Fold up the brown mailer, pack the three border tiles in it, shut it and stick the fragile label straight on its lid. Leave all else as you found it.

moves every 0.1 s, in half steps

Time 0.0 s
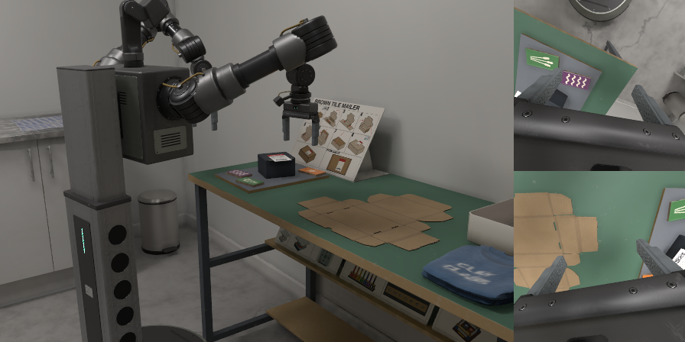C515 R533589672500600500430500571110e538506613 L448588740500600500430500571110e407484773

hold
R500494500 L500494500
R500482500e500482500 L500482500e500482500
R500466500e500464500 L500466500e502466501
R498452499e500454500 L500452500e500454500
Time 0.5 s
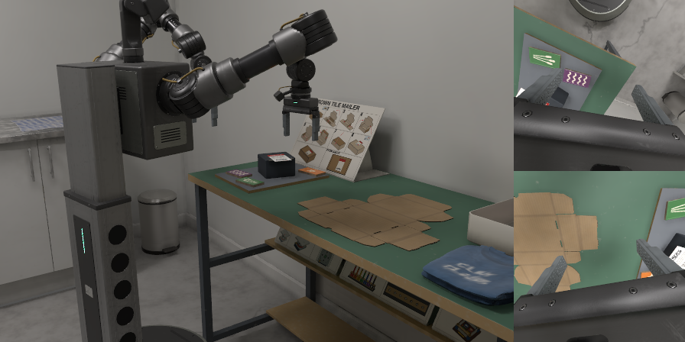C515 R534584672500600500430500571110e537502613 L449583740500600500430500571110e406480773

R498444499e498452499 L498446499e494450498
R500448500e498452499 L500448500e494452498
R500456500e499456502 L500456500e498456499
R499460502e502458501 L500458500e500458500
R499460502e502460501 L500460500e502458501
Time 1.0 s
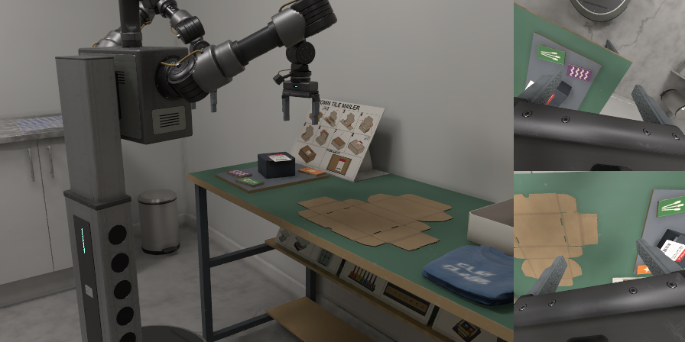C515 R533571672500600500430500571110e537490613 L449570740500600500430500571110e405468773

R500464500e502462501 L500466500e506462502
R500480500e503472502 L497480501e508474503
R500494500
L500500500
hold
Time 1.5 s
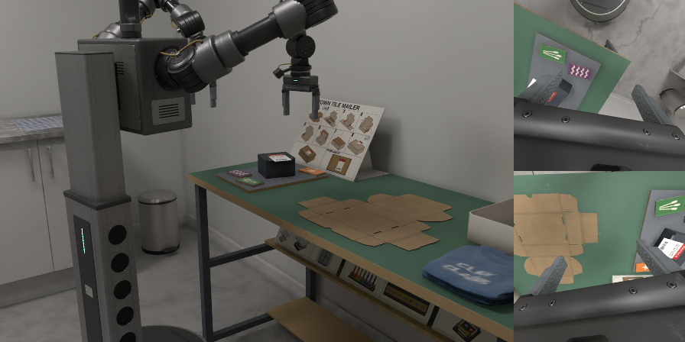C515 R533568672500600500430500571110e538484613 L448567740500600500430500571110e407462773

hold
hold
hold
B500500496
B500500490
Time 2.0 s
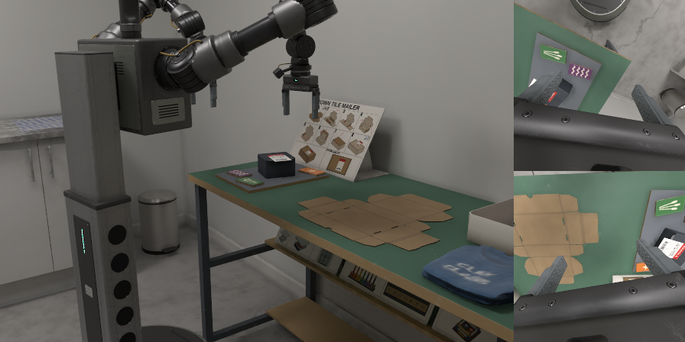C515 R533568671500600500430500572110e537484612 L449567740500600500430500572110e407462773

B500500483
B500500477
R501500496 B500500470
L501500498 B500500464
B500500458
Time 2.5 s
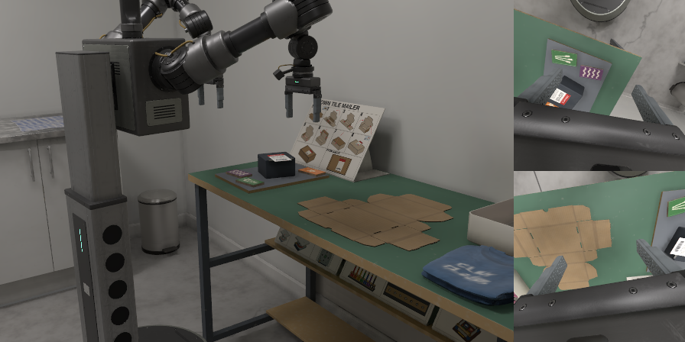C515 R534568656500600500439500579110e532484599 L457567734500600500438500579110e418462771

B500500453
B500500447
L501498498 B500500442
B500500438
B500500434
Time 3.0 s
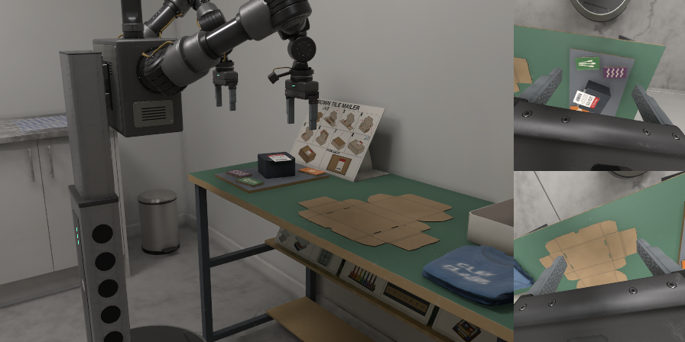C515 R530568626500600500457500590110e516484571 L472567718500600500457500590110e441462764

R499498497 B500500431
R498498499 B500500426
B500500424
R498500499 B500500421
L498500499 B500500420
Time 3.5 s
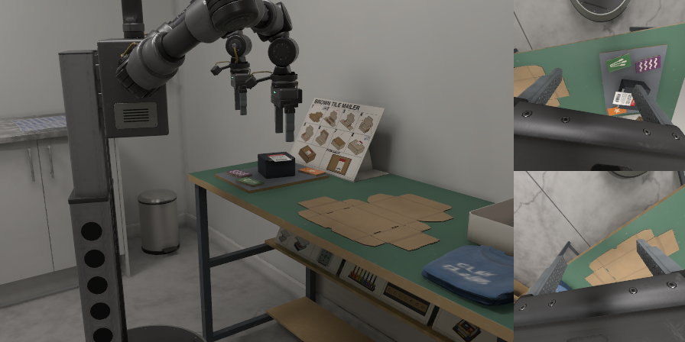C515 R514568588500600500485500599110e486484540 L486567693500600500485500599110e468462746

B500500419
B500500416
B500500416
B500500417
B500500416
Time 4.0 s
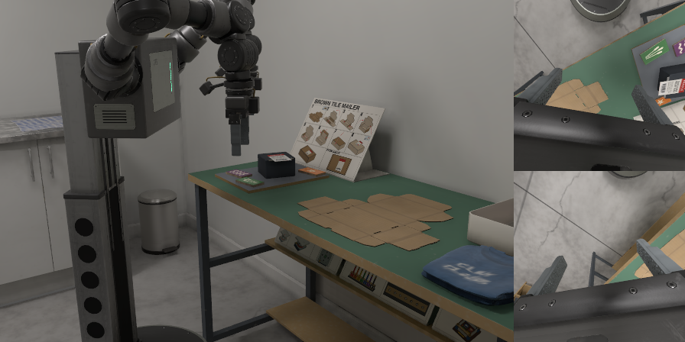C515 R486568554500600500517500599110e444484518 L492567663500600500517500599110e492462719

B500500418
B500500419
B500500422
B500500424
B500500429
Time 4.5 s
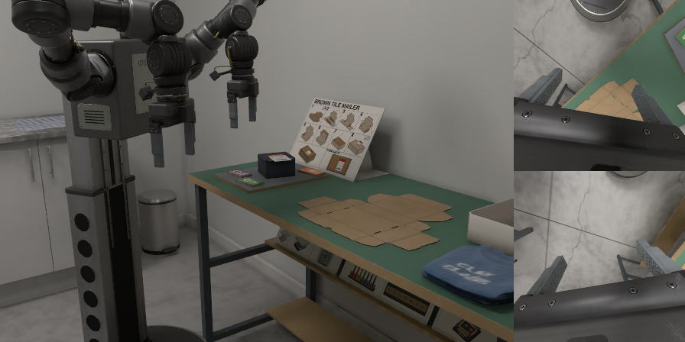C515 R450568532500600500546500589110e399484509 L488567634500600500545500589110e505462687

B500500431
B500500435
B500500440
B500500445
B500500451
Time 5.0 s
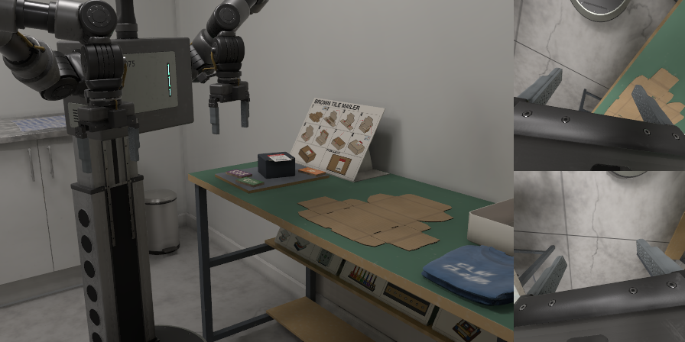C515 R419568522500600500565500576110e363484513 L479567613500600500565500576110e508462660

B500500456
R503500502 B500500461
B500500467
L502500501 B500500474
R502498501 B500500479
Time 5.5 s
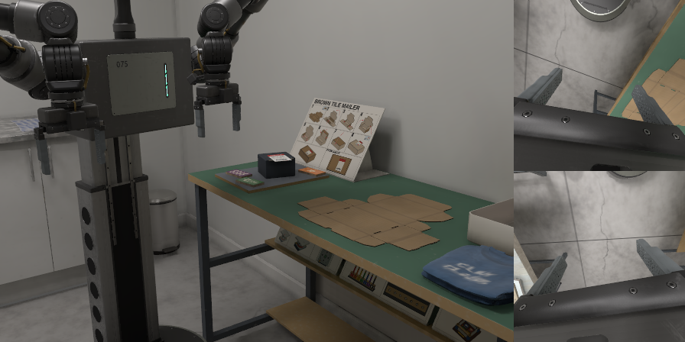C515 R401568521500600500574500567110e343484519 L473567602500600500574500567110e507462644

B500500486
R503498502 L502500504 B500500493
B502500498
R502500501 B508500500
B516500501
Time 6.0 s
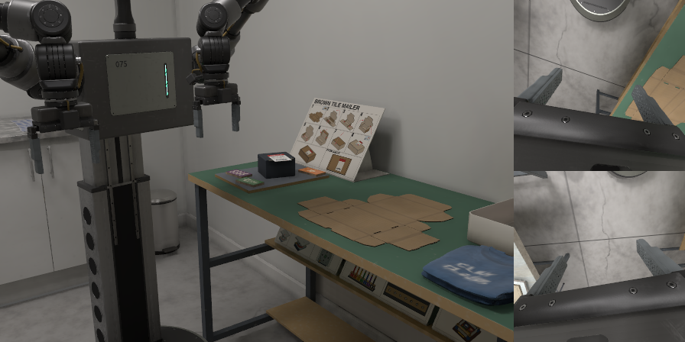C515 R400567520500600500576500565110e340484519 L473567600500600500575500566110e508462640

B524500501
B532500501
L503502495 B539500501
B546500501
B553500501
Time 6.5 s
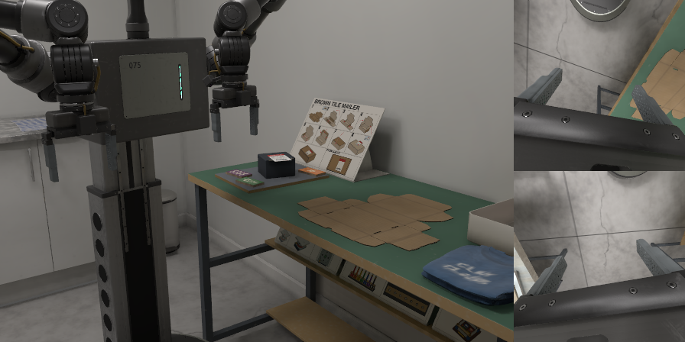C515 R414567504500600500575500566110e353484505 L487567584500600500575500566110e521462626

B558500500
B562500500
B565500501
B567500501
B570500501
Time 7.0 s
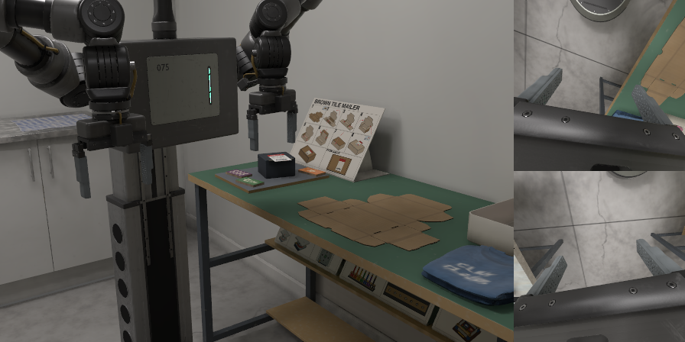C515 R438568476500600500575500566110e376484478 L511567557500600500575500566110e544462600

B569500501
B569500501
B566500501
B564500501
B561500501
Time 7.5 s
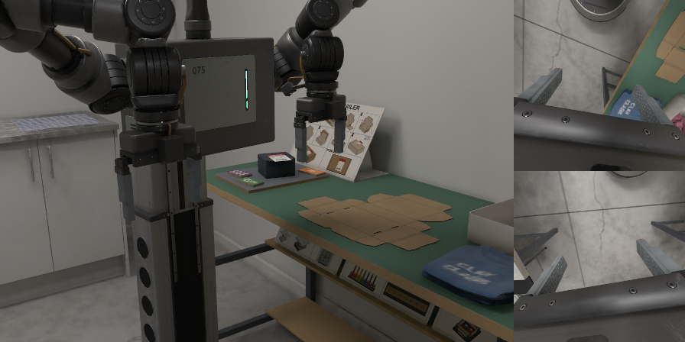C515 R463568449500600500575500566110e401484450 L536567530500600500575500566110e568462572

B556500500
B550500500
B543500500
B537500501
B530500501
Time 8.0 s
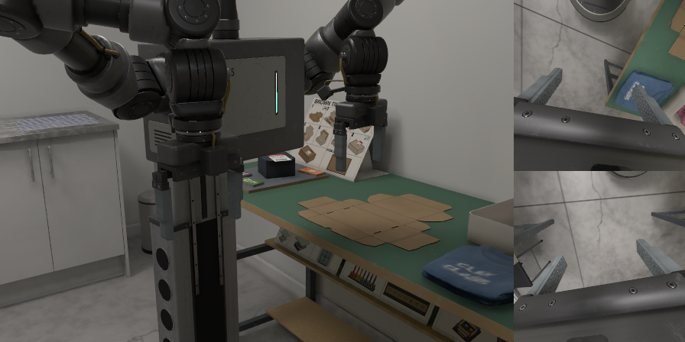C515 R480568430500600500575500566110e419484431 L552567511500600500575500566110e586462553

B521500500
B512500500
hold
B500500504
B499500510
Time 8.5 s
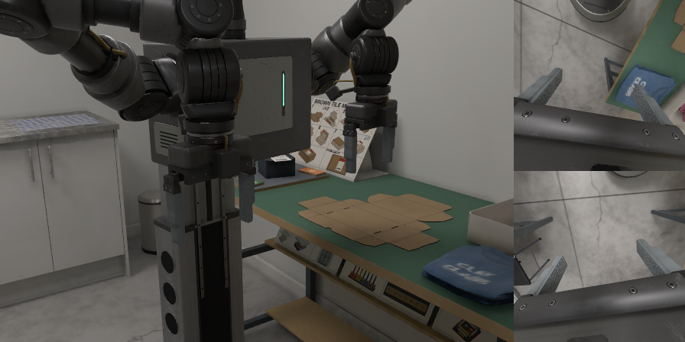C515 R483568427500600500574500567110e423484426 L555567509500600500574500567110e590462549

B500500518
B500500526
R506500499 B500500533
R504500501 B500500539
L499498504 B500500545
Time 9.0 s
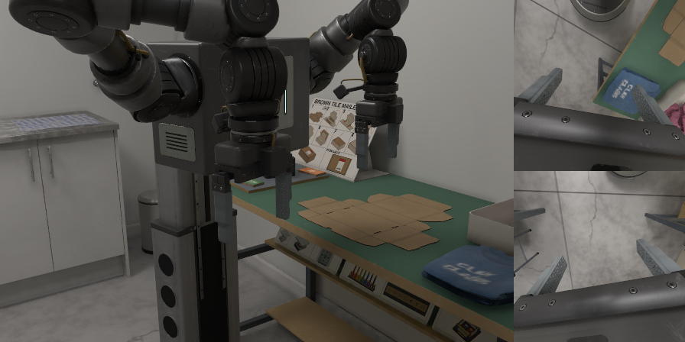C515 R500568429500600500566500575110e439484421 L562567518500600500566500575110e591462561

B500500552
B500500557
B500500562
R503500502 B500500567
L501500503 B500500570
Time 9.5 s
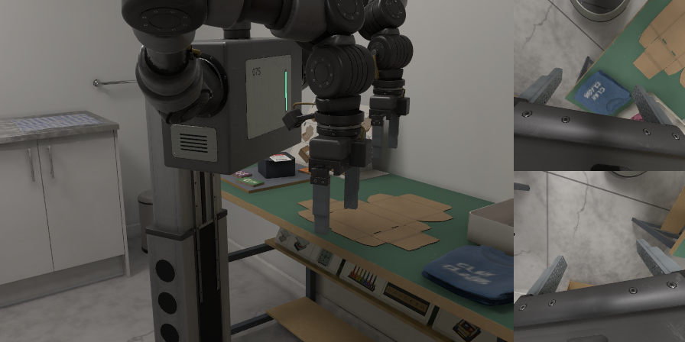C515 R532568438500600500547500588110e472484416 L570567539500600500546500589110e589462586

B500500574
R499498502 B500500578
B500500580
B500500582
B500500583
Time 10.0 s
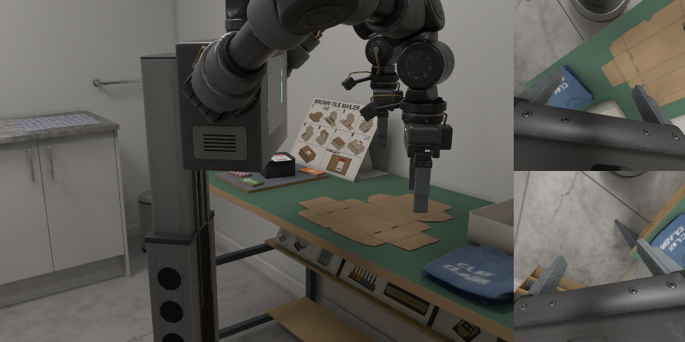C515 R568568460500600500518500598110e517484421 L574567569500600500518500598110e578462619

B500500583
B500500583
L499500502 B500500581
B500500580
B500500577
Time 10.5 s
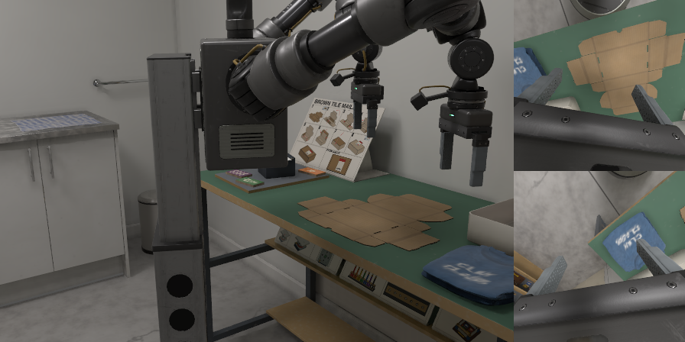C515 R596568493500600500487500599110e560484441 L568567599500600500486500599110e557462648

B500500575
B500500573
B500500569
B500500564
B500500559
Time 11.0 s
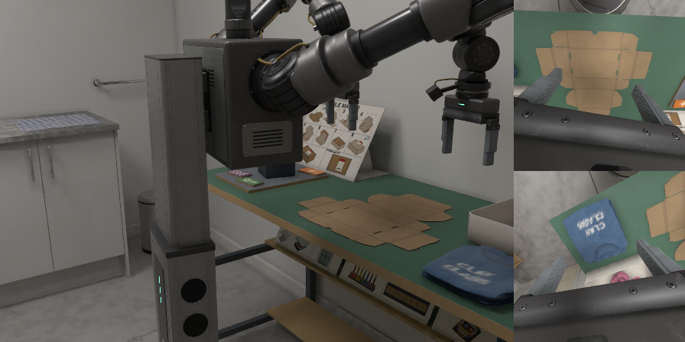C515 R611568527500600500461500592110e591484468 L557567622500600500461500592110e532462666

B500500553
R499500497 B500500548
B500500542
L501500498 B500500535
B500500528
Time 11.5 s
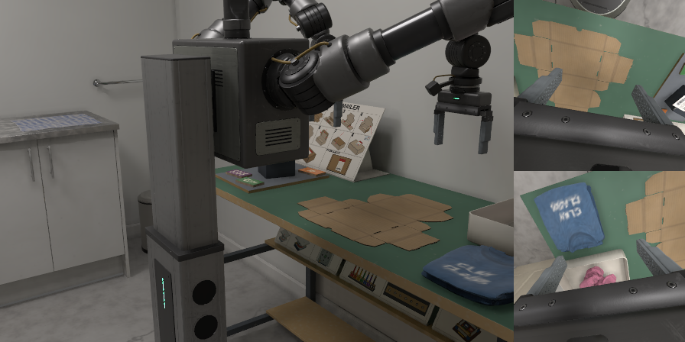C515 R615568550500600500446500584110e606484489 L546567634500600500446500584110e514462674

R499500497 B500500521
B500500514
B500500508
R499500497 L501498498
hold
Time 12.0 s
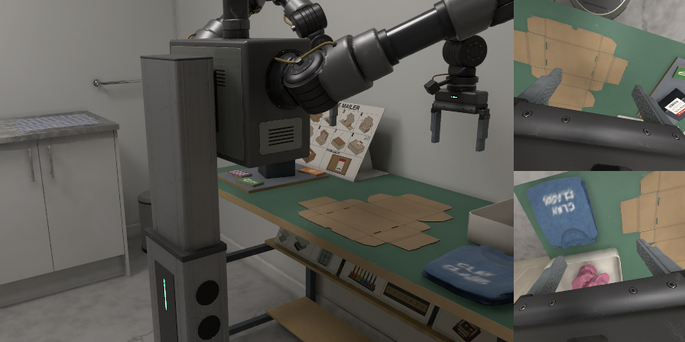C515 R616568554500600500443500582110e610484495 L544567636500600500443500582110e508462676

hold
hold
hold
R481526535508478498460 L497516493500458500460
R463552569517456497460 L498532484500418500460
R454564587519446496460 L498542482500400500460e534526492
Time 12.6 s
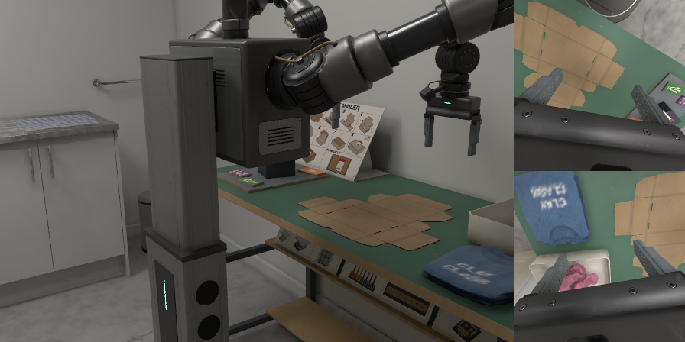C515 R612573561501600506431497573095e612487498 L544570634500600500422500563102e511465675

R455564588519446496460 L499542483500398500460e533524491
R454564587519444496460 L498540482500398500460e533526491
R454562587521444497460 L496540481500398500460e533530493
R453562589521444497460 L496540481500396500460e533530491
R454564587521446497463 L498540482500398500460e531530490
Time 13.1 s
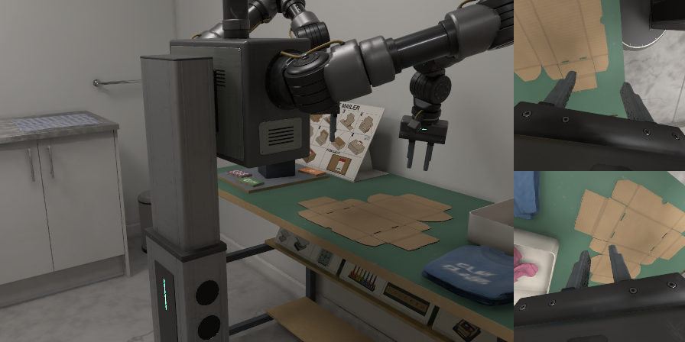C515 R601589584497598522405490530023e619498514 L543581630500600500403500475070e520472673

R454566587521446497500 L498540482501398498460e533534491
R454564587521444497500 L498540482501396498460e531532490
R454562587521444495500 L498540482498398499460e529534488
R454564587522446496500 L498540482498398499470e529532486
R455564588521446497500 L497538483500398500500
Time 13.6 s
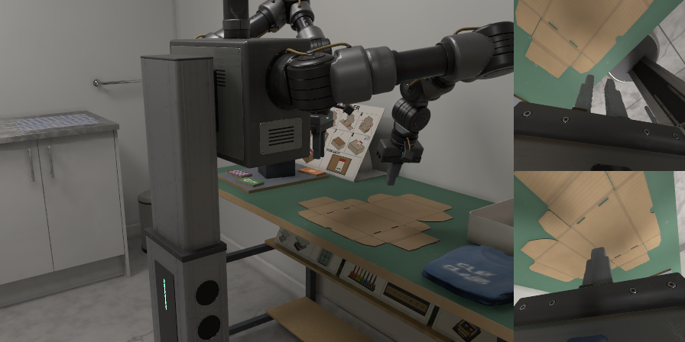C515 R589606606486593535402493479000e622514532 L543591625500600500462500408012e528481669

R455566585519446496500e495566569 L496540481500396500500
R462570571517454497500e491564564 L499540480500396500500
R472574553514466497500e489564545 L498540482500398500500
R484578530508480498500e491566528 L496538481500398500500
R495574511e493558514 L496540481500398500500
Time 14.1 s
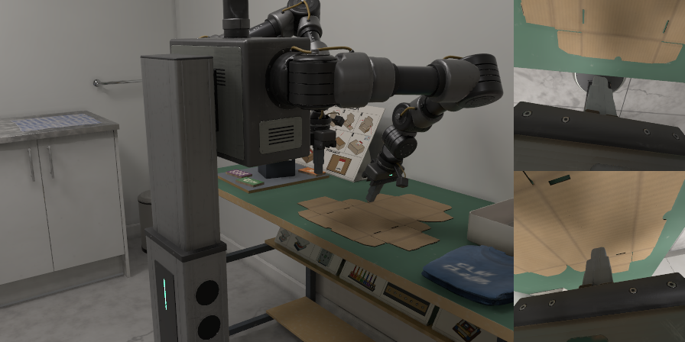C515 R580625623474589539416499446000e620531547 L542602620500600500552500414000e536491665

R500548500e496534507 L498540482500398500500
R500516500 L498538482500398500500
L496540481500396500500
L496540481500396500500e519544482
R500500500 L498540482500398500500
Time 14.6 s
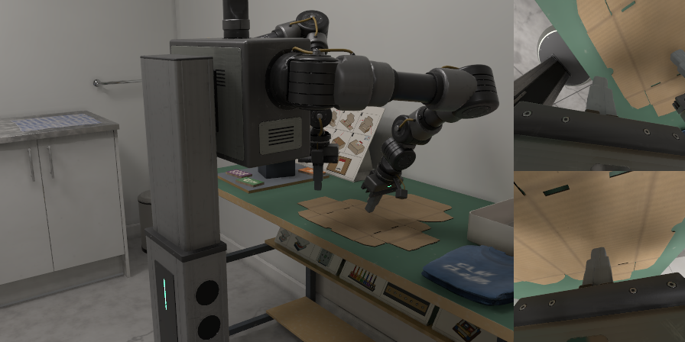C515 R580631623474589539416500445000e620535548 L541613615500600500600500490000e541503661

L499542483500402500500e514566497
L498548484500416500500e512578503
L498556489500434500500e510578499
L497566493500462500500e507590504
L499570497e499590509
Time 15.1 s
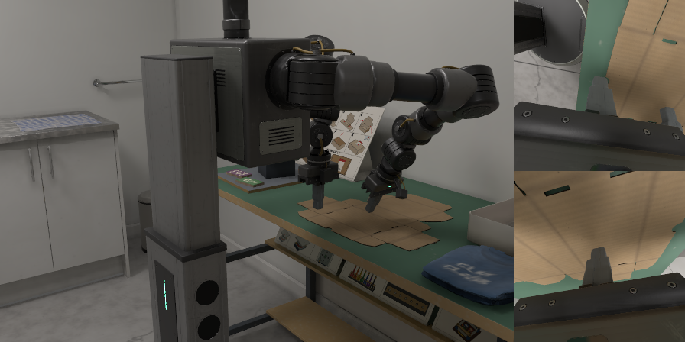C515 R580631623474589539416500446000e620535548 L541627611500600500584500554000e544522661

L500548500
hold
hold
L498498499
hold
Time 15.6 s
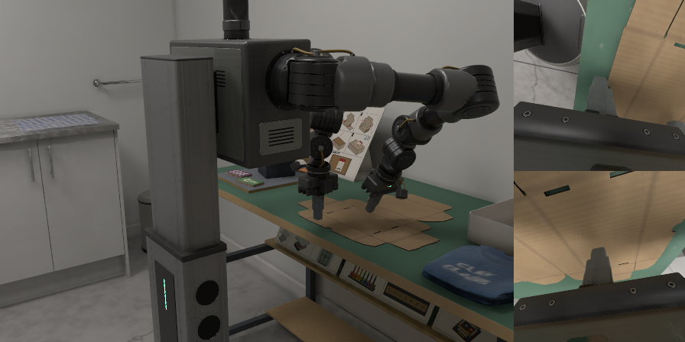C515 R580631623474588539416500446000e620535548 L541633611500600500584500554000e544529662

hold
R500512500 L500510500
R500524500 L500520500
R502530501 L500524500
R502530501 L499524502e495532504
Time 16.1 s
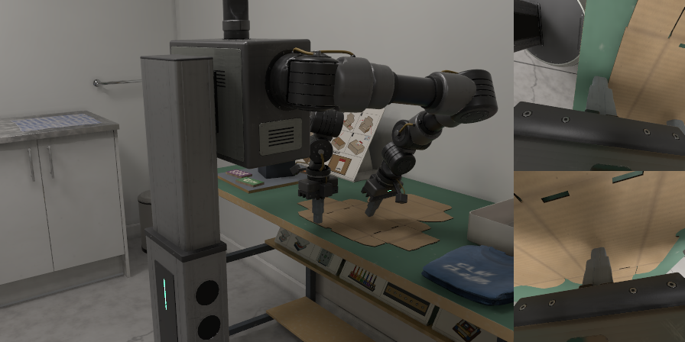C515 R581635623474588539416500446000e619538548 L541636611500600500584500554000e544532662

R500524500 L501524503e491542511
R501518498 L503522502e492536509
R501514498 L501514503e494524506
R502516497 Le498508503
R502518497500500500500
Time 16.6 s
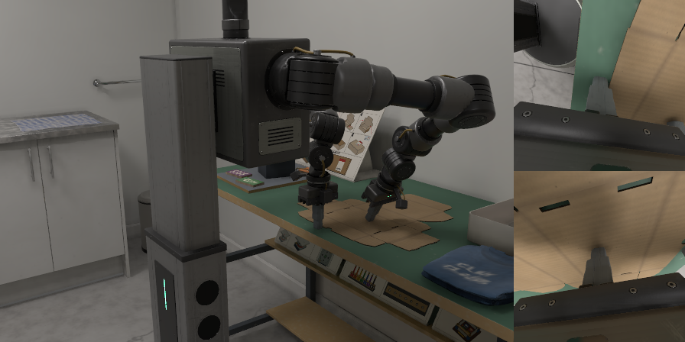C515 R581638623474588540416500445000e619541548 L541640612500600500584500554000e542539664

hold
hold
R502522497 L501502506500490500500
R502524497 L503500509500482500500
R502526497 L508500513500486500500
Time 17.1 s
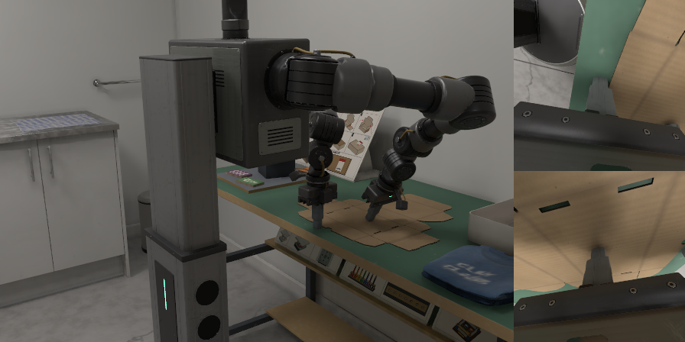C515 R581638623474588541416501445000e619541548 L541640612500600500580500559000e542539665

L513500513
L511500509
hold
L507500504
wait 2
R500526493
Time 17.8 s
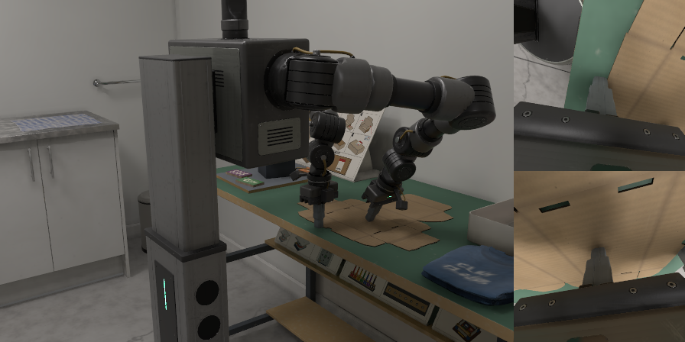C515 R581638623474588541416501445000e619542547 L542640614500600500579500561000e541539666

R497528491 L508500506498500499500
L508498506490498493500
L508496506482498488500
L508496506476500482500
L508498506475500481500
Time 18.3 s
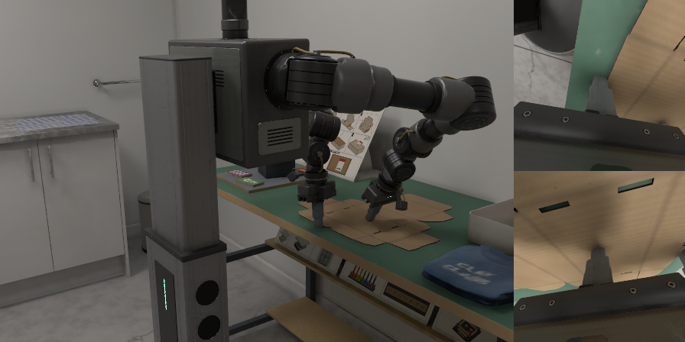C515 R581638623475587542416502446000e619542547 L542639614507599488579502561000e536542676

L510496507475502481500
L510494507479508481500
L510492507491516484500
L510490507501522488500e493488510
L512484508506518494500e509474497
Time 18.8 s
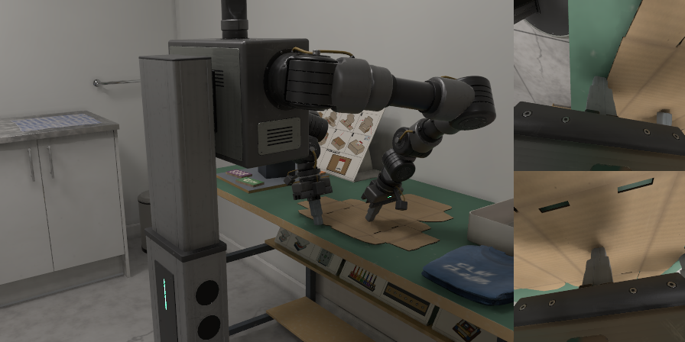C515 R581638623475587542416502446000e619542547 L542638614517595472586500551000e525546690

L512478508507506497500e516468491
L515474510509500494500
L519472511512500489500
L526470515518498483500
L531470518521494483500
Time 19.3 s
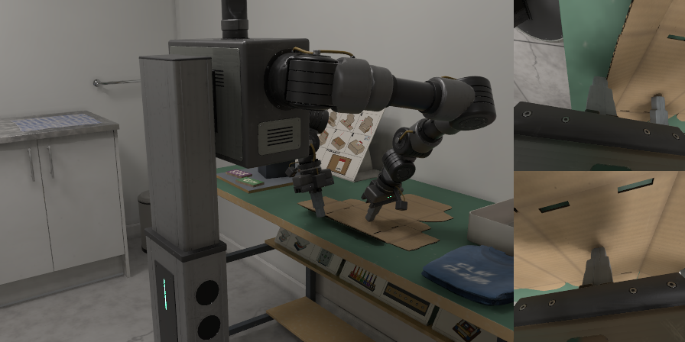C515 R581638623475587542416502446000e619542547 L544632615522595481587489548000e531538685

L539478524523492491500
L544486527521492502500
L548494530516490516500
L549498531511490527500
L551502532508492534500
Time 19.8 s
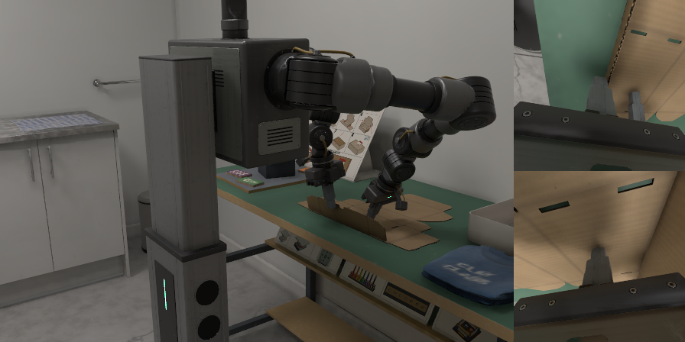C515 R581638623475587542416502446000e619542547 L553627621516599497584488553000e538527675

L549510531505496535500
L546522528503498521500e511502483
Re496512507 L543528526500500507500
L527522518
L511504509
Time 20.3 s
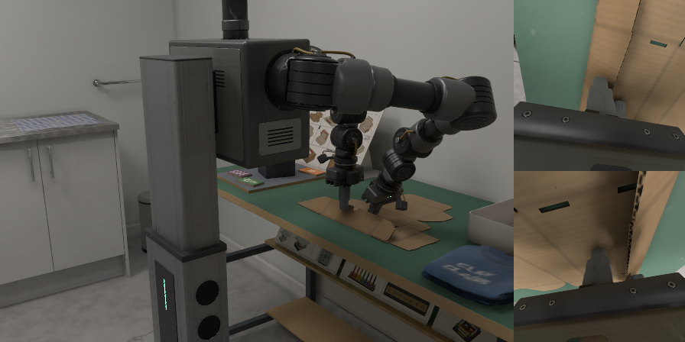C515 R581638623475587542416502446000e619542547 L562631627499600500584501554000e540527671

L492466509
L481432518501496498500
L499438548501480498500
L529468579500460500500
L550500594499440502500
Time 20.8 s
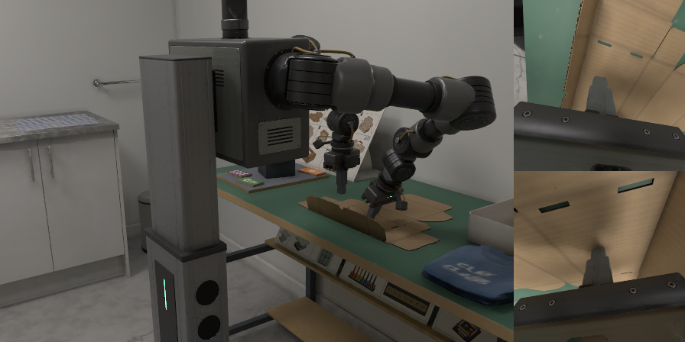C515 R581638623475587542416502446000e619542547 L562620636500600500575500566000e535520680

L558518597500430500500
L561526596500426500500
L560526598500424500500e489526517
L560526598500424500500
L561526596500426500500
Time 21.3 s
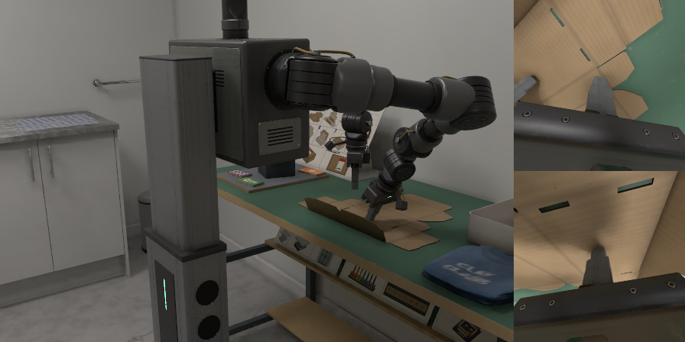C515 R581638623475587542416502446000e619542547 L577626661500600499519501598000e531526686

L561528596500424500500
L557528594503426499500
L555528587503430499500e528538454
L549528578502436501500e537538431
L542532559500452500500e538546422
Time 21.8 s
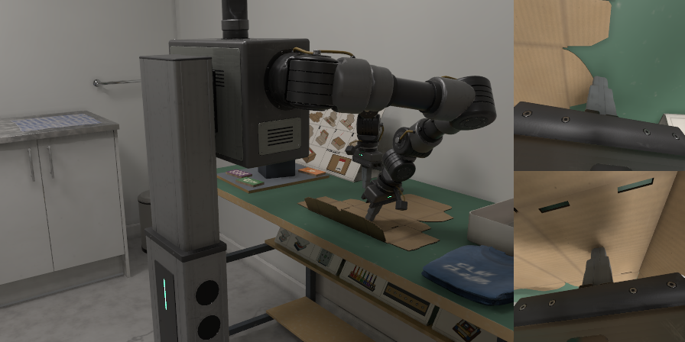C515 R581638623475587541416501446000e619542547 L591633685499600499455500589000e536537676

L528540533501476498500e524558432
L517540511e512552450
L510526499e505530472
L509512494e502514482
L510506492e503502492
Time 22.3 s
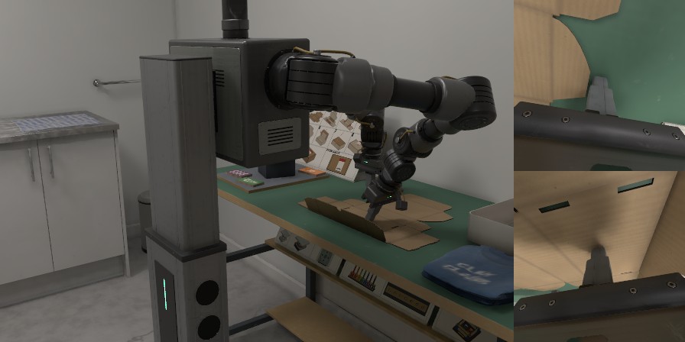C515 R581638623475587542416501446000e619542547 L595639688500600500446500584000e540547665

L508504491e503498495
Le501498498
hold
hold
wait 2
L503504502
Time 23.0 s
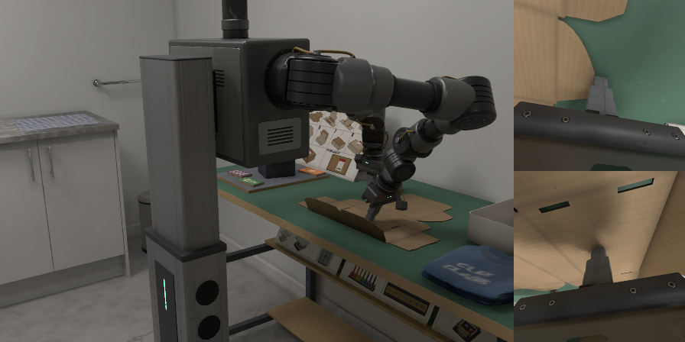C515 R581638623475587542416501446000e619542547 L596640687500600500446500584000e540547664

hold
hold
hold
R497528493 L504504498
L504504493
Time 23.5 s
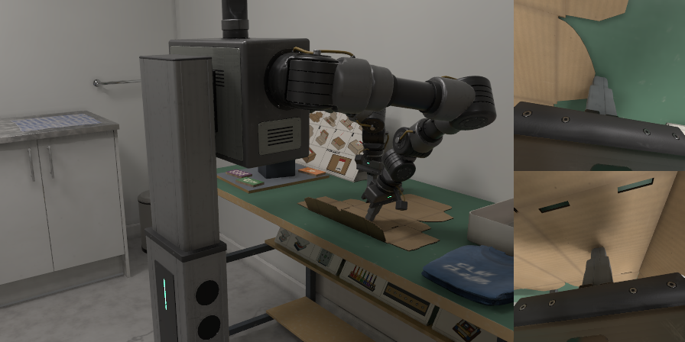C515 R581638623475587541416501446000e619542547 L596640687500600500446500584000e541548663

R499530494
hold
hold
R498528496 L503500495
L504496493
L504492493
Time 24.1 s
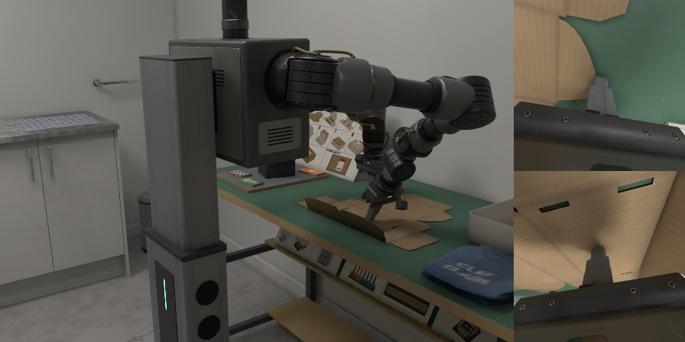C515 R581638623475588541416501446000e619541547 L596639687500600501446499584000e541547663

R498526496 L504488493
L504484493
L504478493
L504476491
L504476491
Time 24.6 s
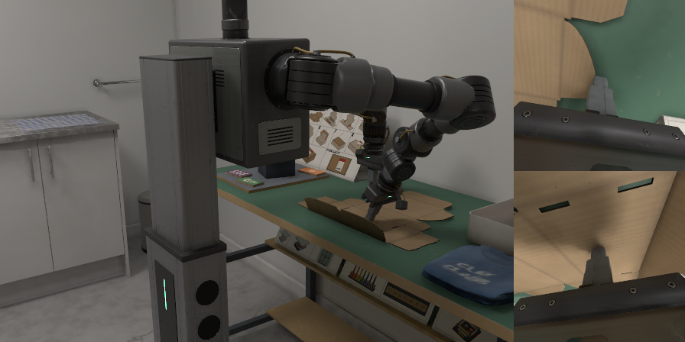C515 R581638623475588541416501446000e619541547 L596634686500600501446499584000e541542666

L505480489
L508486488
L509494487
L511500488
L510500485
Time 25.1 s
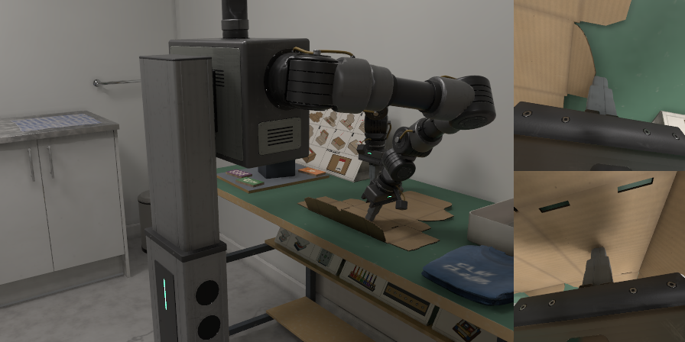C515 R581638623475588541416501446000e619541547 L597631684500600501446499584000e541539667

L509500487495500497500
L501504498476500486500
L493508510456502473500
L491510518446502466500
L494506520443498459520
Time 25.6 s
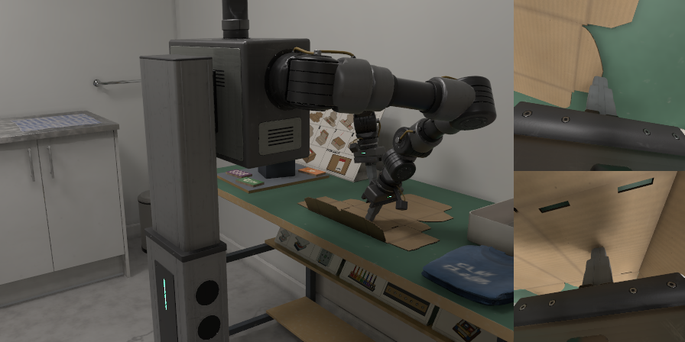C515 R581638623475588541416501446000e619541547 L596631685515596476448528581000e530540685

L501508510442496457500
L503508507443492452500
L503512502442490449500
L503514502446490452500
L508514496465494469500
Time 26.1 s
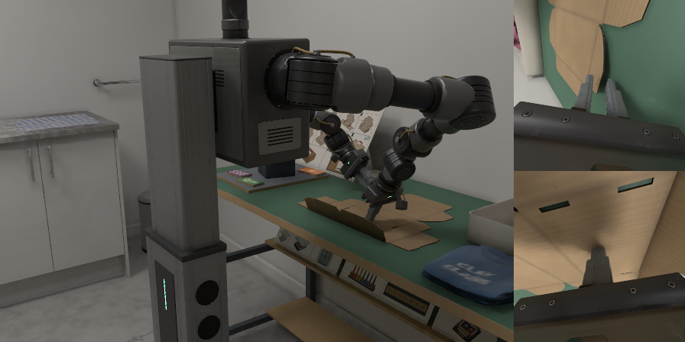C515 R581638623475588541416501446000e619541547 L596634686551560438467580550020e510559698

L512512486
L520508477
L517506478498500499500
L513498484
L507492493500500500480
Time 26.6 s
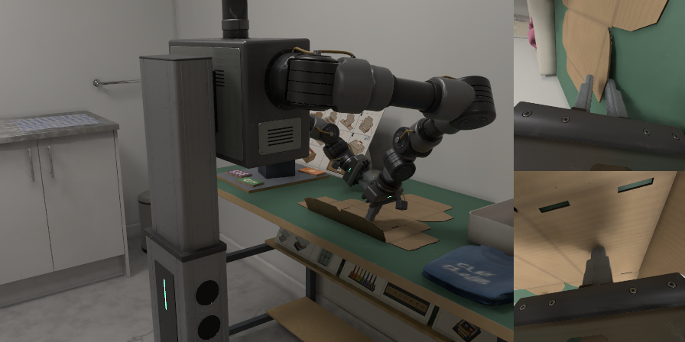C515 R581638623475588541416501446000e619541548 L599635681555553435471585544020e511564695

L507492497
hold
hold
hold
hold
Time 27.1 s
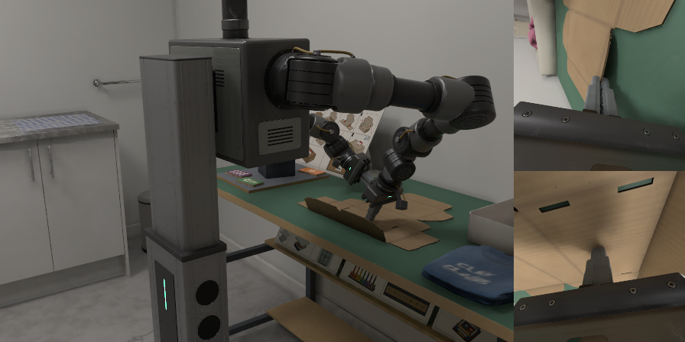C515 R581638623475588541416501446000e619541548 L599634681554553435471584545002e511563696

L503496499502500494500
L499488497508500484500
L493470493519500467500
L486448488530500452500
L476434482535504444500
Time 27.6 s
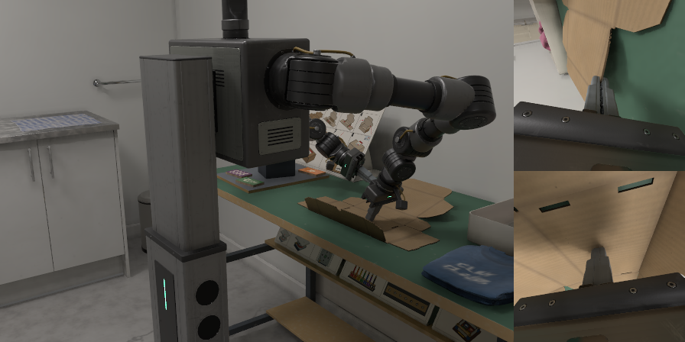C515 R581638623475588541416501446000e619541547 L597626679568547444494580560002e495565706

L466426475539508442500
L452428468543514440500
L441436463544520438500
L431448459544524438500
L428462457546526439500e432498512
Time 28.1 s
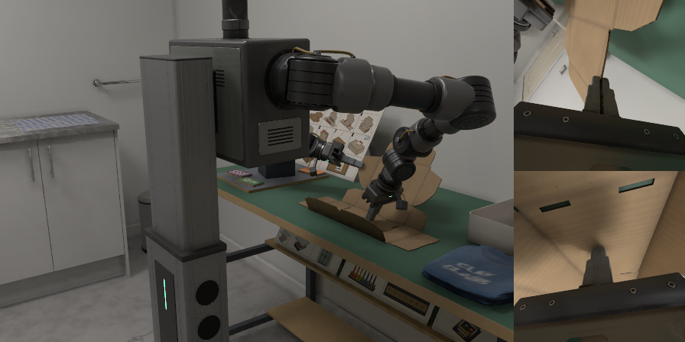C515 R581638623475588541416501446000e619541547 L583609670584522450538542582002e468569713

L427476458547530437500
L430488460545536436500
R496514495 L451496472533530455500
R497498493496500499530 L481500489516516480500
R508484470497500501500
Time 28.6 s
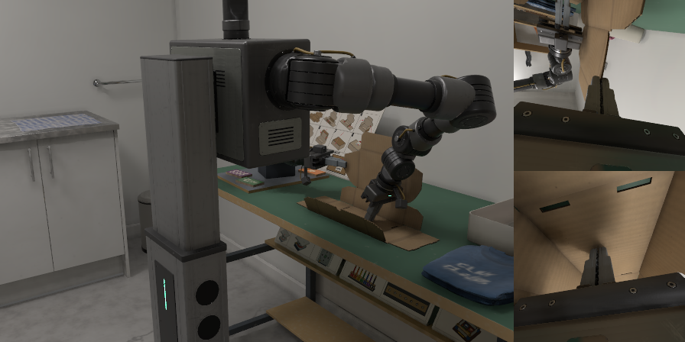C515 R581637622475588539416500445009e619541548 L571606664577504437563500577002e460570713

R526474436e518470440
R537478412e522468414 L501502496
R540490404e516480407
R539500406e511490401
R541502407e504502394
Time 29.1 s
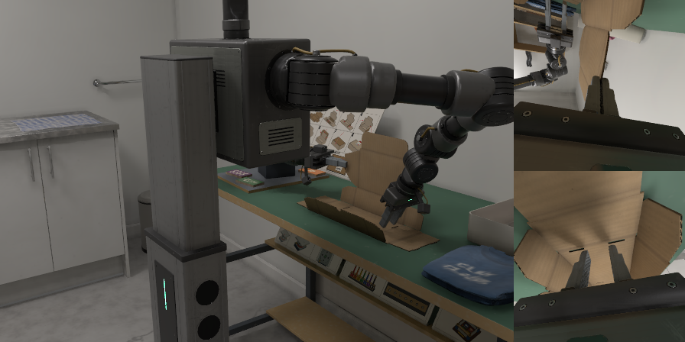C515 R590634599475588540416500446030e623535526 L571606663577504437563501577002e460570713

R533514421e497516411
R526526440
R515528464
R507522486
R502518497
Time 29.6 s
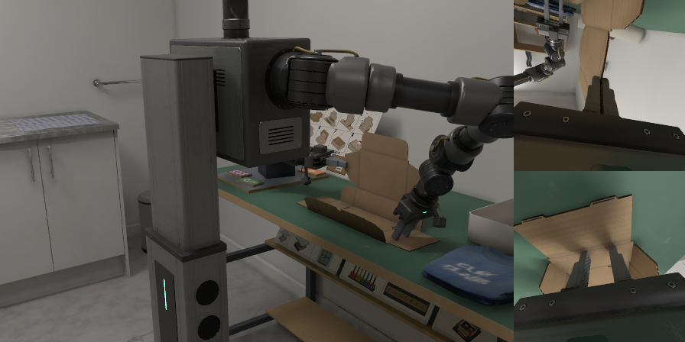C515 R595638588474588540416500445030e622539512 L571606663577504437563500577002e460570713

R502522497498502499500
R503524495
hold
hold
R502524497 L482502488518528483500
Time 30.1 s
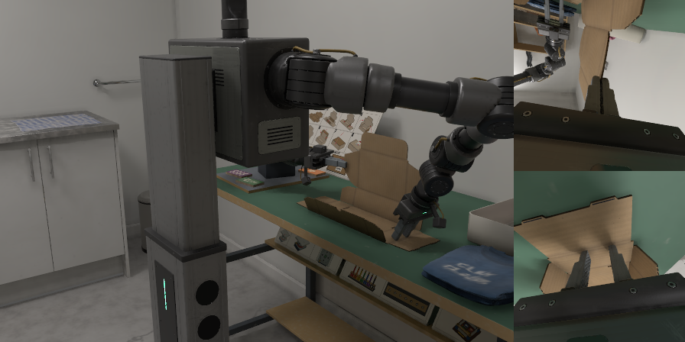C515 R595638588474588541416500445030e622539511 L570606663576504435565498576002e460570713

L459504475536556464500
R501524498 L450512467551564457500
L453518466558558457500
L452526463562548457500
L454532464560536461500e539424521
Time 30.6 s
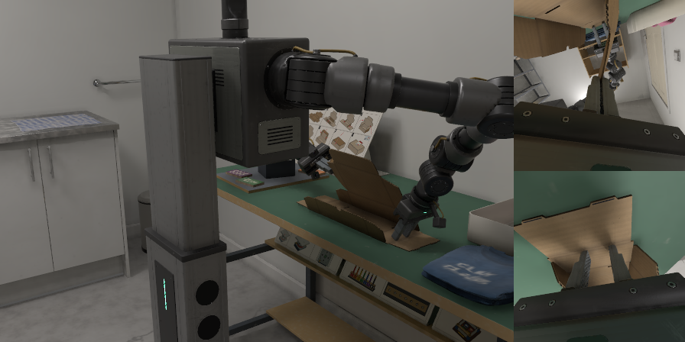C515 R595638588474588540416500445030e622539511 L556609654540517410579443524002e472558717

L458536469552524465500
L466538475543514468500
L475536481531508475500
L483530486522504481500
L492518490513502492500
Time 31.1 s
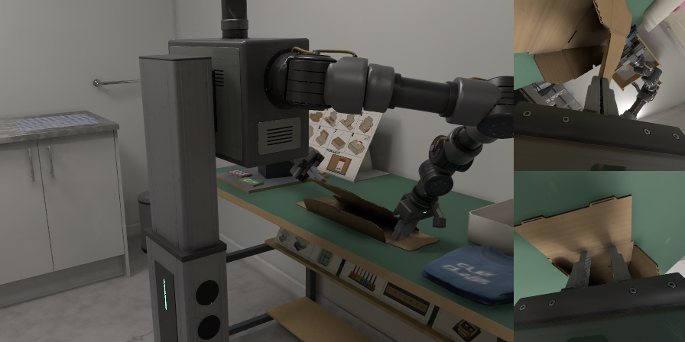C515 R595638588474588540416500445030e622539512 L548617649538533414561421496002e473550719

L501506496502500504500
L519486508484496523500
L539466521466492540500
L557456533451484551500
L569456541444476559500
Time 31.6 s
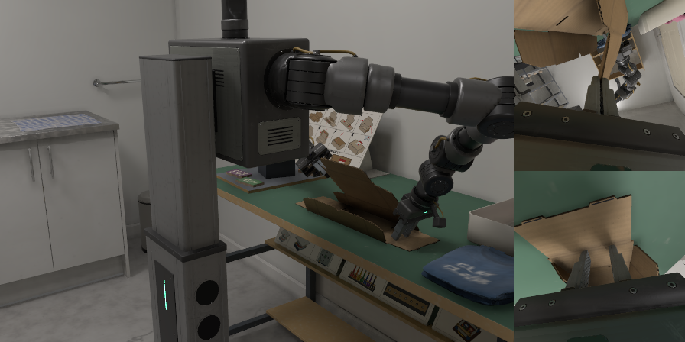C515 R595638588474588540416500445030e622539512 L556610654536520409580443519002e475552718

L573468546442470562500
L578478550442464569500
L580490549447462573500
L579502548454466573516
L570514542461476565500
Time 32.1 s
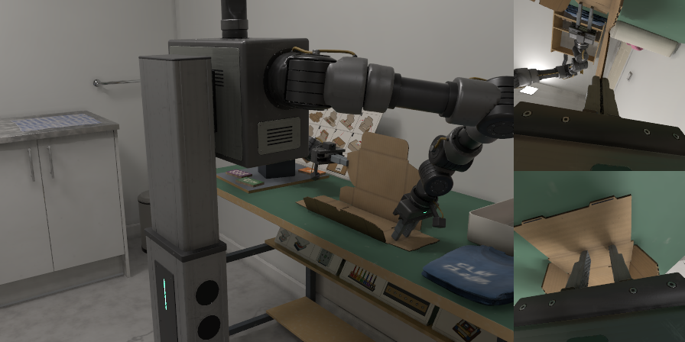C515 R595638588474588540416500446030e622539512 L574606666554505416583514554003e476566712

L557518533470484555500
L540512522486492539500
L518508519500500524500
L497504529514508522500
L476504539528512523518
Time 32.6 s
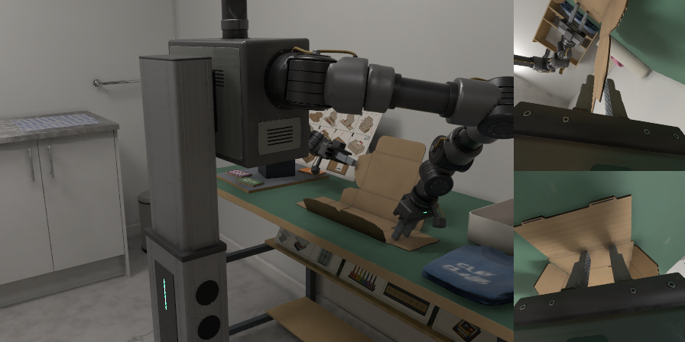C515 R595638588474588540416500446030e622539511 L578608673552519417574539555025e483564712

L452500521549512516500e480396544
L433504489568510507500e453390548
L434518455574512504500
L448536434569516508500
L471550418562518512500
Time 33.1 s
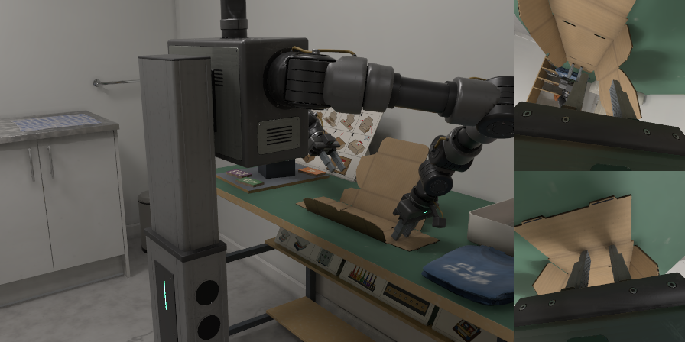C515 R595638588474588540416501446030e622539512 L563613664540566437579510560036e478541720

L485558411554516517500
L498560410548512518500
L508560409541510518500e630496443
L525560409534506518500e637504425
L535562412528502516500e628518413
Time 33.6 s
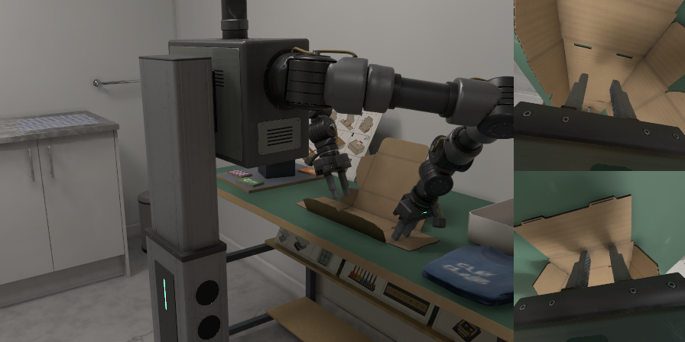C515 R595638588474588540416500446030e622539511 L564628640524590464584500554036e506539708

L530564438517500511500e586530430
L518560466e541536457
L506544492
L502526501
L502518504
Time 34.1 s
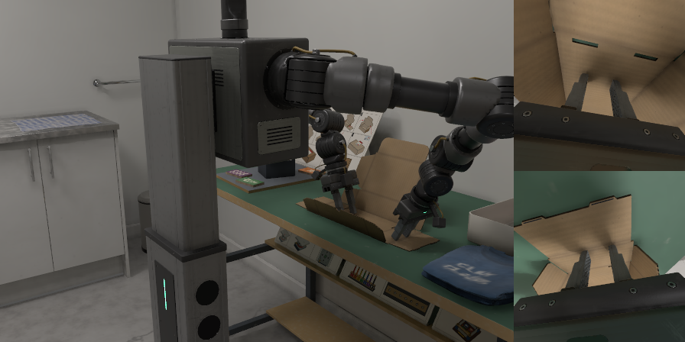C515 R595638588474588540416501446030e622539511 L567638633521592468584500555036e517546698

L502522504502500501500
L501524506
hold
hold
R502510497497500501470
R504492498 L499524504
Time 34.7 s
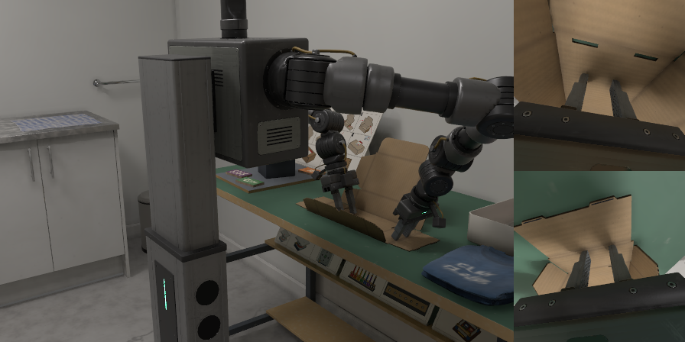C515 R595638588474588540416501446029e622539512 L567639633521592468584500555036e517546698

R516460508502500504500
R534428528510500507500
R555424544518498512500e501462484
R571440555522498514500e501478498
R590468563517498511500e504496529
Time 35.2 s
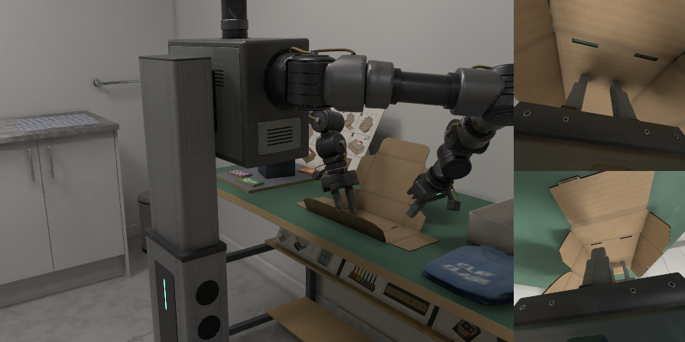C515 R605623595468581549417500445000e622532509 L567639633521592468584500555036e517546698

R597490563e505504554
R573508546503500502500e505504554
R540516529e501510534
R515534517
R499548512
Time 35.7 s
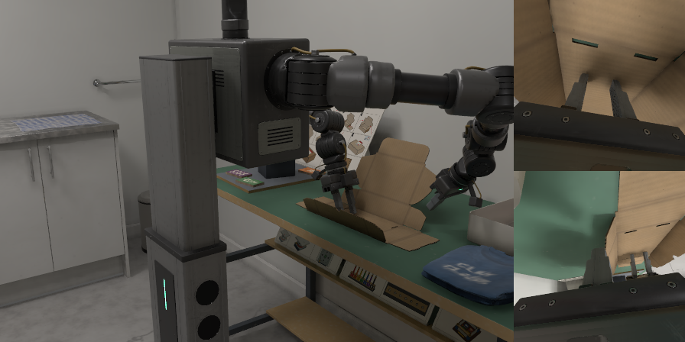C515 R620624606465578552417500444000e623535520 L567639633521592468584500555036e517546698

R492560509
R486558507
R472530495507502497500
R458494484513506492500
R450478485516510480500
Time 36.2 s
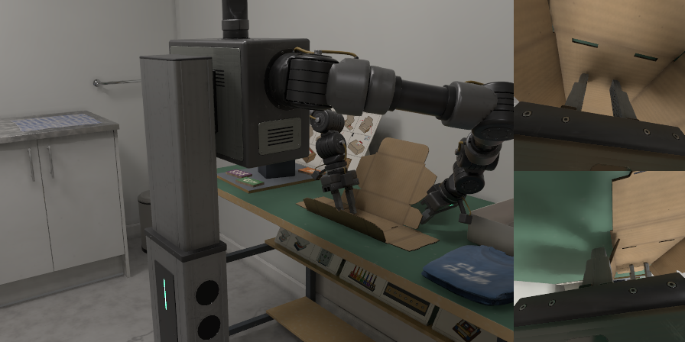C515 R613633605468576556416505446000e622542516 L567639633521592468584500555036e517546698

R449476497517512468500e495498443
R453480512508516455500e498496477
R459488518498518448500e501504520
R457498524488518449500e504508570
R457508529479518452500
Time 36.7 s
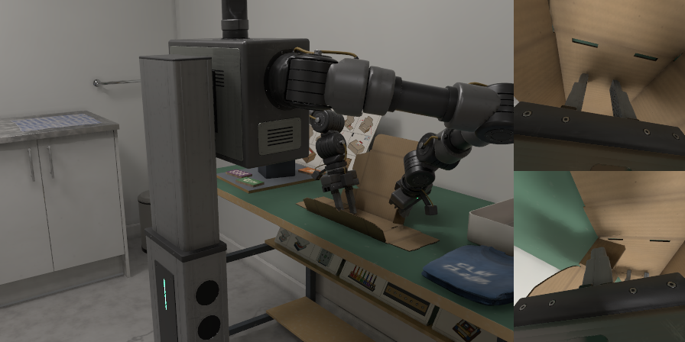C515 R601629607508579561419540458000e622542515 L567639633521592468584500554036e517546698

R464520539473516458500
R475528548469514460500
R493530558465512467500
R505526561463512473500
R509516540473512482500
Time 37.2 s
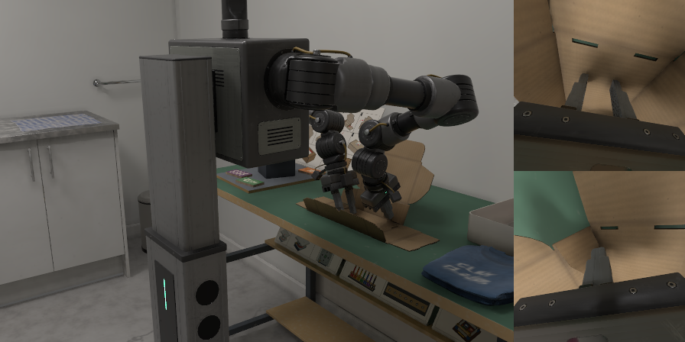C515 R595635619540585535429553454000e612542564 L567639633521592468584500554036e517546698

R506502513487506494500
R491472477488502511500e500462507
R471440449481500525500e516418491
R456428432472500539500e527396475
R449432425465500549500e528410454
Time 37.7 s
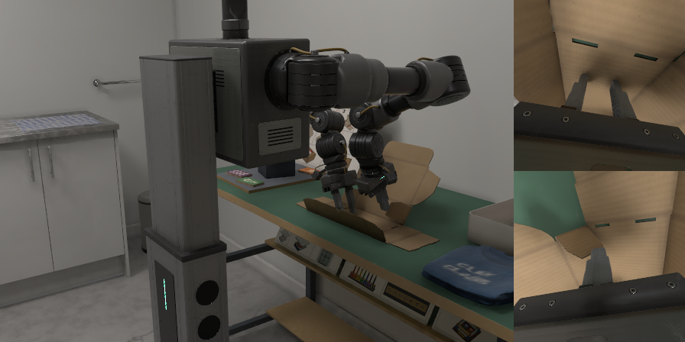C515 R589625611529593520422536448000e612528568 L567639633521592468584500554036e517546698

R448454412464502550500
R449478401466502547500
R446496397470500545500
R445504398472500542500
R454524414481500528500e517530453
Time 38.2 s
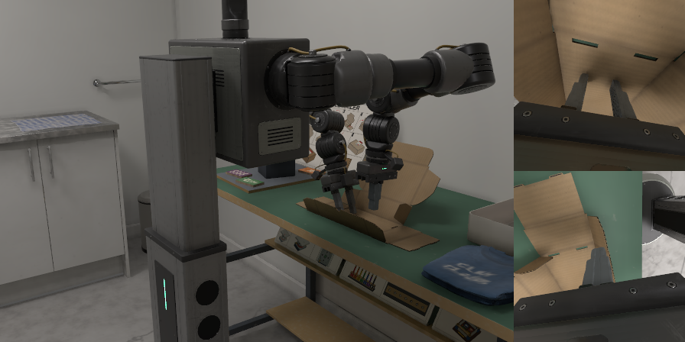C515 R574618586490599494417488445000e619524551 L567639633521592468584500554036e517546698

R469544436491500513500e508538474
R486564464503500495500
R501570491512500482500
R523550516513500480500
R542518528511500483500
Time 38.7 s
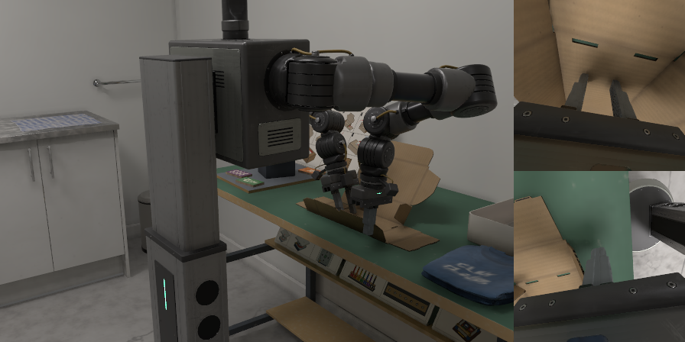C515 R572632579495600497417494444000e619535549 L567639633521592468584500554036e517546698

R552496530507500490500
R553488528503500495500
R546490536
R534492549
R522496561
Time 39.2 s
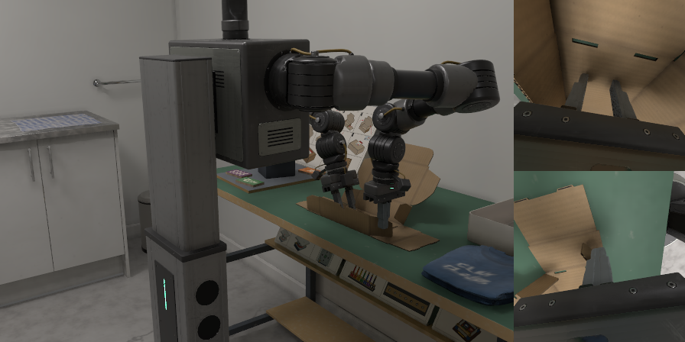C515 R583630587500600500417500444000e620532548 L567639633521593468584500554036e517546698

R514500562
R505504561e481498550
R494508556e479498553
R476512547e478506550
R459516533e478522543
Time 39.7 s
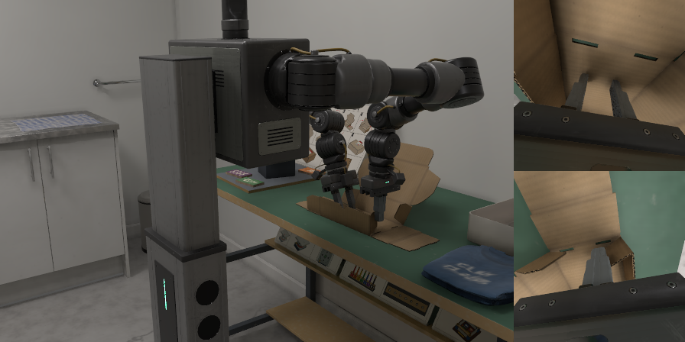C515 R582631601500600500417500444000e615532561 L567639633521592468584500554036e517546698

R451520520e478524540
R449522512
R467516507
hold
hold
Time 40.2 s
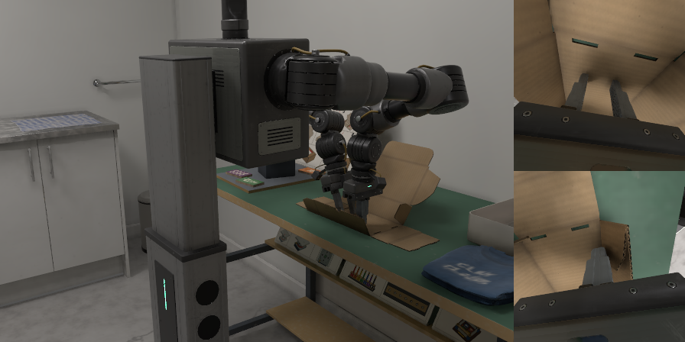C515 R572634604500600500417500444000e611536568 L567639633521592468584500554036e517546698

hold
hold
hold
R505504503
hold
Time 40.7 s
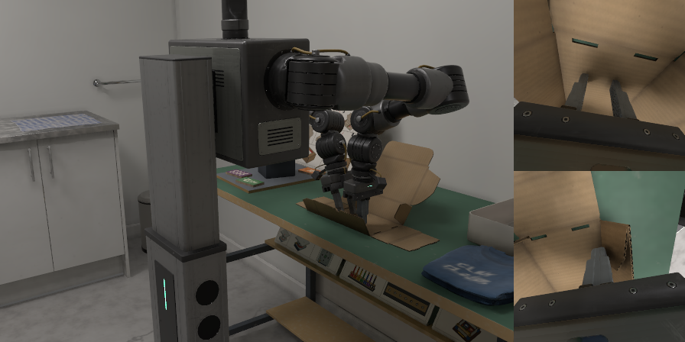C515 R572634605500600500417500444000e611536568 L567639633521592468584500554036e517546698

hold
hold
hold
R522462510501466496500
R539424517501430491540
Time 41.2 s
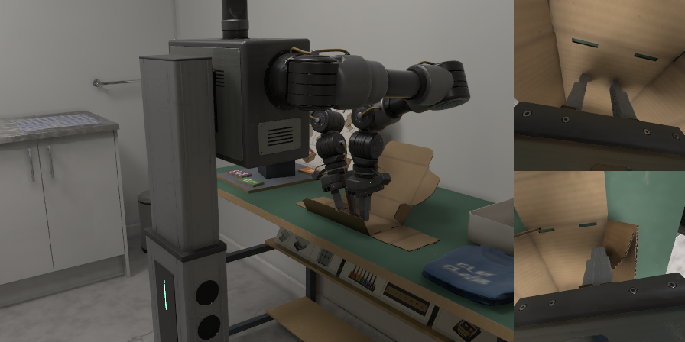C515 R575629606502600501427503432000e611534568 L567639633521592468584500554036e517546698

R546416514503410485540
R543434507504404479540
R539456500501402477540e497442498
R536478493496400473531e498458499
R534492489493400471500e497478501
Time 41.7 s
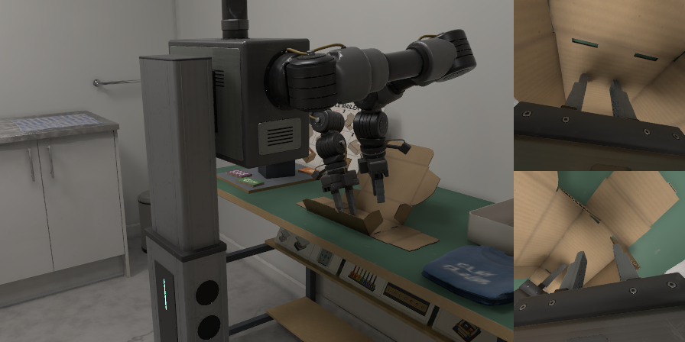C515 R585616605518598510508509401045e612516566 L567639633521592468584500554036e517546698

R529502488493404471500e501490496
R526516491493424478500
R523530494496450485500
R519568501497476493500
R516600506
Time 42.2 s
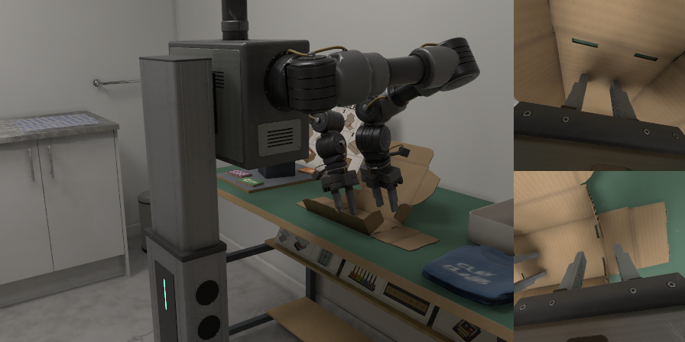C515 R590625604526595517556500417045e614521564 L567639633521592468584500554036e517546698

R511598505
R505574503
R501546503
R499528502
R502518501
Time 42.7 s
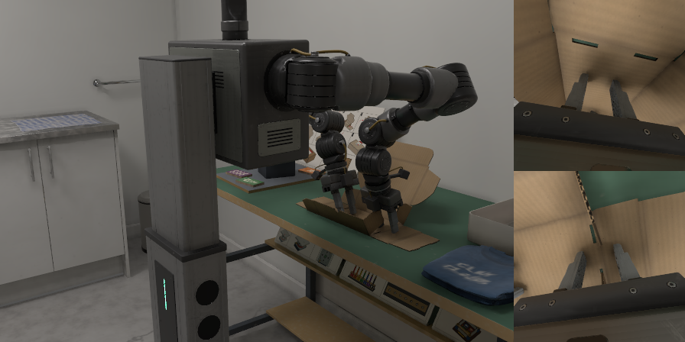C515 R590638604526595517555500417044e614536564 L567639633521592468584500554036e517546698

R500524500
R500526500499500502500
R499526502
hold
hold
R502522501 L499510504501500503464
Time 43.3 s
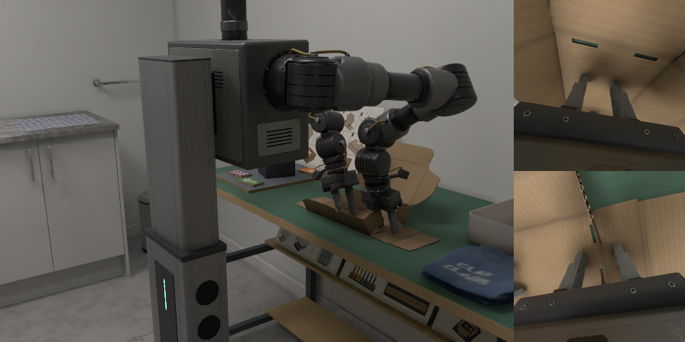C515 R590638604527595518555500417044e614536564 L567639633521592468584500554036e517546698

R503520499e498508499 L498494511
R504520498e499508497 L490466537498500499500
Re498510499 L483442565493498496500
L478444584485498490500
L480458588478500486500
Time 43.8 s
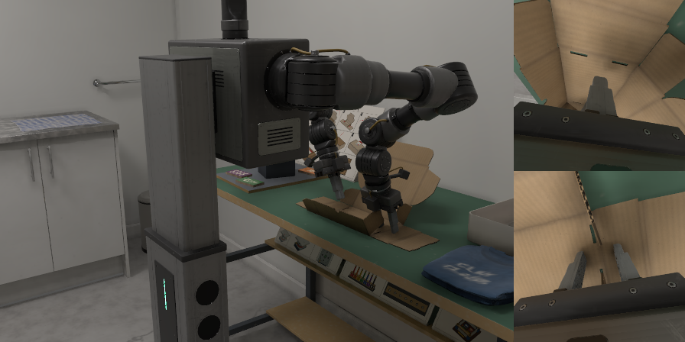C515 R590638604526595518555500417044e614535564 L562628647525589463583500555000e506540708

L483466590475500483500e387488561
L489468592474500485500
L509476580481500489500
L532488567488500492500
L560498562493500496500
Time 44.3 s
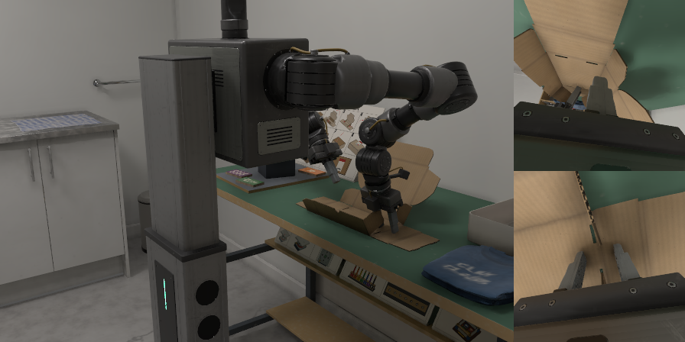C515 R590638604526595518555500417044e614535563 L564622668534578448583500555000e486538718

L574504559
L560510540
L535520519
L517538504
L509552494
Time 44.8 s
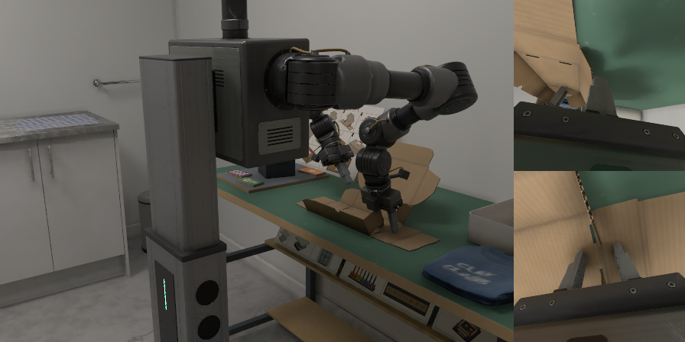C515 R590638604526595518555500417044e614535564 L574627675534578448583500555000e495541714

L506560487
L501556484498498499500e509532489
L487524477500496493500e478514507
L472490467503494485500e446504524
L472472459513492477500e434504526
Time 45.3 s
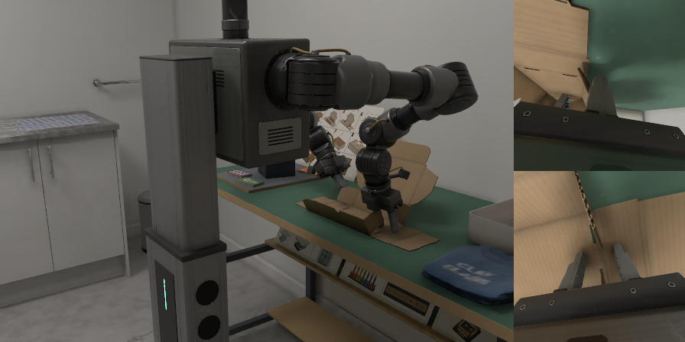C515 R590638604526595518555500417044e614535564 L571633668542576450581493558000e491547714

L483472453525488473500e449502519
L496478452538484475500
L502486453548480482500
L508498452553482492500
L512508450552482501500
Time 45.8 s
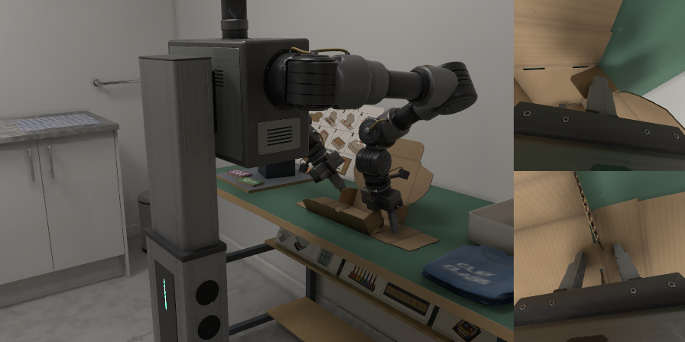C515 R590638604526595518555500417044e614535563 L569629656559580488569457558000e491548714

L523520451551484510500
L536528457549486516500
L550532469546486521500
L552532480539486524500
L536520490525490517500
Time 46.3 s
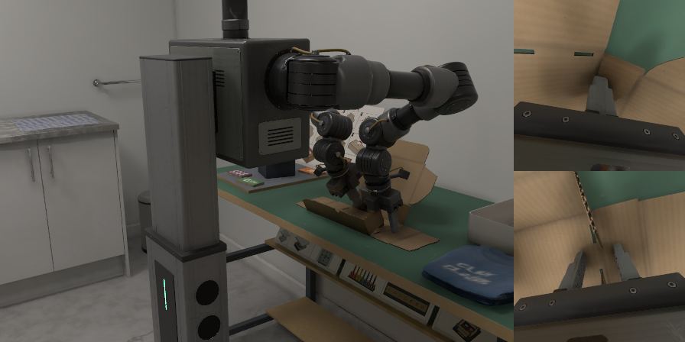C515 R590638604526595518555500417044e614535564 L579635646547584526570447548000e529548684

L509502497509494511500e536486454
L470468494493498517500e523428491
L438438488483500529500e518376505
L417428483474500543500e498372528
L404434481467500553500e472408546
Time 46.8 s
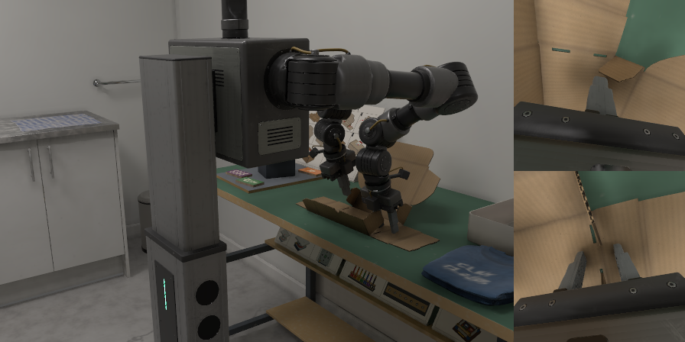C515 R590638604526595518555500417044e614535564 L565623643525595516579470553000e534529681

Re498514499 L394456482467500553500e460452555
Re498514499 L386480486468500548500e456486555
L382496486470500545500
L386504486473500540500
L402526488483500529500
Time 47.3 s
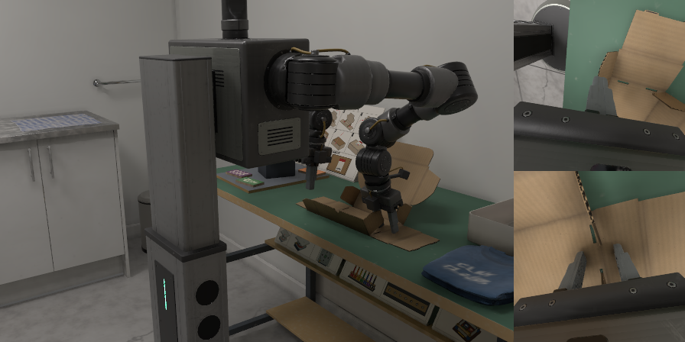C515 R590638604526595518555500417044e614535564 L535619639488599491582515555000e523525695

L431546492
L466566497504500493500
L498570503513500480500
L525548517514500478500
L545518530511500483500
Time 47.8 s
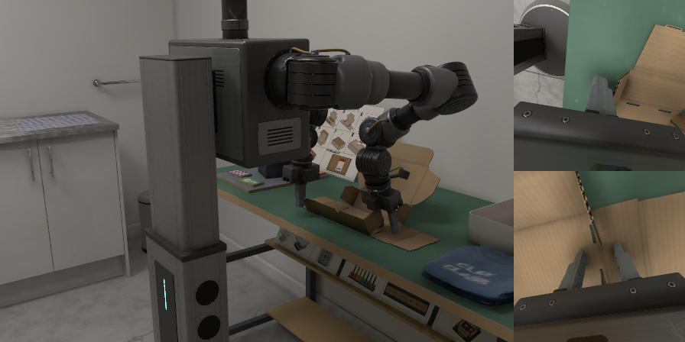C515 R590638604526595518555500417044e614535564 L531633641497600498583504555000e522537695

L548494539507500490500
L548486539e492472512
L552488527e503474499
L560490514
L566496498
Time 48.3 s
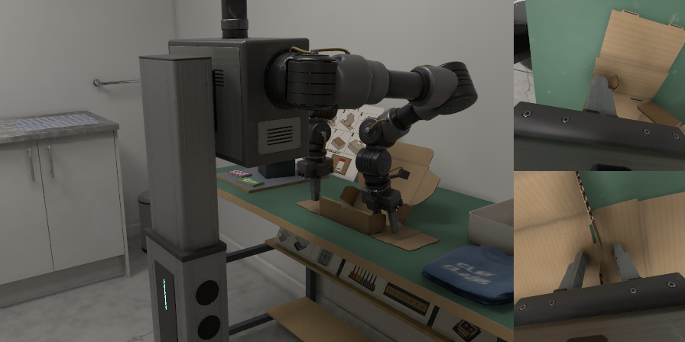C515 R590638604526595518555500417044e614535563 L545630647500600500583500555000e522532696

L564500490
L558504481
L551506471
L532510456
L514514447
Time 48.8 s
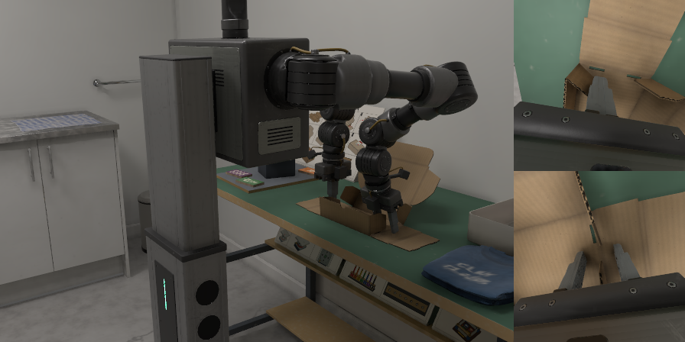C515 R590638604526595518555500417044e614535564 L556631639500600500583500555000e530534687

L499520444
L493522450
L495516468
L502502489
L517468511498500499500
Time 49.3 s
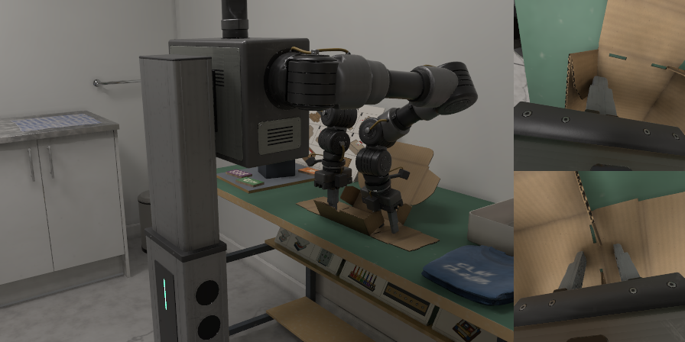C515 R590638604526595518555500417044e614535564 L555634631500600500583500555000e534538680

L530438527495500497540e491442525
L539424538488500489540e467436553
L537432546483500486540
L518458567485500490540
L498488578492500494540
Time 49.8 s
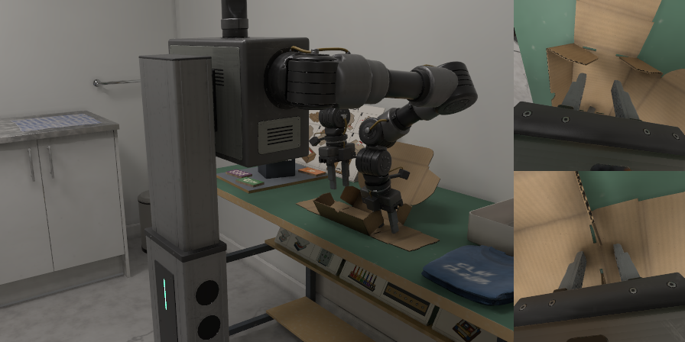C515 R590638604526595518555500417044e614535564 L561618644509599490583498555048e525526694

L496498553497500498540
L499502519500500500540
L504502501502500501532
L503502499
hold
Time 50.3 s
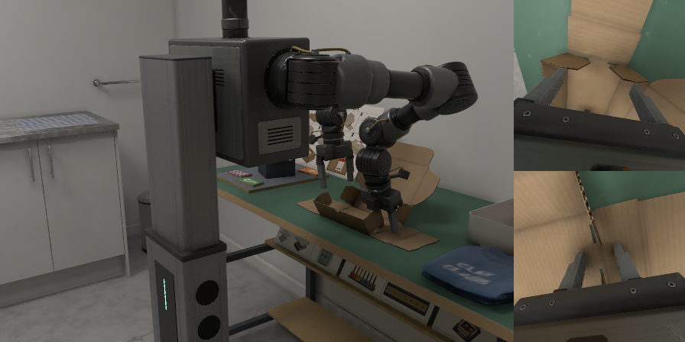C515 R590638604526595518555500417044e613535564 L560618648509599490583498555102e520525699

L502504504
R504522498 L503512502
R501522498 L502524504
L501526503
L503520502
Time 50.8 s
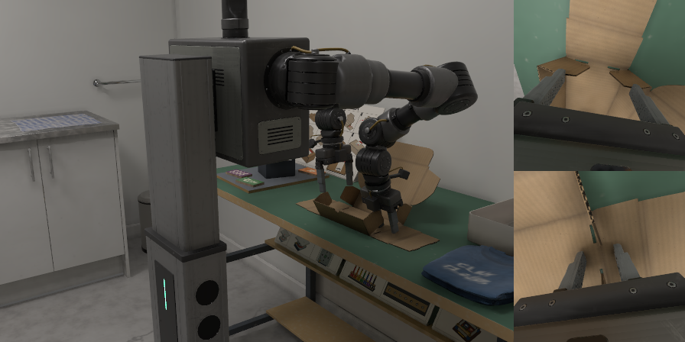C515 R590638604526595518555500417044e613535564 L560622648509599490583498555102e519528699

L503514502
L503510499499500502489
L502512501
L502514501499500502473
L502516501
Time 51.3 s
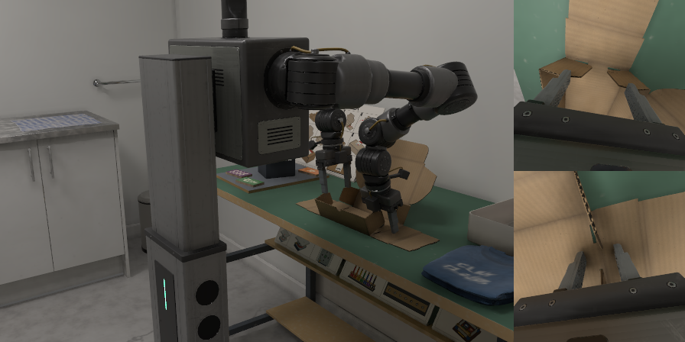C515 R590638604526595518555500417044e613535564 L560623648509599489583498555079e519529699

L502514501500500500473
L500514500
L501512498499500502482
L501514498
L502512501499500502480
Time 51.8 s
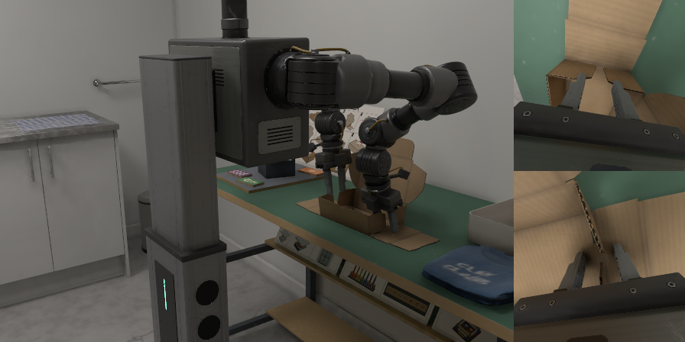C515 R590638604526595518555500417044e613535564 L560625648509599489583499555035e519531699

L502514501
L503512502499500502500
hold
hold
L503512502499500502489
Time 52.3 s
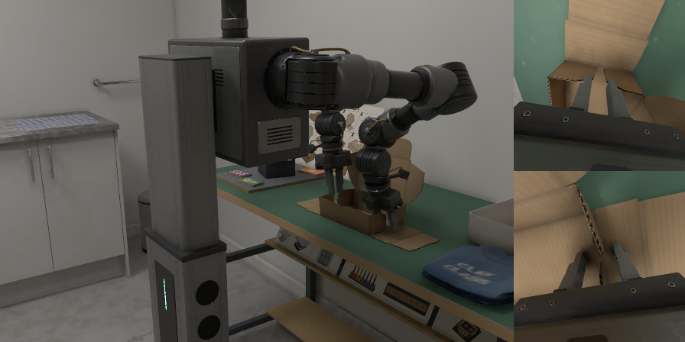C515 R590638604527595518555500417044e613535564 L559626648508599489583499555017e519532699

L502516501
L503512499
hold
hold
R502512501
R503502502499500502460
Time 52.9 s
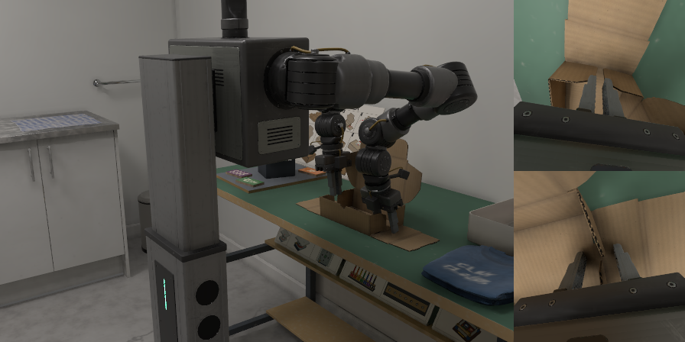C515 R590638604526595518555500417044e613535564 L559627648508599488583500555012e519532699

R502500504499500502460
R502500504500500500460
hold
R500500500500500500471
hold
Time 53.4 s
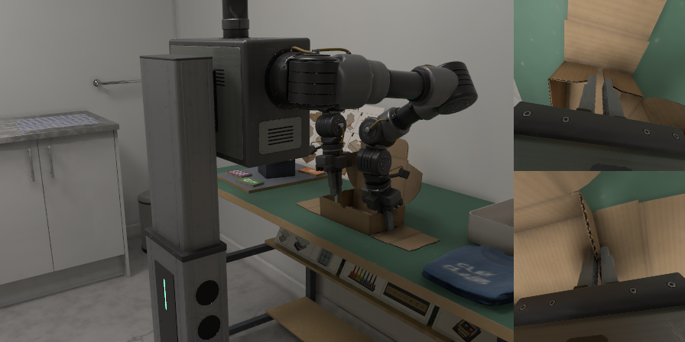C515 R591638604526595517556500417003e613535564 L560627648508599488583500555012e519532699

hold
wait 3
R500502500 L499504502502502501500
R500506500 L492478509503512502500
R500510500 L482454519506526502488
R498516499 L471460533511546502500e491448511
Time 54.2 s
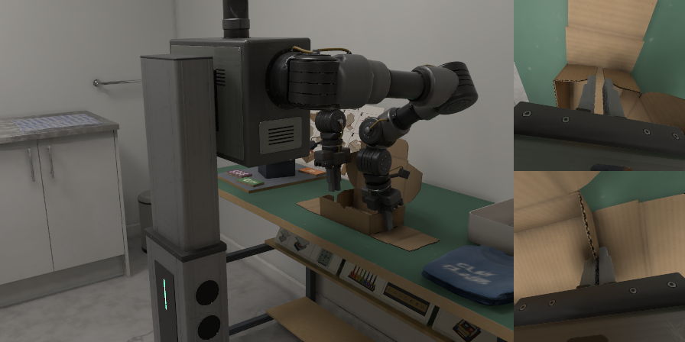C515 R591638604526595518556500417003e613535564 L558622650506599490588500548013e519528700

R498520499 L459486547514564504500e489460509
L457504553516572506500e488472511
L459510554514574504500
L464514553508576503500
L469520549504576501500
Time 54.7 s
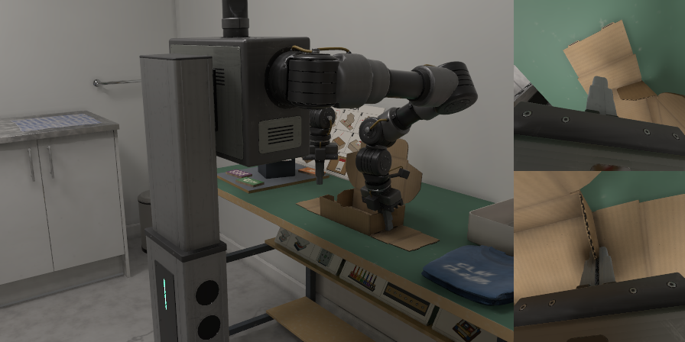C515 R591638604526595518556500417003e613535564 L547622663500600500599500486000e514521703

L472522549502576501500
L474524545500576500500
L477526545500574500500e469502520
L478532540500572500500e474506517
R499520497 L484552530500564500500e481530514
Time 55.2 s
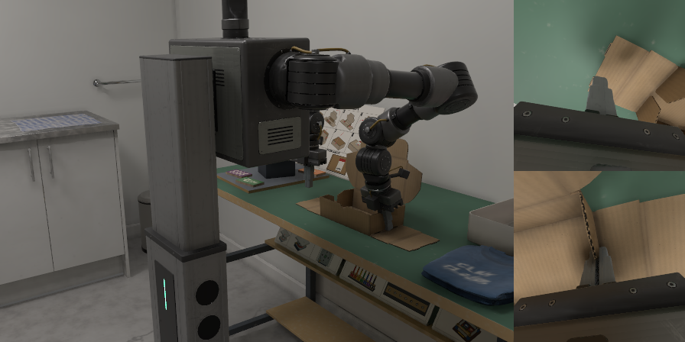C515 R591638604526595518556500417003e613535564 L540628674500600500568500427000e506523709

L490568522500552500500e481560511
L496558509500532500500e489554505
L501532503e498528499
L503514499e501512498
L504508498
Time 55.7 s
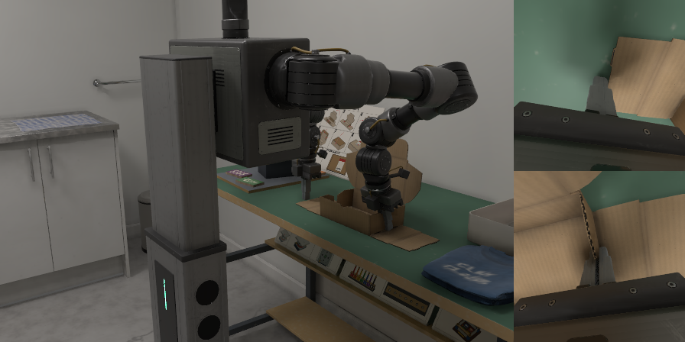C515 R591638604526595518556500417003e613535564 L538640677500600500548500412000e504532710

L506506494
L508502491
hold
L505502496
hold
hold
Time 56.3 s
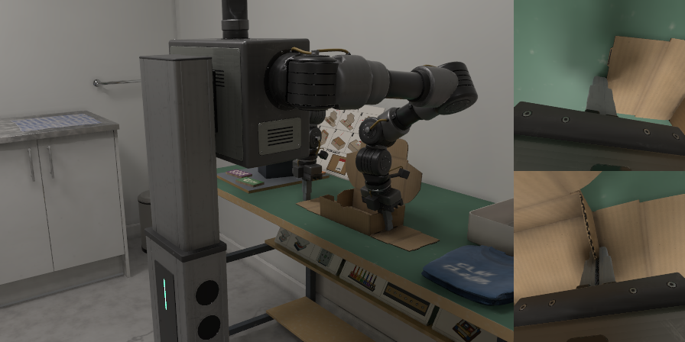C515 R591638604526595518556500417003e614535564 L539640676500600501548501412000e505533710

R501522498
R501524498
L506500494506500492500
L506498494512500482500
L506498494515500474500
L505498496516500472500
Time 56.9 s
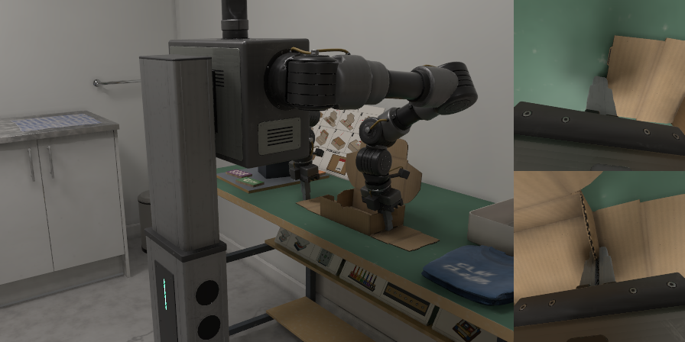C515 R591638604526595518556500417003e614535563 L539640676513599510549502413000e504534710

L506496494516498472500
L506496494512492475500
L506492494502482482500
L506488494492476490500
L507482493482482498500
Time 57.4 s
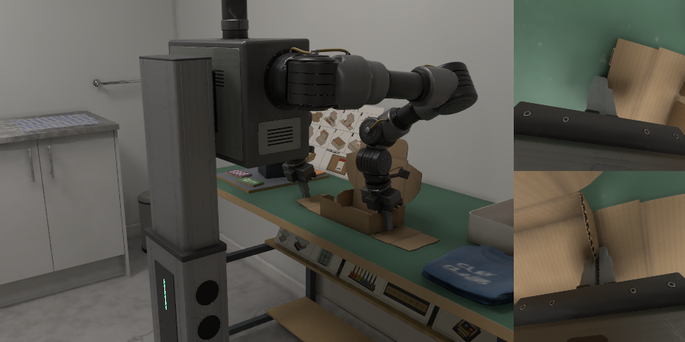C515 R591638604526595517556500417003e614535563 L539638676526595517560498420000e502536711

L508476491474494502500
L512472486458504501500
L517470482442510497500e396486544
L520470477436514491500
L525470473438518485500
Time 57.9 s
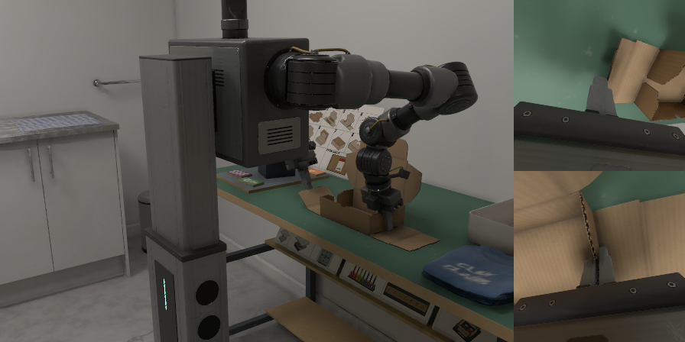C515 R591638604526595517556500417003e614535563 L541630672527593474554463425000e482533720

L523474472441516477500
L524482475444510472500
L523516472461506476500
R502524501 L527542467475502483500
L524522468
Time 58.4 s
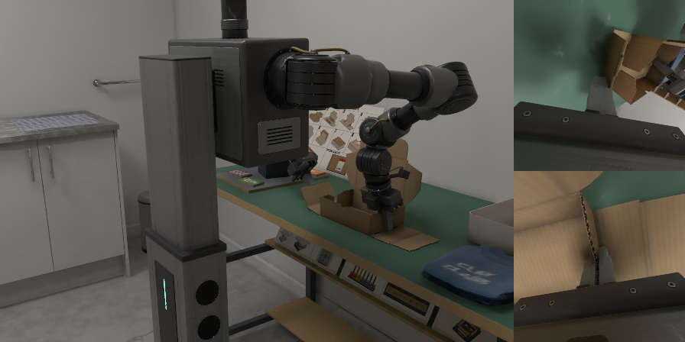C515 R591638604526595517556500417003e614535563 L546632665539572442540430440000e471544721

L528480466495500497512
R503524499 L527464467502500501500
L526464469505500503534e532472500
L528470466508500506500e544472496
L529480460508500506540
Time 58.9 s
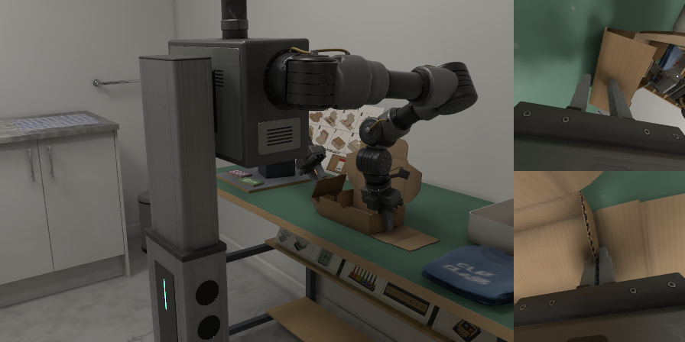C515 R591638604526595517556500417003e614535563 L552624656537574444541433438035e477541720

L532490456506500506528
R502524501 L532500456507498504526
L529504464513496502500
L524504471522492500494
L522506474529488500500
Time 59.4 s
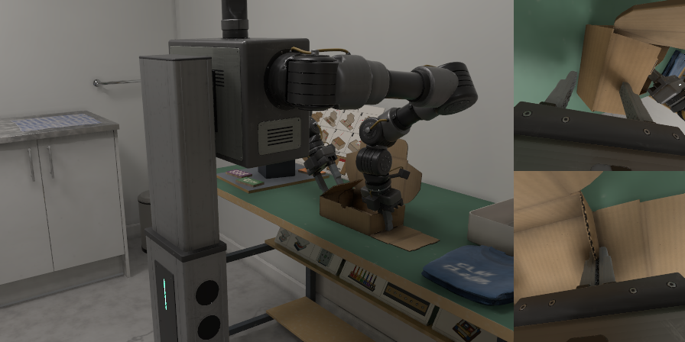C515 R591638604526595517556500417003e614535563 L559623646538581456545442432068e490540716

L523510472539486500486
L521520480556486506500
L520530492569488512494e674452383
L521534504575492514500e682454343
L525532517572494512493e653476333
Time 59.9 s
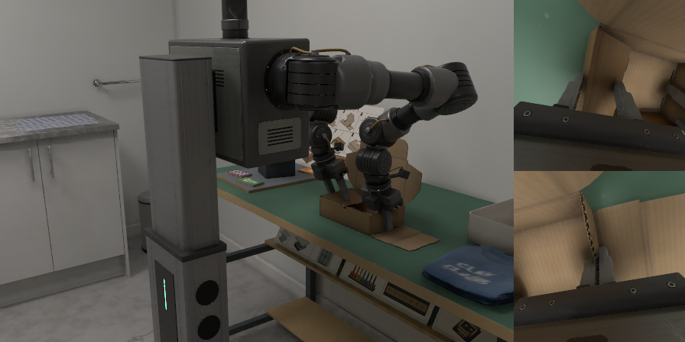C515 R591638604526595517556500417003e614535564 L563629643535593509554488417043e525532693

L527524525550496500500e589500382
R502524501500500500500 L528524526528498487490e538516444
L523526530514498483490
L519524525509500487485
R499522502 L510516521506500494500
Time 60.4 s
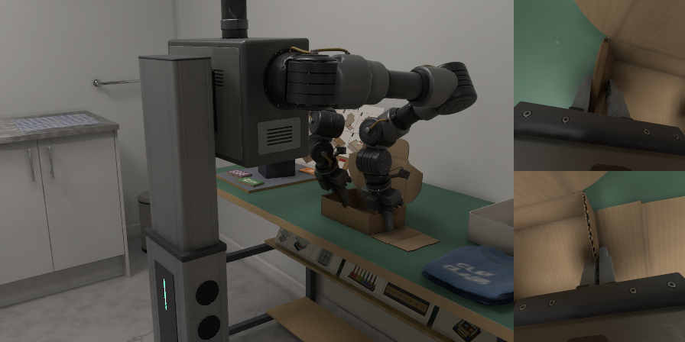C515 R591638604526595517555500417003e614535564 L567633648543586527555499416023e536534678

L506508516502498497490
L505508518
L502506518504498501490
L502506518506498502490
hold
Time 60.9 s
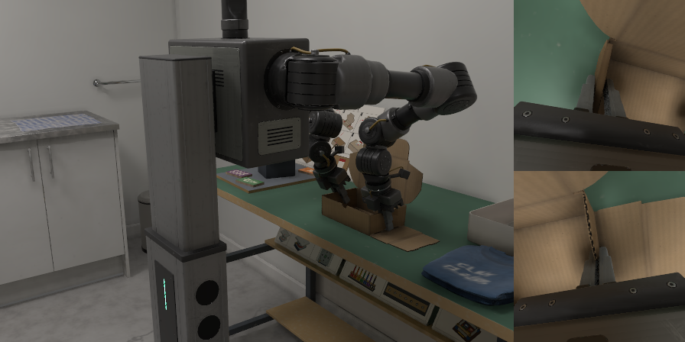C515 R591638604526595517555500416003e613535564 L566632649545586526554498416015e535534680

R499522502
L503510514
hold
L503510514503496502490
hold
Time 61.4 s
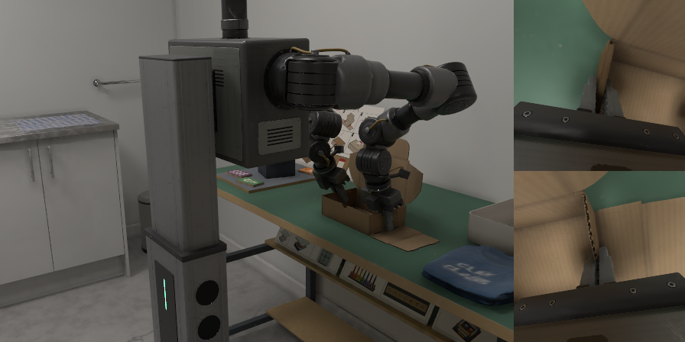C515 R591638604526595517555499416003e613535564 L566632650545585527554498416009e534534680

L505510511502498504497
L506510509502496504500
R499522502
hold
hold
L504516508
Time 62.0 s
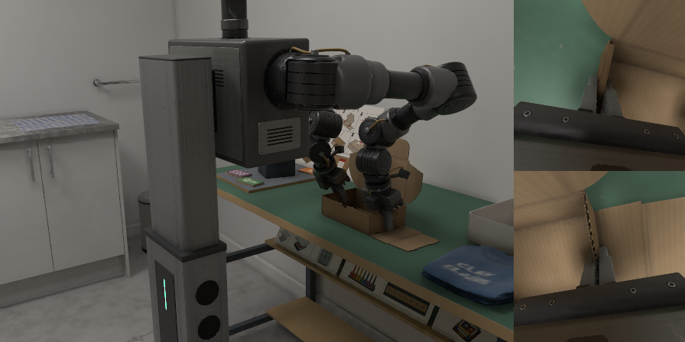C515 R591638604526595517555499416003e613535564 L566632650544585528554500416009e535534679

L503522507
L503528507
L501534506
L501538506
L501540506
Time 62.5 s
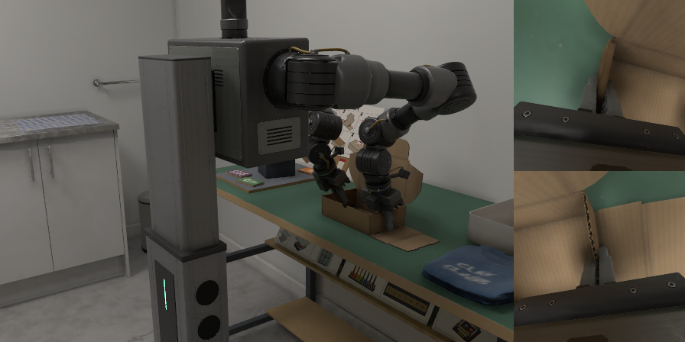C515 R591638604526595517555499416003e613535564 L566633650544585528554500416010e535535679

L499548504
R501520503502498501521 L499552504
R506510502502500501500 L501538503
R512492503502504501500
R507448507
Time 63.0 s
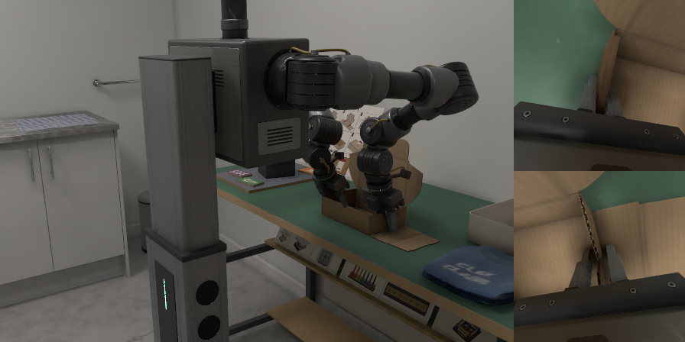C515 R592638604526595517554500416024e614535563 L566637650544585528554500416010e534538680

R506404499e506412502
R515404467
R532438435496500502476
R550482411491496511500
R562518400486494522500
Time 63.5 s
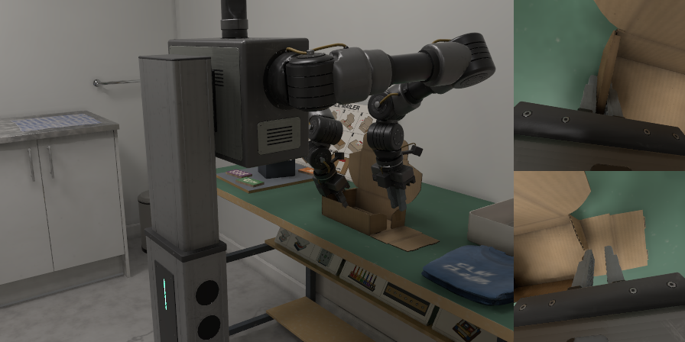C515 R597620592524596515555500416011e619519550 L566637650543586528554500416010e534538679

R565542399479490532500
R562556407474488535500
R546570435482490527500e506554434 Le501520491
R527578463491496513500
R513562484
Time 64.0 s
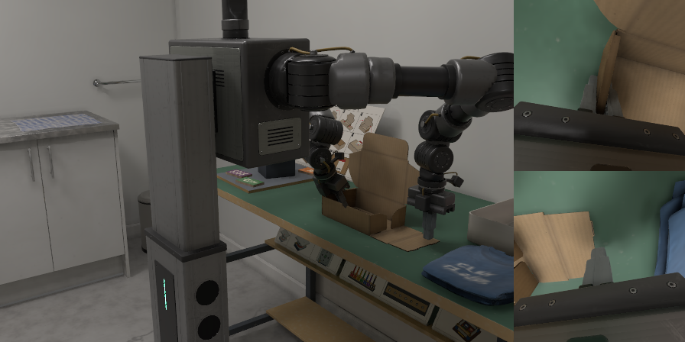C515 R609635572500600500561500420000e623530525 L566637650543586528554500416010e534538679

R506534499
R502516504
R499510504
R499504509
R497504512
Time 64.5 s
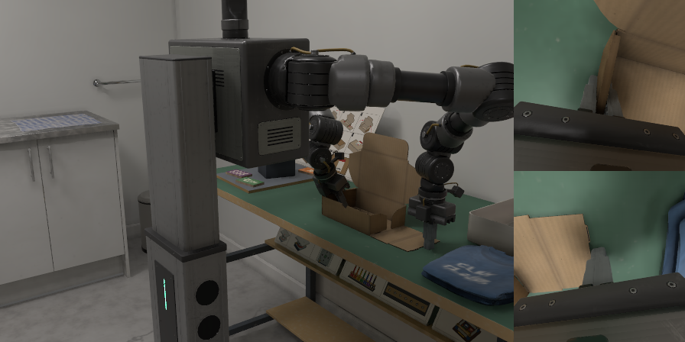C515 R609640572500600500561500420000e623533526 L566637650543586528554500416010e534538679

hold
hold
R500502507506500492500 L499522504
R500500507512502482500 L498522506
R500500507517502475500
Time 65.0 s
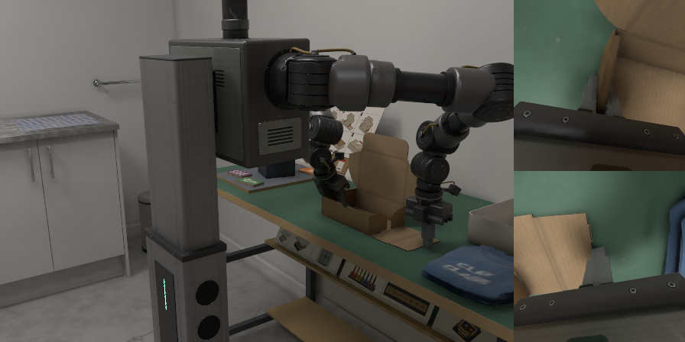C515 R609640573507600503560498420000e623533525 L566637650543586528554500416010e534538680

R500500507521502473500
R500498507519504475500
R497498508516508480500
R497494508514516490500
R497490508513524502500
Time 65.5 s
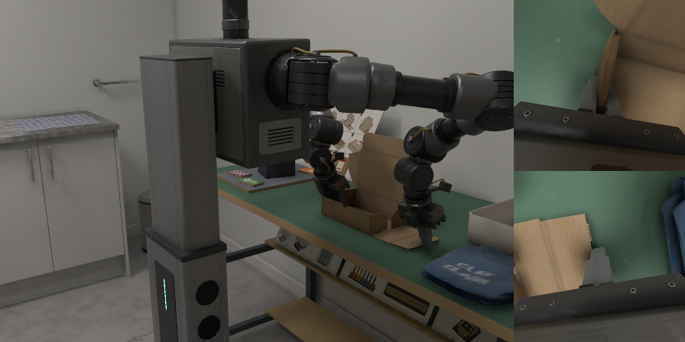C515 R609639573528595516554499416000e623537522 L566638650543586528554500416010e534538680

R497482508509518516500
R494474508509506526500 L501522506
R491472513517496540500
R488472521526492551500e489484401
R487472527531486554500
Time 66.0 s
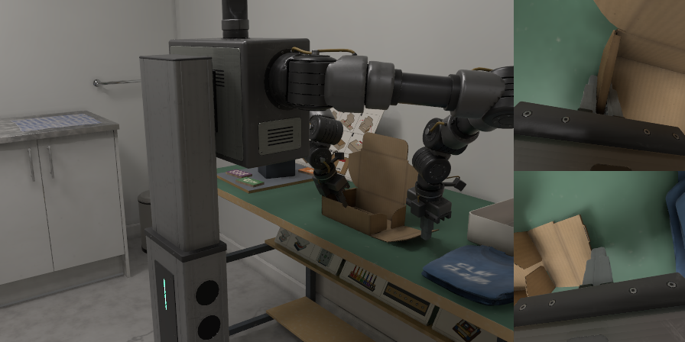C515 R608633575503596527546523414000e622533506 L566638650543586528554500416010e534538680

R484472530538482552500
R482476531544484546500
R483482529547488538500
R480516530537494527500
R478544533523500516500
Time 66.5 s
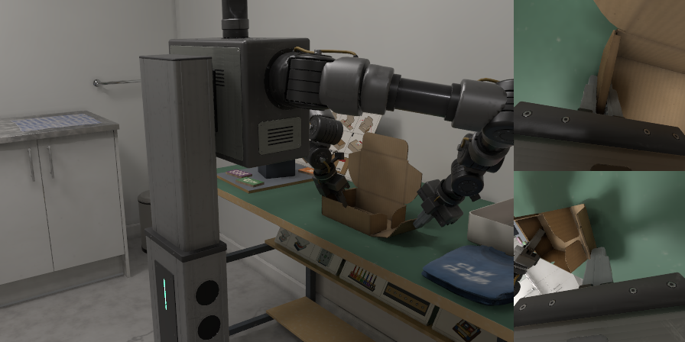C515 R603628582465575556539566436000e617539492 L566638650543586528555500416010e534538680

R476526532512500508500
R475484534506500502512
R475464534497500498500
R473464533492500497534e512476525
R473472537491500496500e514478536
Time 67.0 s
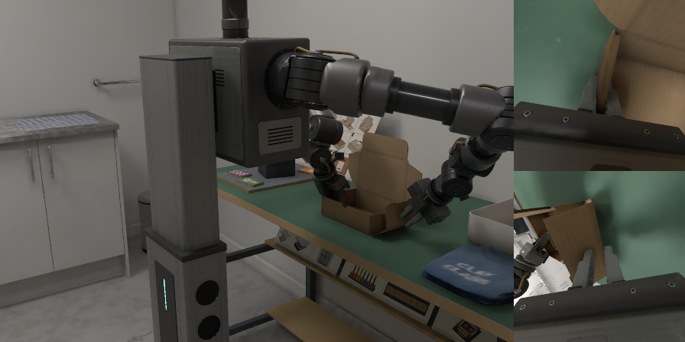C515 R597626589464572559538569439025e618541495 L566638650543586528555500416010e534538680

R473482540491500496531e514484543
R472492546492500497500
R473500547493500496520
R477504542493504488500
R483506532492508480494
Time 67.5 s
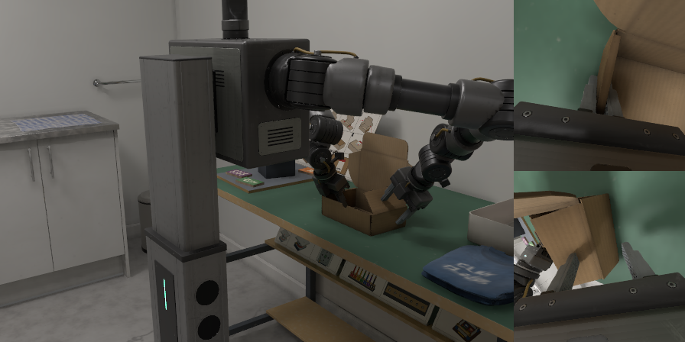C515 R590623600469578555541563434068e621539507 L566638650543586528555500416010e534538680

R483506529487512472500
R483510532483514464487
R490520529472514452500
R500532522461512443494e480458713
R514534519457508438500e447456744
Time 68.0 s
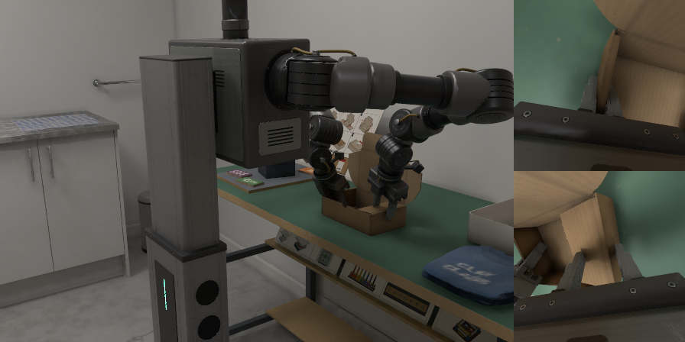C515 R586627606505592539550531419048e622534539 L566638650543586528555500416010e534538680

R527532518460504437493
R533524515480504451500
R536522515500502468488
R537522506508502481500
R532522507509500487490 L503522499
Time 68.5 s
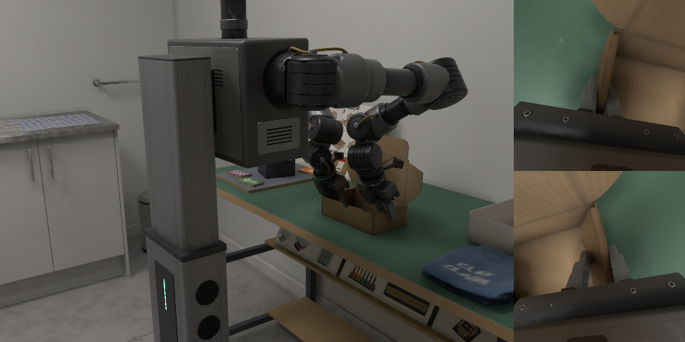C515 R592632608540588526553501415030e610534570 L565638651542586529556501417009e534538680

R525516502504500491489
R520510499501502496490
R521508495 L503522499
R522508493498504496490
R521508495496504495490
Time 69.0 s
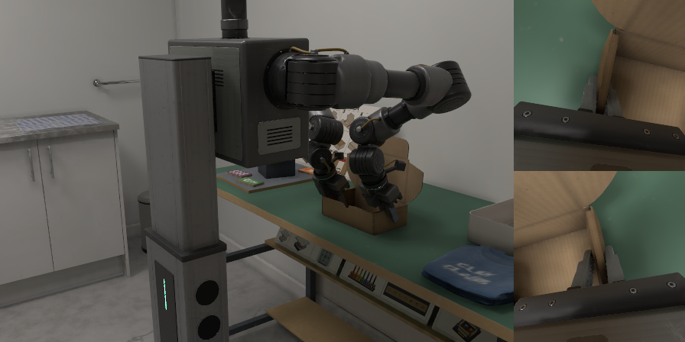C515 R594632608542586530554503416018e612535568 L565638651542586529557500417009e534539679

R518510495493504496491
hold
hold
R515516496 L503520502
R515524496 L502520504e492522509
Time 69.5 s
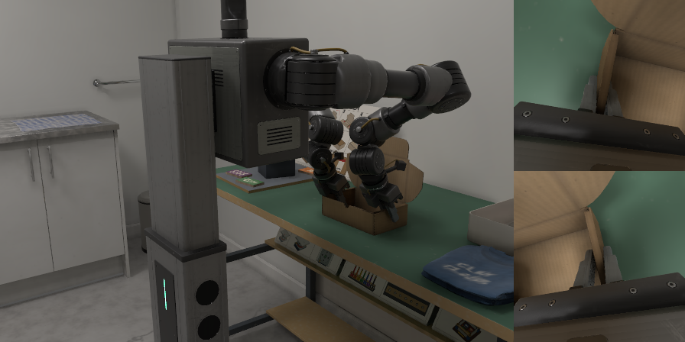C515 R594632608543585530553503415015e611535568 L565638651542586529557500418009e534539679

R513530494 Le492522509
R512536493
R512544493494502498500
R512550493
R510558492
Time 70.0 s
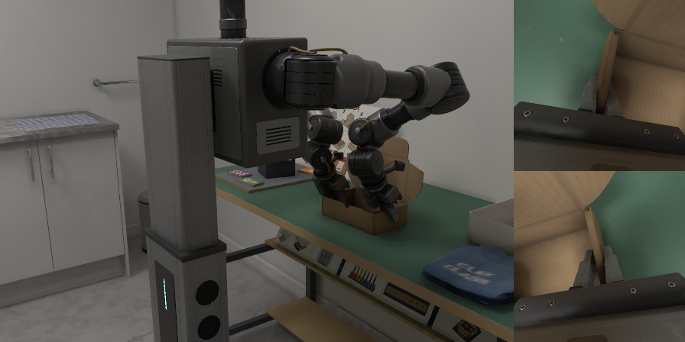C515 R594632608544584531554503416016e611536568 L565638651542586529557500417009e534540680

R510562492e494550494
R509558494
hold
R508524498496504499497
hold
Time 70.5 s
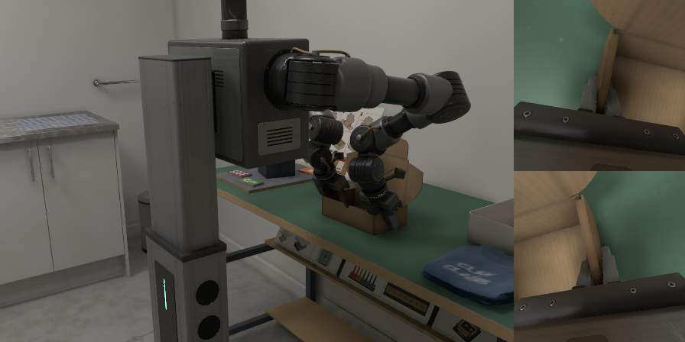C515 R594638607543586529554501416010e611541567 L565638651542586529556500417009e534540680

hold
R510522499498504499500
hold
hold
R506512502498504499512
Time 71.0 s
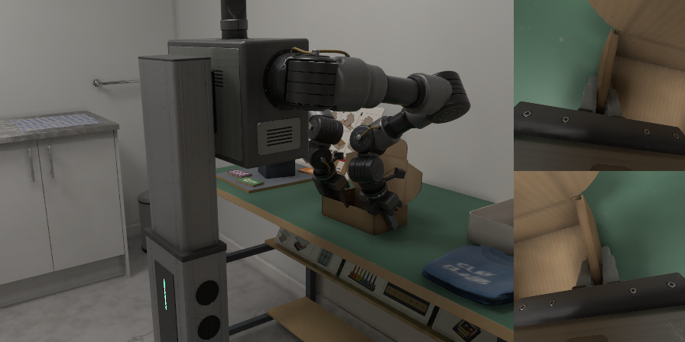C515 R594638607543586529554501416010e611541567 L565638651542586529556500417009e534540680

R503502502 L504522505
hold
R499496502
R487474494
R479446488501504503524e487448534
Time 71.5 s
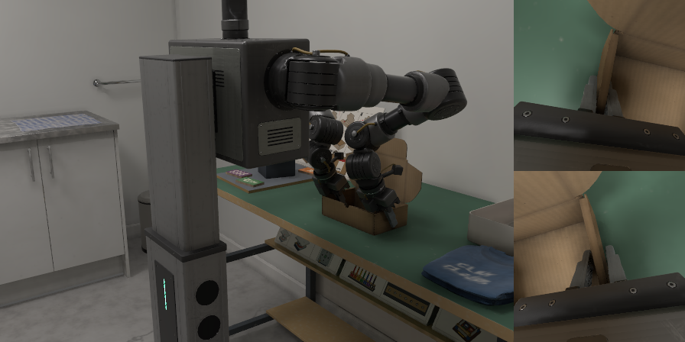C515 R592633606543586528553501415029e610539570 L565638651542586529556500417009e534540680

R493424488507516519500e519418482
R514416490512530537500
R525430488514538551500
R524454485518542556500
R523470484517546557500
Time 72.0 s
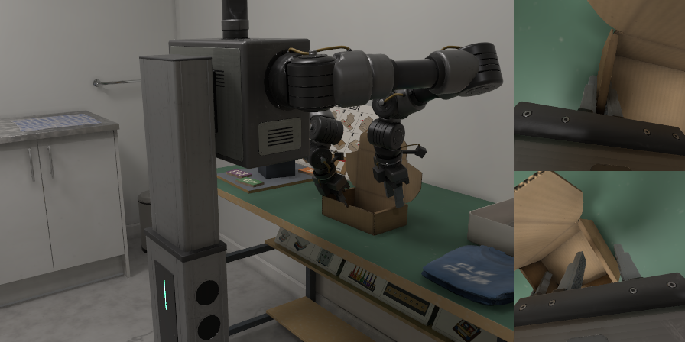C515 R594616602519594530520526406046e620523547 L565638651542586529556500417009e534540680

R521476483516548559500
R522480481518550560500
R524484478518550560500
R524484478518550560500
R525484481518550560500e488520388
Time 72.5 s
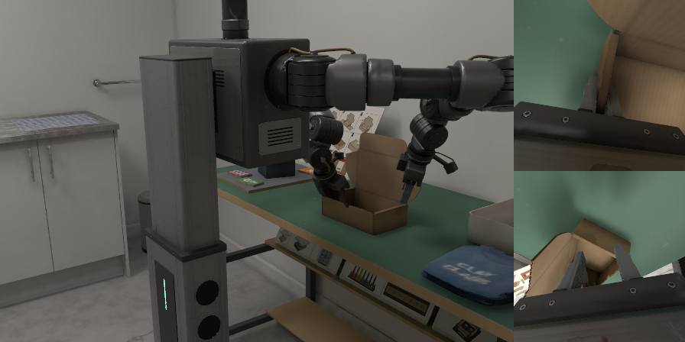C515 R599611596486589544460535415046e623528513 L565638651542586529556500417009e534540680

R531482487516548562500e484520405
R537480491513544564500e484524427
R548478501509540566500
R557480512505534564500
R573484532504524548500
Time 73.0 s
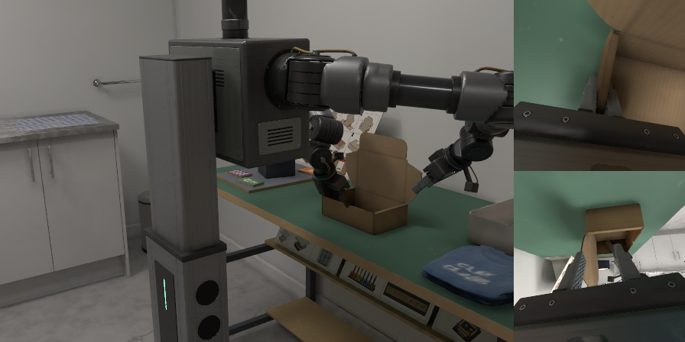C515 R611605595460568561420507440046e620533496 L565638651542586529556500417009e533540681

R582492550503512528500
R576496558501506513500
R561502556
R535502545
R509502537
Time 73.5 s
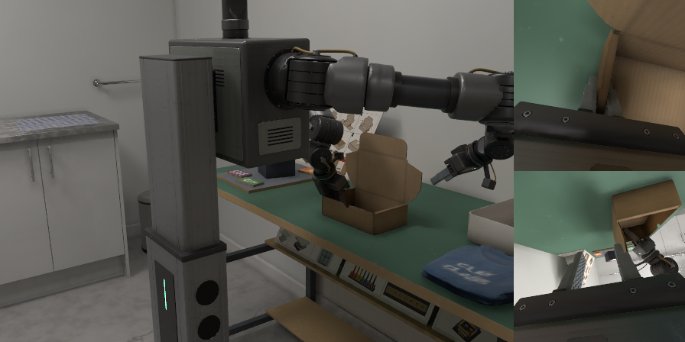C515 R625604608456564563418500443046e622535511 L565638651542586528556500417009e534539680

R482504538
R461506541
R456508516e498504492
R457510488e499502473
R455512482
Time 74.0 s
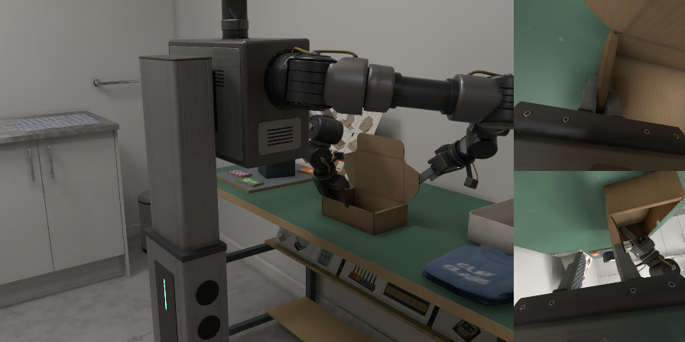C515 R615605611457564563417500444046e622537512 L565638651542586528556500417009e534539680

R448510492
R447508510
R447504525
R452504540
R458502549500498500487
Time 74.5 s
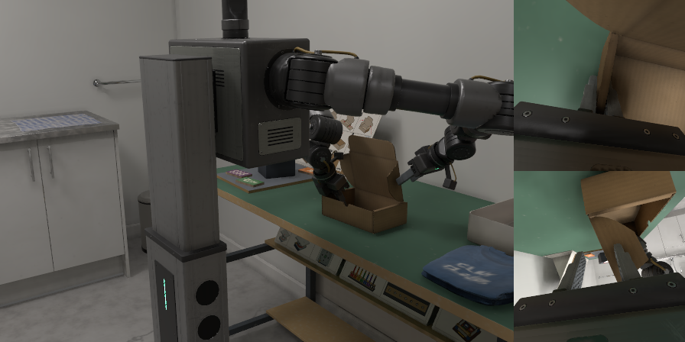C515 R602606615457565563418500443046e622539511 L565638651543586527555499417009e533539682

R471500540499494502500
R483496529500490500470
R499496519502492501500
R509500516502496501490
R514502514500500500492
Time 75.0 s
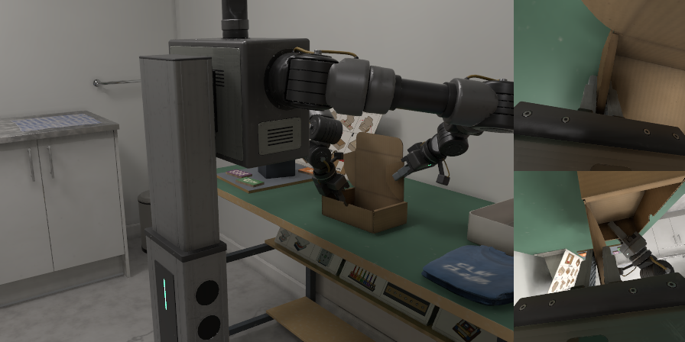C515 R600605620454564561421500439007e622540518 L565638651542586527556499417009e533539682

R516502513500500500494
hold
hold
hold
R505504503 L502512504504500498513
R506506502500500500490 L501502503
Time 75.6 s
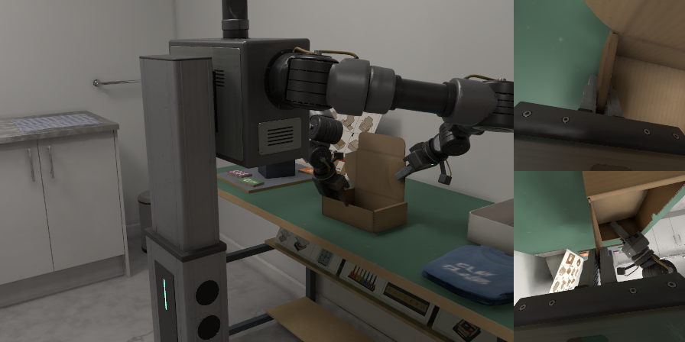C515 R601605621453564561421500439006e622539519 L565638651542586528556499417009e533539681

L501500503
L498496499
L485472490
L473444479e528448466
L473422479499494502500e537400448
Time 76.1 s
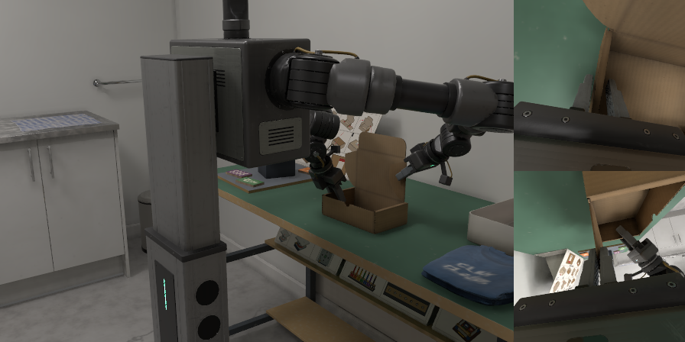C515 R601605621453564561421500439005e622540519 L562630648543586528556499417022e536535678

L478416483494482501540e533384443
L485438490486460503540e516418465
L492468494477438506540e501454491
L498484496473428508538e492478512
L499486497471426507500e491470511
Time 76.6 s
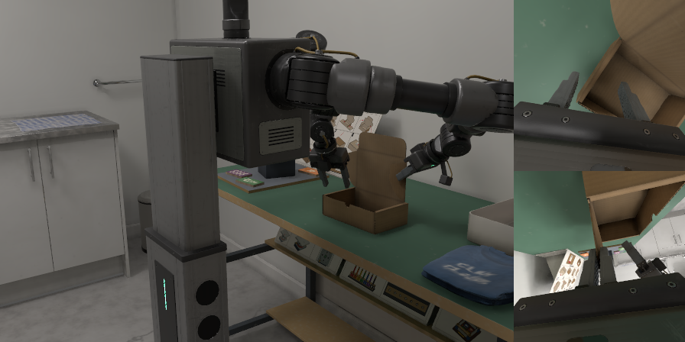C515 R602605621453564561421500439005e622540519 L560618645526592529587490452070e539516671

L499486494472426505500e489466512
L501486491472426505500e486480522
L501488491471426507500e481494533
Re500494500 L499488494469428506500
L497490498471428504500
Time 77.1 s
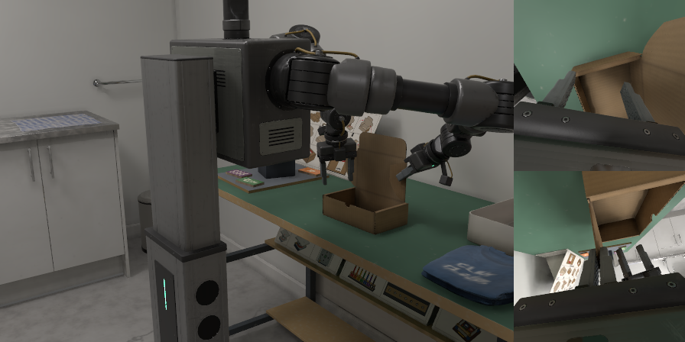C515 R602605621453564561421500439005e622539519 L560614644506599514598492520072e535512678

L493490503473430504500
L483488518478442504500
L468486537483456503500
L448488566491476503500
L434490588
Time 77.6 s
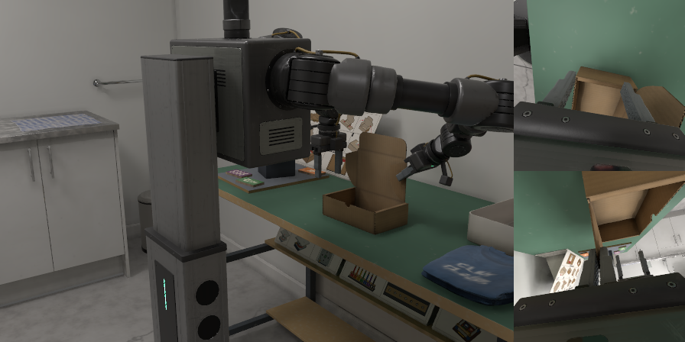C515 R602606621453564561421500439005e622539519 L552611654499600500582500557072e522513695

L424492599498500499500
L423494597500500500500
L419498595500496500500
L415500590500494500500
L413500591502494501500
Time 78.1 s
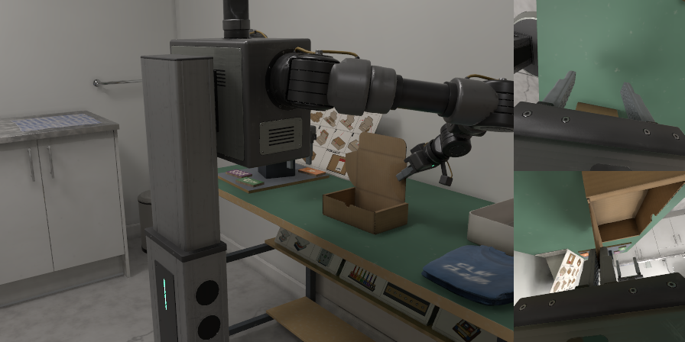C515 R602606621453564561421500439005e622539519 L531610679500600499580500559072e494513715

L414500589502494501500
L413500591500494500500e374500534
L414500589500494500500
L415500587500494500500
L414500589502494501500
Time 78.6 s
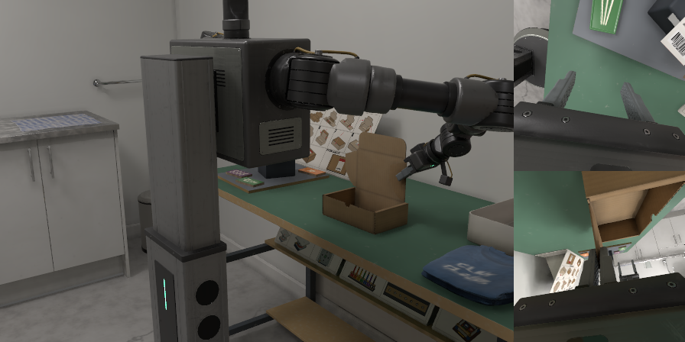C515 R602605621453564561421500439005e622539519 L508610703500600499577500564072e461514724

L413500591502494501500
L416506586502494501500e392512493
L434536566500494500500e431520492
L456564545e466532497
L477552523502498501500e486528500
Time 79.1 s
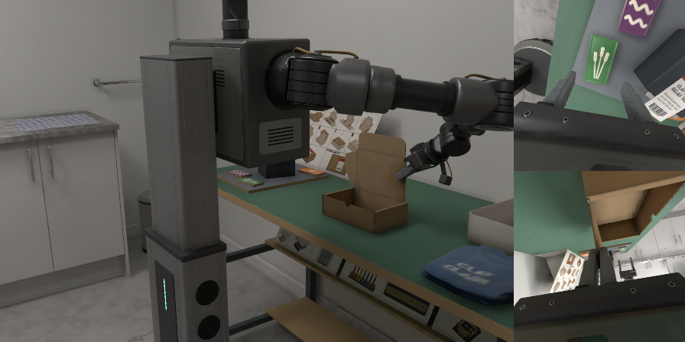C515 R601605621453564561421500439005e623539520 L491619720500600499574501567072e438520723

L494520508
hold
hold
hold
hold
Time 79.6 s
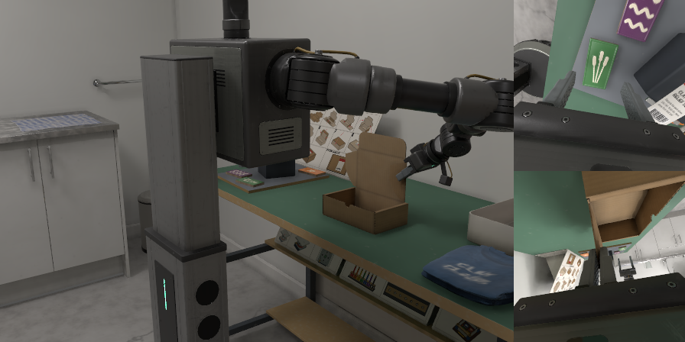C515 R602606621453564561421500439005e622539520 L491619721500600500574500567072e437521723

hold
R496498499 L499498497
hold
hold
hold
hold
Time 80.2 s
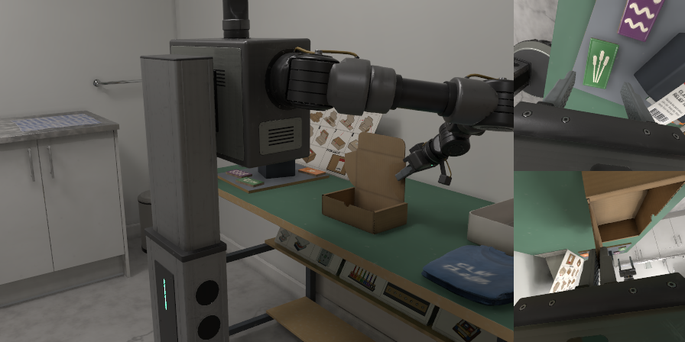C515 R601605621453565561421500439005e622539519 L491619720500600500574500567072e437521723

L499540502
Re500502500 L497576501e515542503
L496578499e515542503
L497560501500502500500e516532501
L500536500
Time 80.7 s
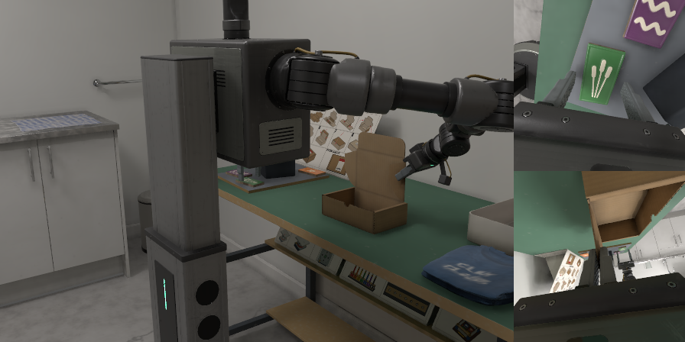C515 R601605621453564561421500439005e622539519 L490634721500600500574500567072e441529723

L501518498500500500477
hold
L498502499
hold
hold
L498500499500500500494
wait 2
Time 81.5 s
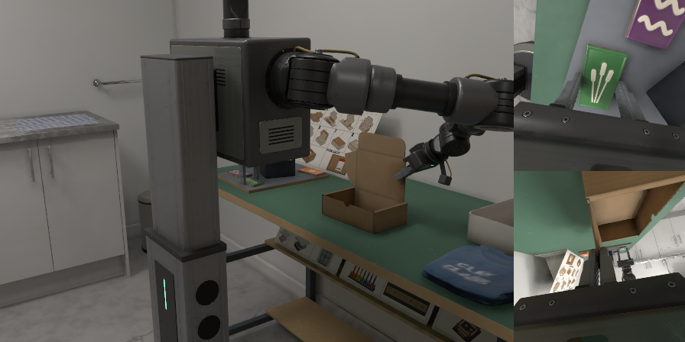C515 R601605621453565560421500439005e622539519 L490636720499600500574500567053e442530723

hold
hold
hold
L498500499
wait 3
L498462499
L498422499
L503390499
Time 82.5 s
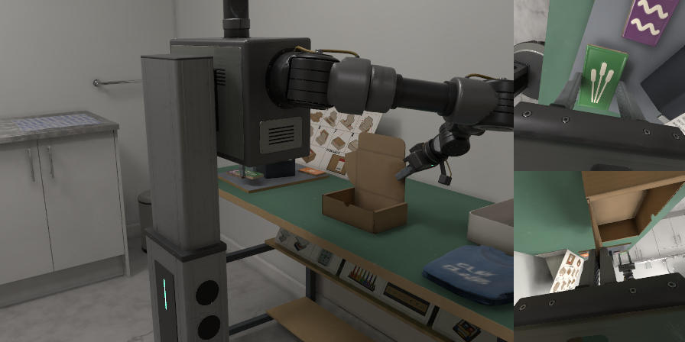C515 R601605621453564560421500439005e622539520 L490626720500600500574500567053e438527723

L508384491
L537410462500502500500e519460503
L569450433500506500500e570468511
L587480416499508502500e608474512
L595492409499506502500
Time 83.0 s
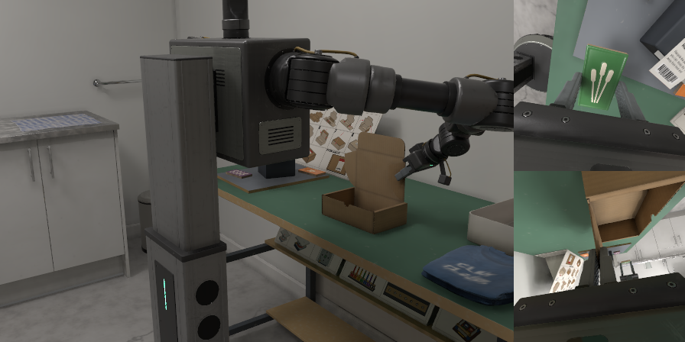C515 R601605621453565560421500439005e622539519 L504610706500600500577500564053e449518724

L593498408500506500500
L588498408498508499500
L588498408498508499500
L591498407498506499500e633494466
L593500408500506500500e632494458
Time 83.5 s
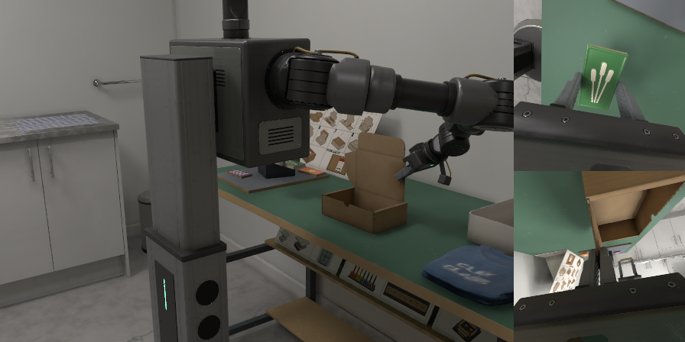C515 R601605621453565560421500439005e622539519 L528610682500600500580500559053e483517720

L593500408500506500500e625496449
L588500405500506500500e619502440
L583500404e614490430
L580502402499502497500e607482420
L578506401e599492417
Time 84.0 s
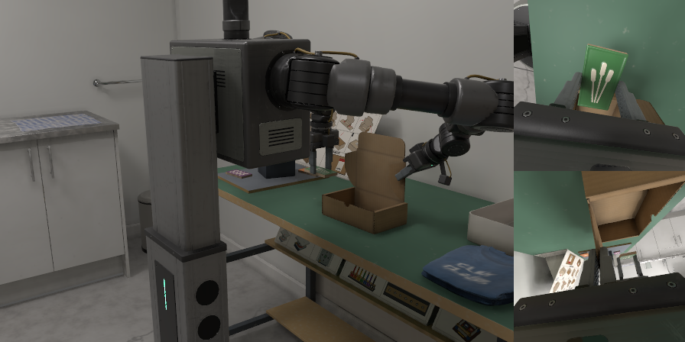C515 R601605621453564561421500439005e623539519 L550611657500600500583500556053e515515702

L577506400e591506411
L578508398e585512405
L575522403
L572534414
L553564439
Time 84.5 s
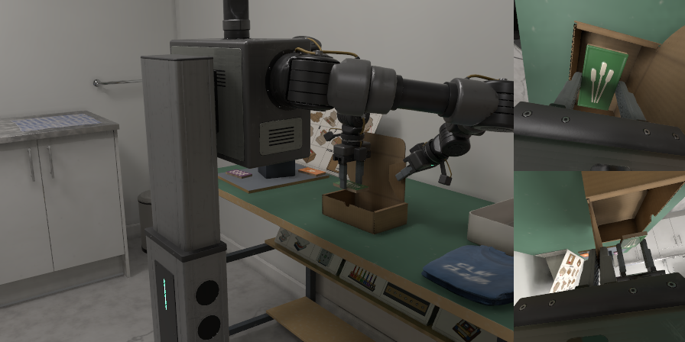C515 R601605621453565561421500439005e622539519 L570617632500600500583500556053e536519678

L532586466
L512596489
L502592501
L498566506
L498534503500500500500
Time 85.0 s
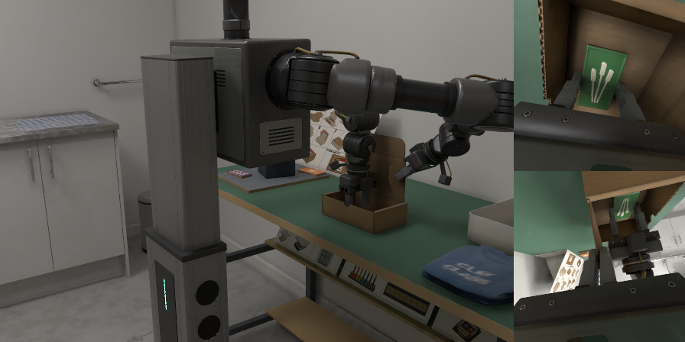C515 R601605621453565560421500439005e622539519 L573638629500600500583500556053e540537670

L499510502
hold
hold
hold
L500500500
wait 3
L500500500
hold
hold
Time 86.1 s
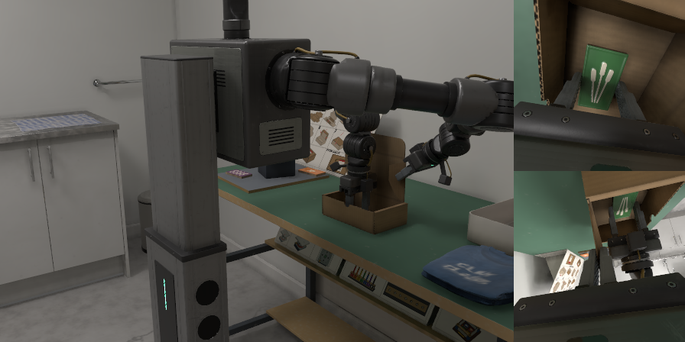C515 R601605621453565560421500439005e622539519 L573638629500600500583500556053e540537669

hold
hold
L500500500500500500517
hold
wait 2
L496474502
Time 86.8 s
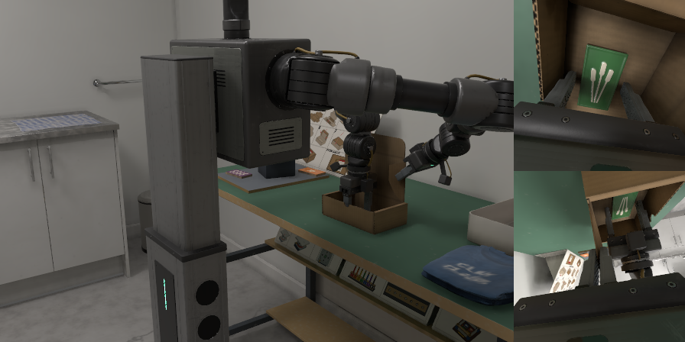C515 R601605621453565560421500439005e622539519 L573638629500600500583500556070e540537669

L492428504
L480398515
L461400537
L443418560e455434571
L430440579e441442581
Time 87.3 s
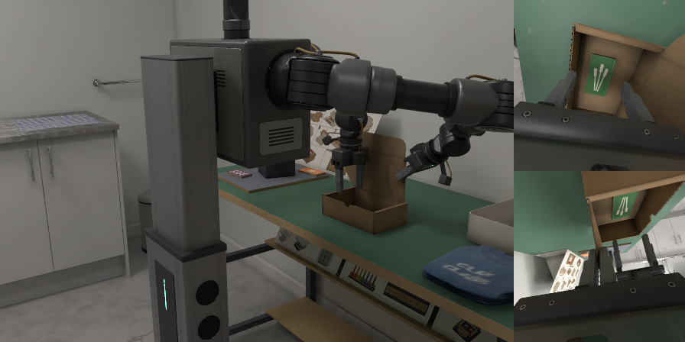C515 R601605621453564561421500439005e622539519 L566617636501600500583500556070e534522681

L423460593
L423478600
L425488604
L433492604
L448494610
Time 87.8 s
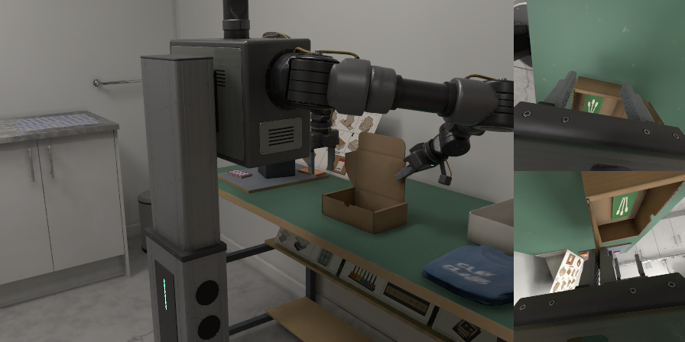C515 R601605621453564560421500439005e622539519 L547610662500600500583500556070e512516705

L473496616502498501500e421490550
L495498622502496501500e435488536
L507500623500496500500
L510500622500496500500
L511498623500496500500
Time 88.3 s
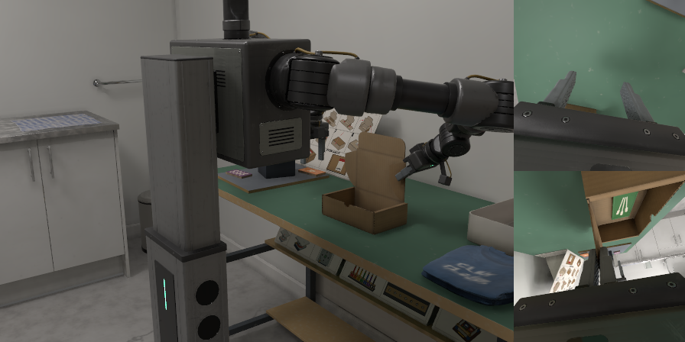C515 R601605621453564561421500439005e622539519 L545610693500600499581500559070e494514715

L510498625502494501500
L511500623
L512500626501496498500e507500497
L513500624501496498500
L510500625503494499500
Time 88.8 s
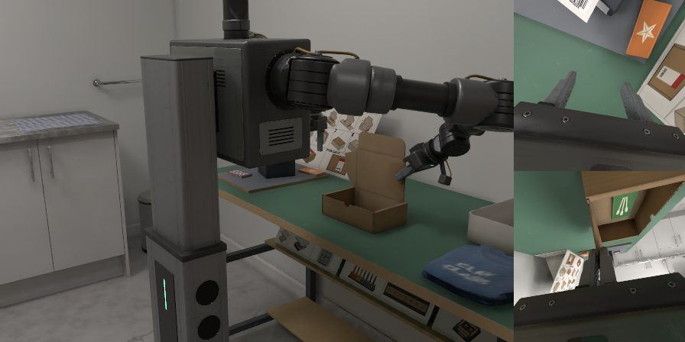C515 R601605621453564561421500439005e622539519 L548610727500600499579501562070e493515715

L511502620
L511516609503496499500
L510550579
L507564548500498500500
L505542521
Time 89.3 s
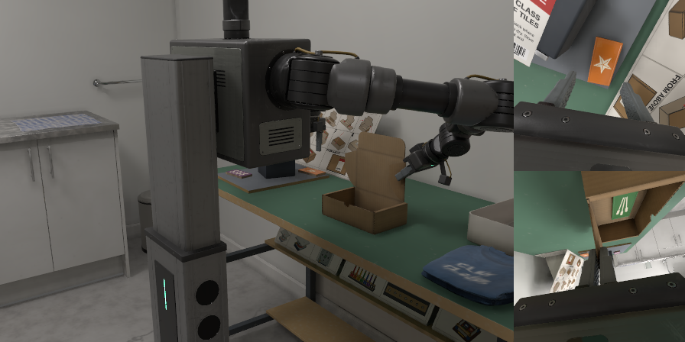C515 R601605621453564561421500439005e622539519 L550618751500600499577501564070e508528708

L505514503503500499500
hold
hold
hold
hold
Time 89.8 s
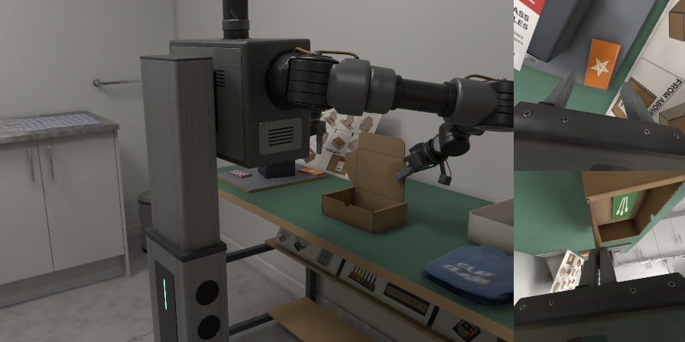C515 R601605621454565561421500439005e622539519 L550619751500600500577500564070e509530707

hold
L503500499
hold
hold
hold
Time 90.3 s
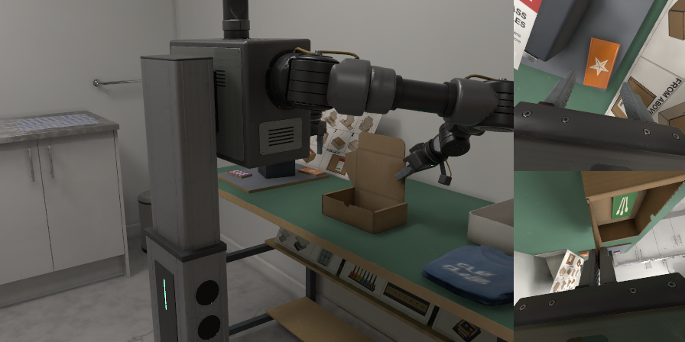C515 R601605621453564561421500439005e622539519 L551619751500600500577500564070e510530707

L497540501
L497576501
L497580501
L501558503
L500536500
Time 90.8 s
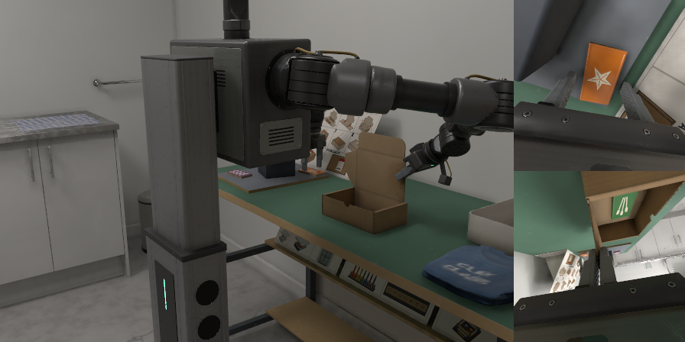C515 R601605621453564560421500439005e622539519 L551634752500600500577500564070e513543702

L501518498500500500478
L499506502
hold
L500500500
hold
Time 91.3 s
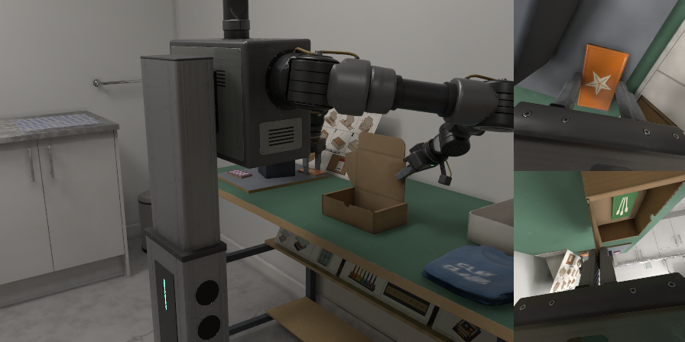C515 R601605621453564561421500439005e622539519 L551636751500600500577500564053e514546701

hold
L500500500500500500494
hold
hold
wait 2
L498500499
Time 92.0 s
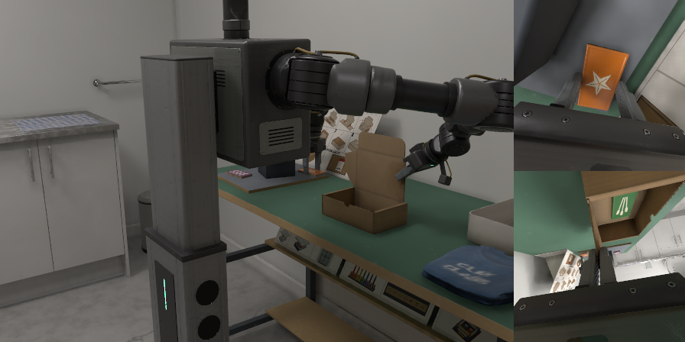C515 R601605621453564561421500439005e622539519 L551636751500600500577500564053e514546701

hold
hold
hold
L499464502
L499426502
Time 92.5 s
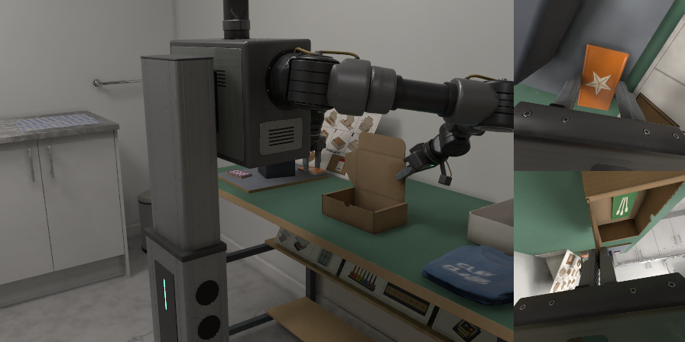C515 R601605621453564560421500439005e622539519 L551632752500600500577500564053e513544702

L498392499
L496388488
L495412458
L492444425500504500500
L492468401
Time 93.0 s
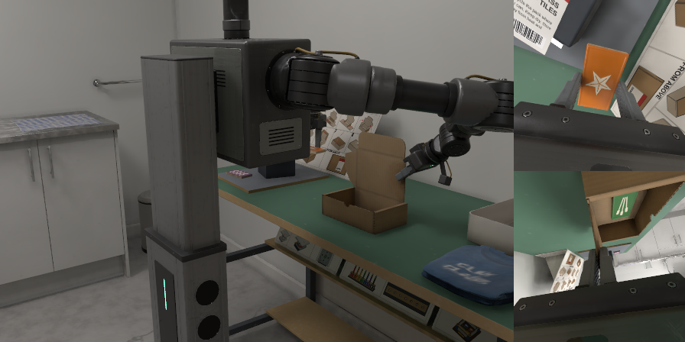C515 R601605621453564561421500439005e622539519 L549611741500600501578500563053e500522713

L489484387498504499500
L490496378497504501500
L491500374497504501500e481482507
L491500374497504501500e498482499
L488500374497504501500e504490498
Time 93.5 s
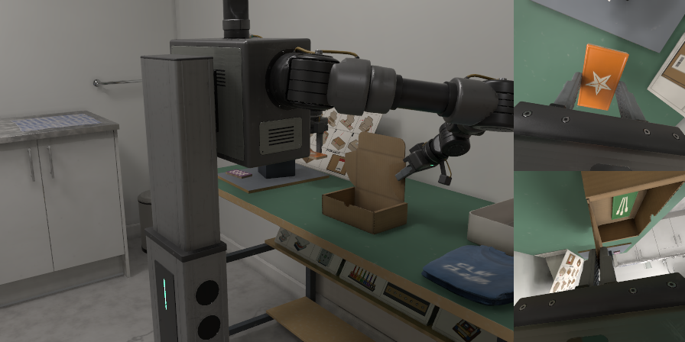C515 R601605621453564561421500439005e622539519 L547610710500600501580500560053e491517717

L488500374499504502500e516502494
L489502377499504502500e531502487
L490502375499504502500e543482478
L490502375497504501500e554480469
L499500376e567492461
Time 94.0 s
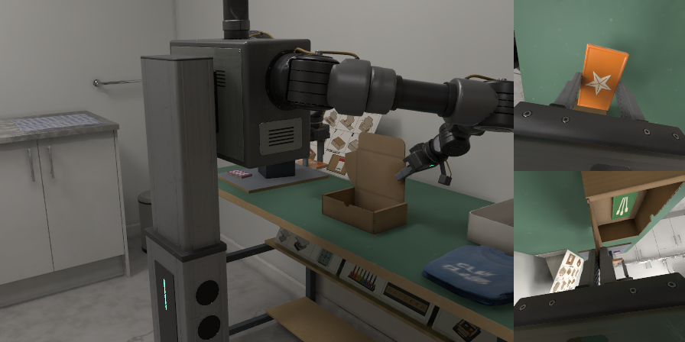C515 R601605621453564561421500439005e622539519 L544610678500600500582500557053e500514712

L513502376499502502500e581502451
L536504385e592508439
L557508396e591510429
L572506399498502499500e588510422
L573508402e582514418
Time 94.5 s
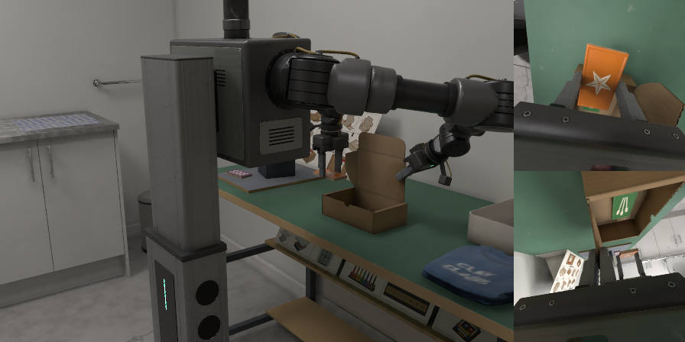C515 R601605621453564561421500439005e622539519 L557611649500600500583500556053e522516695

L573510402e577514410
L571520408e570522407
L562544426e555540419
L545574451e538556439
L524590478
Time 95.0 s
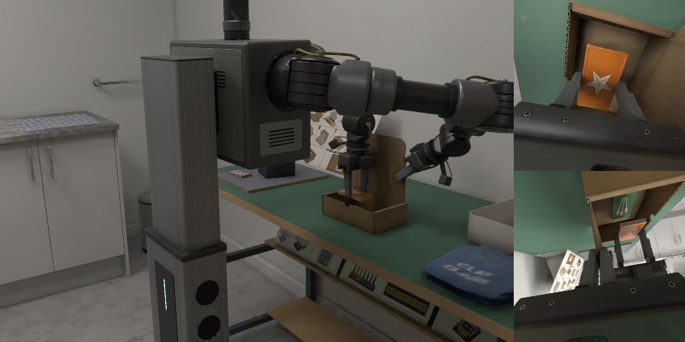C515 R601605621453564561421500439005e623540519 L572623630499600500583501556053e539525674

L509590494e509576479
L499570502
L498540503
L501516503
hold
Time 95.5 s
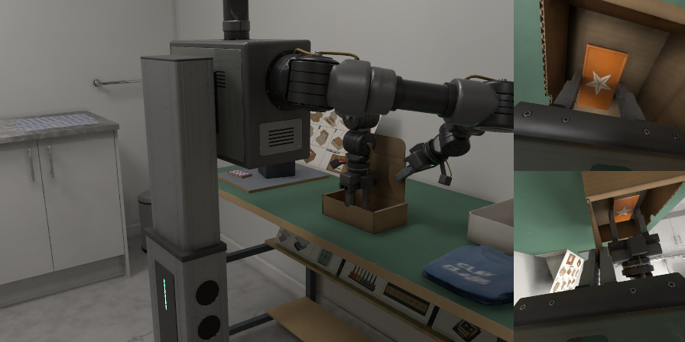C515 R601606621453565561421500439005e623539519 L573636629500600500583500556053e539537671

hold
hold
L500500500500500500500
hold
hold
hold
L500500500
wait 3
L500500500500500500517
hold
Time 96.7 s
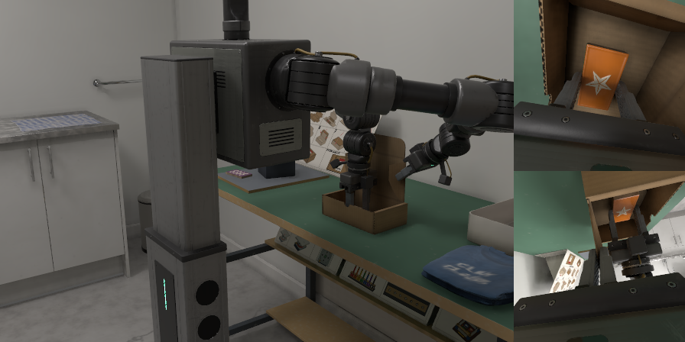C515 R601605621453565561421500439005e623539519 L573636629501600500583500556059e540537671

hold
hold
L497496501
L492460504
L486412510
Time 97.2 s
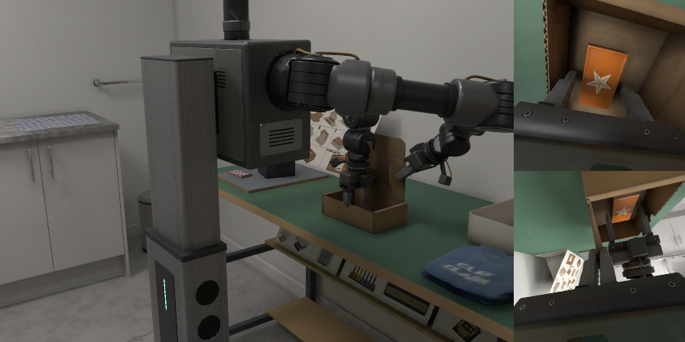C515 R601605621453564560421500439005e623539519 L573633630500600500583500556070e539535672

L467398531502498501500
L446412555e462412564
L430436579499500502500e444418576
L423454593e428440589
L422474599e417470591
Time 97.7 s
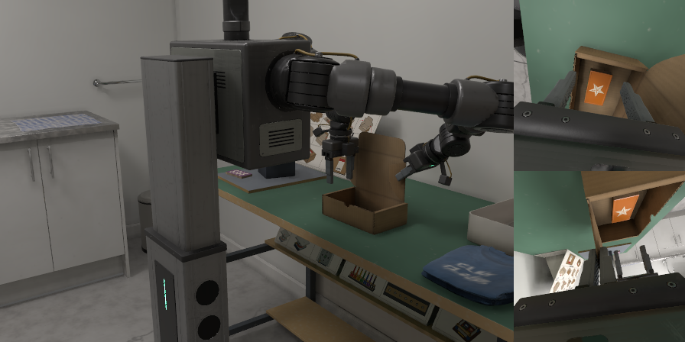C515 R601605621453564561421500439005e623540519 L559613645500600500583500556070e528516689

L423486605e409482589
L423492605
L424492603
L422496602502498501500
L420498601502496501500
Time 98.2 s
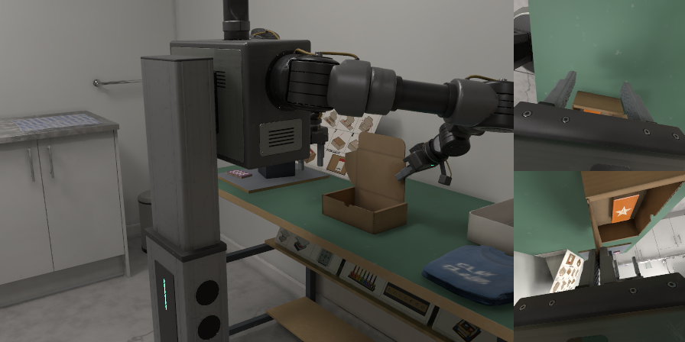C515 R601605621453564561421500439005e623540519 L539610672500600500582500557070e502513711

L420500598500496500500e382496554
L420500601500496500500e383496542
L420500601502496501500e380500535
L422500599502496501500e384504526
L422500599500496500500e385506517
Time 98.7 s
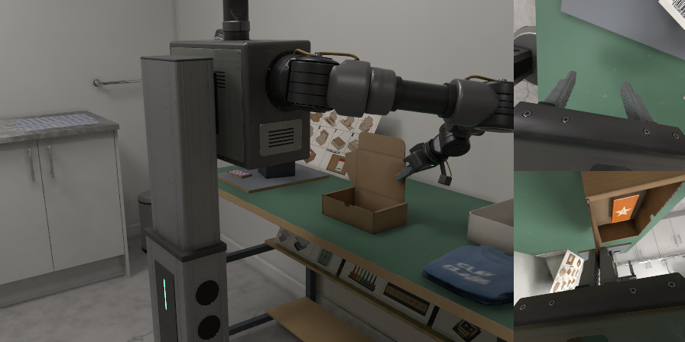C515 R601605621453564561421500439005e623540519 L519610699500600500580500559070e470513722

L422500599500496500500
L420500601500496500500
L422498599502496501500
L422500599502496501500
L420500601502496501500e429508491
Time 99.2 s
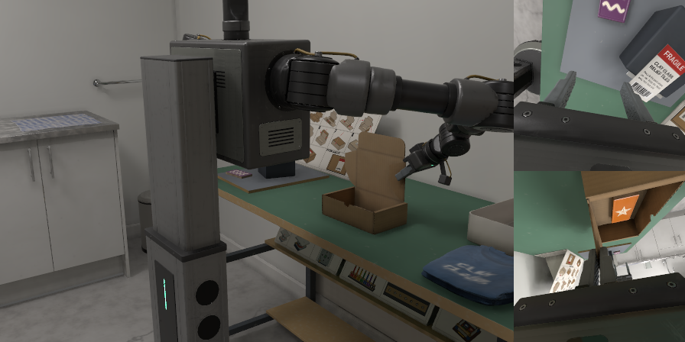C515 R601605621453564561421500439005e623540519 L498610725500600500578500562070e443516723

L419500602502496501500e442506490
L420500601502496501500e453508490
L434530584500496500500e467522495
L455562559e494534501
L476556532
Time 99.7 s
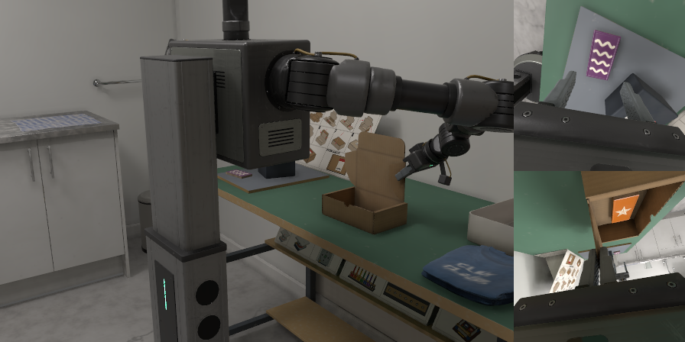C515 R601605621454565561421500439005e623539519 L480616748500600499576501565070e432521722

L495524511
L503504499
L502498497
hold
hold
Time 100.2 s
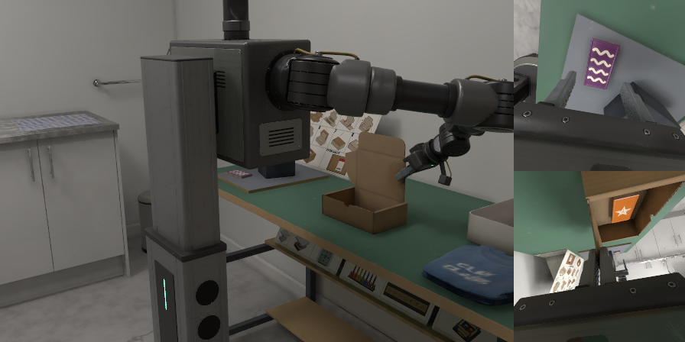C515 R601605621453564561421500439005e623540519 L479619749500600500576500565070e433522722

L499540502e507522504
L499576502e518540505
L497580501e521538504
L500560500e516524501
L498536499
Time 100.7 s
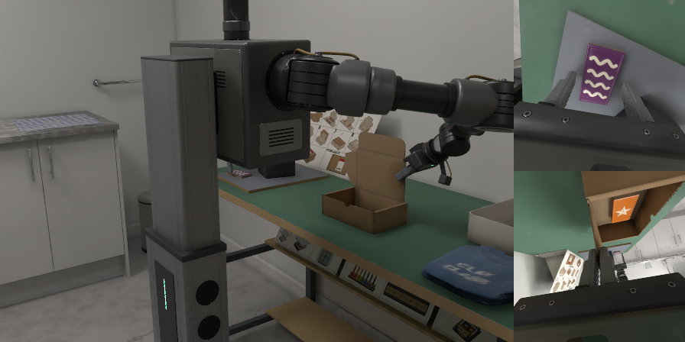C515 R601605621453565560421500439005e623540519 L479634750500600499576501565070e437529723

L498516499501500498478
L500506500
hold
hold
hold
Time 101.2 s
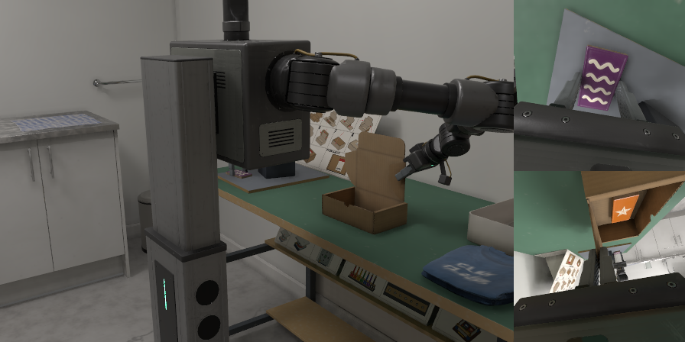C515 R601605621453565561421500439005e623540519 L479636750500600500576500565053e437530723

hold
L498464499500502500494
L498424499
L501394498500500500500
L507384490
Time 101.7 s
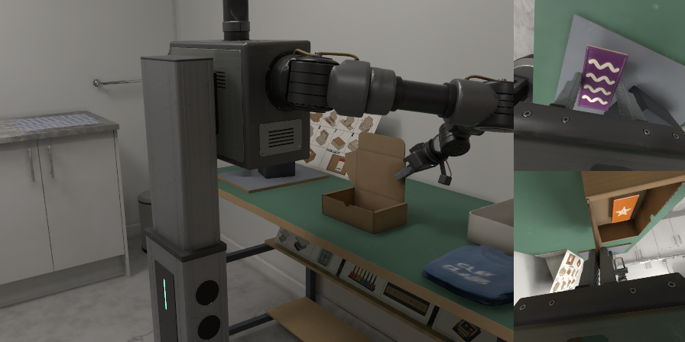C515 R601605621453565560421500439005e623540519 L479620749501600500577499564053e432526722

L531410461
L557446430499502502500e517474504
L572478411499504502500e538480508
L580490402499504502500e557484512
L577498400499504502500e562492512
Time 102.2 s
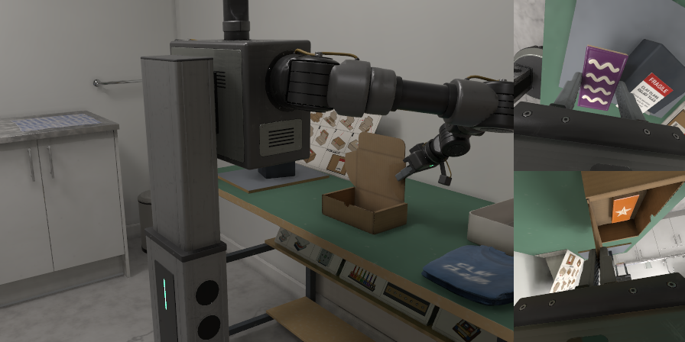C515 R601605621453564561421500439005e623540519 L495610730499600500578500562053e437520723

L578498398e574492511
L578500398498504499500e584492508
L580500399498504499500e593492505
L578500401498504499500e599494499
L578498401e609494491
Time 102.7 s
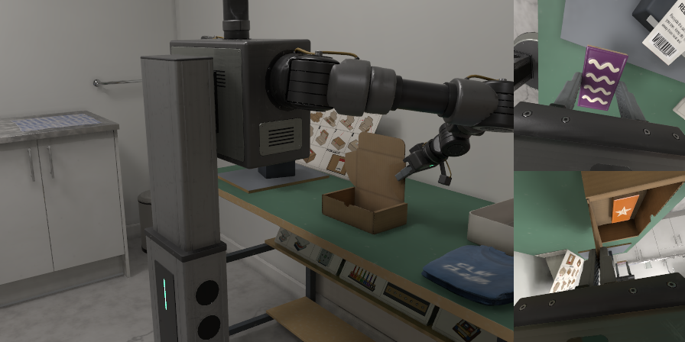C515 R601606621453564561421500439005e622539519 L515610703500600500580500560053e460518724

L578500398500504500500e619496484
L578500398500504500500e622496476
L578498401500504500500e620496468
L577498400498504499500e623480453
L576500401498504499500e621478441
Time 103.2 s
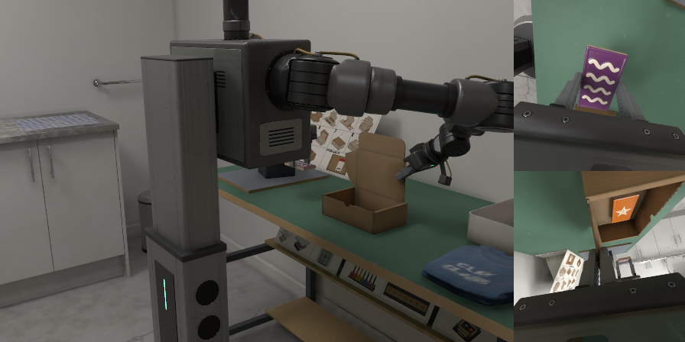C515 R601605621453564560421500439005e622540519 L535610677500600500582500557053e492516716

L578500401
L576502401500502500500
L574504400
L574506400
L577506400e588508415
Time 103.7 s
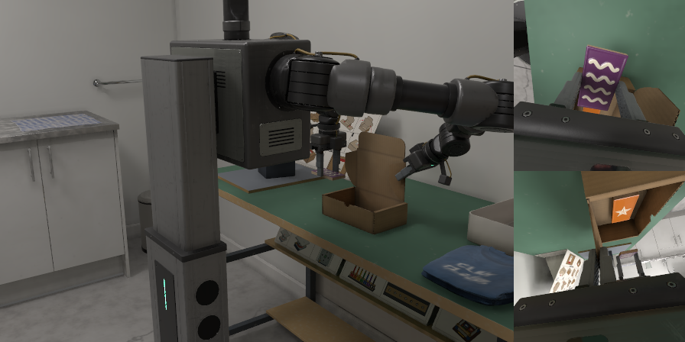C515 R601605621453565560421500439005e623540519 L555611651499600500583500556053e521516697

L576506401e581504408
L575514403
L566540419
L553570442
L531588468
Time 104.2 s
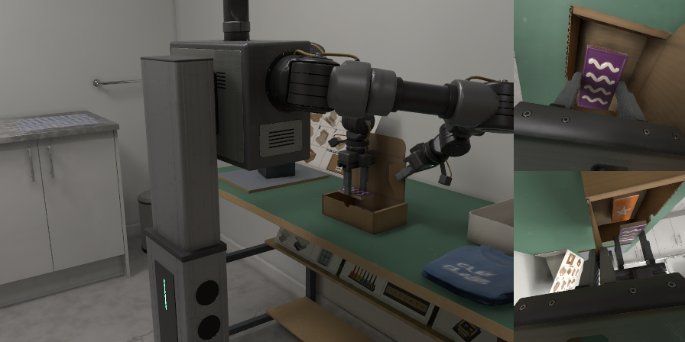C515 R601605621453564561421500439005e623540519 L572622630499600500583500556053e538524674

L512588489
L502562501
L497534505
L498512503
hold
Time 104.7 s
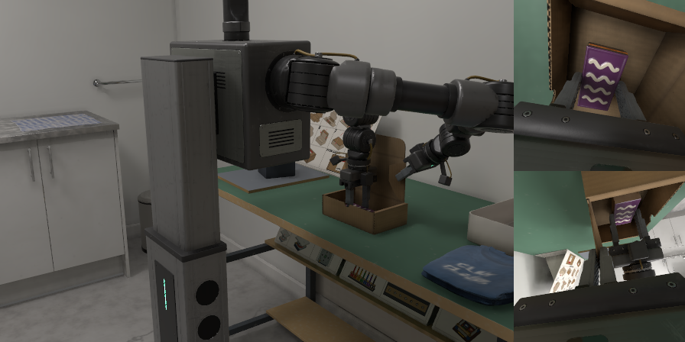C515 R601606621453564561421500439005e623540519 L573633629501600500583500556053e540534671

hold
hold
L500500500500500500500
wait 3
L500498500
hold
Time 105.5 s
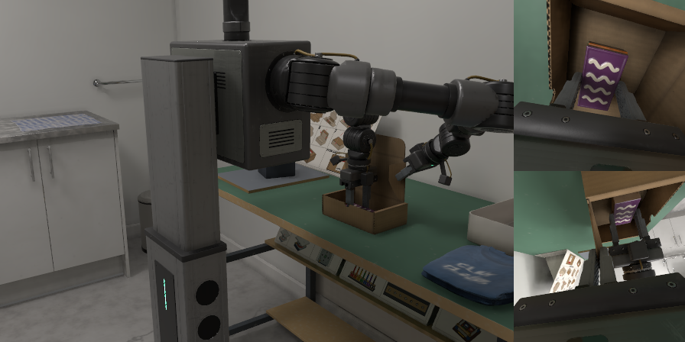C515 R601605621453565560421500439005e623540519 L573633629501600500583500556053e540534671

hold
hold
R500500500 L500500500500500500517
R500502500 L497494501
L492460504
R498502499 L488424511
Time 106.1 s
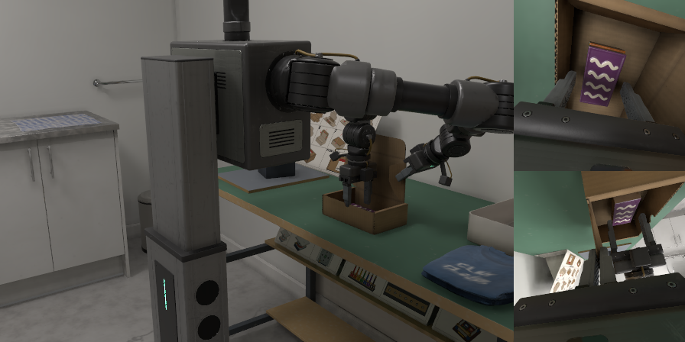C515 R601606621453564561421500439005e623540519 L573628630501600500583499556070e539532672

R498500499 L478424522491500496500
L469442535482500491476
L461458551475500483500
L456464562472500481500e393494623
Re500498500 L455472564468500479500e375506621
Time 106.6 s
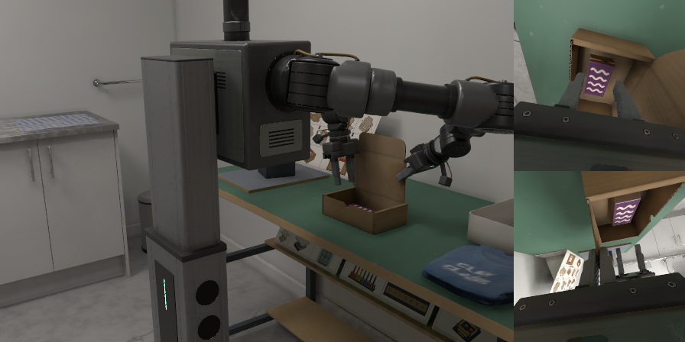C515 R601606621453564561421500439005e622540519 L564614642513597481583500556046e523525696

L460472563467500478500
L463476562465500477500
L467480564462500477500
L472480568462502474500
L479480570462500474500
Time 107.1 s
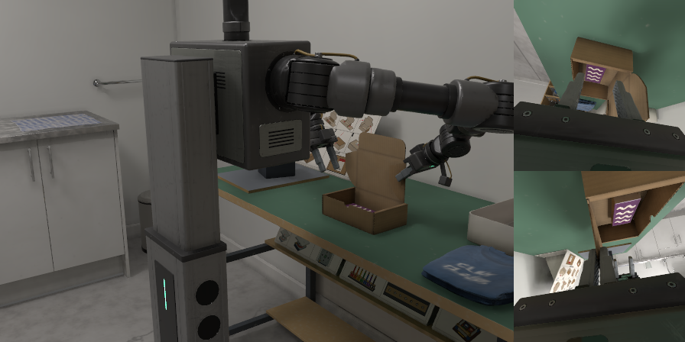C515 R601606621453564561421500439005e623540519 L555608659532581452583500556046e484532719

L502478569465500477500
L528478569470500480500
L561482570478500486500e504508498
L582490567487500491500e550502490
L583496553e563500485
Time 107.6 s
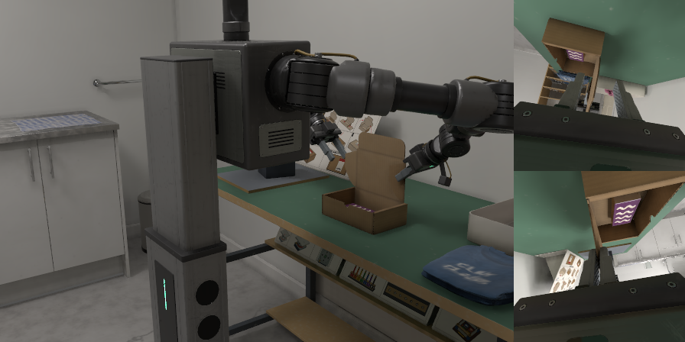C515 R601606621453564561421500439005e623540519 L568604677542564436583500555046e476536721

L570498535e560500482
L547500512500498500500e545500487
L532498492
L523500465
L521500447
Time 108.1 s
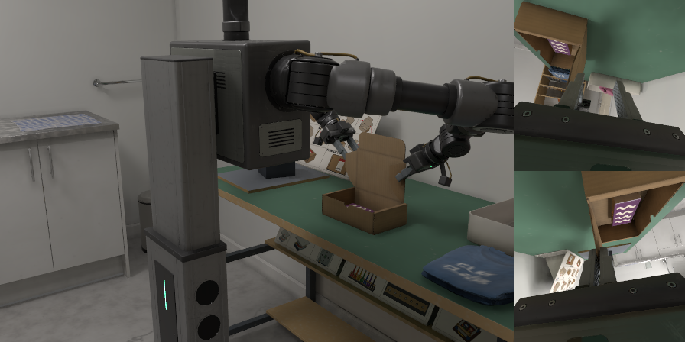C515 R601606621453564561421500439005e623540519 L579604675543564436583500556046e487537718

L496506449
L469510460
L462508463
L469506453
L486506445
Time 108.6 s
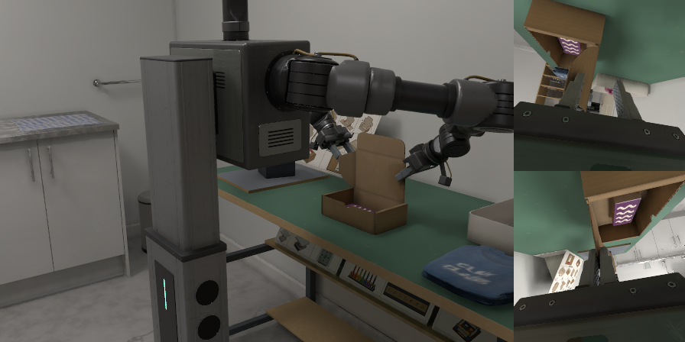C515 R601606621453564560421501438005e623540519 L573605664543564437583500556046e484540719

L501504441e516506494
L516502441e531502490
L524500446500502500486
L521496458500506500500
L515492474500510500470
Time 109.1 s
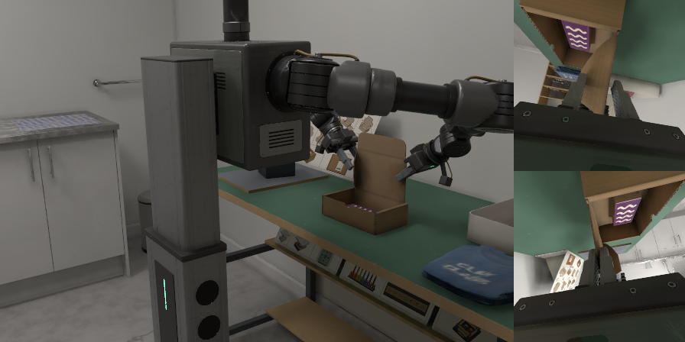C515 R601606621453564560421500439005e623540519 L577605651541564435584500554034e490541716

L514494490500508500500
L513496502498504499490
L516498506499502497492
L514498507501500498492
L508498506500500500483
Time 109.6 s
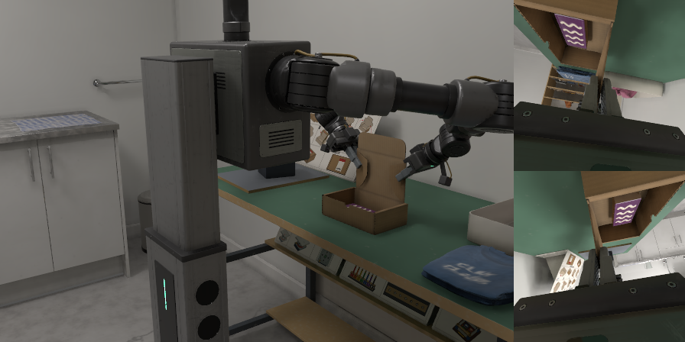C515 R601606621454565561421500439005e623540519 L580605652539565434586500551006e494540715

L502500501
hold
hold
R498504499 L500498500500498500535
R499508497
hold
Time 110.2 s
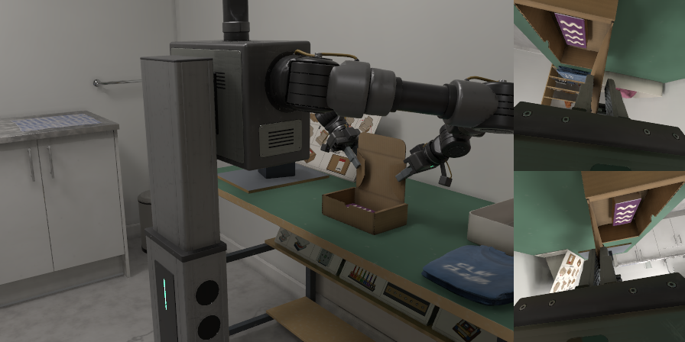C515 R601606621453564561421501439005e623540519 L580605652539565434586500551027e495540715

L497500505
L481496525
L465486549
L475460565507498504500
L500438565515496510508
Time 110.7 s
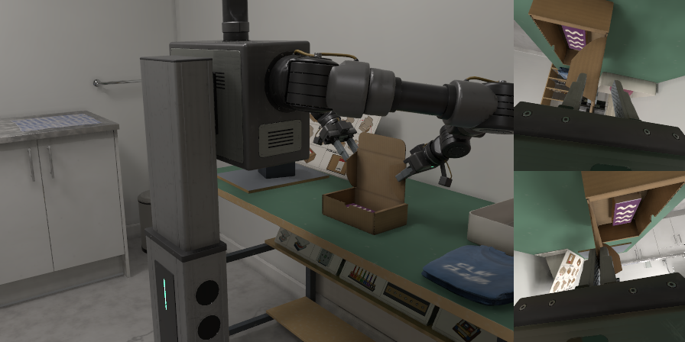C515 R601606621453564561421501439005e622540519 L575599662539567437585500553040e488537718

L533430544525492517500
L553438514532490521500e576406466
L558450486537494524500e602402445
L551462467540498527500
L546472454540500527500
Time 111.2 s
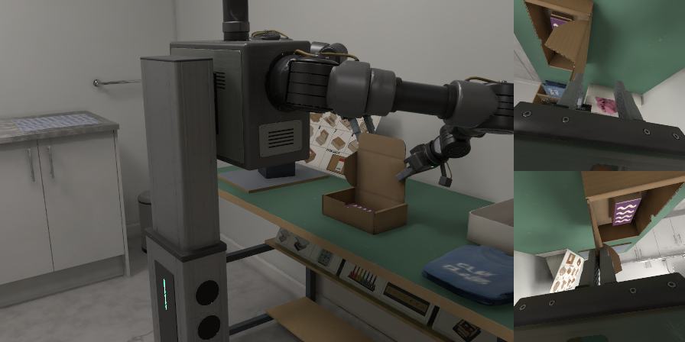C515 R601606621453564561421501439005e622540519 L587586662526589462582500557048e507514708

L541480446539500528500
L541484443537500527500
L543488440538500526500
L542494437537500524500
L537496438533500522500e583474329
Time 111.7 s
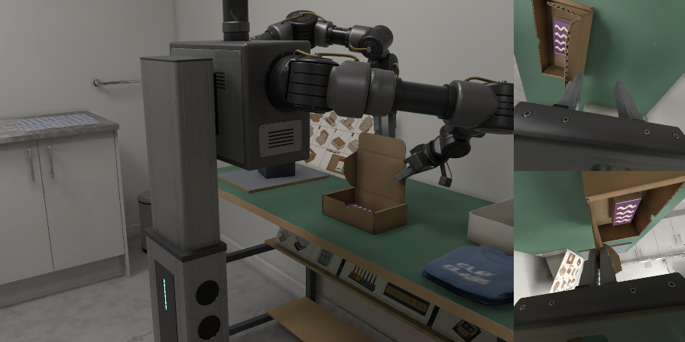C515 R601606621453564561421501439005e622540519 L598582646504600493582501557048e535501673

L512496453522500514500e540472390
L485498468
L469506482
L467514481
L472522481
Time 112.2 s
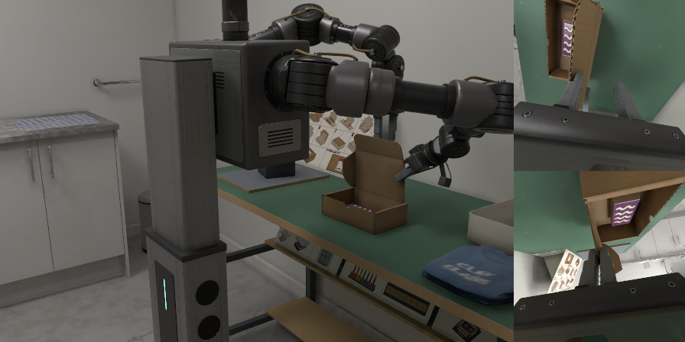C515 R600606621453564561422502438005e622540519 L593583639501600500582500557048e539497662

L476532482
L483540486
L488546489500500500493
L485550490
L481546485
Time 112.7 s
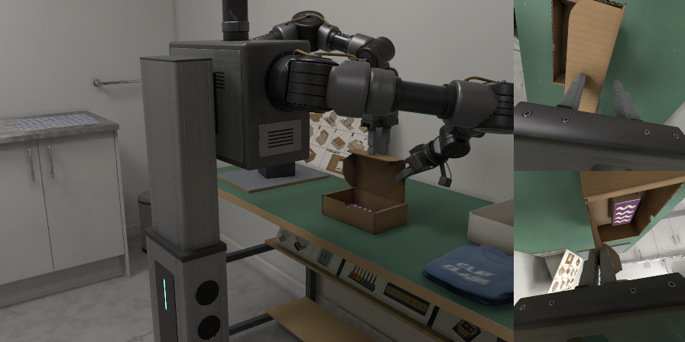C515 R601606621453564561422501438005e622540519 L588592635500600500582500557041e539502665

L485530490
L492516494
L498508499
hold
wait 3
R502502501500500500500
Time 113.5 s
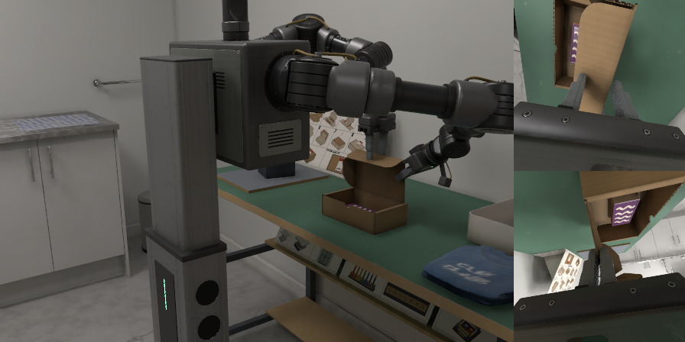C515 R601606621453564561422501438005e622540519 L586594634500600500582500557041e539503667

hold
hold
hold
R500500500500500500500
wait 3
R502500501499500502535
R503504499499502502500
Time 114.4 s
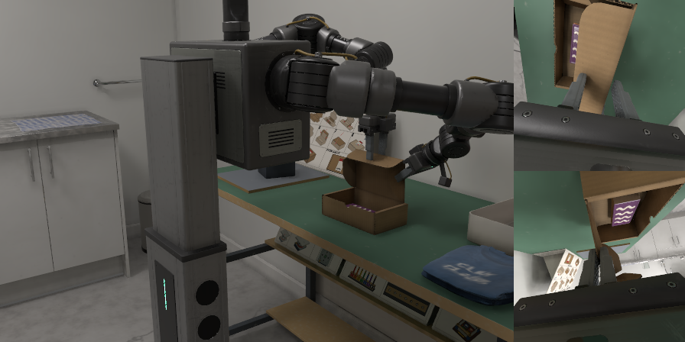C515 R601606621453564561422502437011e622540519 L586594634500600500582500557041e539503667

R504506501496504502500
hold
hold
hold
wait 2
R504500493
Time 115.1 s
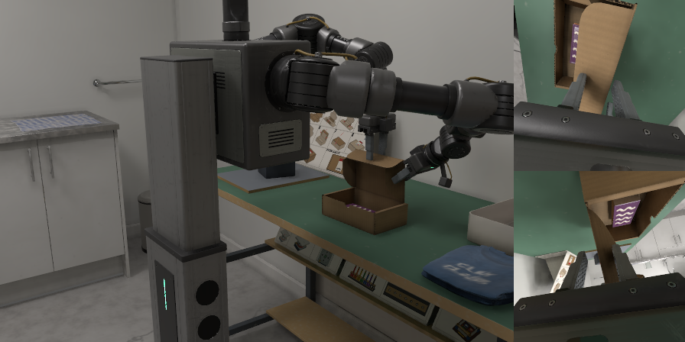C515 R601607621453564560421500439040e622540519 L586594634500600500582500557041e539503667

R518494469
R526492443497500498500 L500504500
R501506423484502487500 L495506497
R466526422470504477524 L488506492500498500500
R439546437460506471500 L483508489
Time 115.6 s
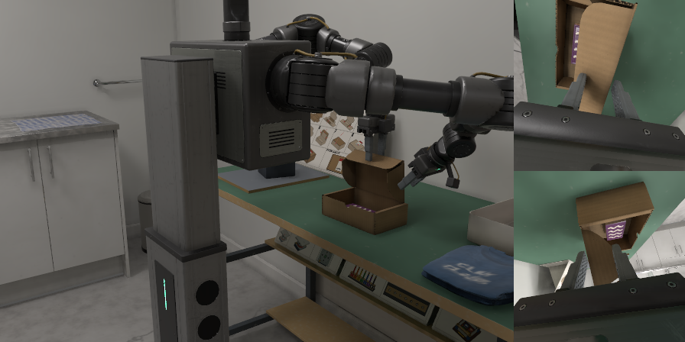C515 R601608606460574554420500440040e622536510 L585595633499600500582501557041e539504667

R432560462458506469500e507484555 L482512488498500499503
R446566490473504479500e504506565 L480518487
R469562510 L478522486501500498500
R488544511 L475526483506500494500
R496524502 L473530479508500491500
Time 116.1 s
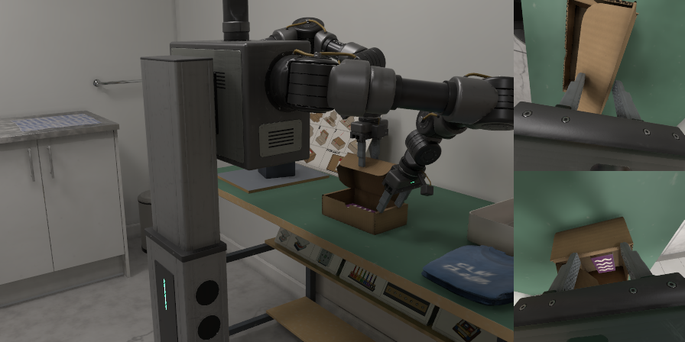C515 R590623603473588539418500443064e623539520 L580599629501600501582498557044e539506669

R499516497 L471534478509500487500
R501516496 L473540479510500485503
L478544486511500483500
L485546490511500483500
L490546493510500485500
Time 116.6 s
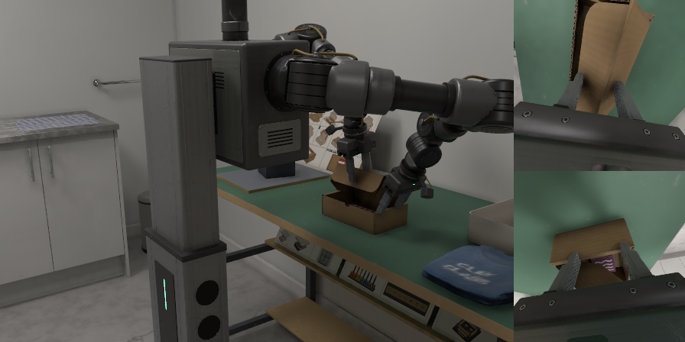C515 R590624603473588540418500443064e623540520 L573608624515598510580482557048e541511666

L493544496511500488504
L498540499507500493500
L502534501e507522490
L502532501e504516493
L501526503500500500500
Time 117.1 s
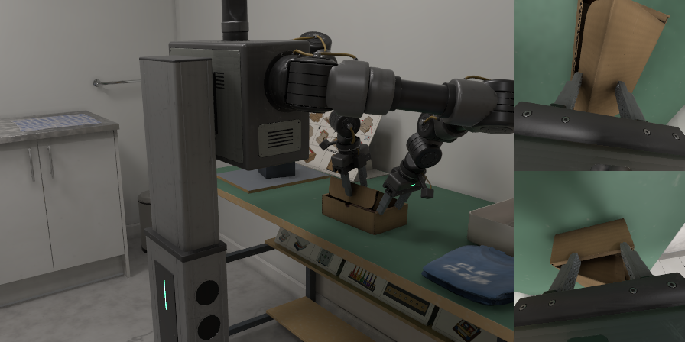C515 R590624603472588540418500443064e623540520 L571616623521597515579474555053e543517662

L499522502
R499516497 L498518499
L495510497497500505500
L488504492494500508500
L480504487491500513500
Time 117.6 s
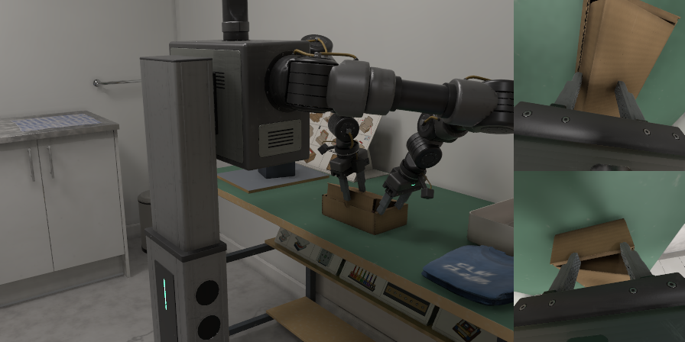C515 R590624603472588540418500443064e623540520 L569619622519597514580476556052e544519662

L475508481489500517500
L475514481487500516500
L480520484487500516500
L487526491491500513500
L495526497493500510503
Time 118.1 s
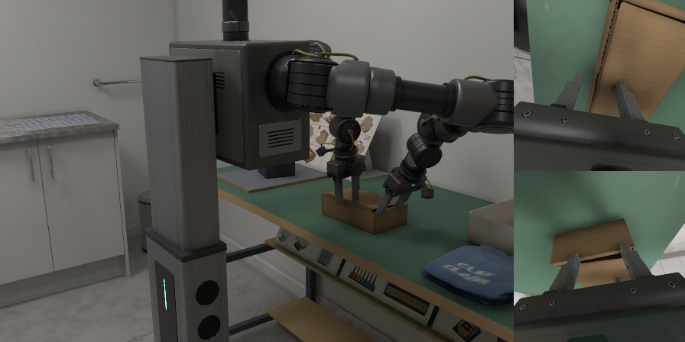C515 R590624603472588540418500443064e623540520 L564623618507600505582492557052e543524665

L497518498
L500508500
hold
hold
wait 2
R499468497 L502454501
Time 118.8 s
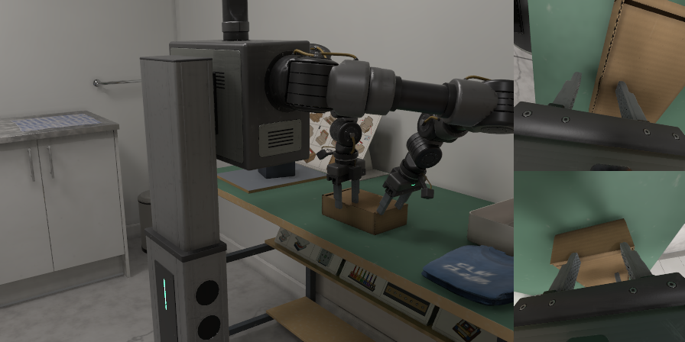C515 R590624603472588539418500443064e623540520 L563624618504600503582495557055e543526665

R506426494495500497460 L503412509500498500492
R542426480487506491460e505430496 L512420551507486493500e481430528
R577464457477514487460e502440497 L518458596514474486500e476452537
R599486449471520486460e501448498 L526476623519468482500
R607492449470520484460 L531480627519468482500
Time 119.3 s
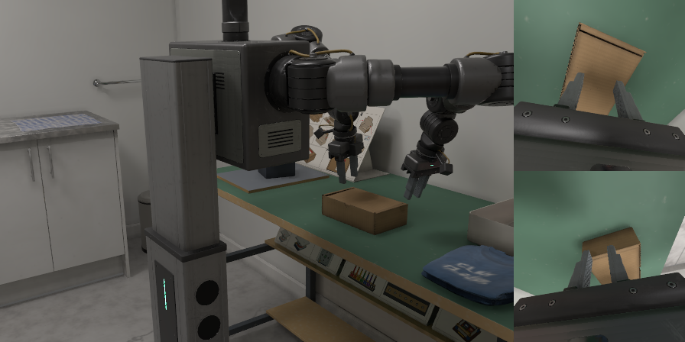C515 R606612594484595526412498452024e623526518 L568610638513598515569480570047e538512673

R608492447470520484500 L531480627519468482500
R604492445470520484500 L527480624521468480500e474478535
R602490445468520483500 L526480623521468480500e479466520
R595490448470518484500 L527480622521468480500e483470515
R562494469481512489500 L527480624521468480500e482484519
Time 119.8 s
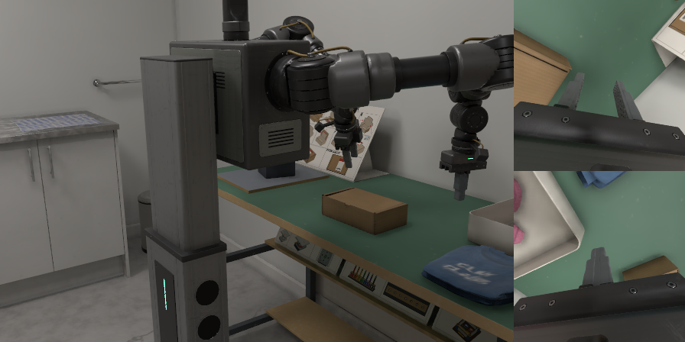C515 R632609580499600502405500468000e623518523 L575604670522590537541457581047e531505682

R524498490 L527480622519468482500e484496520
R504500498 L527478624521468480500e488504518
L527480622521468480500e490508515
L526480623521468480500e491518518
L524482615518470483500e496524514
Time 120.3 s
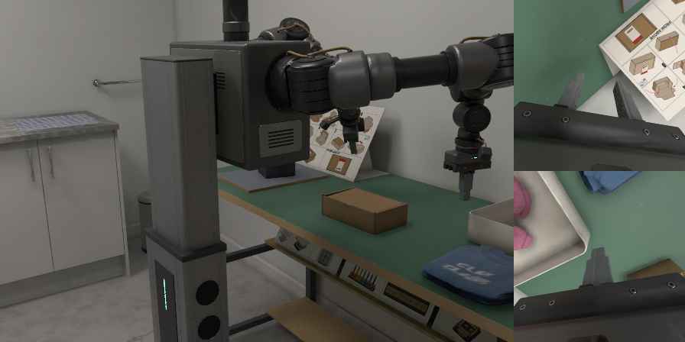C515 R633609579500600500405500469000e623517524 L583599703523578559508439579047e528507687

L516488573512482489500
L507498526
hold
hold
hold
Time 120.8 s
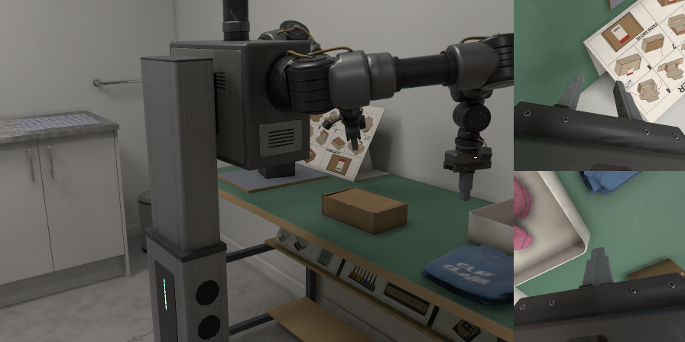C515 R633609579500600500405500469000e623517524 L584598709522575562502436577047e527509688

L500500500
B499500501
B494500510
B484500526
L493498500 B473499544
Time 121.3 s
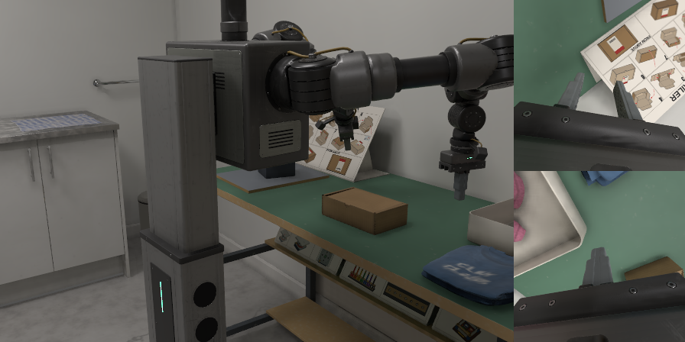C515 R630610585500600500407500464000e622517527 L574599712518575563498436577047e520508688

R492494502 B466498557
R491492503 L487496501 B463498562
L494498501 B463498559
L504500498500498500500 B466498553
R505504496 B474499540
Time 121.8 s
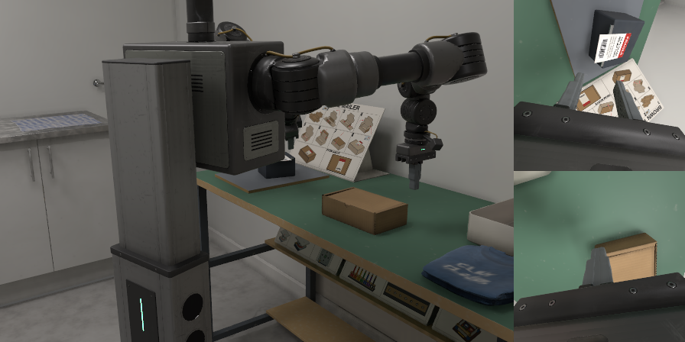C515 R606609605500600500417500444000e612517548 L523598717504575566480436574047e478509682

B485500521
R506504499 L506502502
L509504504
L508504503
R500500500
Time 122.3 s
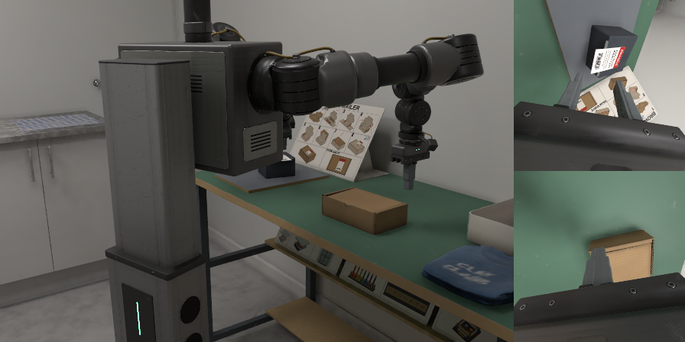C515 R604610607500600500418500443000e610517550 L520599717502575566479436574047e471509679

hold
L497498498500502500500
hold
L502500501500500500500
hold
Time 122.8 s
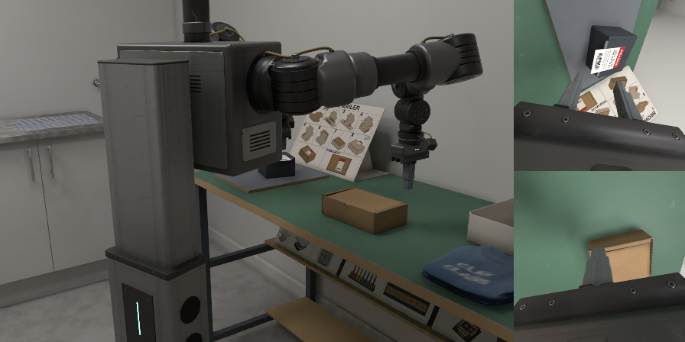C515 R604609606500600500418500443000e610517550 L519598716503575566479436574047e471509679

hold
L499528526
L501552549
L498546542
Le493518507
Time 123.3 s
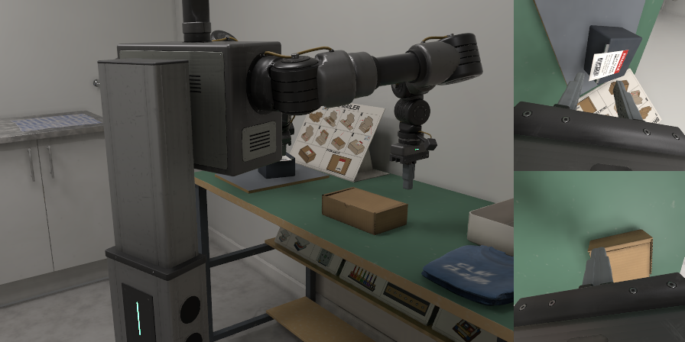C515 R604609607500600500418500443000e610517550 L519606723503575566479436574047e471515681

hold
hold
hold
hold
hold
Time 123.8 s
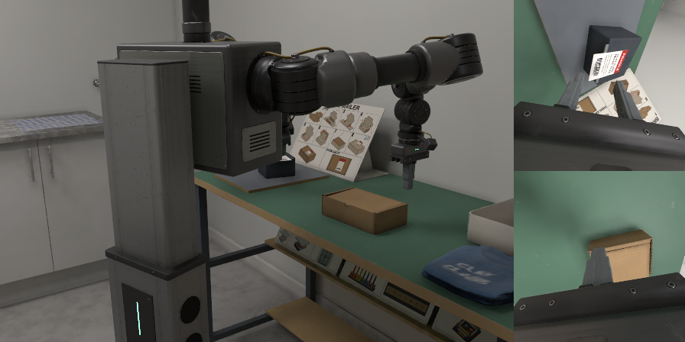C515 R604609606500600500418500443000e610517550 L519605723503575566479436574047e470516681

L502504501
hold
hold
hold
hold
L500532529e487546513
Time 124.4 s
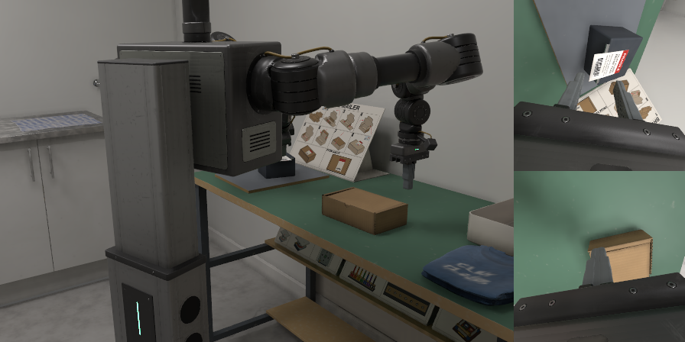C515 R604609606500600500418500443000e610517550 L519606723503575566479436574047e470516681

L501564556e481584521
L496570560500500500500
L498548547
L499520526
L501494510
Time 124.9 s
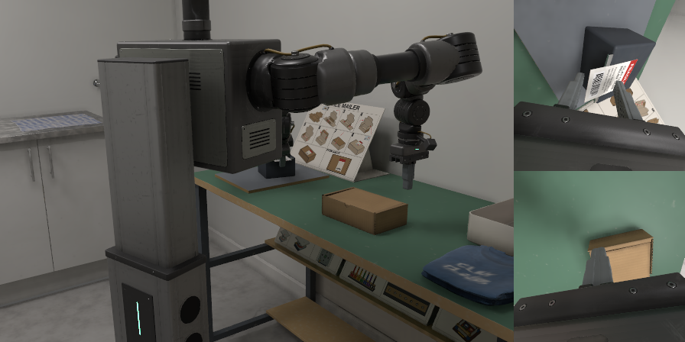C515 R604609607500600500418500443000e610517551 L519619735503575566479436574047e468531683

L501482503
L499482502500500500487
L500486500
L501488496500500500476
L501492498
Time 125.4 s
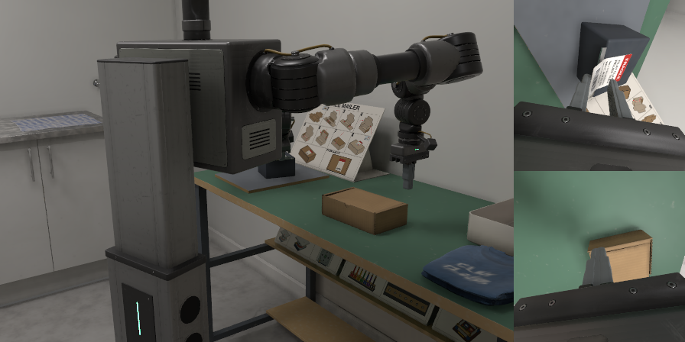C515 R603609606500600500418500443000e610517550 L520614734503575566479436574021e467528684

L500496500500500500489
L501498496
L501500496500500500491
hold
L503500492
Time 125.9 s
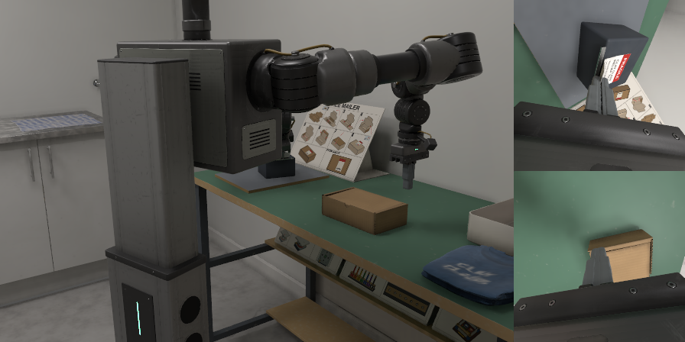C515 R603609606500600500418500443000e610517551 L520614734503575566480436574000e467528684

hold
hold
hold
hold
hold
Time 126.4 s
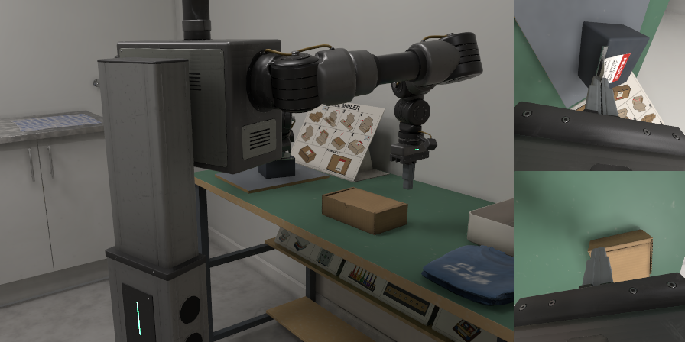C515 R604609606500600500418500443000e610517550 L520614733503575566480436574000e467527684

hold
L498498499
hold
hold
hold
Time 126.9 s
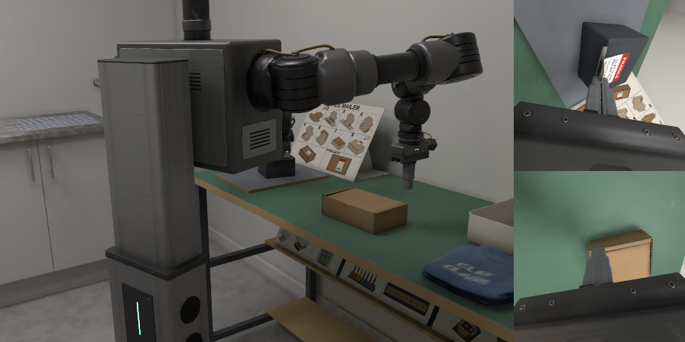C515 R604609606500600500418500443000e610517550 L520614733503575566480436574000e467527684

L500488500
L498474499
L499464497
L499456497
L499446502
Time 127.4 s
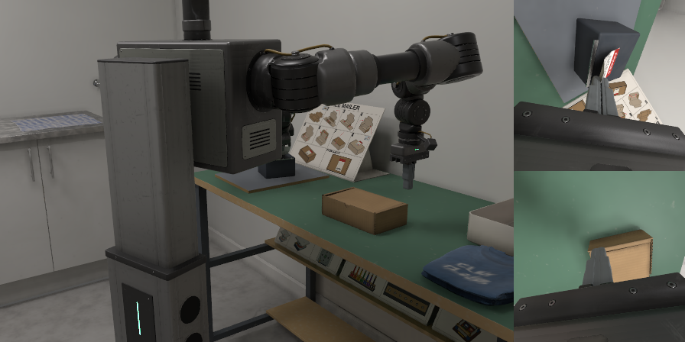C515 R604609606500600500418500443000e610517550 L520607733503575566480436574000e466523684

L499436504
L498430506
L501434498501502498500e493452500
L523464455503516499500
L547494409506528499500
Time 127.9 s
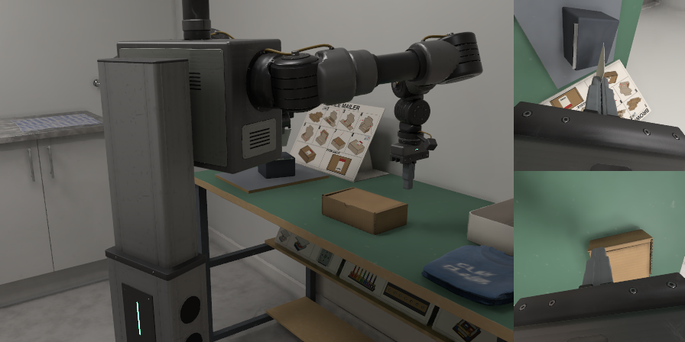C515 R603609606500600500418500443000e610517551 L522592730507574567483435574000e464512685

L558510385507536497500
L561512380507538497500e535498480
L561512380507536497500e542498473
L560512379508536498500e548502467
L559512380508538498500e549506466
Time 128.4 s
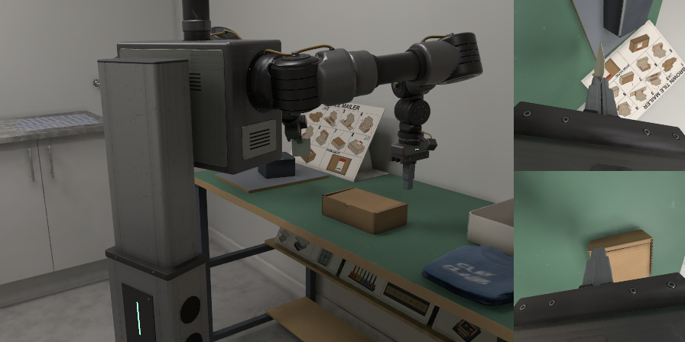C515 R604609606500600500418500443000e610517550 L537595699530569565505430571000e473512679

L559510383507538497500e551508464
L560512381507536497500e551512460
L561512380507536497500e554516455
L560512379507538497500e551512452
L559510380507538497500e549512451
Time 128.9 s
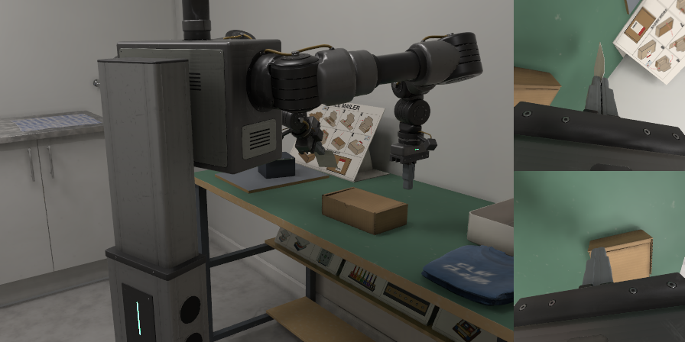C515 R604609606500600500418500443000e610517551 L553598668552564556526426561000e486515668

L559510380507538497500e548514450
L559510383507536497500e542518451
L560512381508538496500e534532460
L560512379508538496500e523552470
L559510380507538497500e517558478
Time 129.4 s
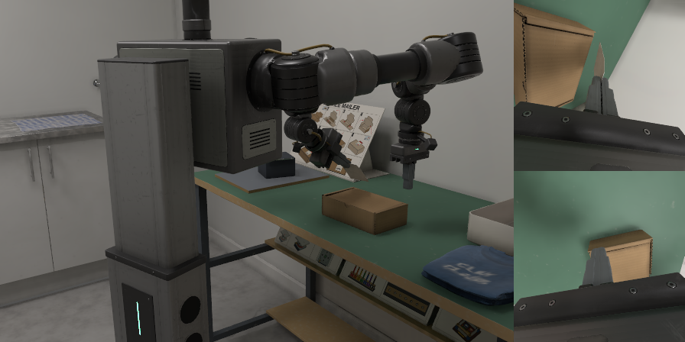C515 R604609606500600500418500443000e610517551 L568601636570559539543421544000e497522656

L554510391507534497500e514560483
L534504431504522498500e504542491
L511500476
hold
L498500503
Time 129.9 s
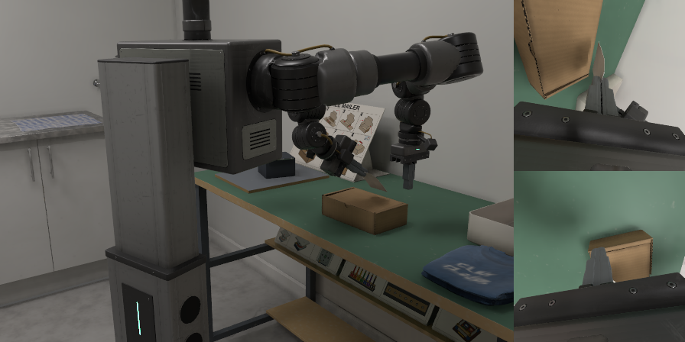C515 R604609606500600500418500443000e610517550 L576602621576558529548419534000e498530653

hold
hold
hold
R501500498 L500500500
hold
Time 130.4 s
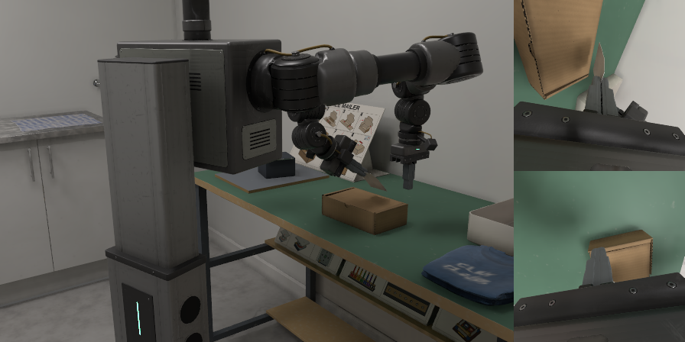C515 R604609606500600500418500443000e610517550 L576602621576558529548419534000e498530653

hold
hold
L499528502
R494500506 L497554501e492548509
R474506535 L493554500e489552509
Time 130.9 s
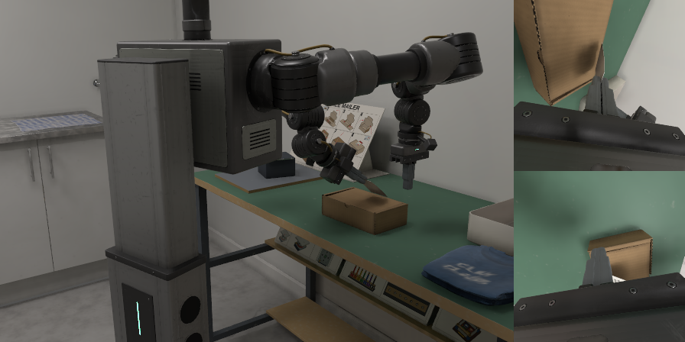C515 R603609607500600500418500443000e610517551 L575609621576558529548419534000e498535653

R450512570 L489540498e487546508
R438514586 L489530495e488540507
R436516585 L489530495e492532502
R448526566 L490530493
R462536542 L494528494
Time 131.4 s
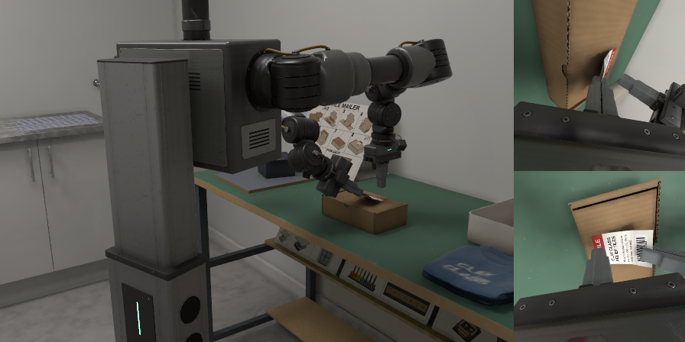C515 R589615627500600500418500443000e601521571 L573617620576558529548419534000e495544654

R478546519 L498518496
R489548505
R498540499
R498528499
R498514499
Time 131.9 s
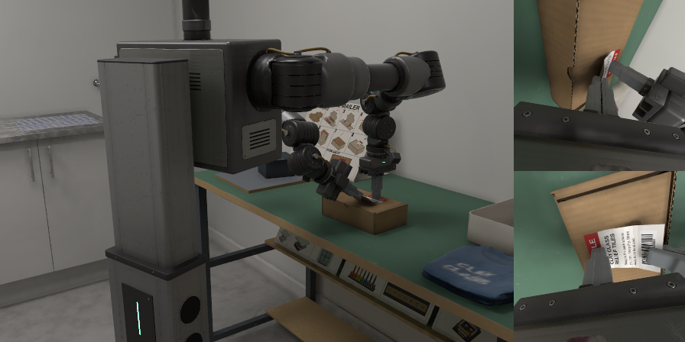C515 R587623628500600500418501443000e598528575 L573619619576558529548419534000e495545654

R498512499
L498502499
hold
hold
L500498500500502500513
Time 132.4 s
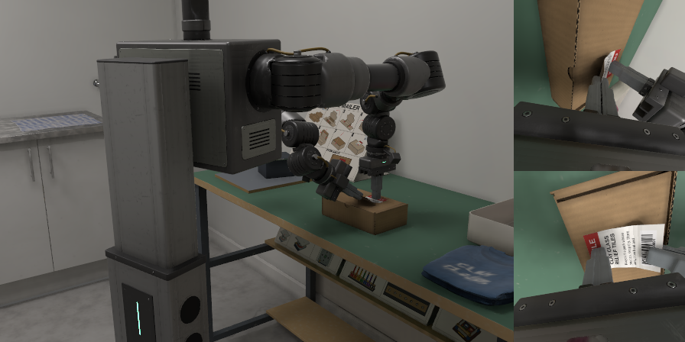C515 R587623628501600501418501443000e598528575 L573619619577557529548419534000e496545654

L500496500
hold
L497498498
L488492497
R500510500499498502524 L477484494
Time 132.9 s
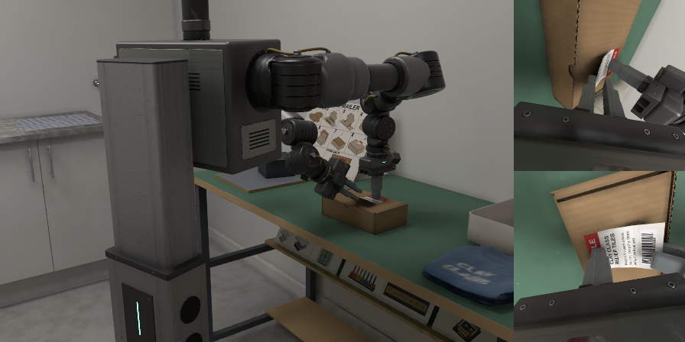C515 R587623628501600501418501443000e598528575 L571617619577557528548419534013e495545655

R500498500 L463476490
R497484498 L455470492
R485480490 L455466499500498500500
R470484480 L457466507e473546511
R463488473 L457468507e489530502
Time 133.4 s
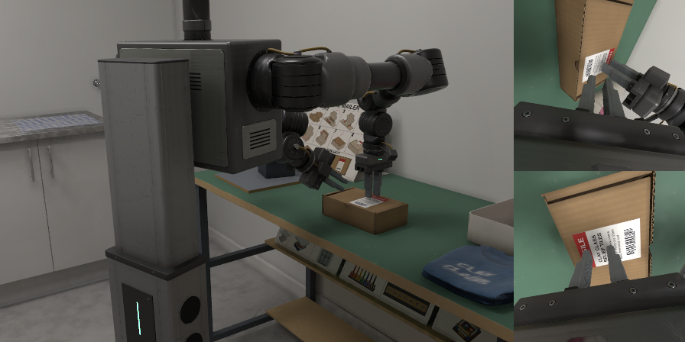C515 R582620625500600500419500442024e599526573 L559609618577558528548419534013e489554659

R465492474 L454470515500500500540e519458496
R470508477 L446470541500500500540e522396510
R476522482 L439468570502498501540e503378531
R485530490 L433468582502498501540e483380544
R494526498 L435472575e472396542
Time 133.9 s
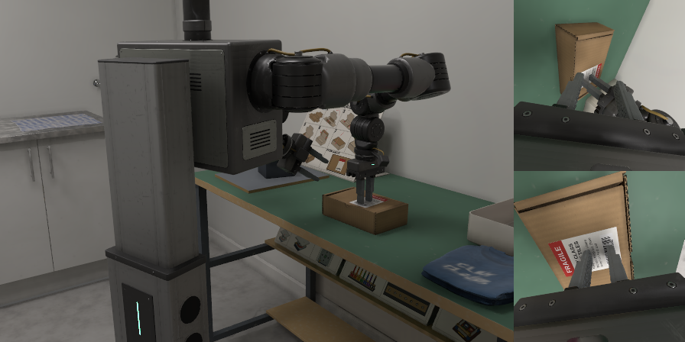C515 R577624621500600500418500442024e600528572 L544601632577557528548419534056e489533665

R498516499 L459482547e478434526
L485494519
R500512500499500502500
R500506500
R500486500
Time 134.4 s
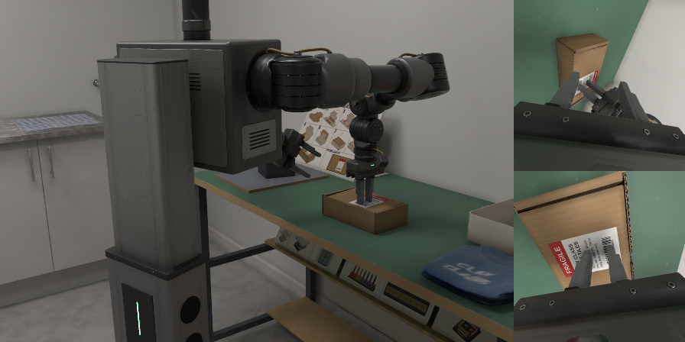C515 R576624621501600500418501442024e600529572 L541599635577557528548419534060e486525669

R502460494e508468491
R511440476e515450474
R524438453500500500536e524444453
R537444431e536450428
R546452417e536456414
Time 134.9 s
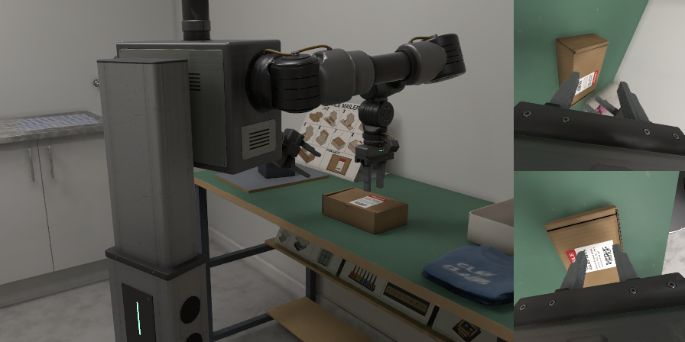C515 R582609610501600501418501442048e605518562 L541599636577557529548419534060e486524669

R549454412e532444406
R546456410e526452404
R546452413e523460397
R542458420
R523476451
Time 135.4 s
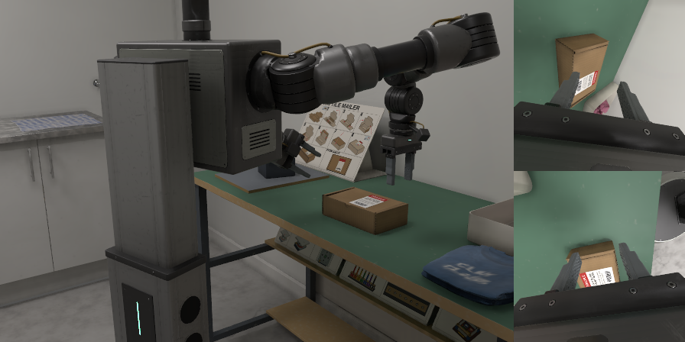C515 R594598588500600501418501442060e612507536 L541599636577557529548419534060e486525669

R508492484
hold
hold
hold
hold
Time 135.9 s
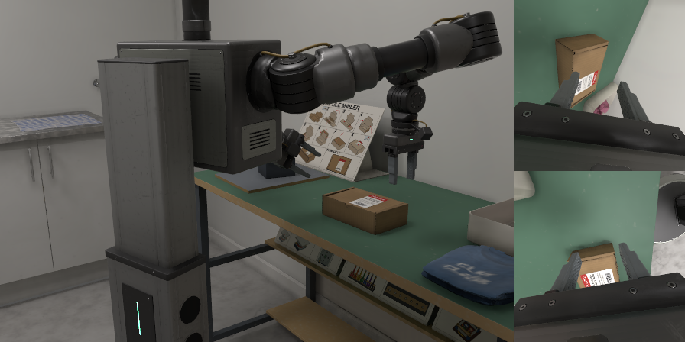C515 R594598587500600500418500442060e612507534 L541599636577557528548419534060e486524669

hold
L501500498
hold
hold
hold
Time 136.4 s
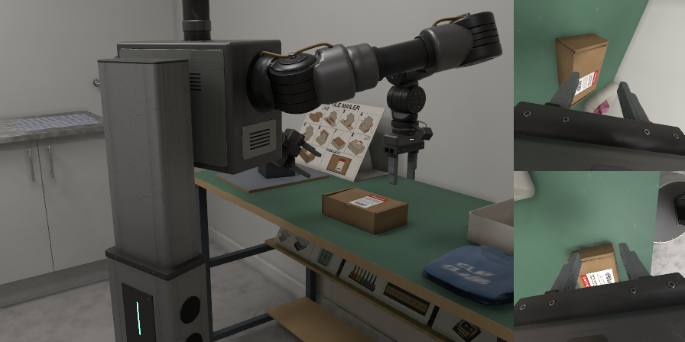C515 R594598587500600500418500442060e612507534 L541599636577558529548419534060e487524668

R498502506500500500460
R494516544500500500460
R490530587500500500460
R487540609500500500460
R488540612500500500467
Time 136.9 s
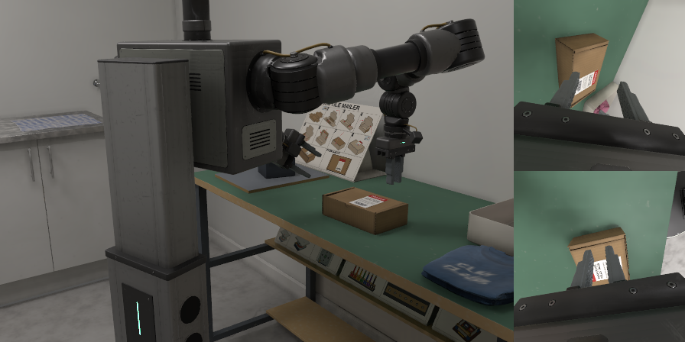C515 R592605605500600500418500442016e609510549 L541599636577558529548419534060e487524668

R486540611
R486540604
R486546582e461530580
R487550559
R490552537
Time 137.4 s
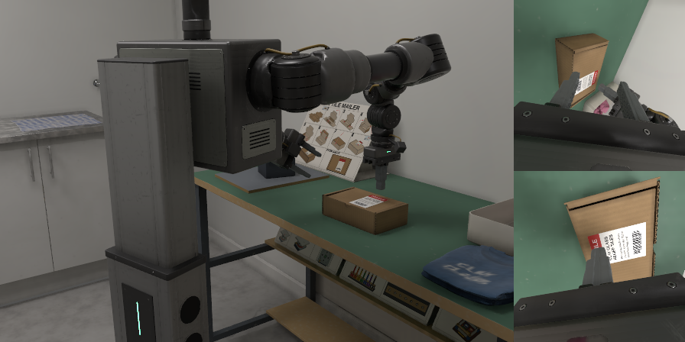C515 R589617627500600499418499442000e600518572 L541599636577557529548419534060e487524668

R491552521
R494538508
R497522501
R500514500
R500512500
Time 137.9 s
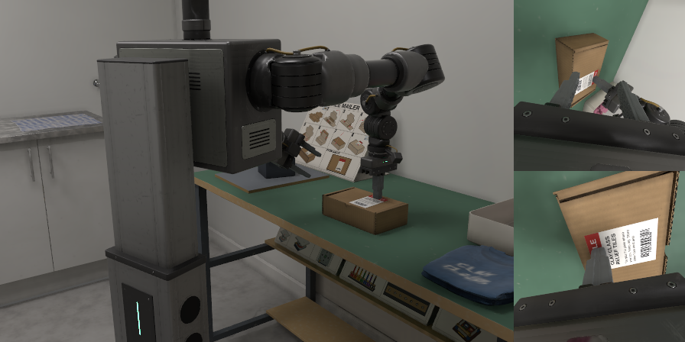C515 R588623628500600500418500442000e598524576 L541599635577557529548419534060e486524668

R500514500
hold
L503502502
R500510500
R501488498
R502464494
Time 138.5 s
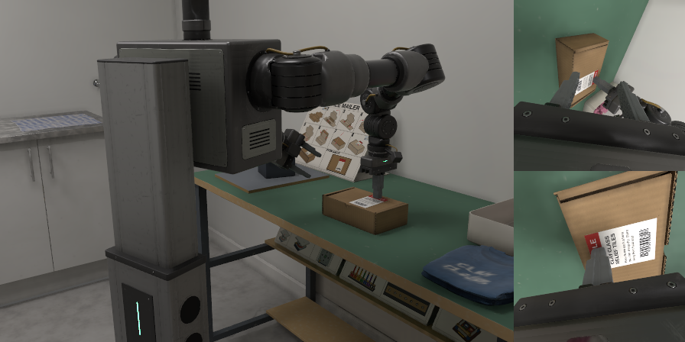C515 R588622628500600500418500442000e598524576 L541600636577558529548419534060e486525668

R508444474
R515438445500500500540e532452445
R523442422500500500540e540450423
R530450409500500500540
R532456401499500502540
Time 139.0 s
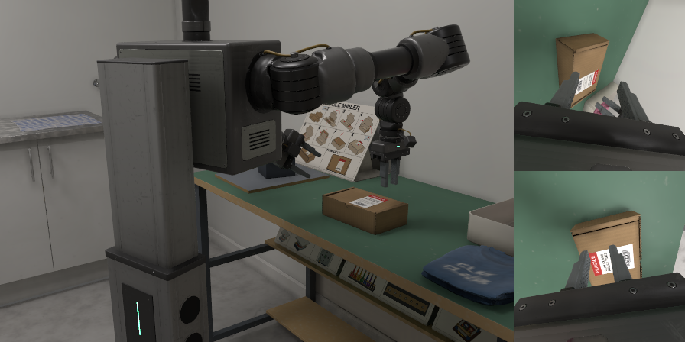C515 R593607611501600501418501442038e606513560 L541599635577557528548419534060e487525668

R531456403499500502529
R530454402
R528456408
R517474442
hold
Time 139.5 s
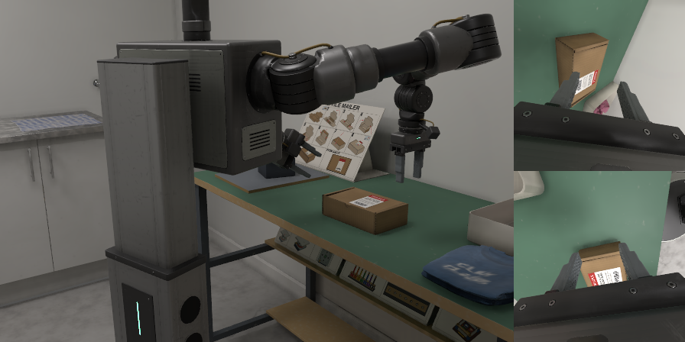C515 R599598590500600501418501442060e612508535 L541599635577557529548419534060e487524668

hold
hold
hold
R499498497
hold
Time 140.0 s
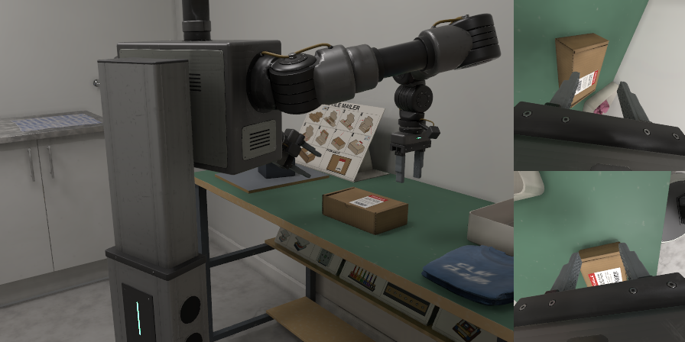C515 R599598591500600500418500442060e612507535 L541599635577557529548419534060e487524668

R499498497
hold
R500498500
hold
hold
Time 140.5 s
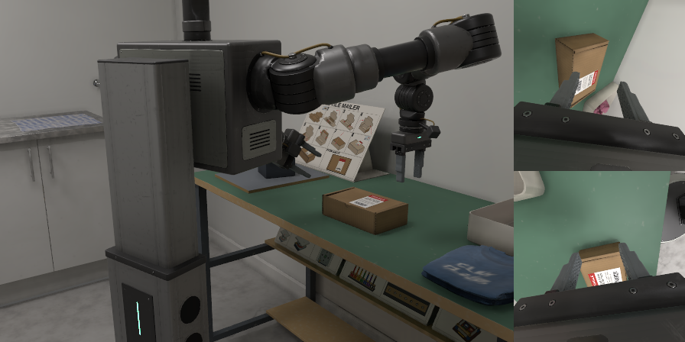C515 R599598590500600500418500442060e612507535 L541599635577557529548419534060e487524668

hold
hold
hold
hold
hold
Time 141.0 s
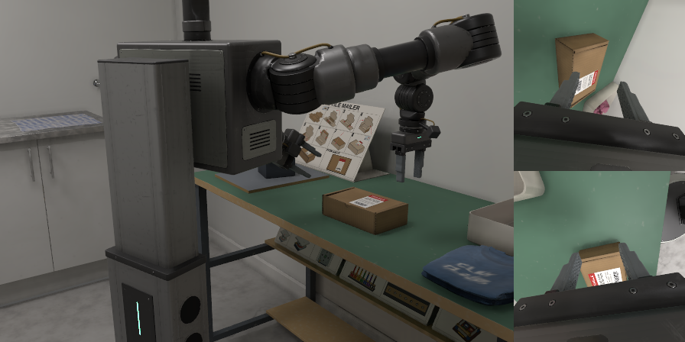C515 R599598590500600500418500442060e612507535 L541599635577557529548419534060e487524668

done
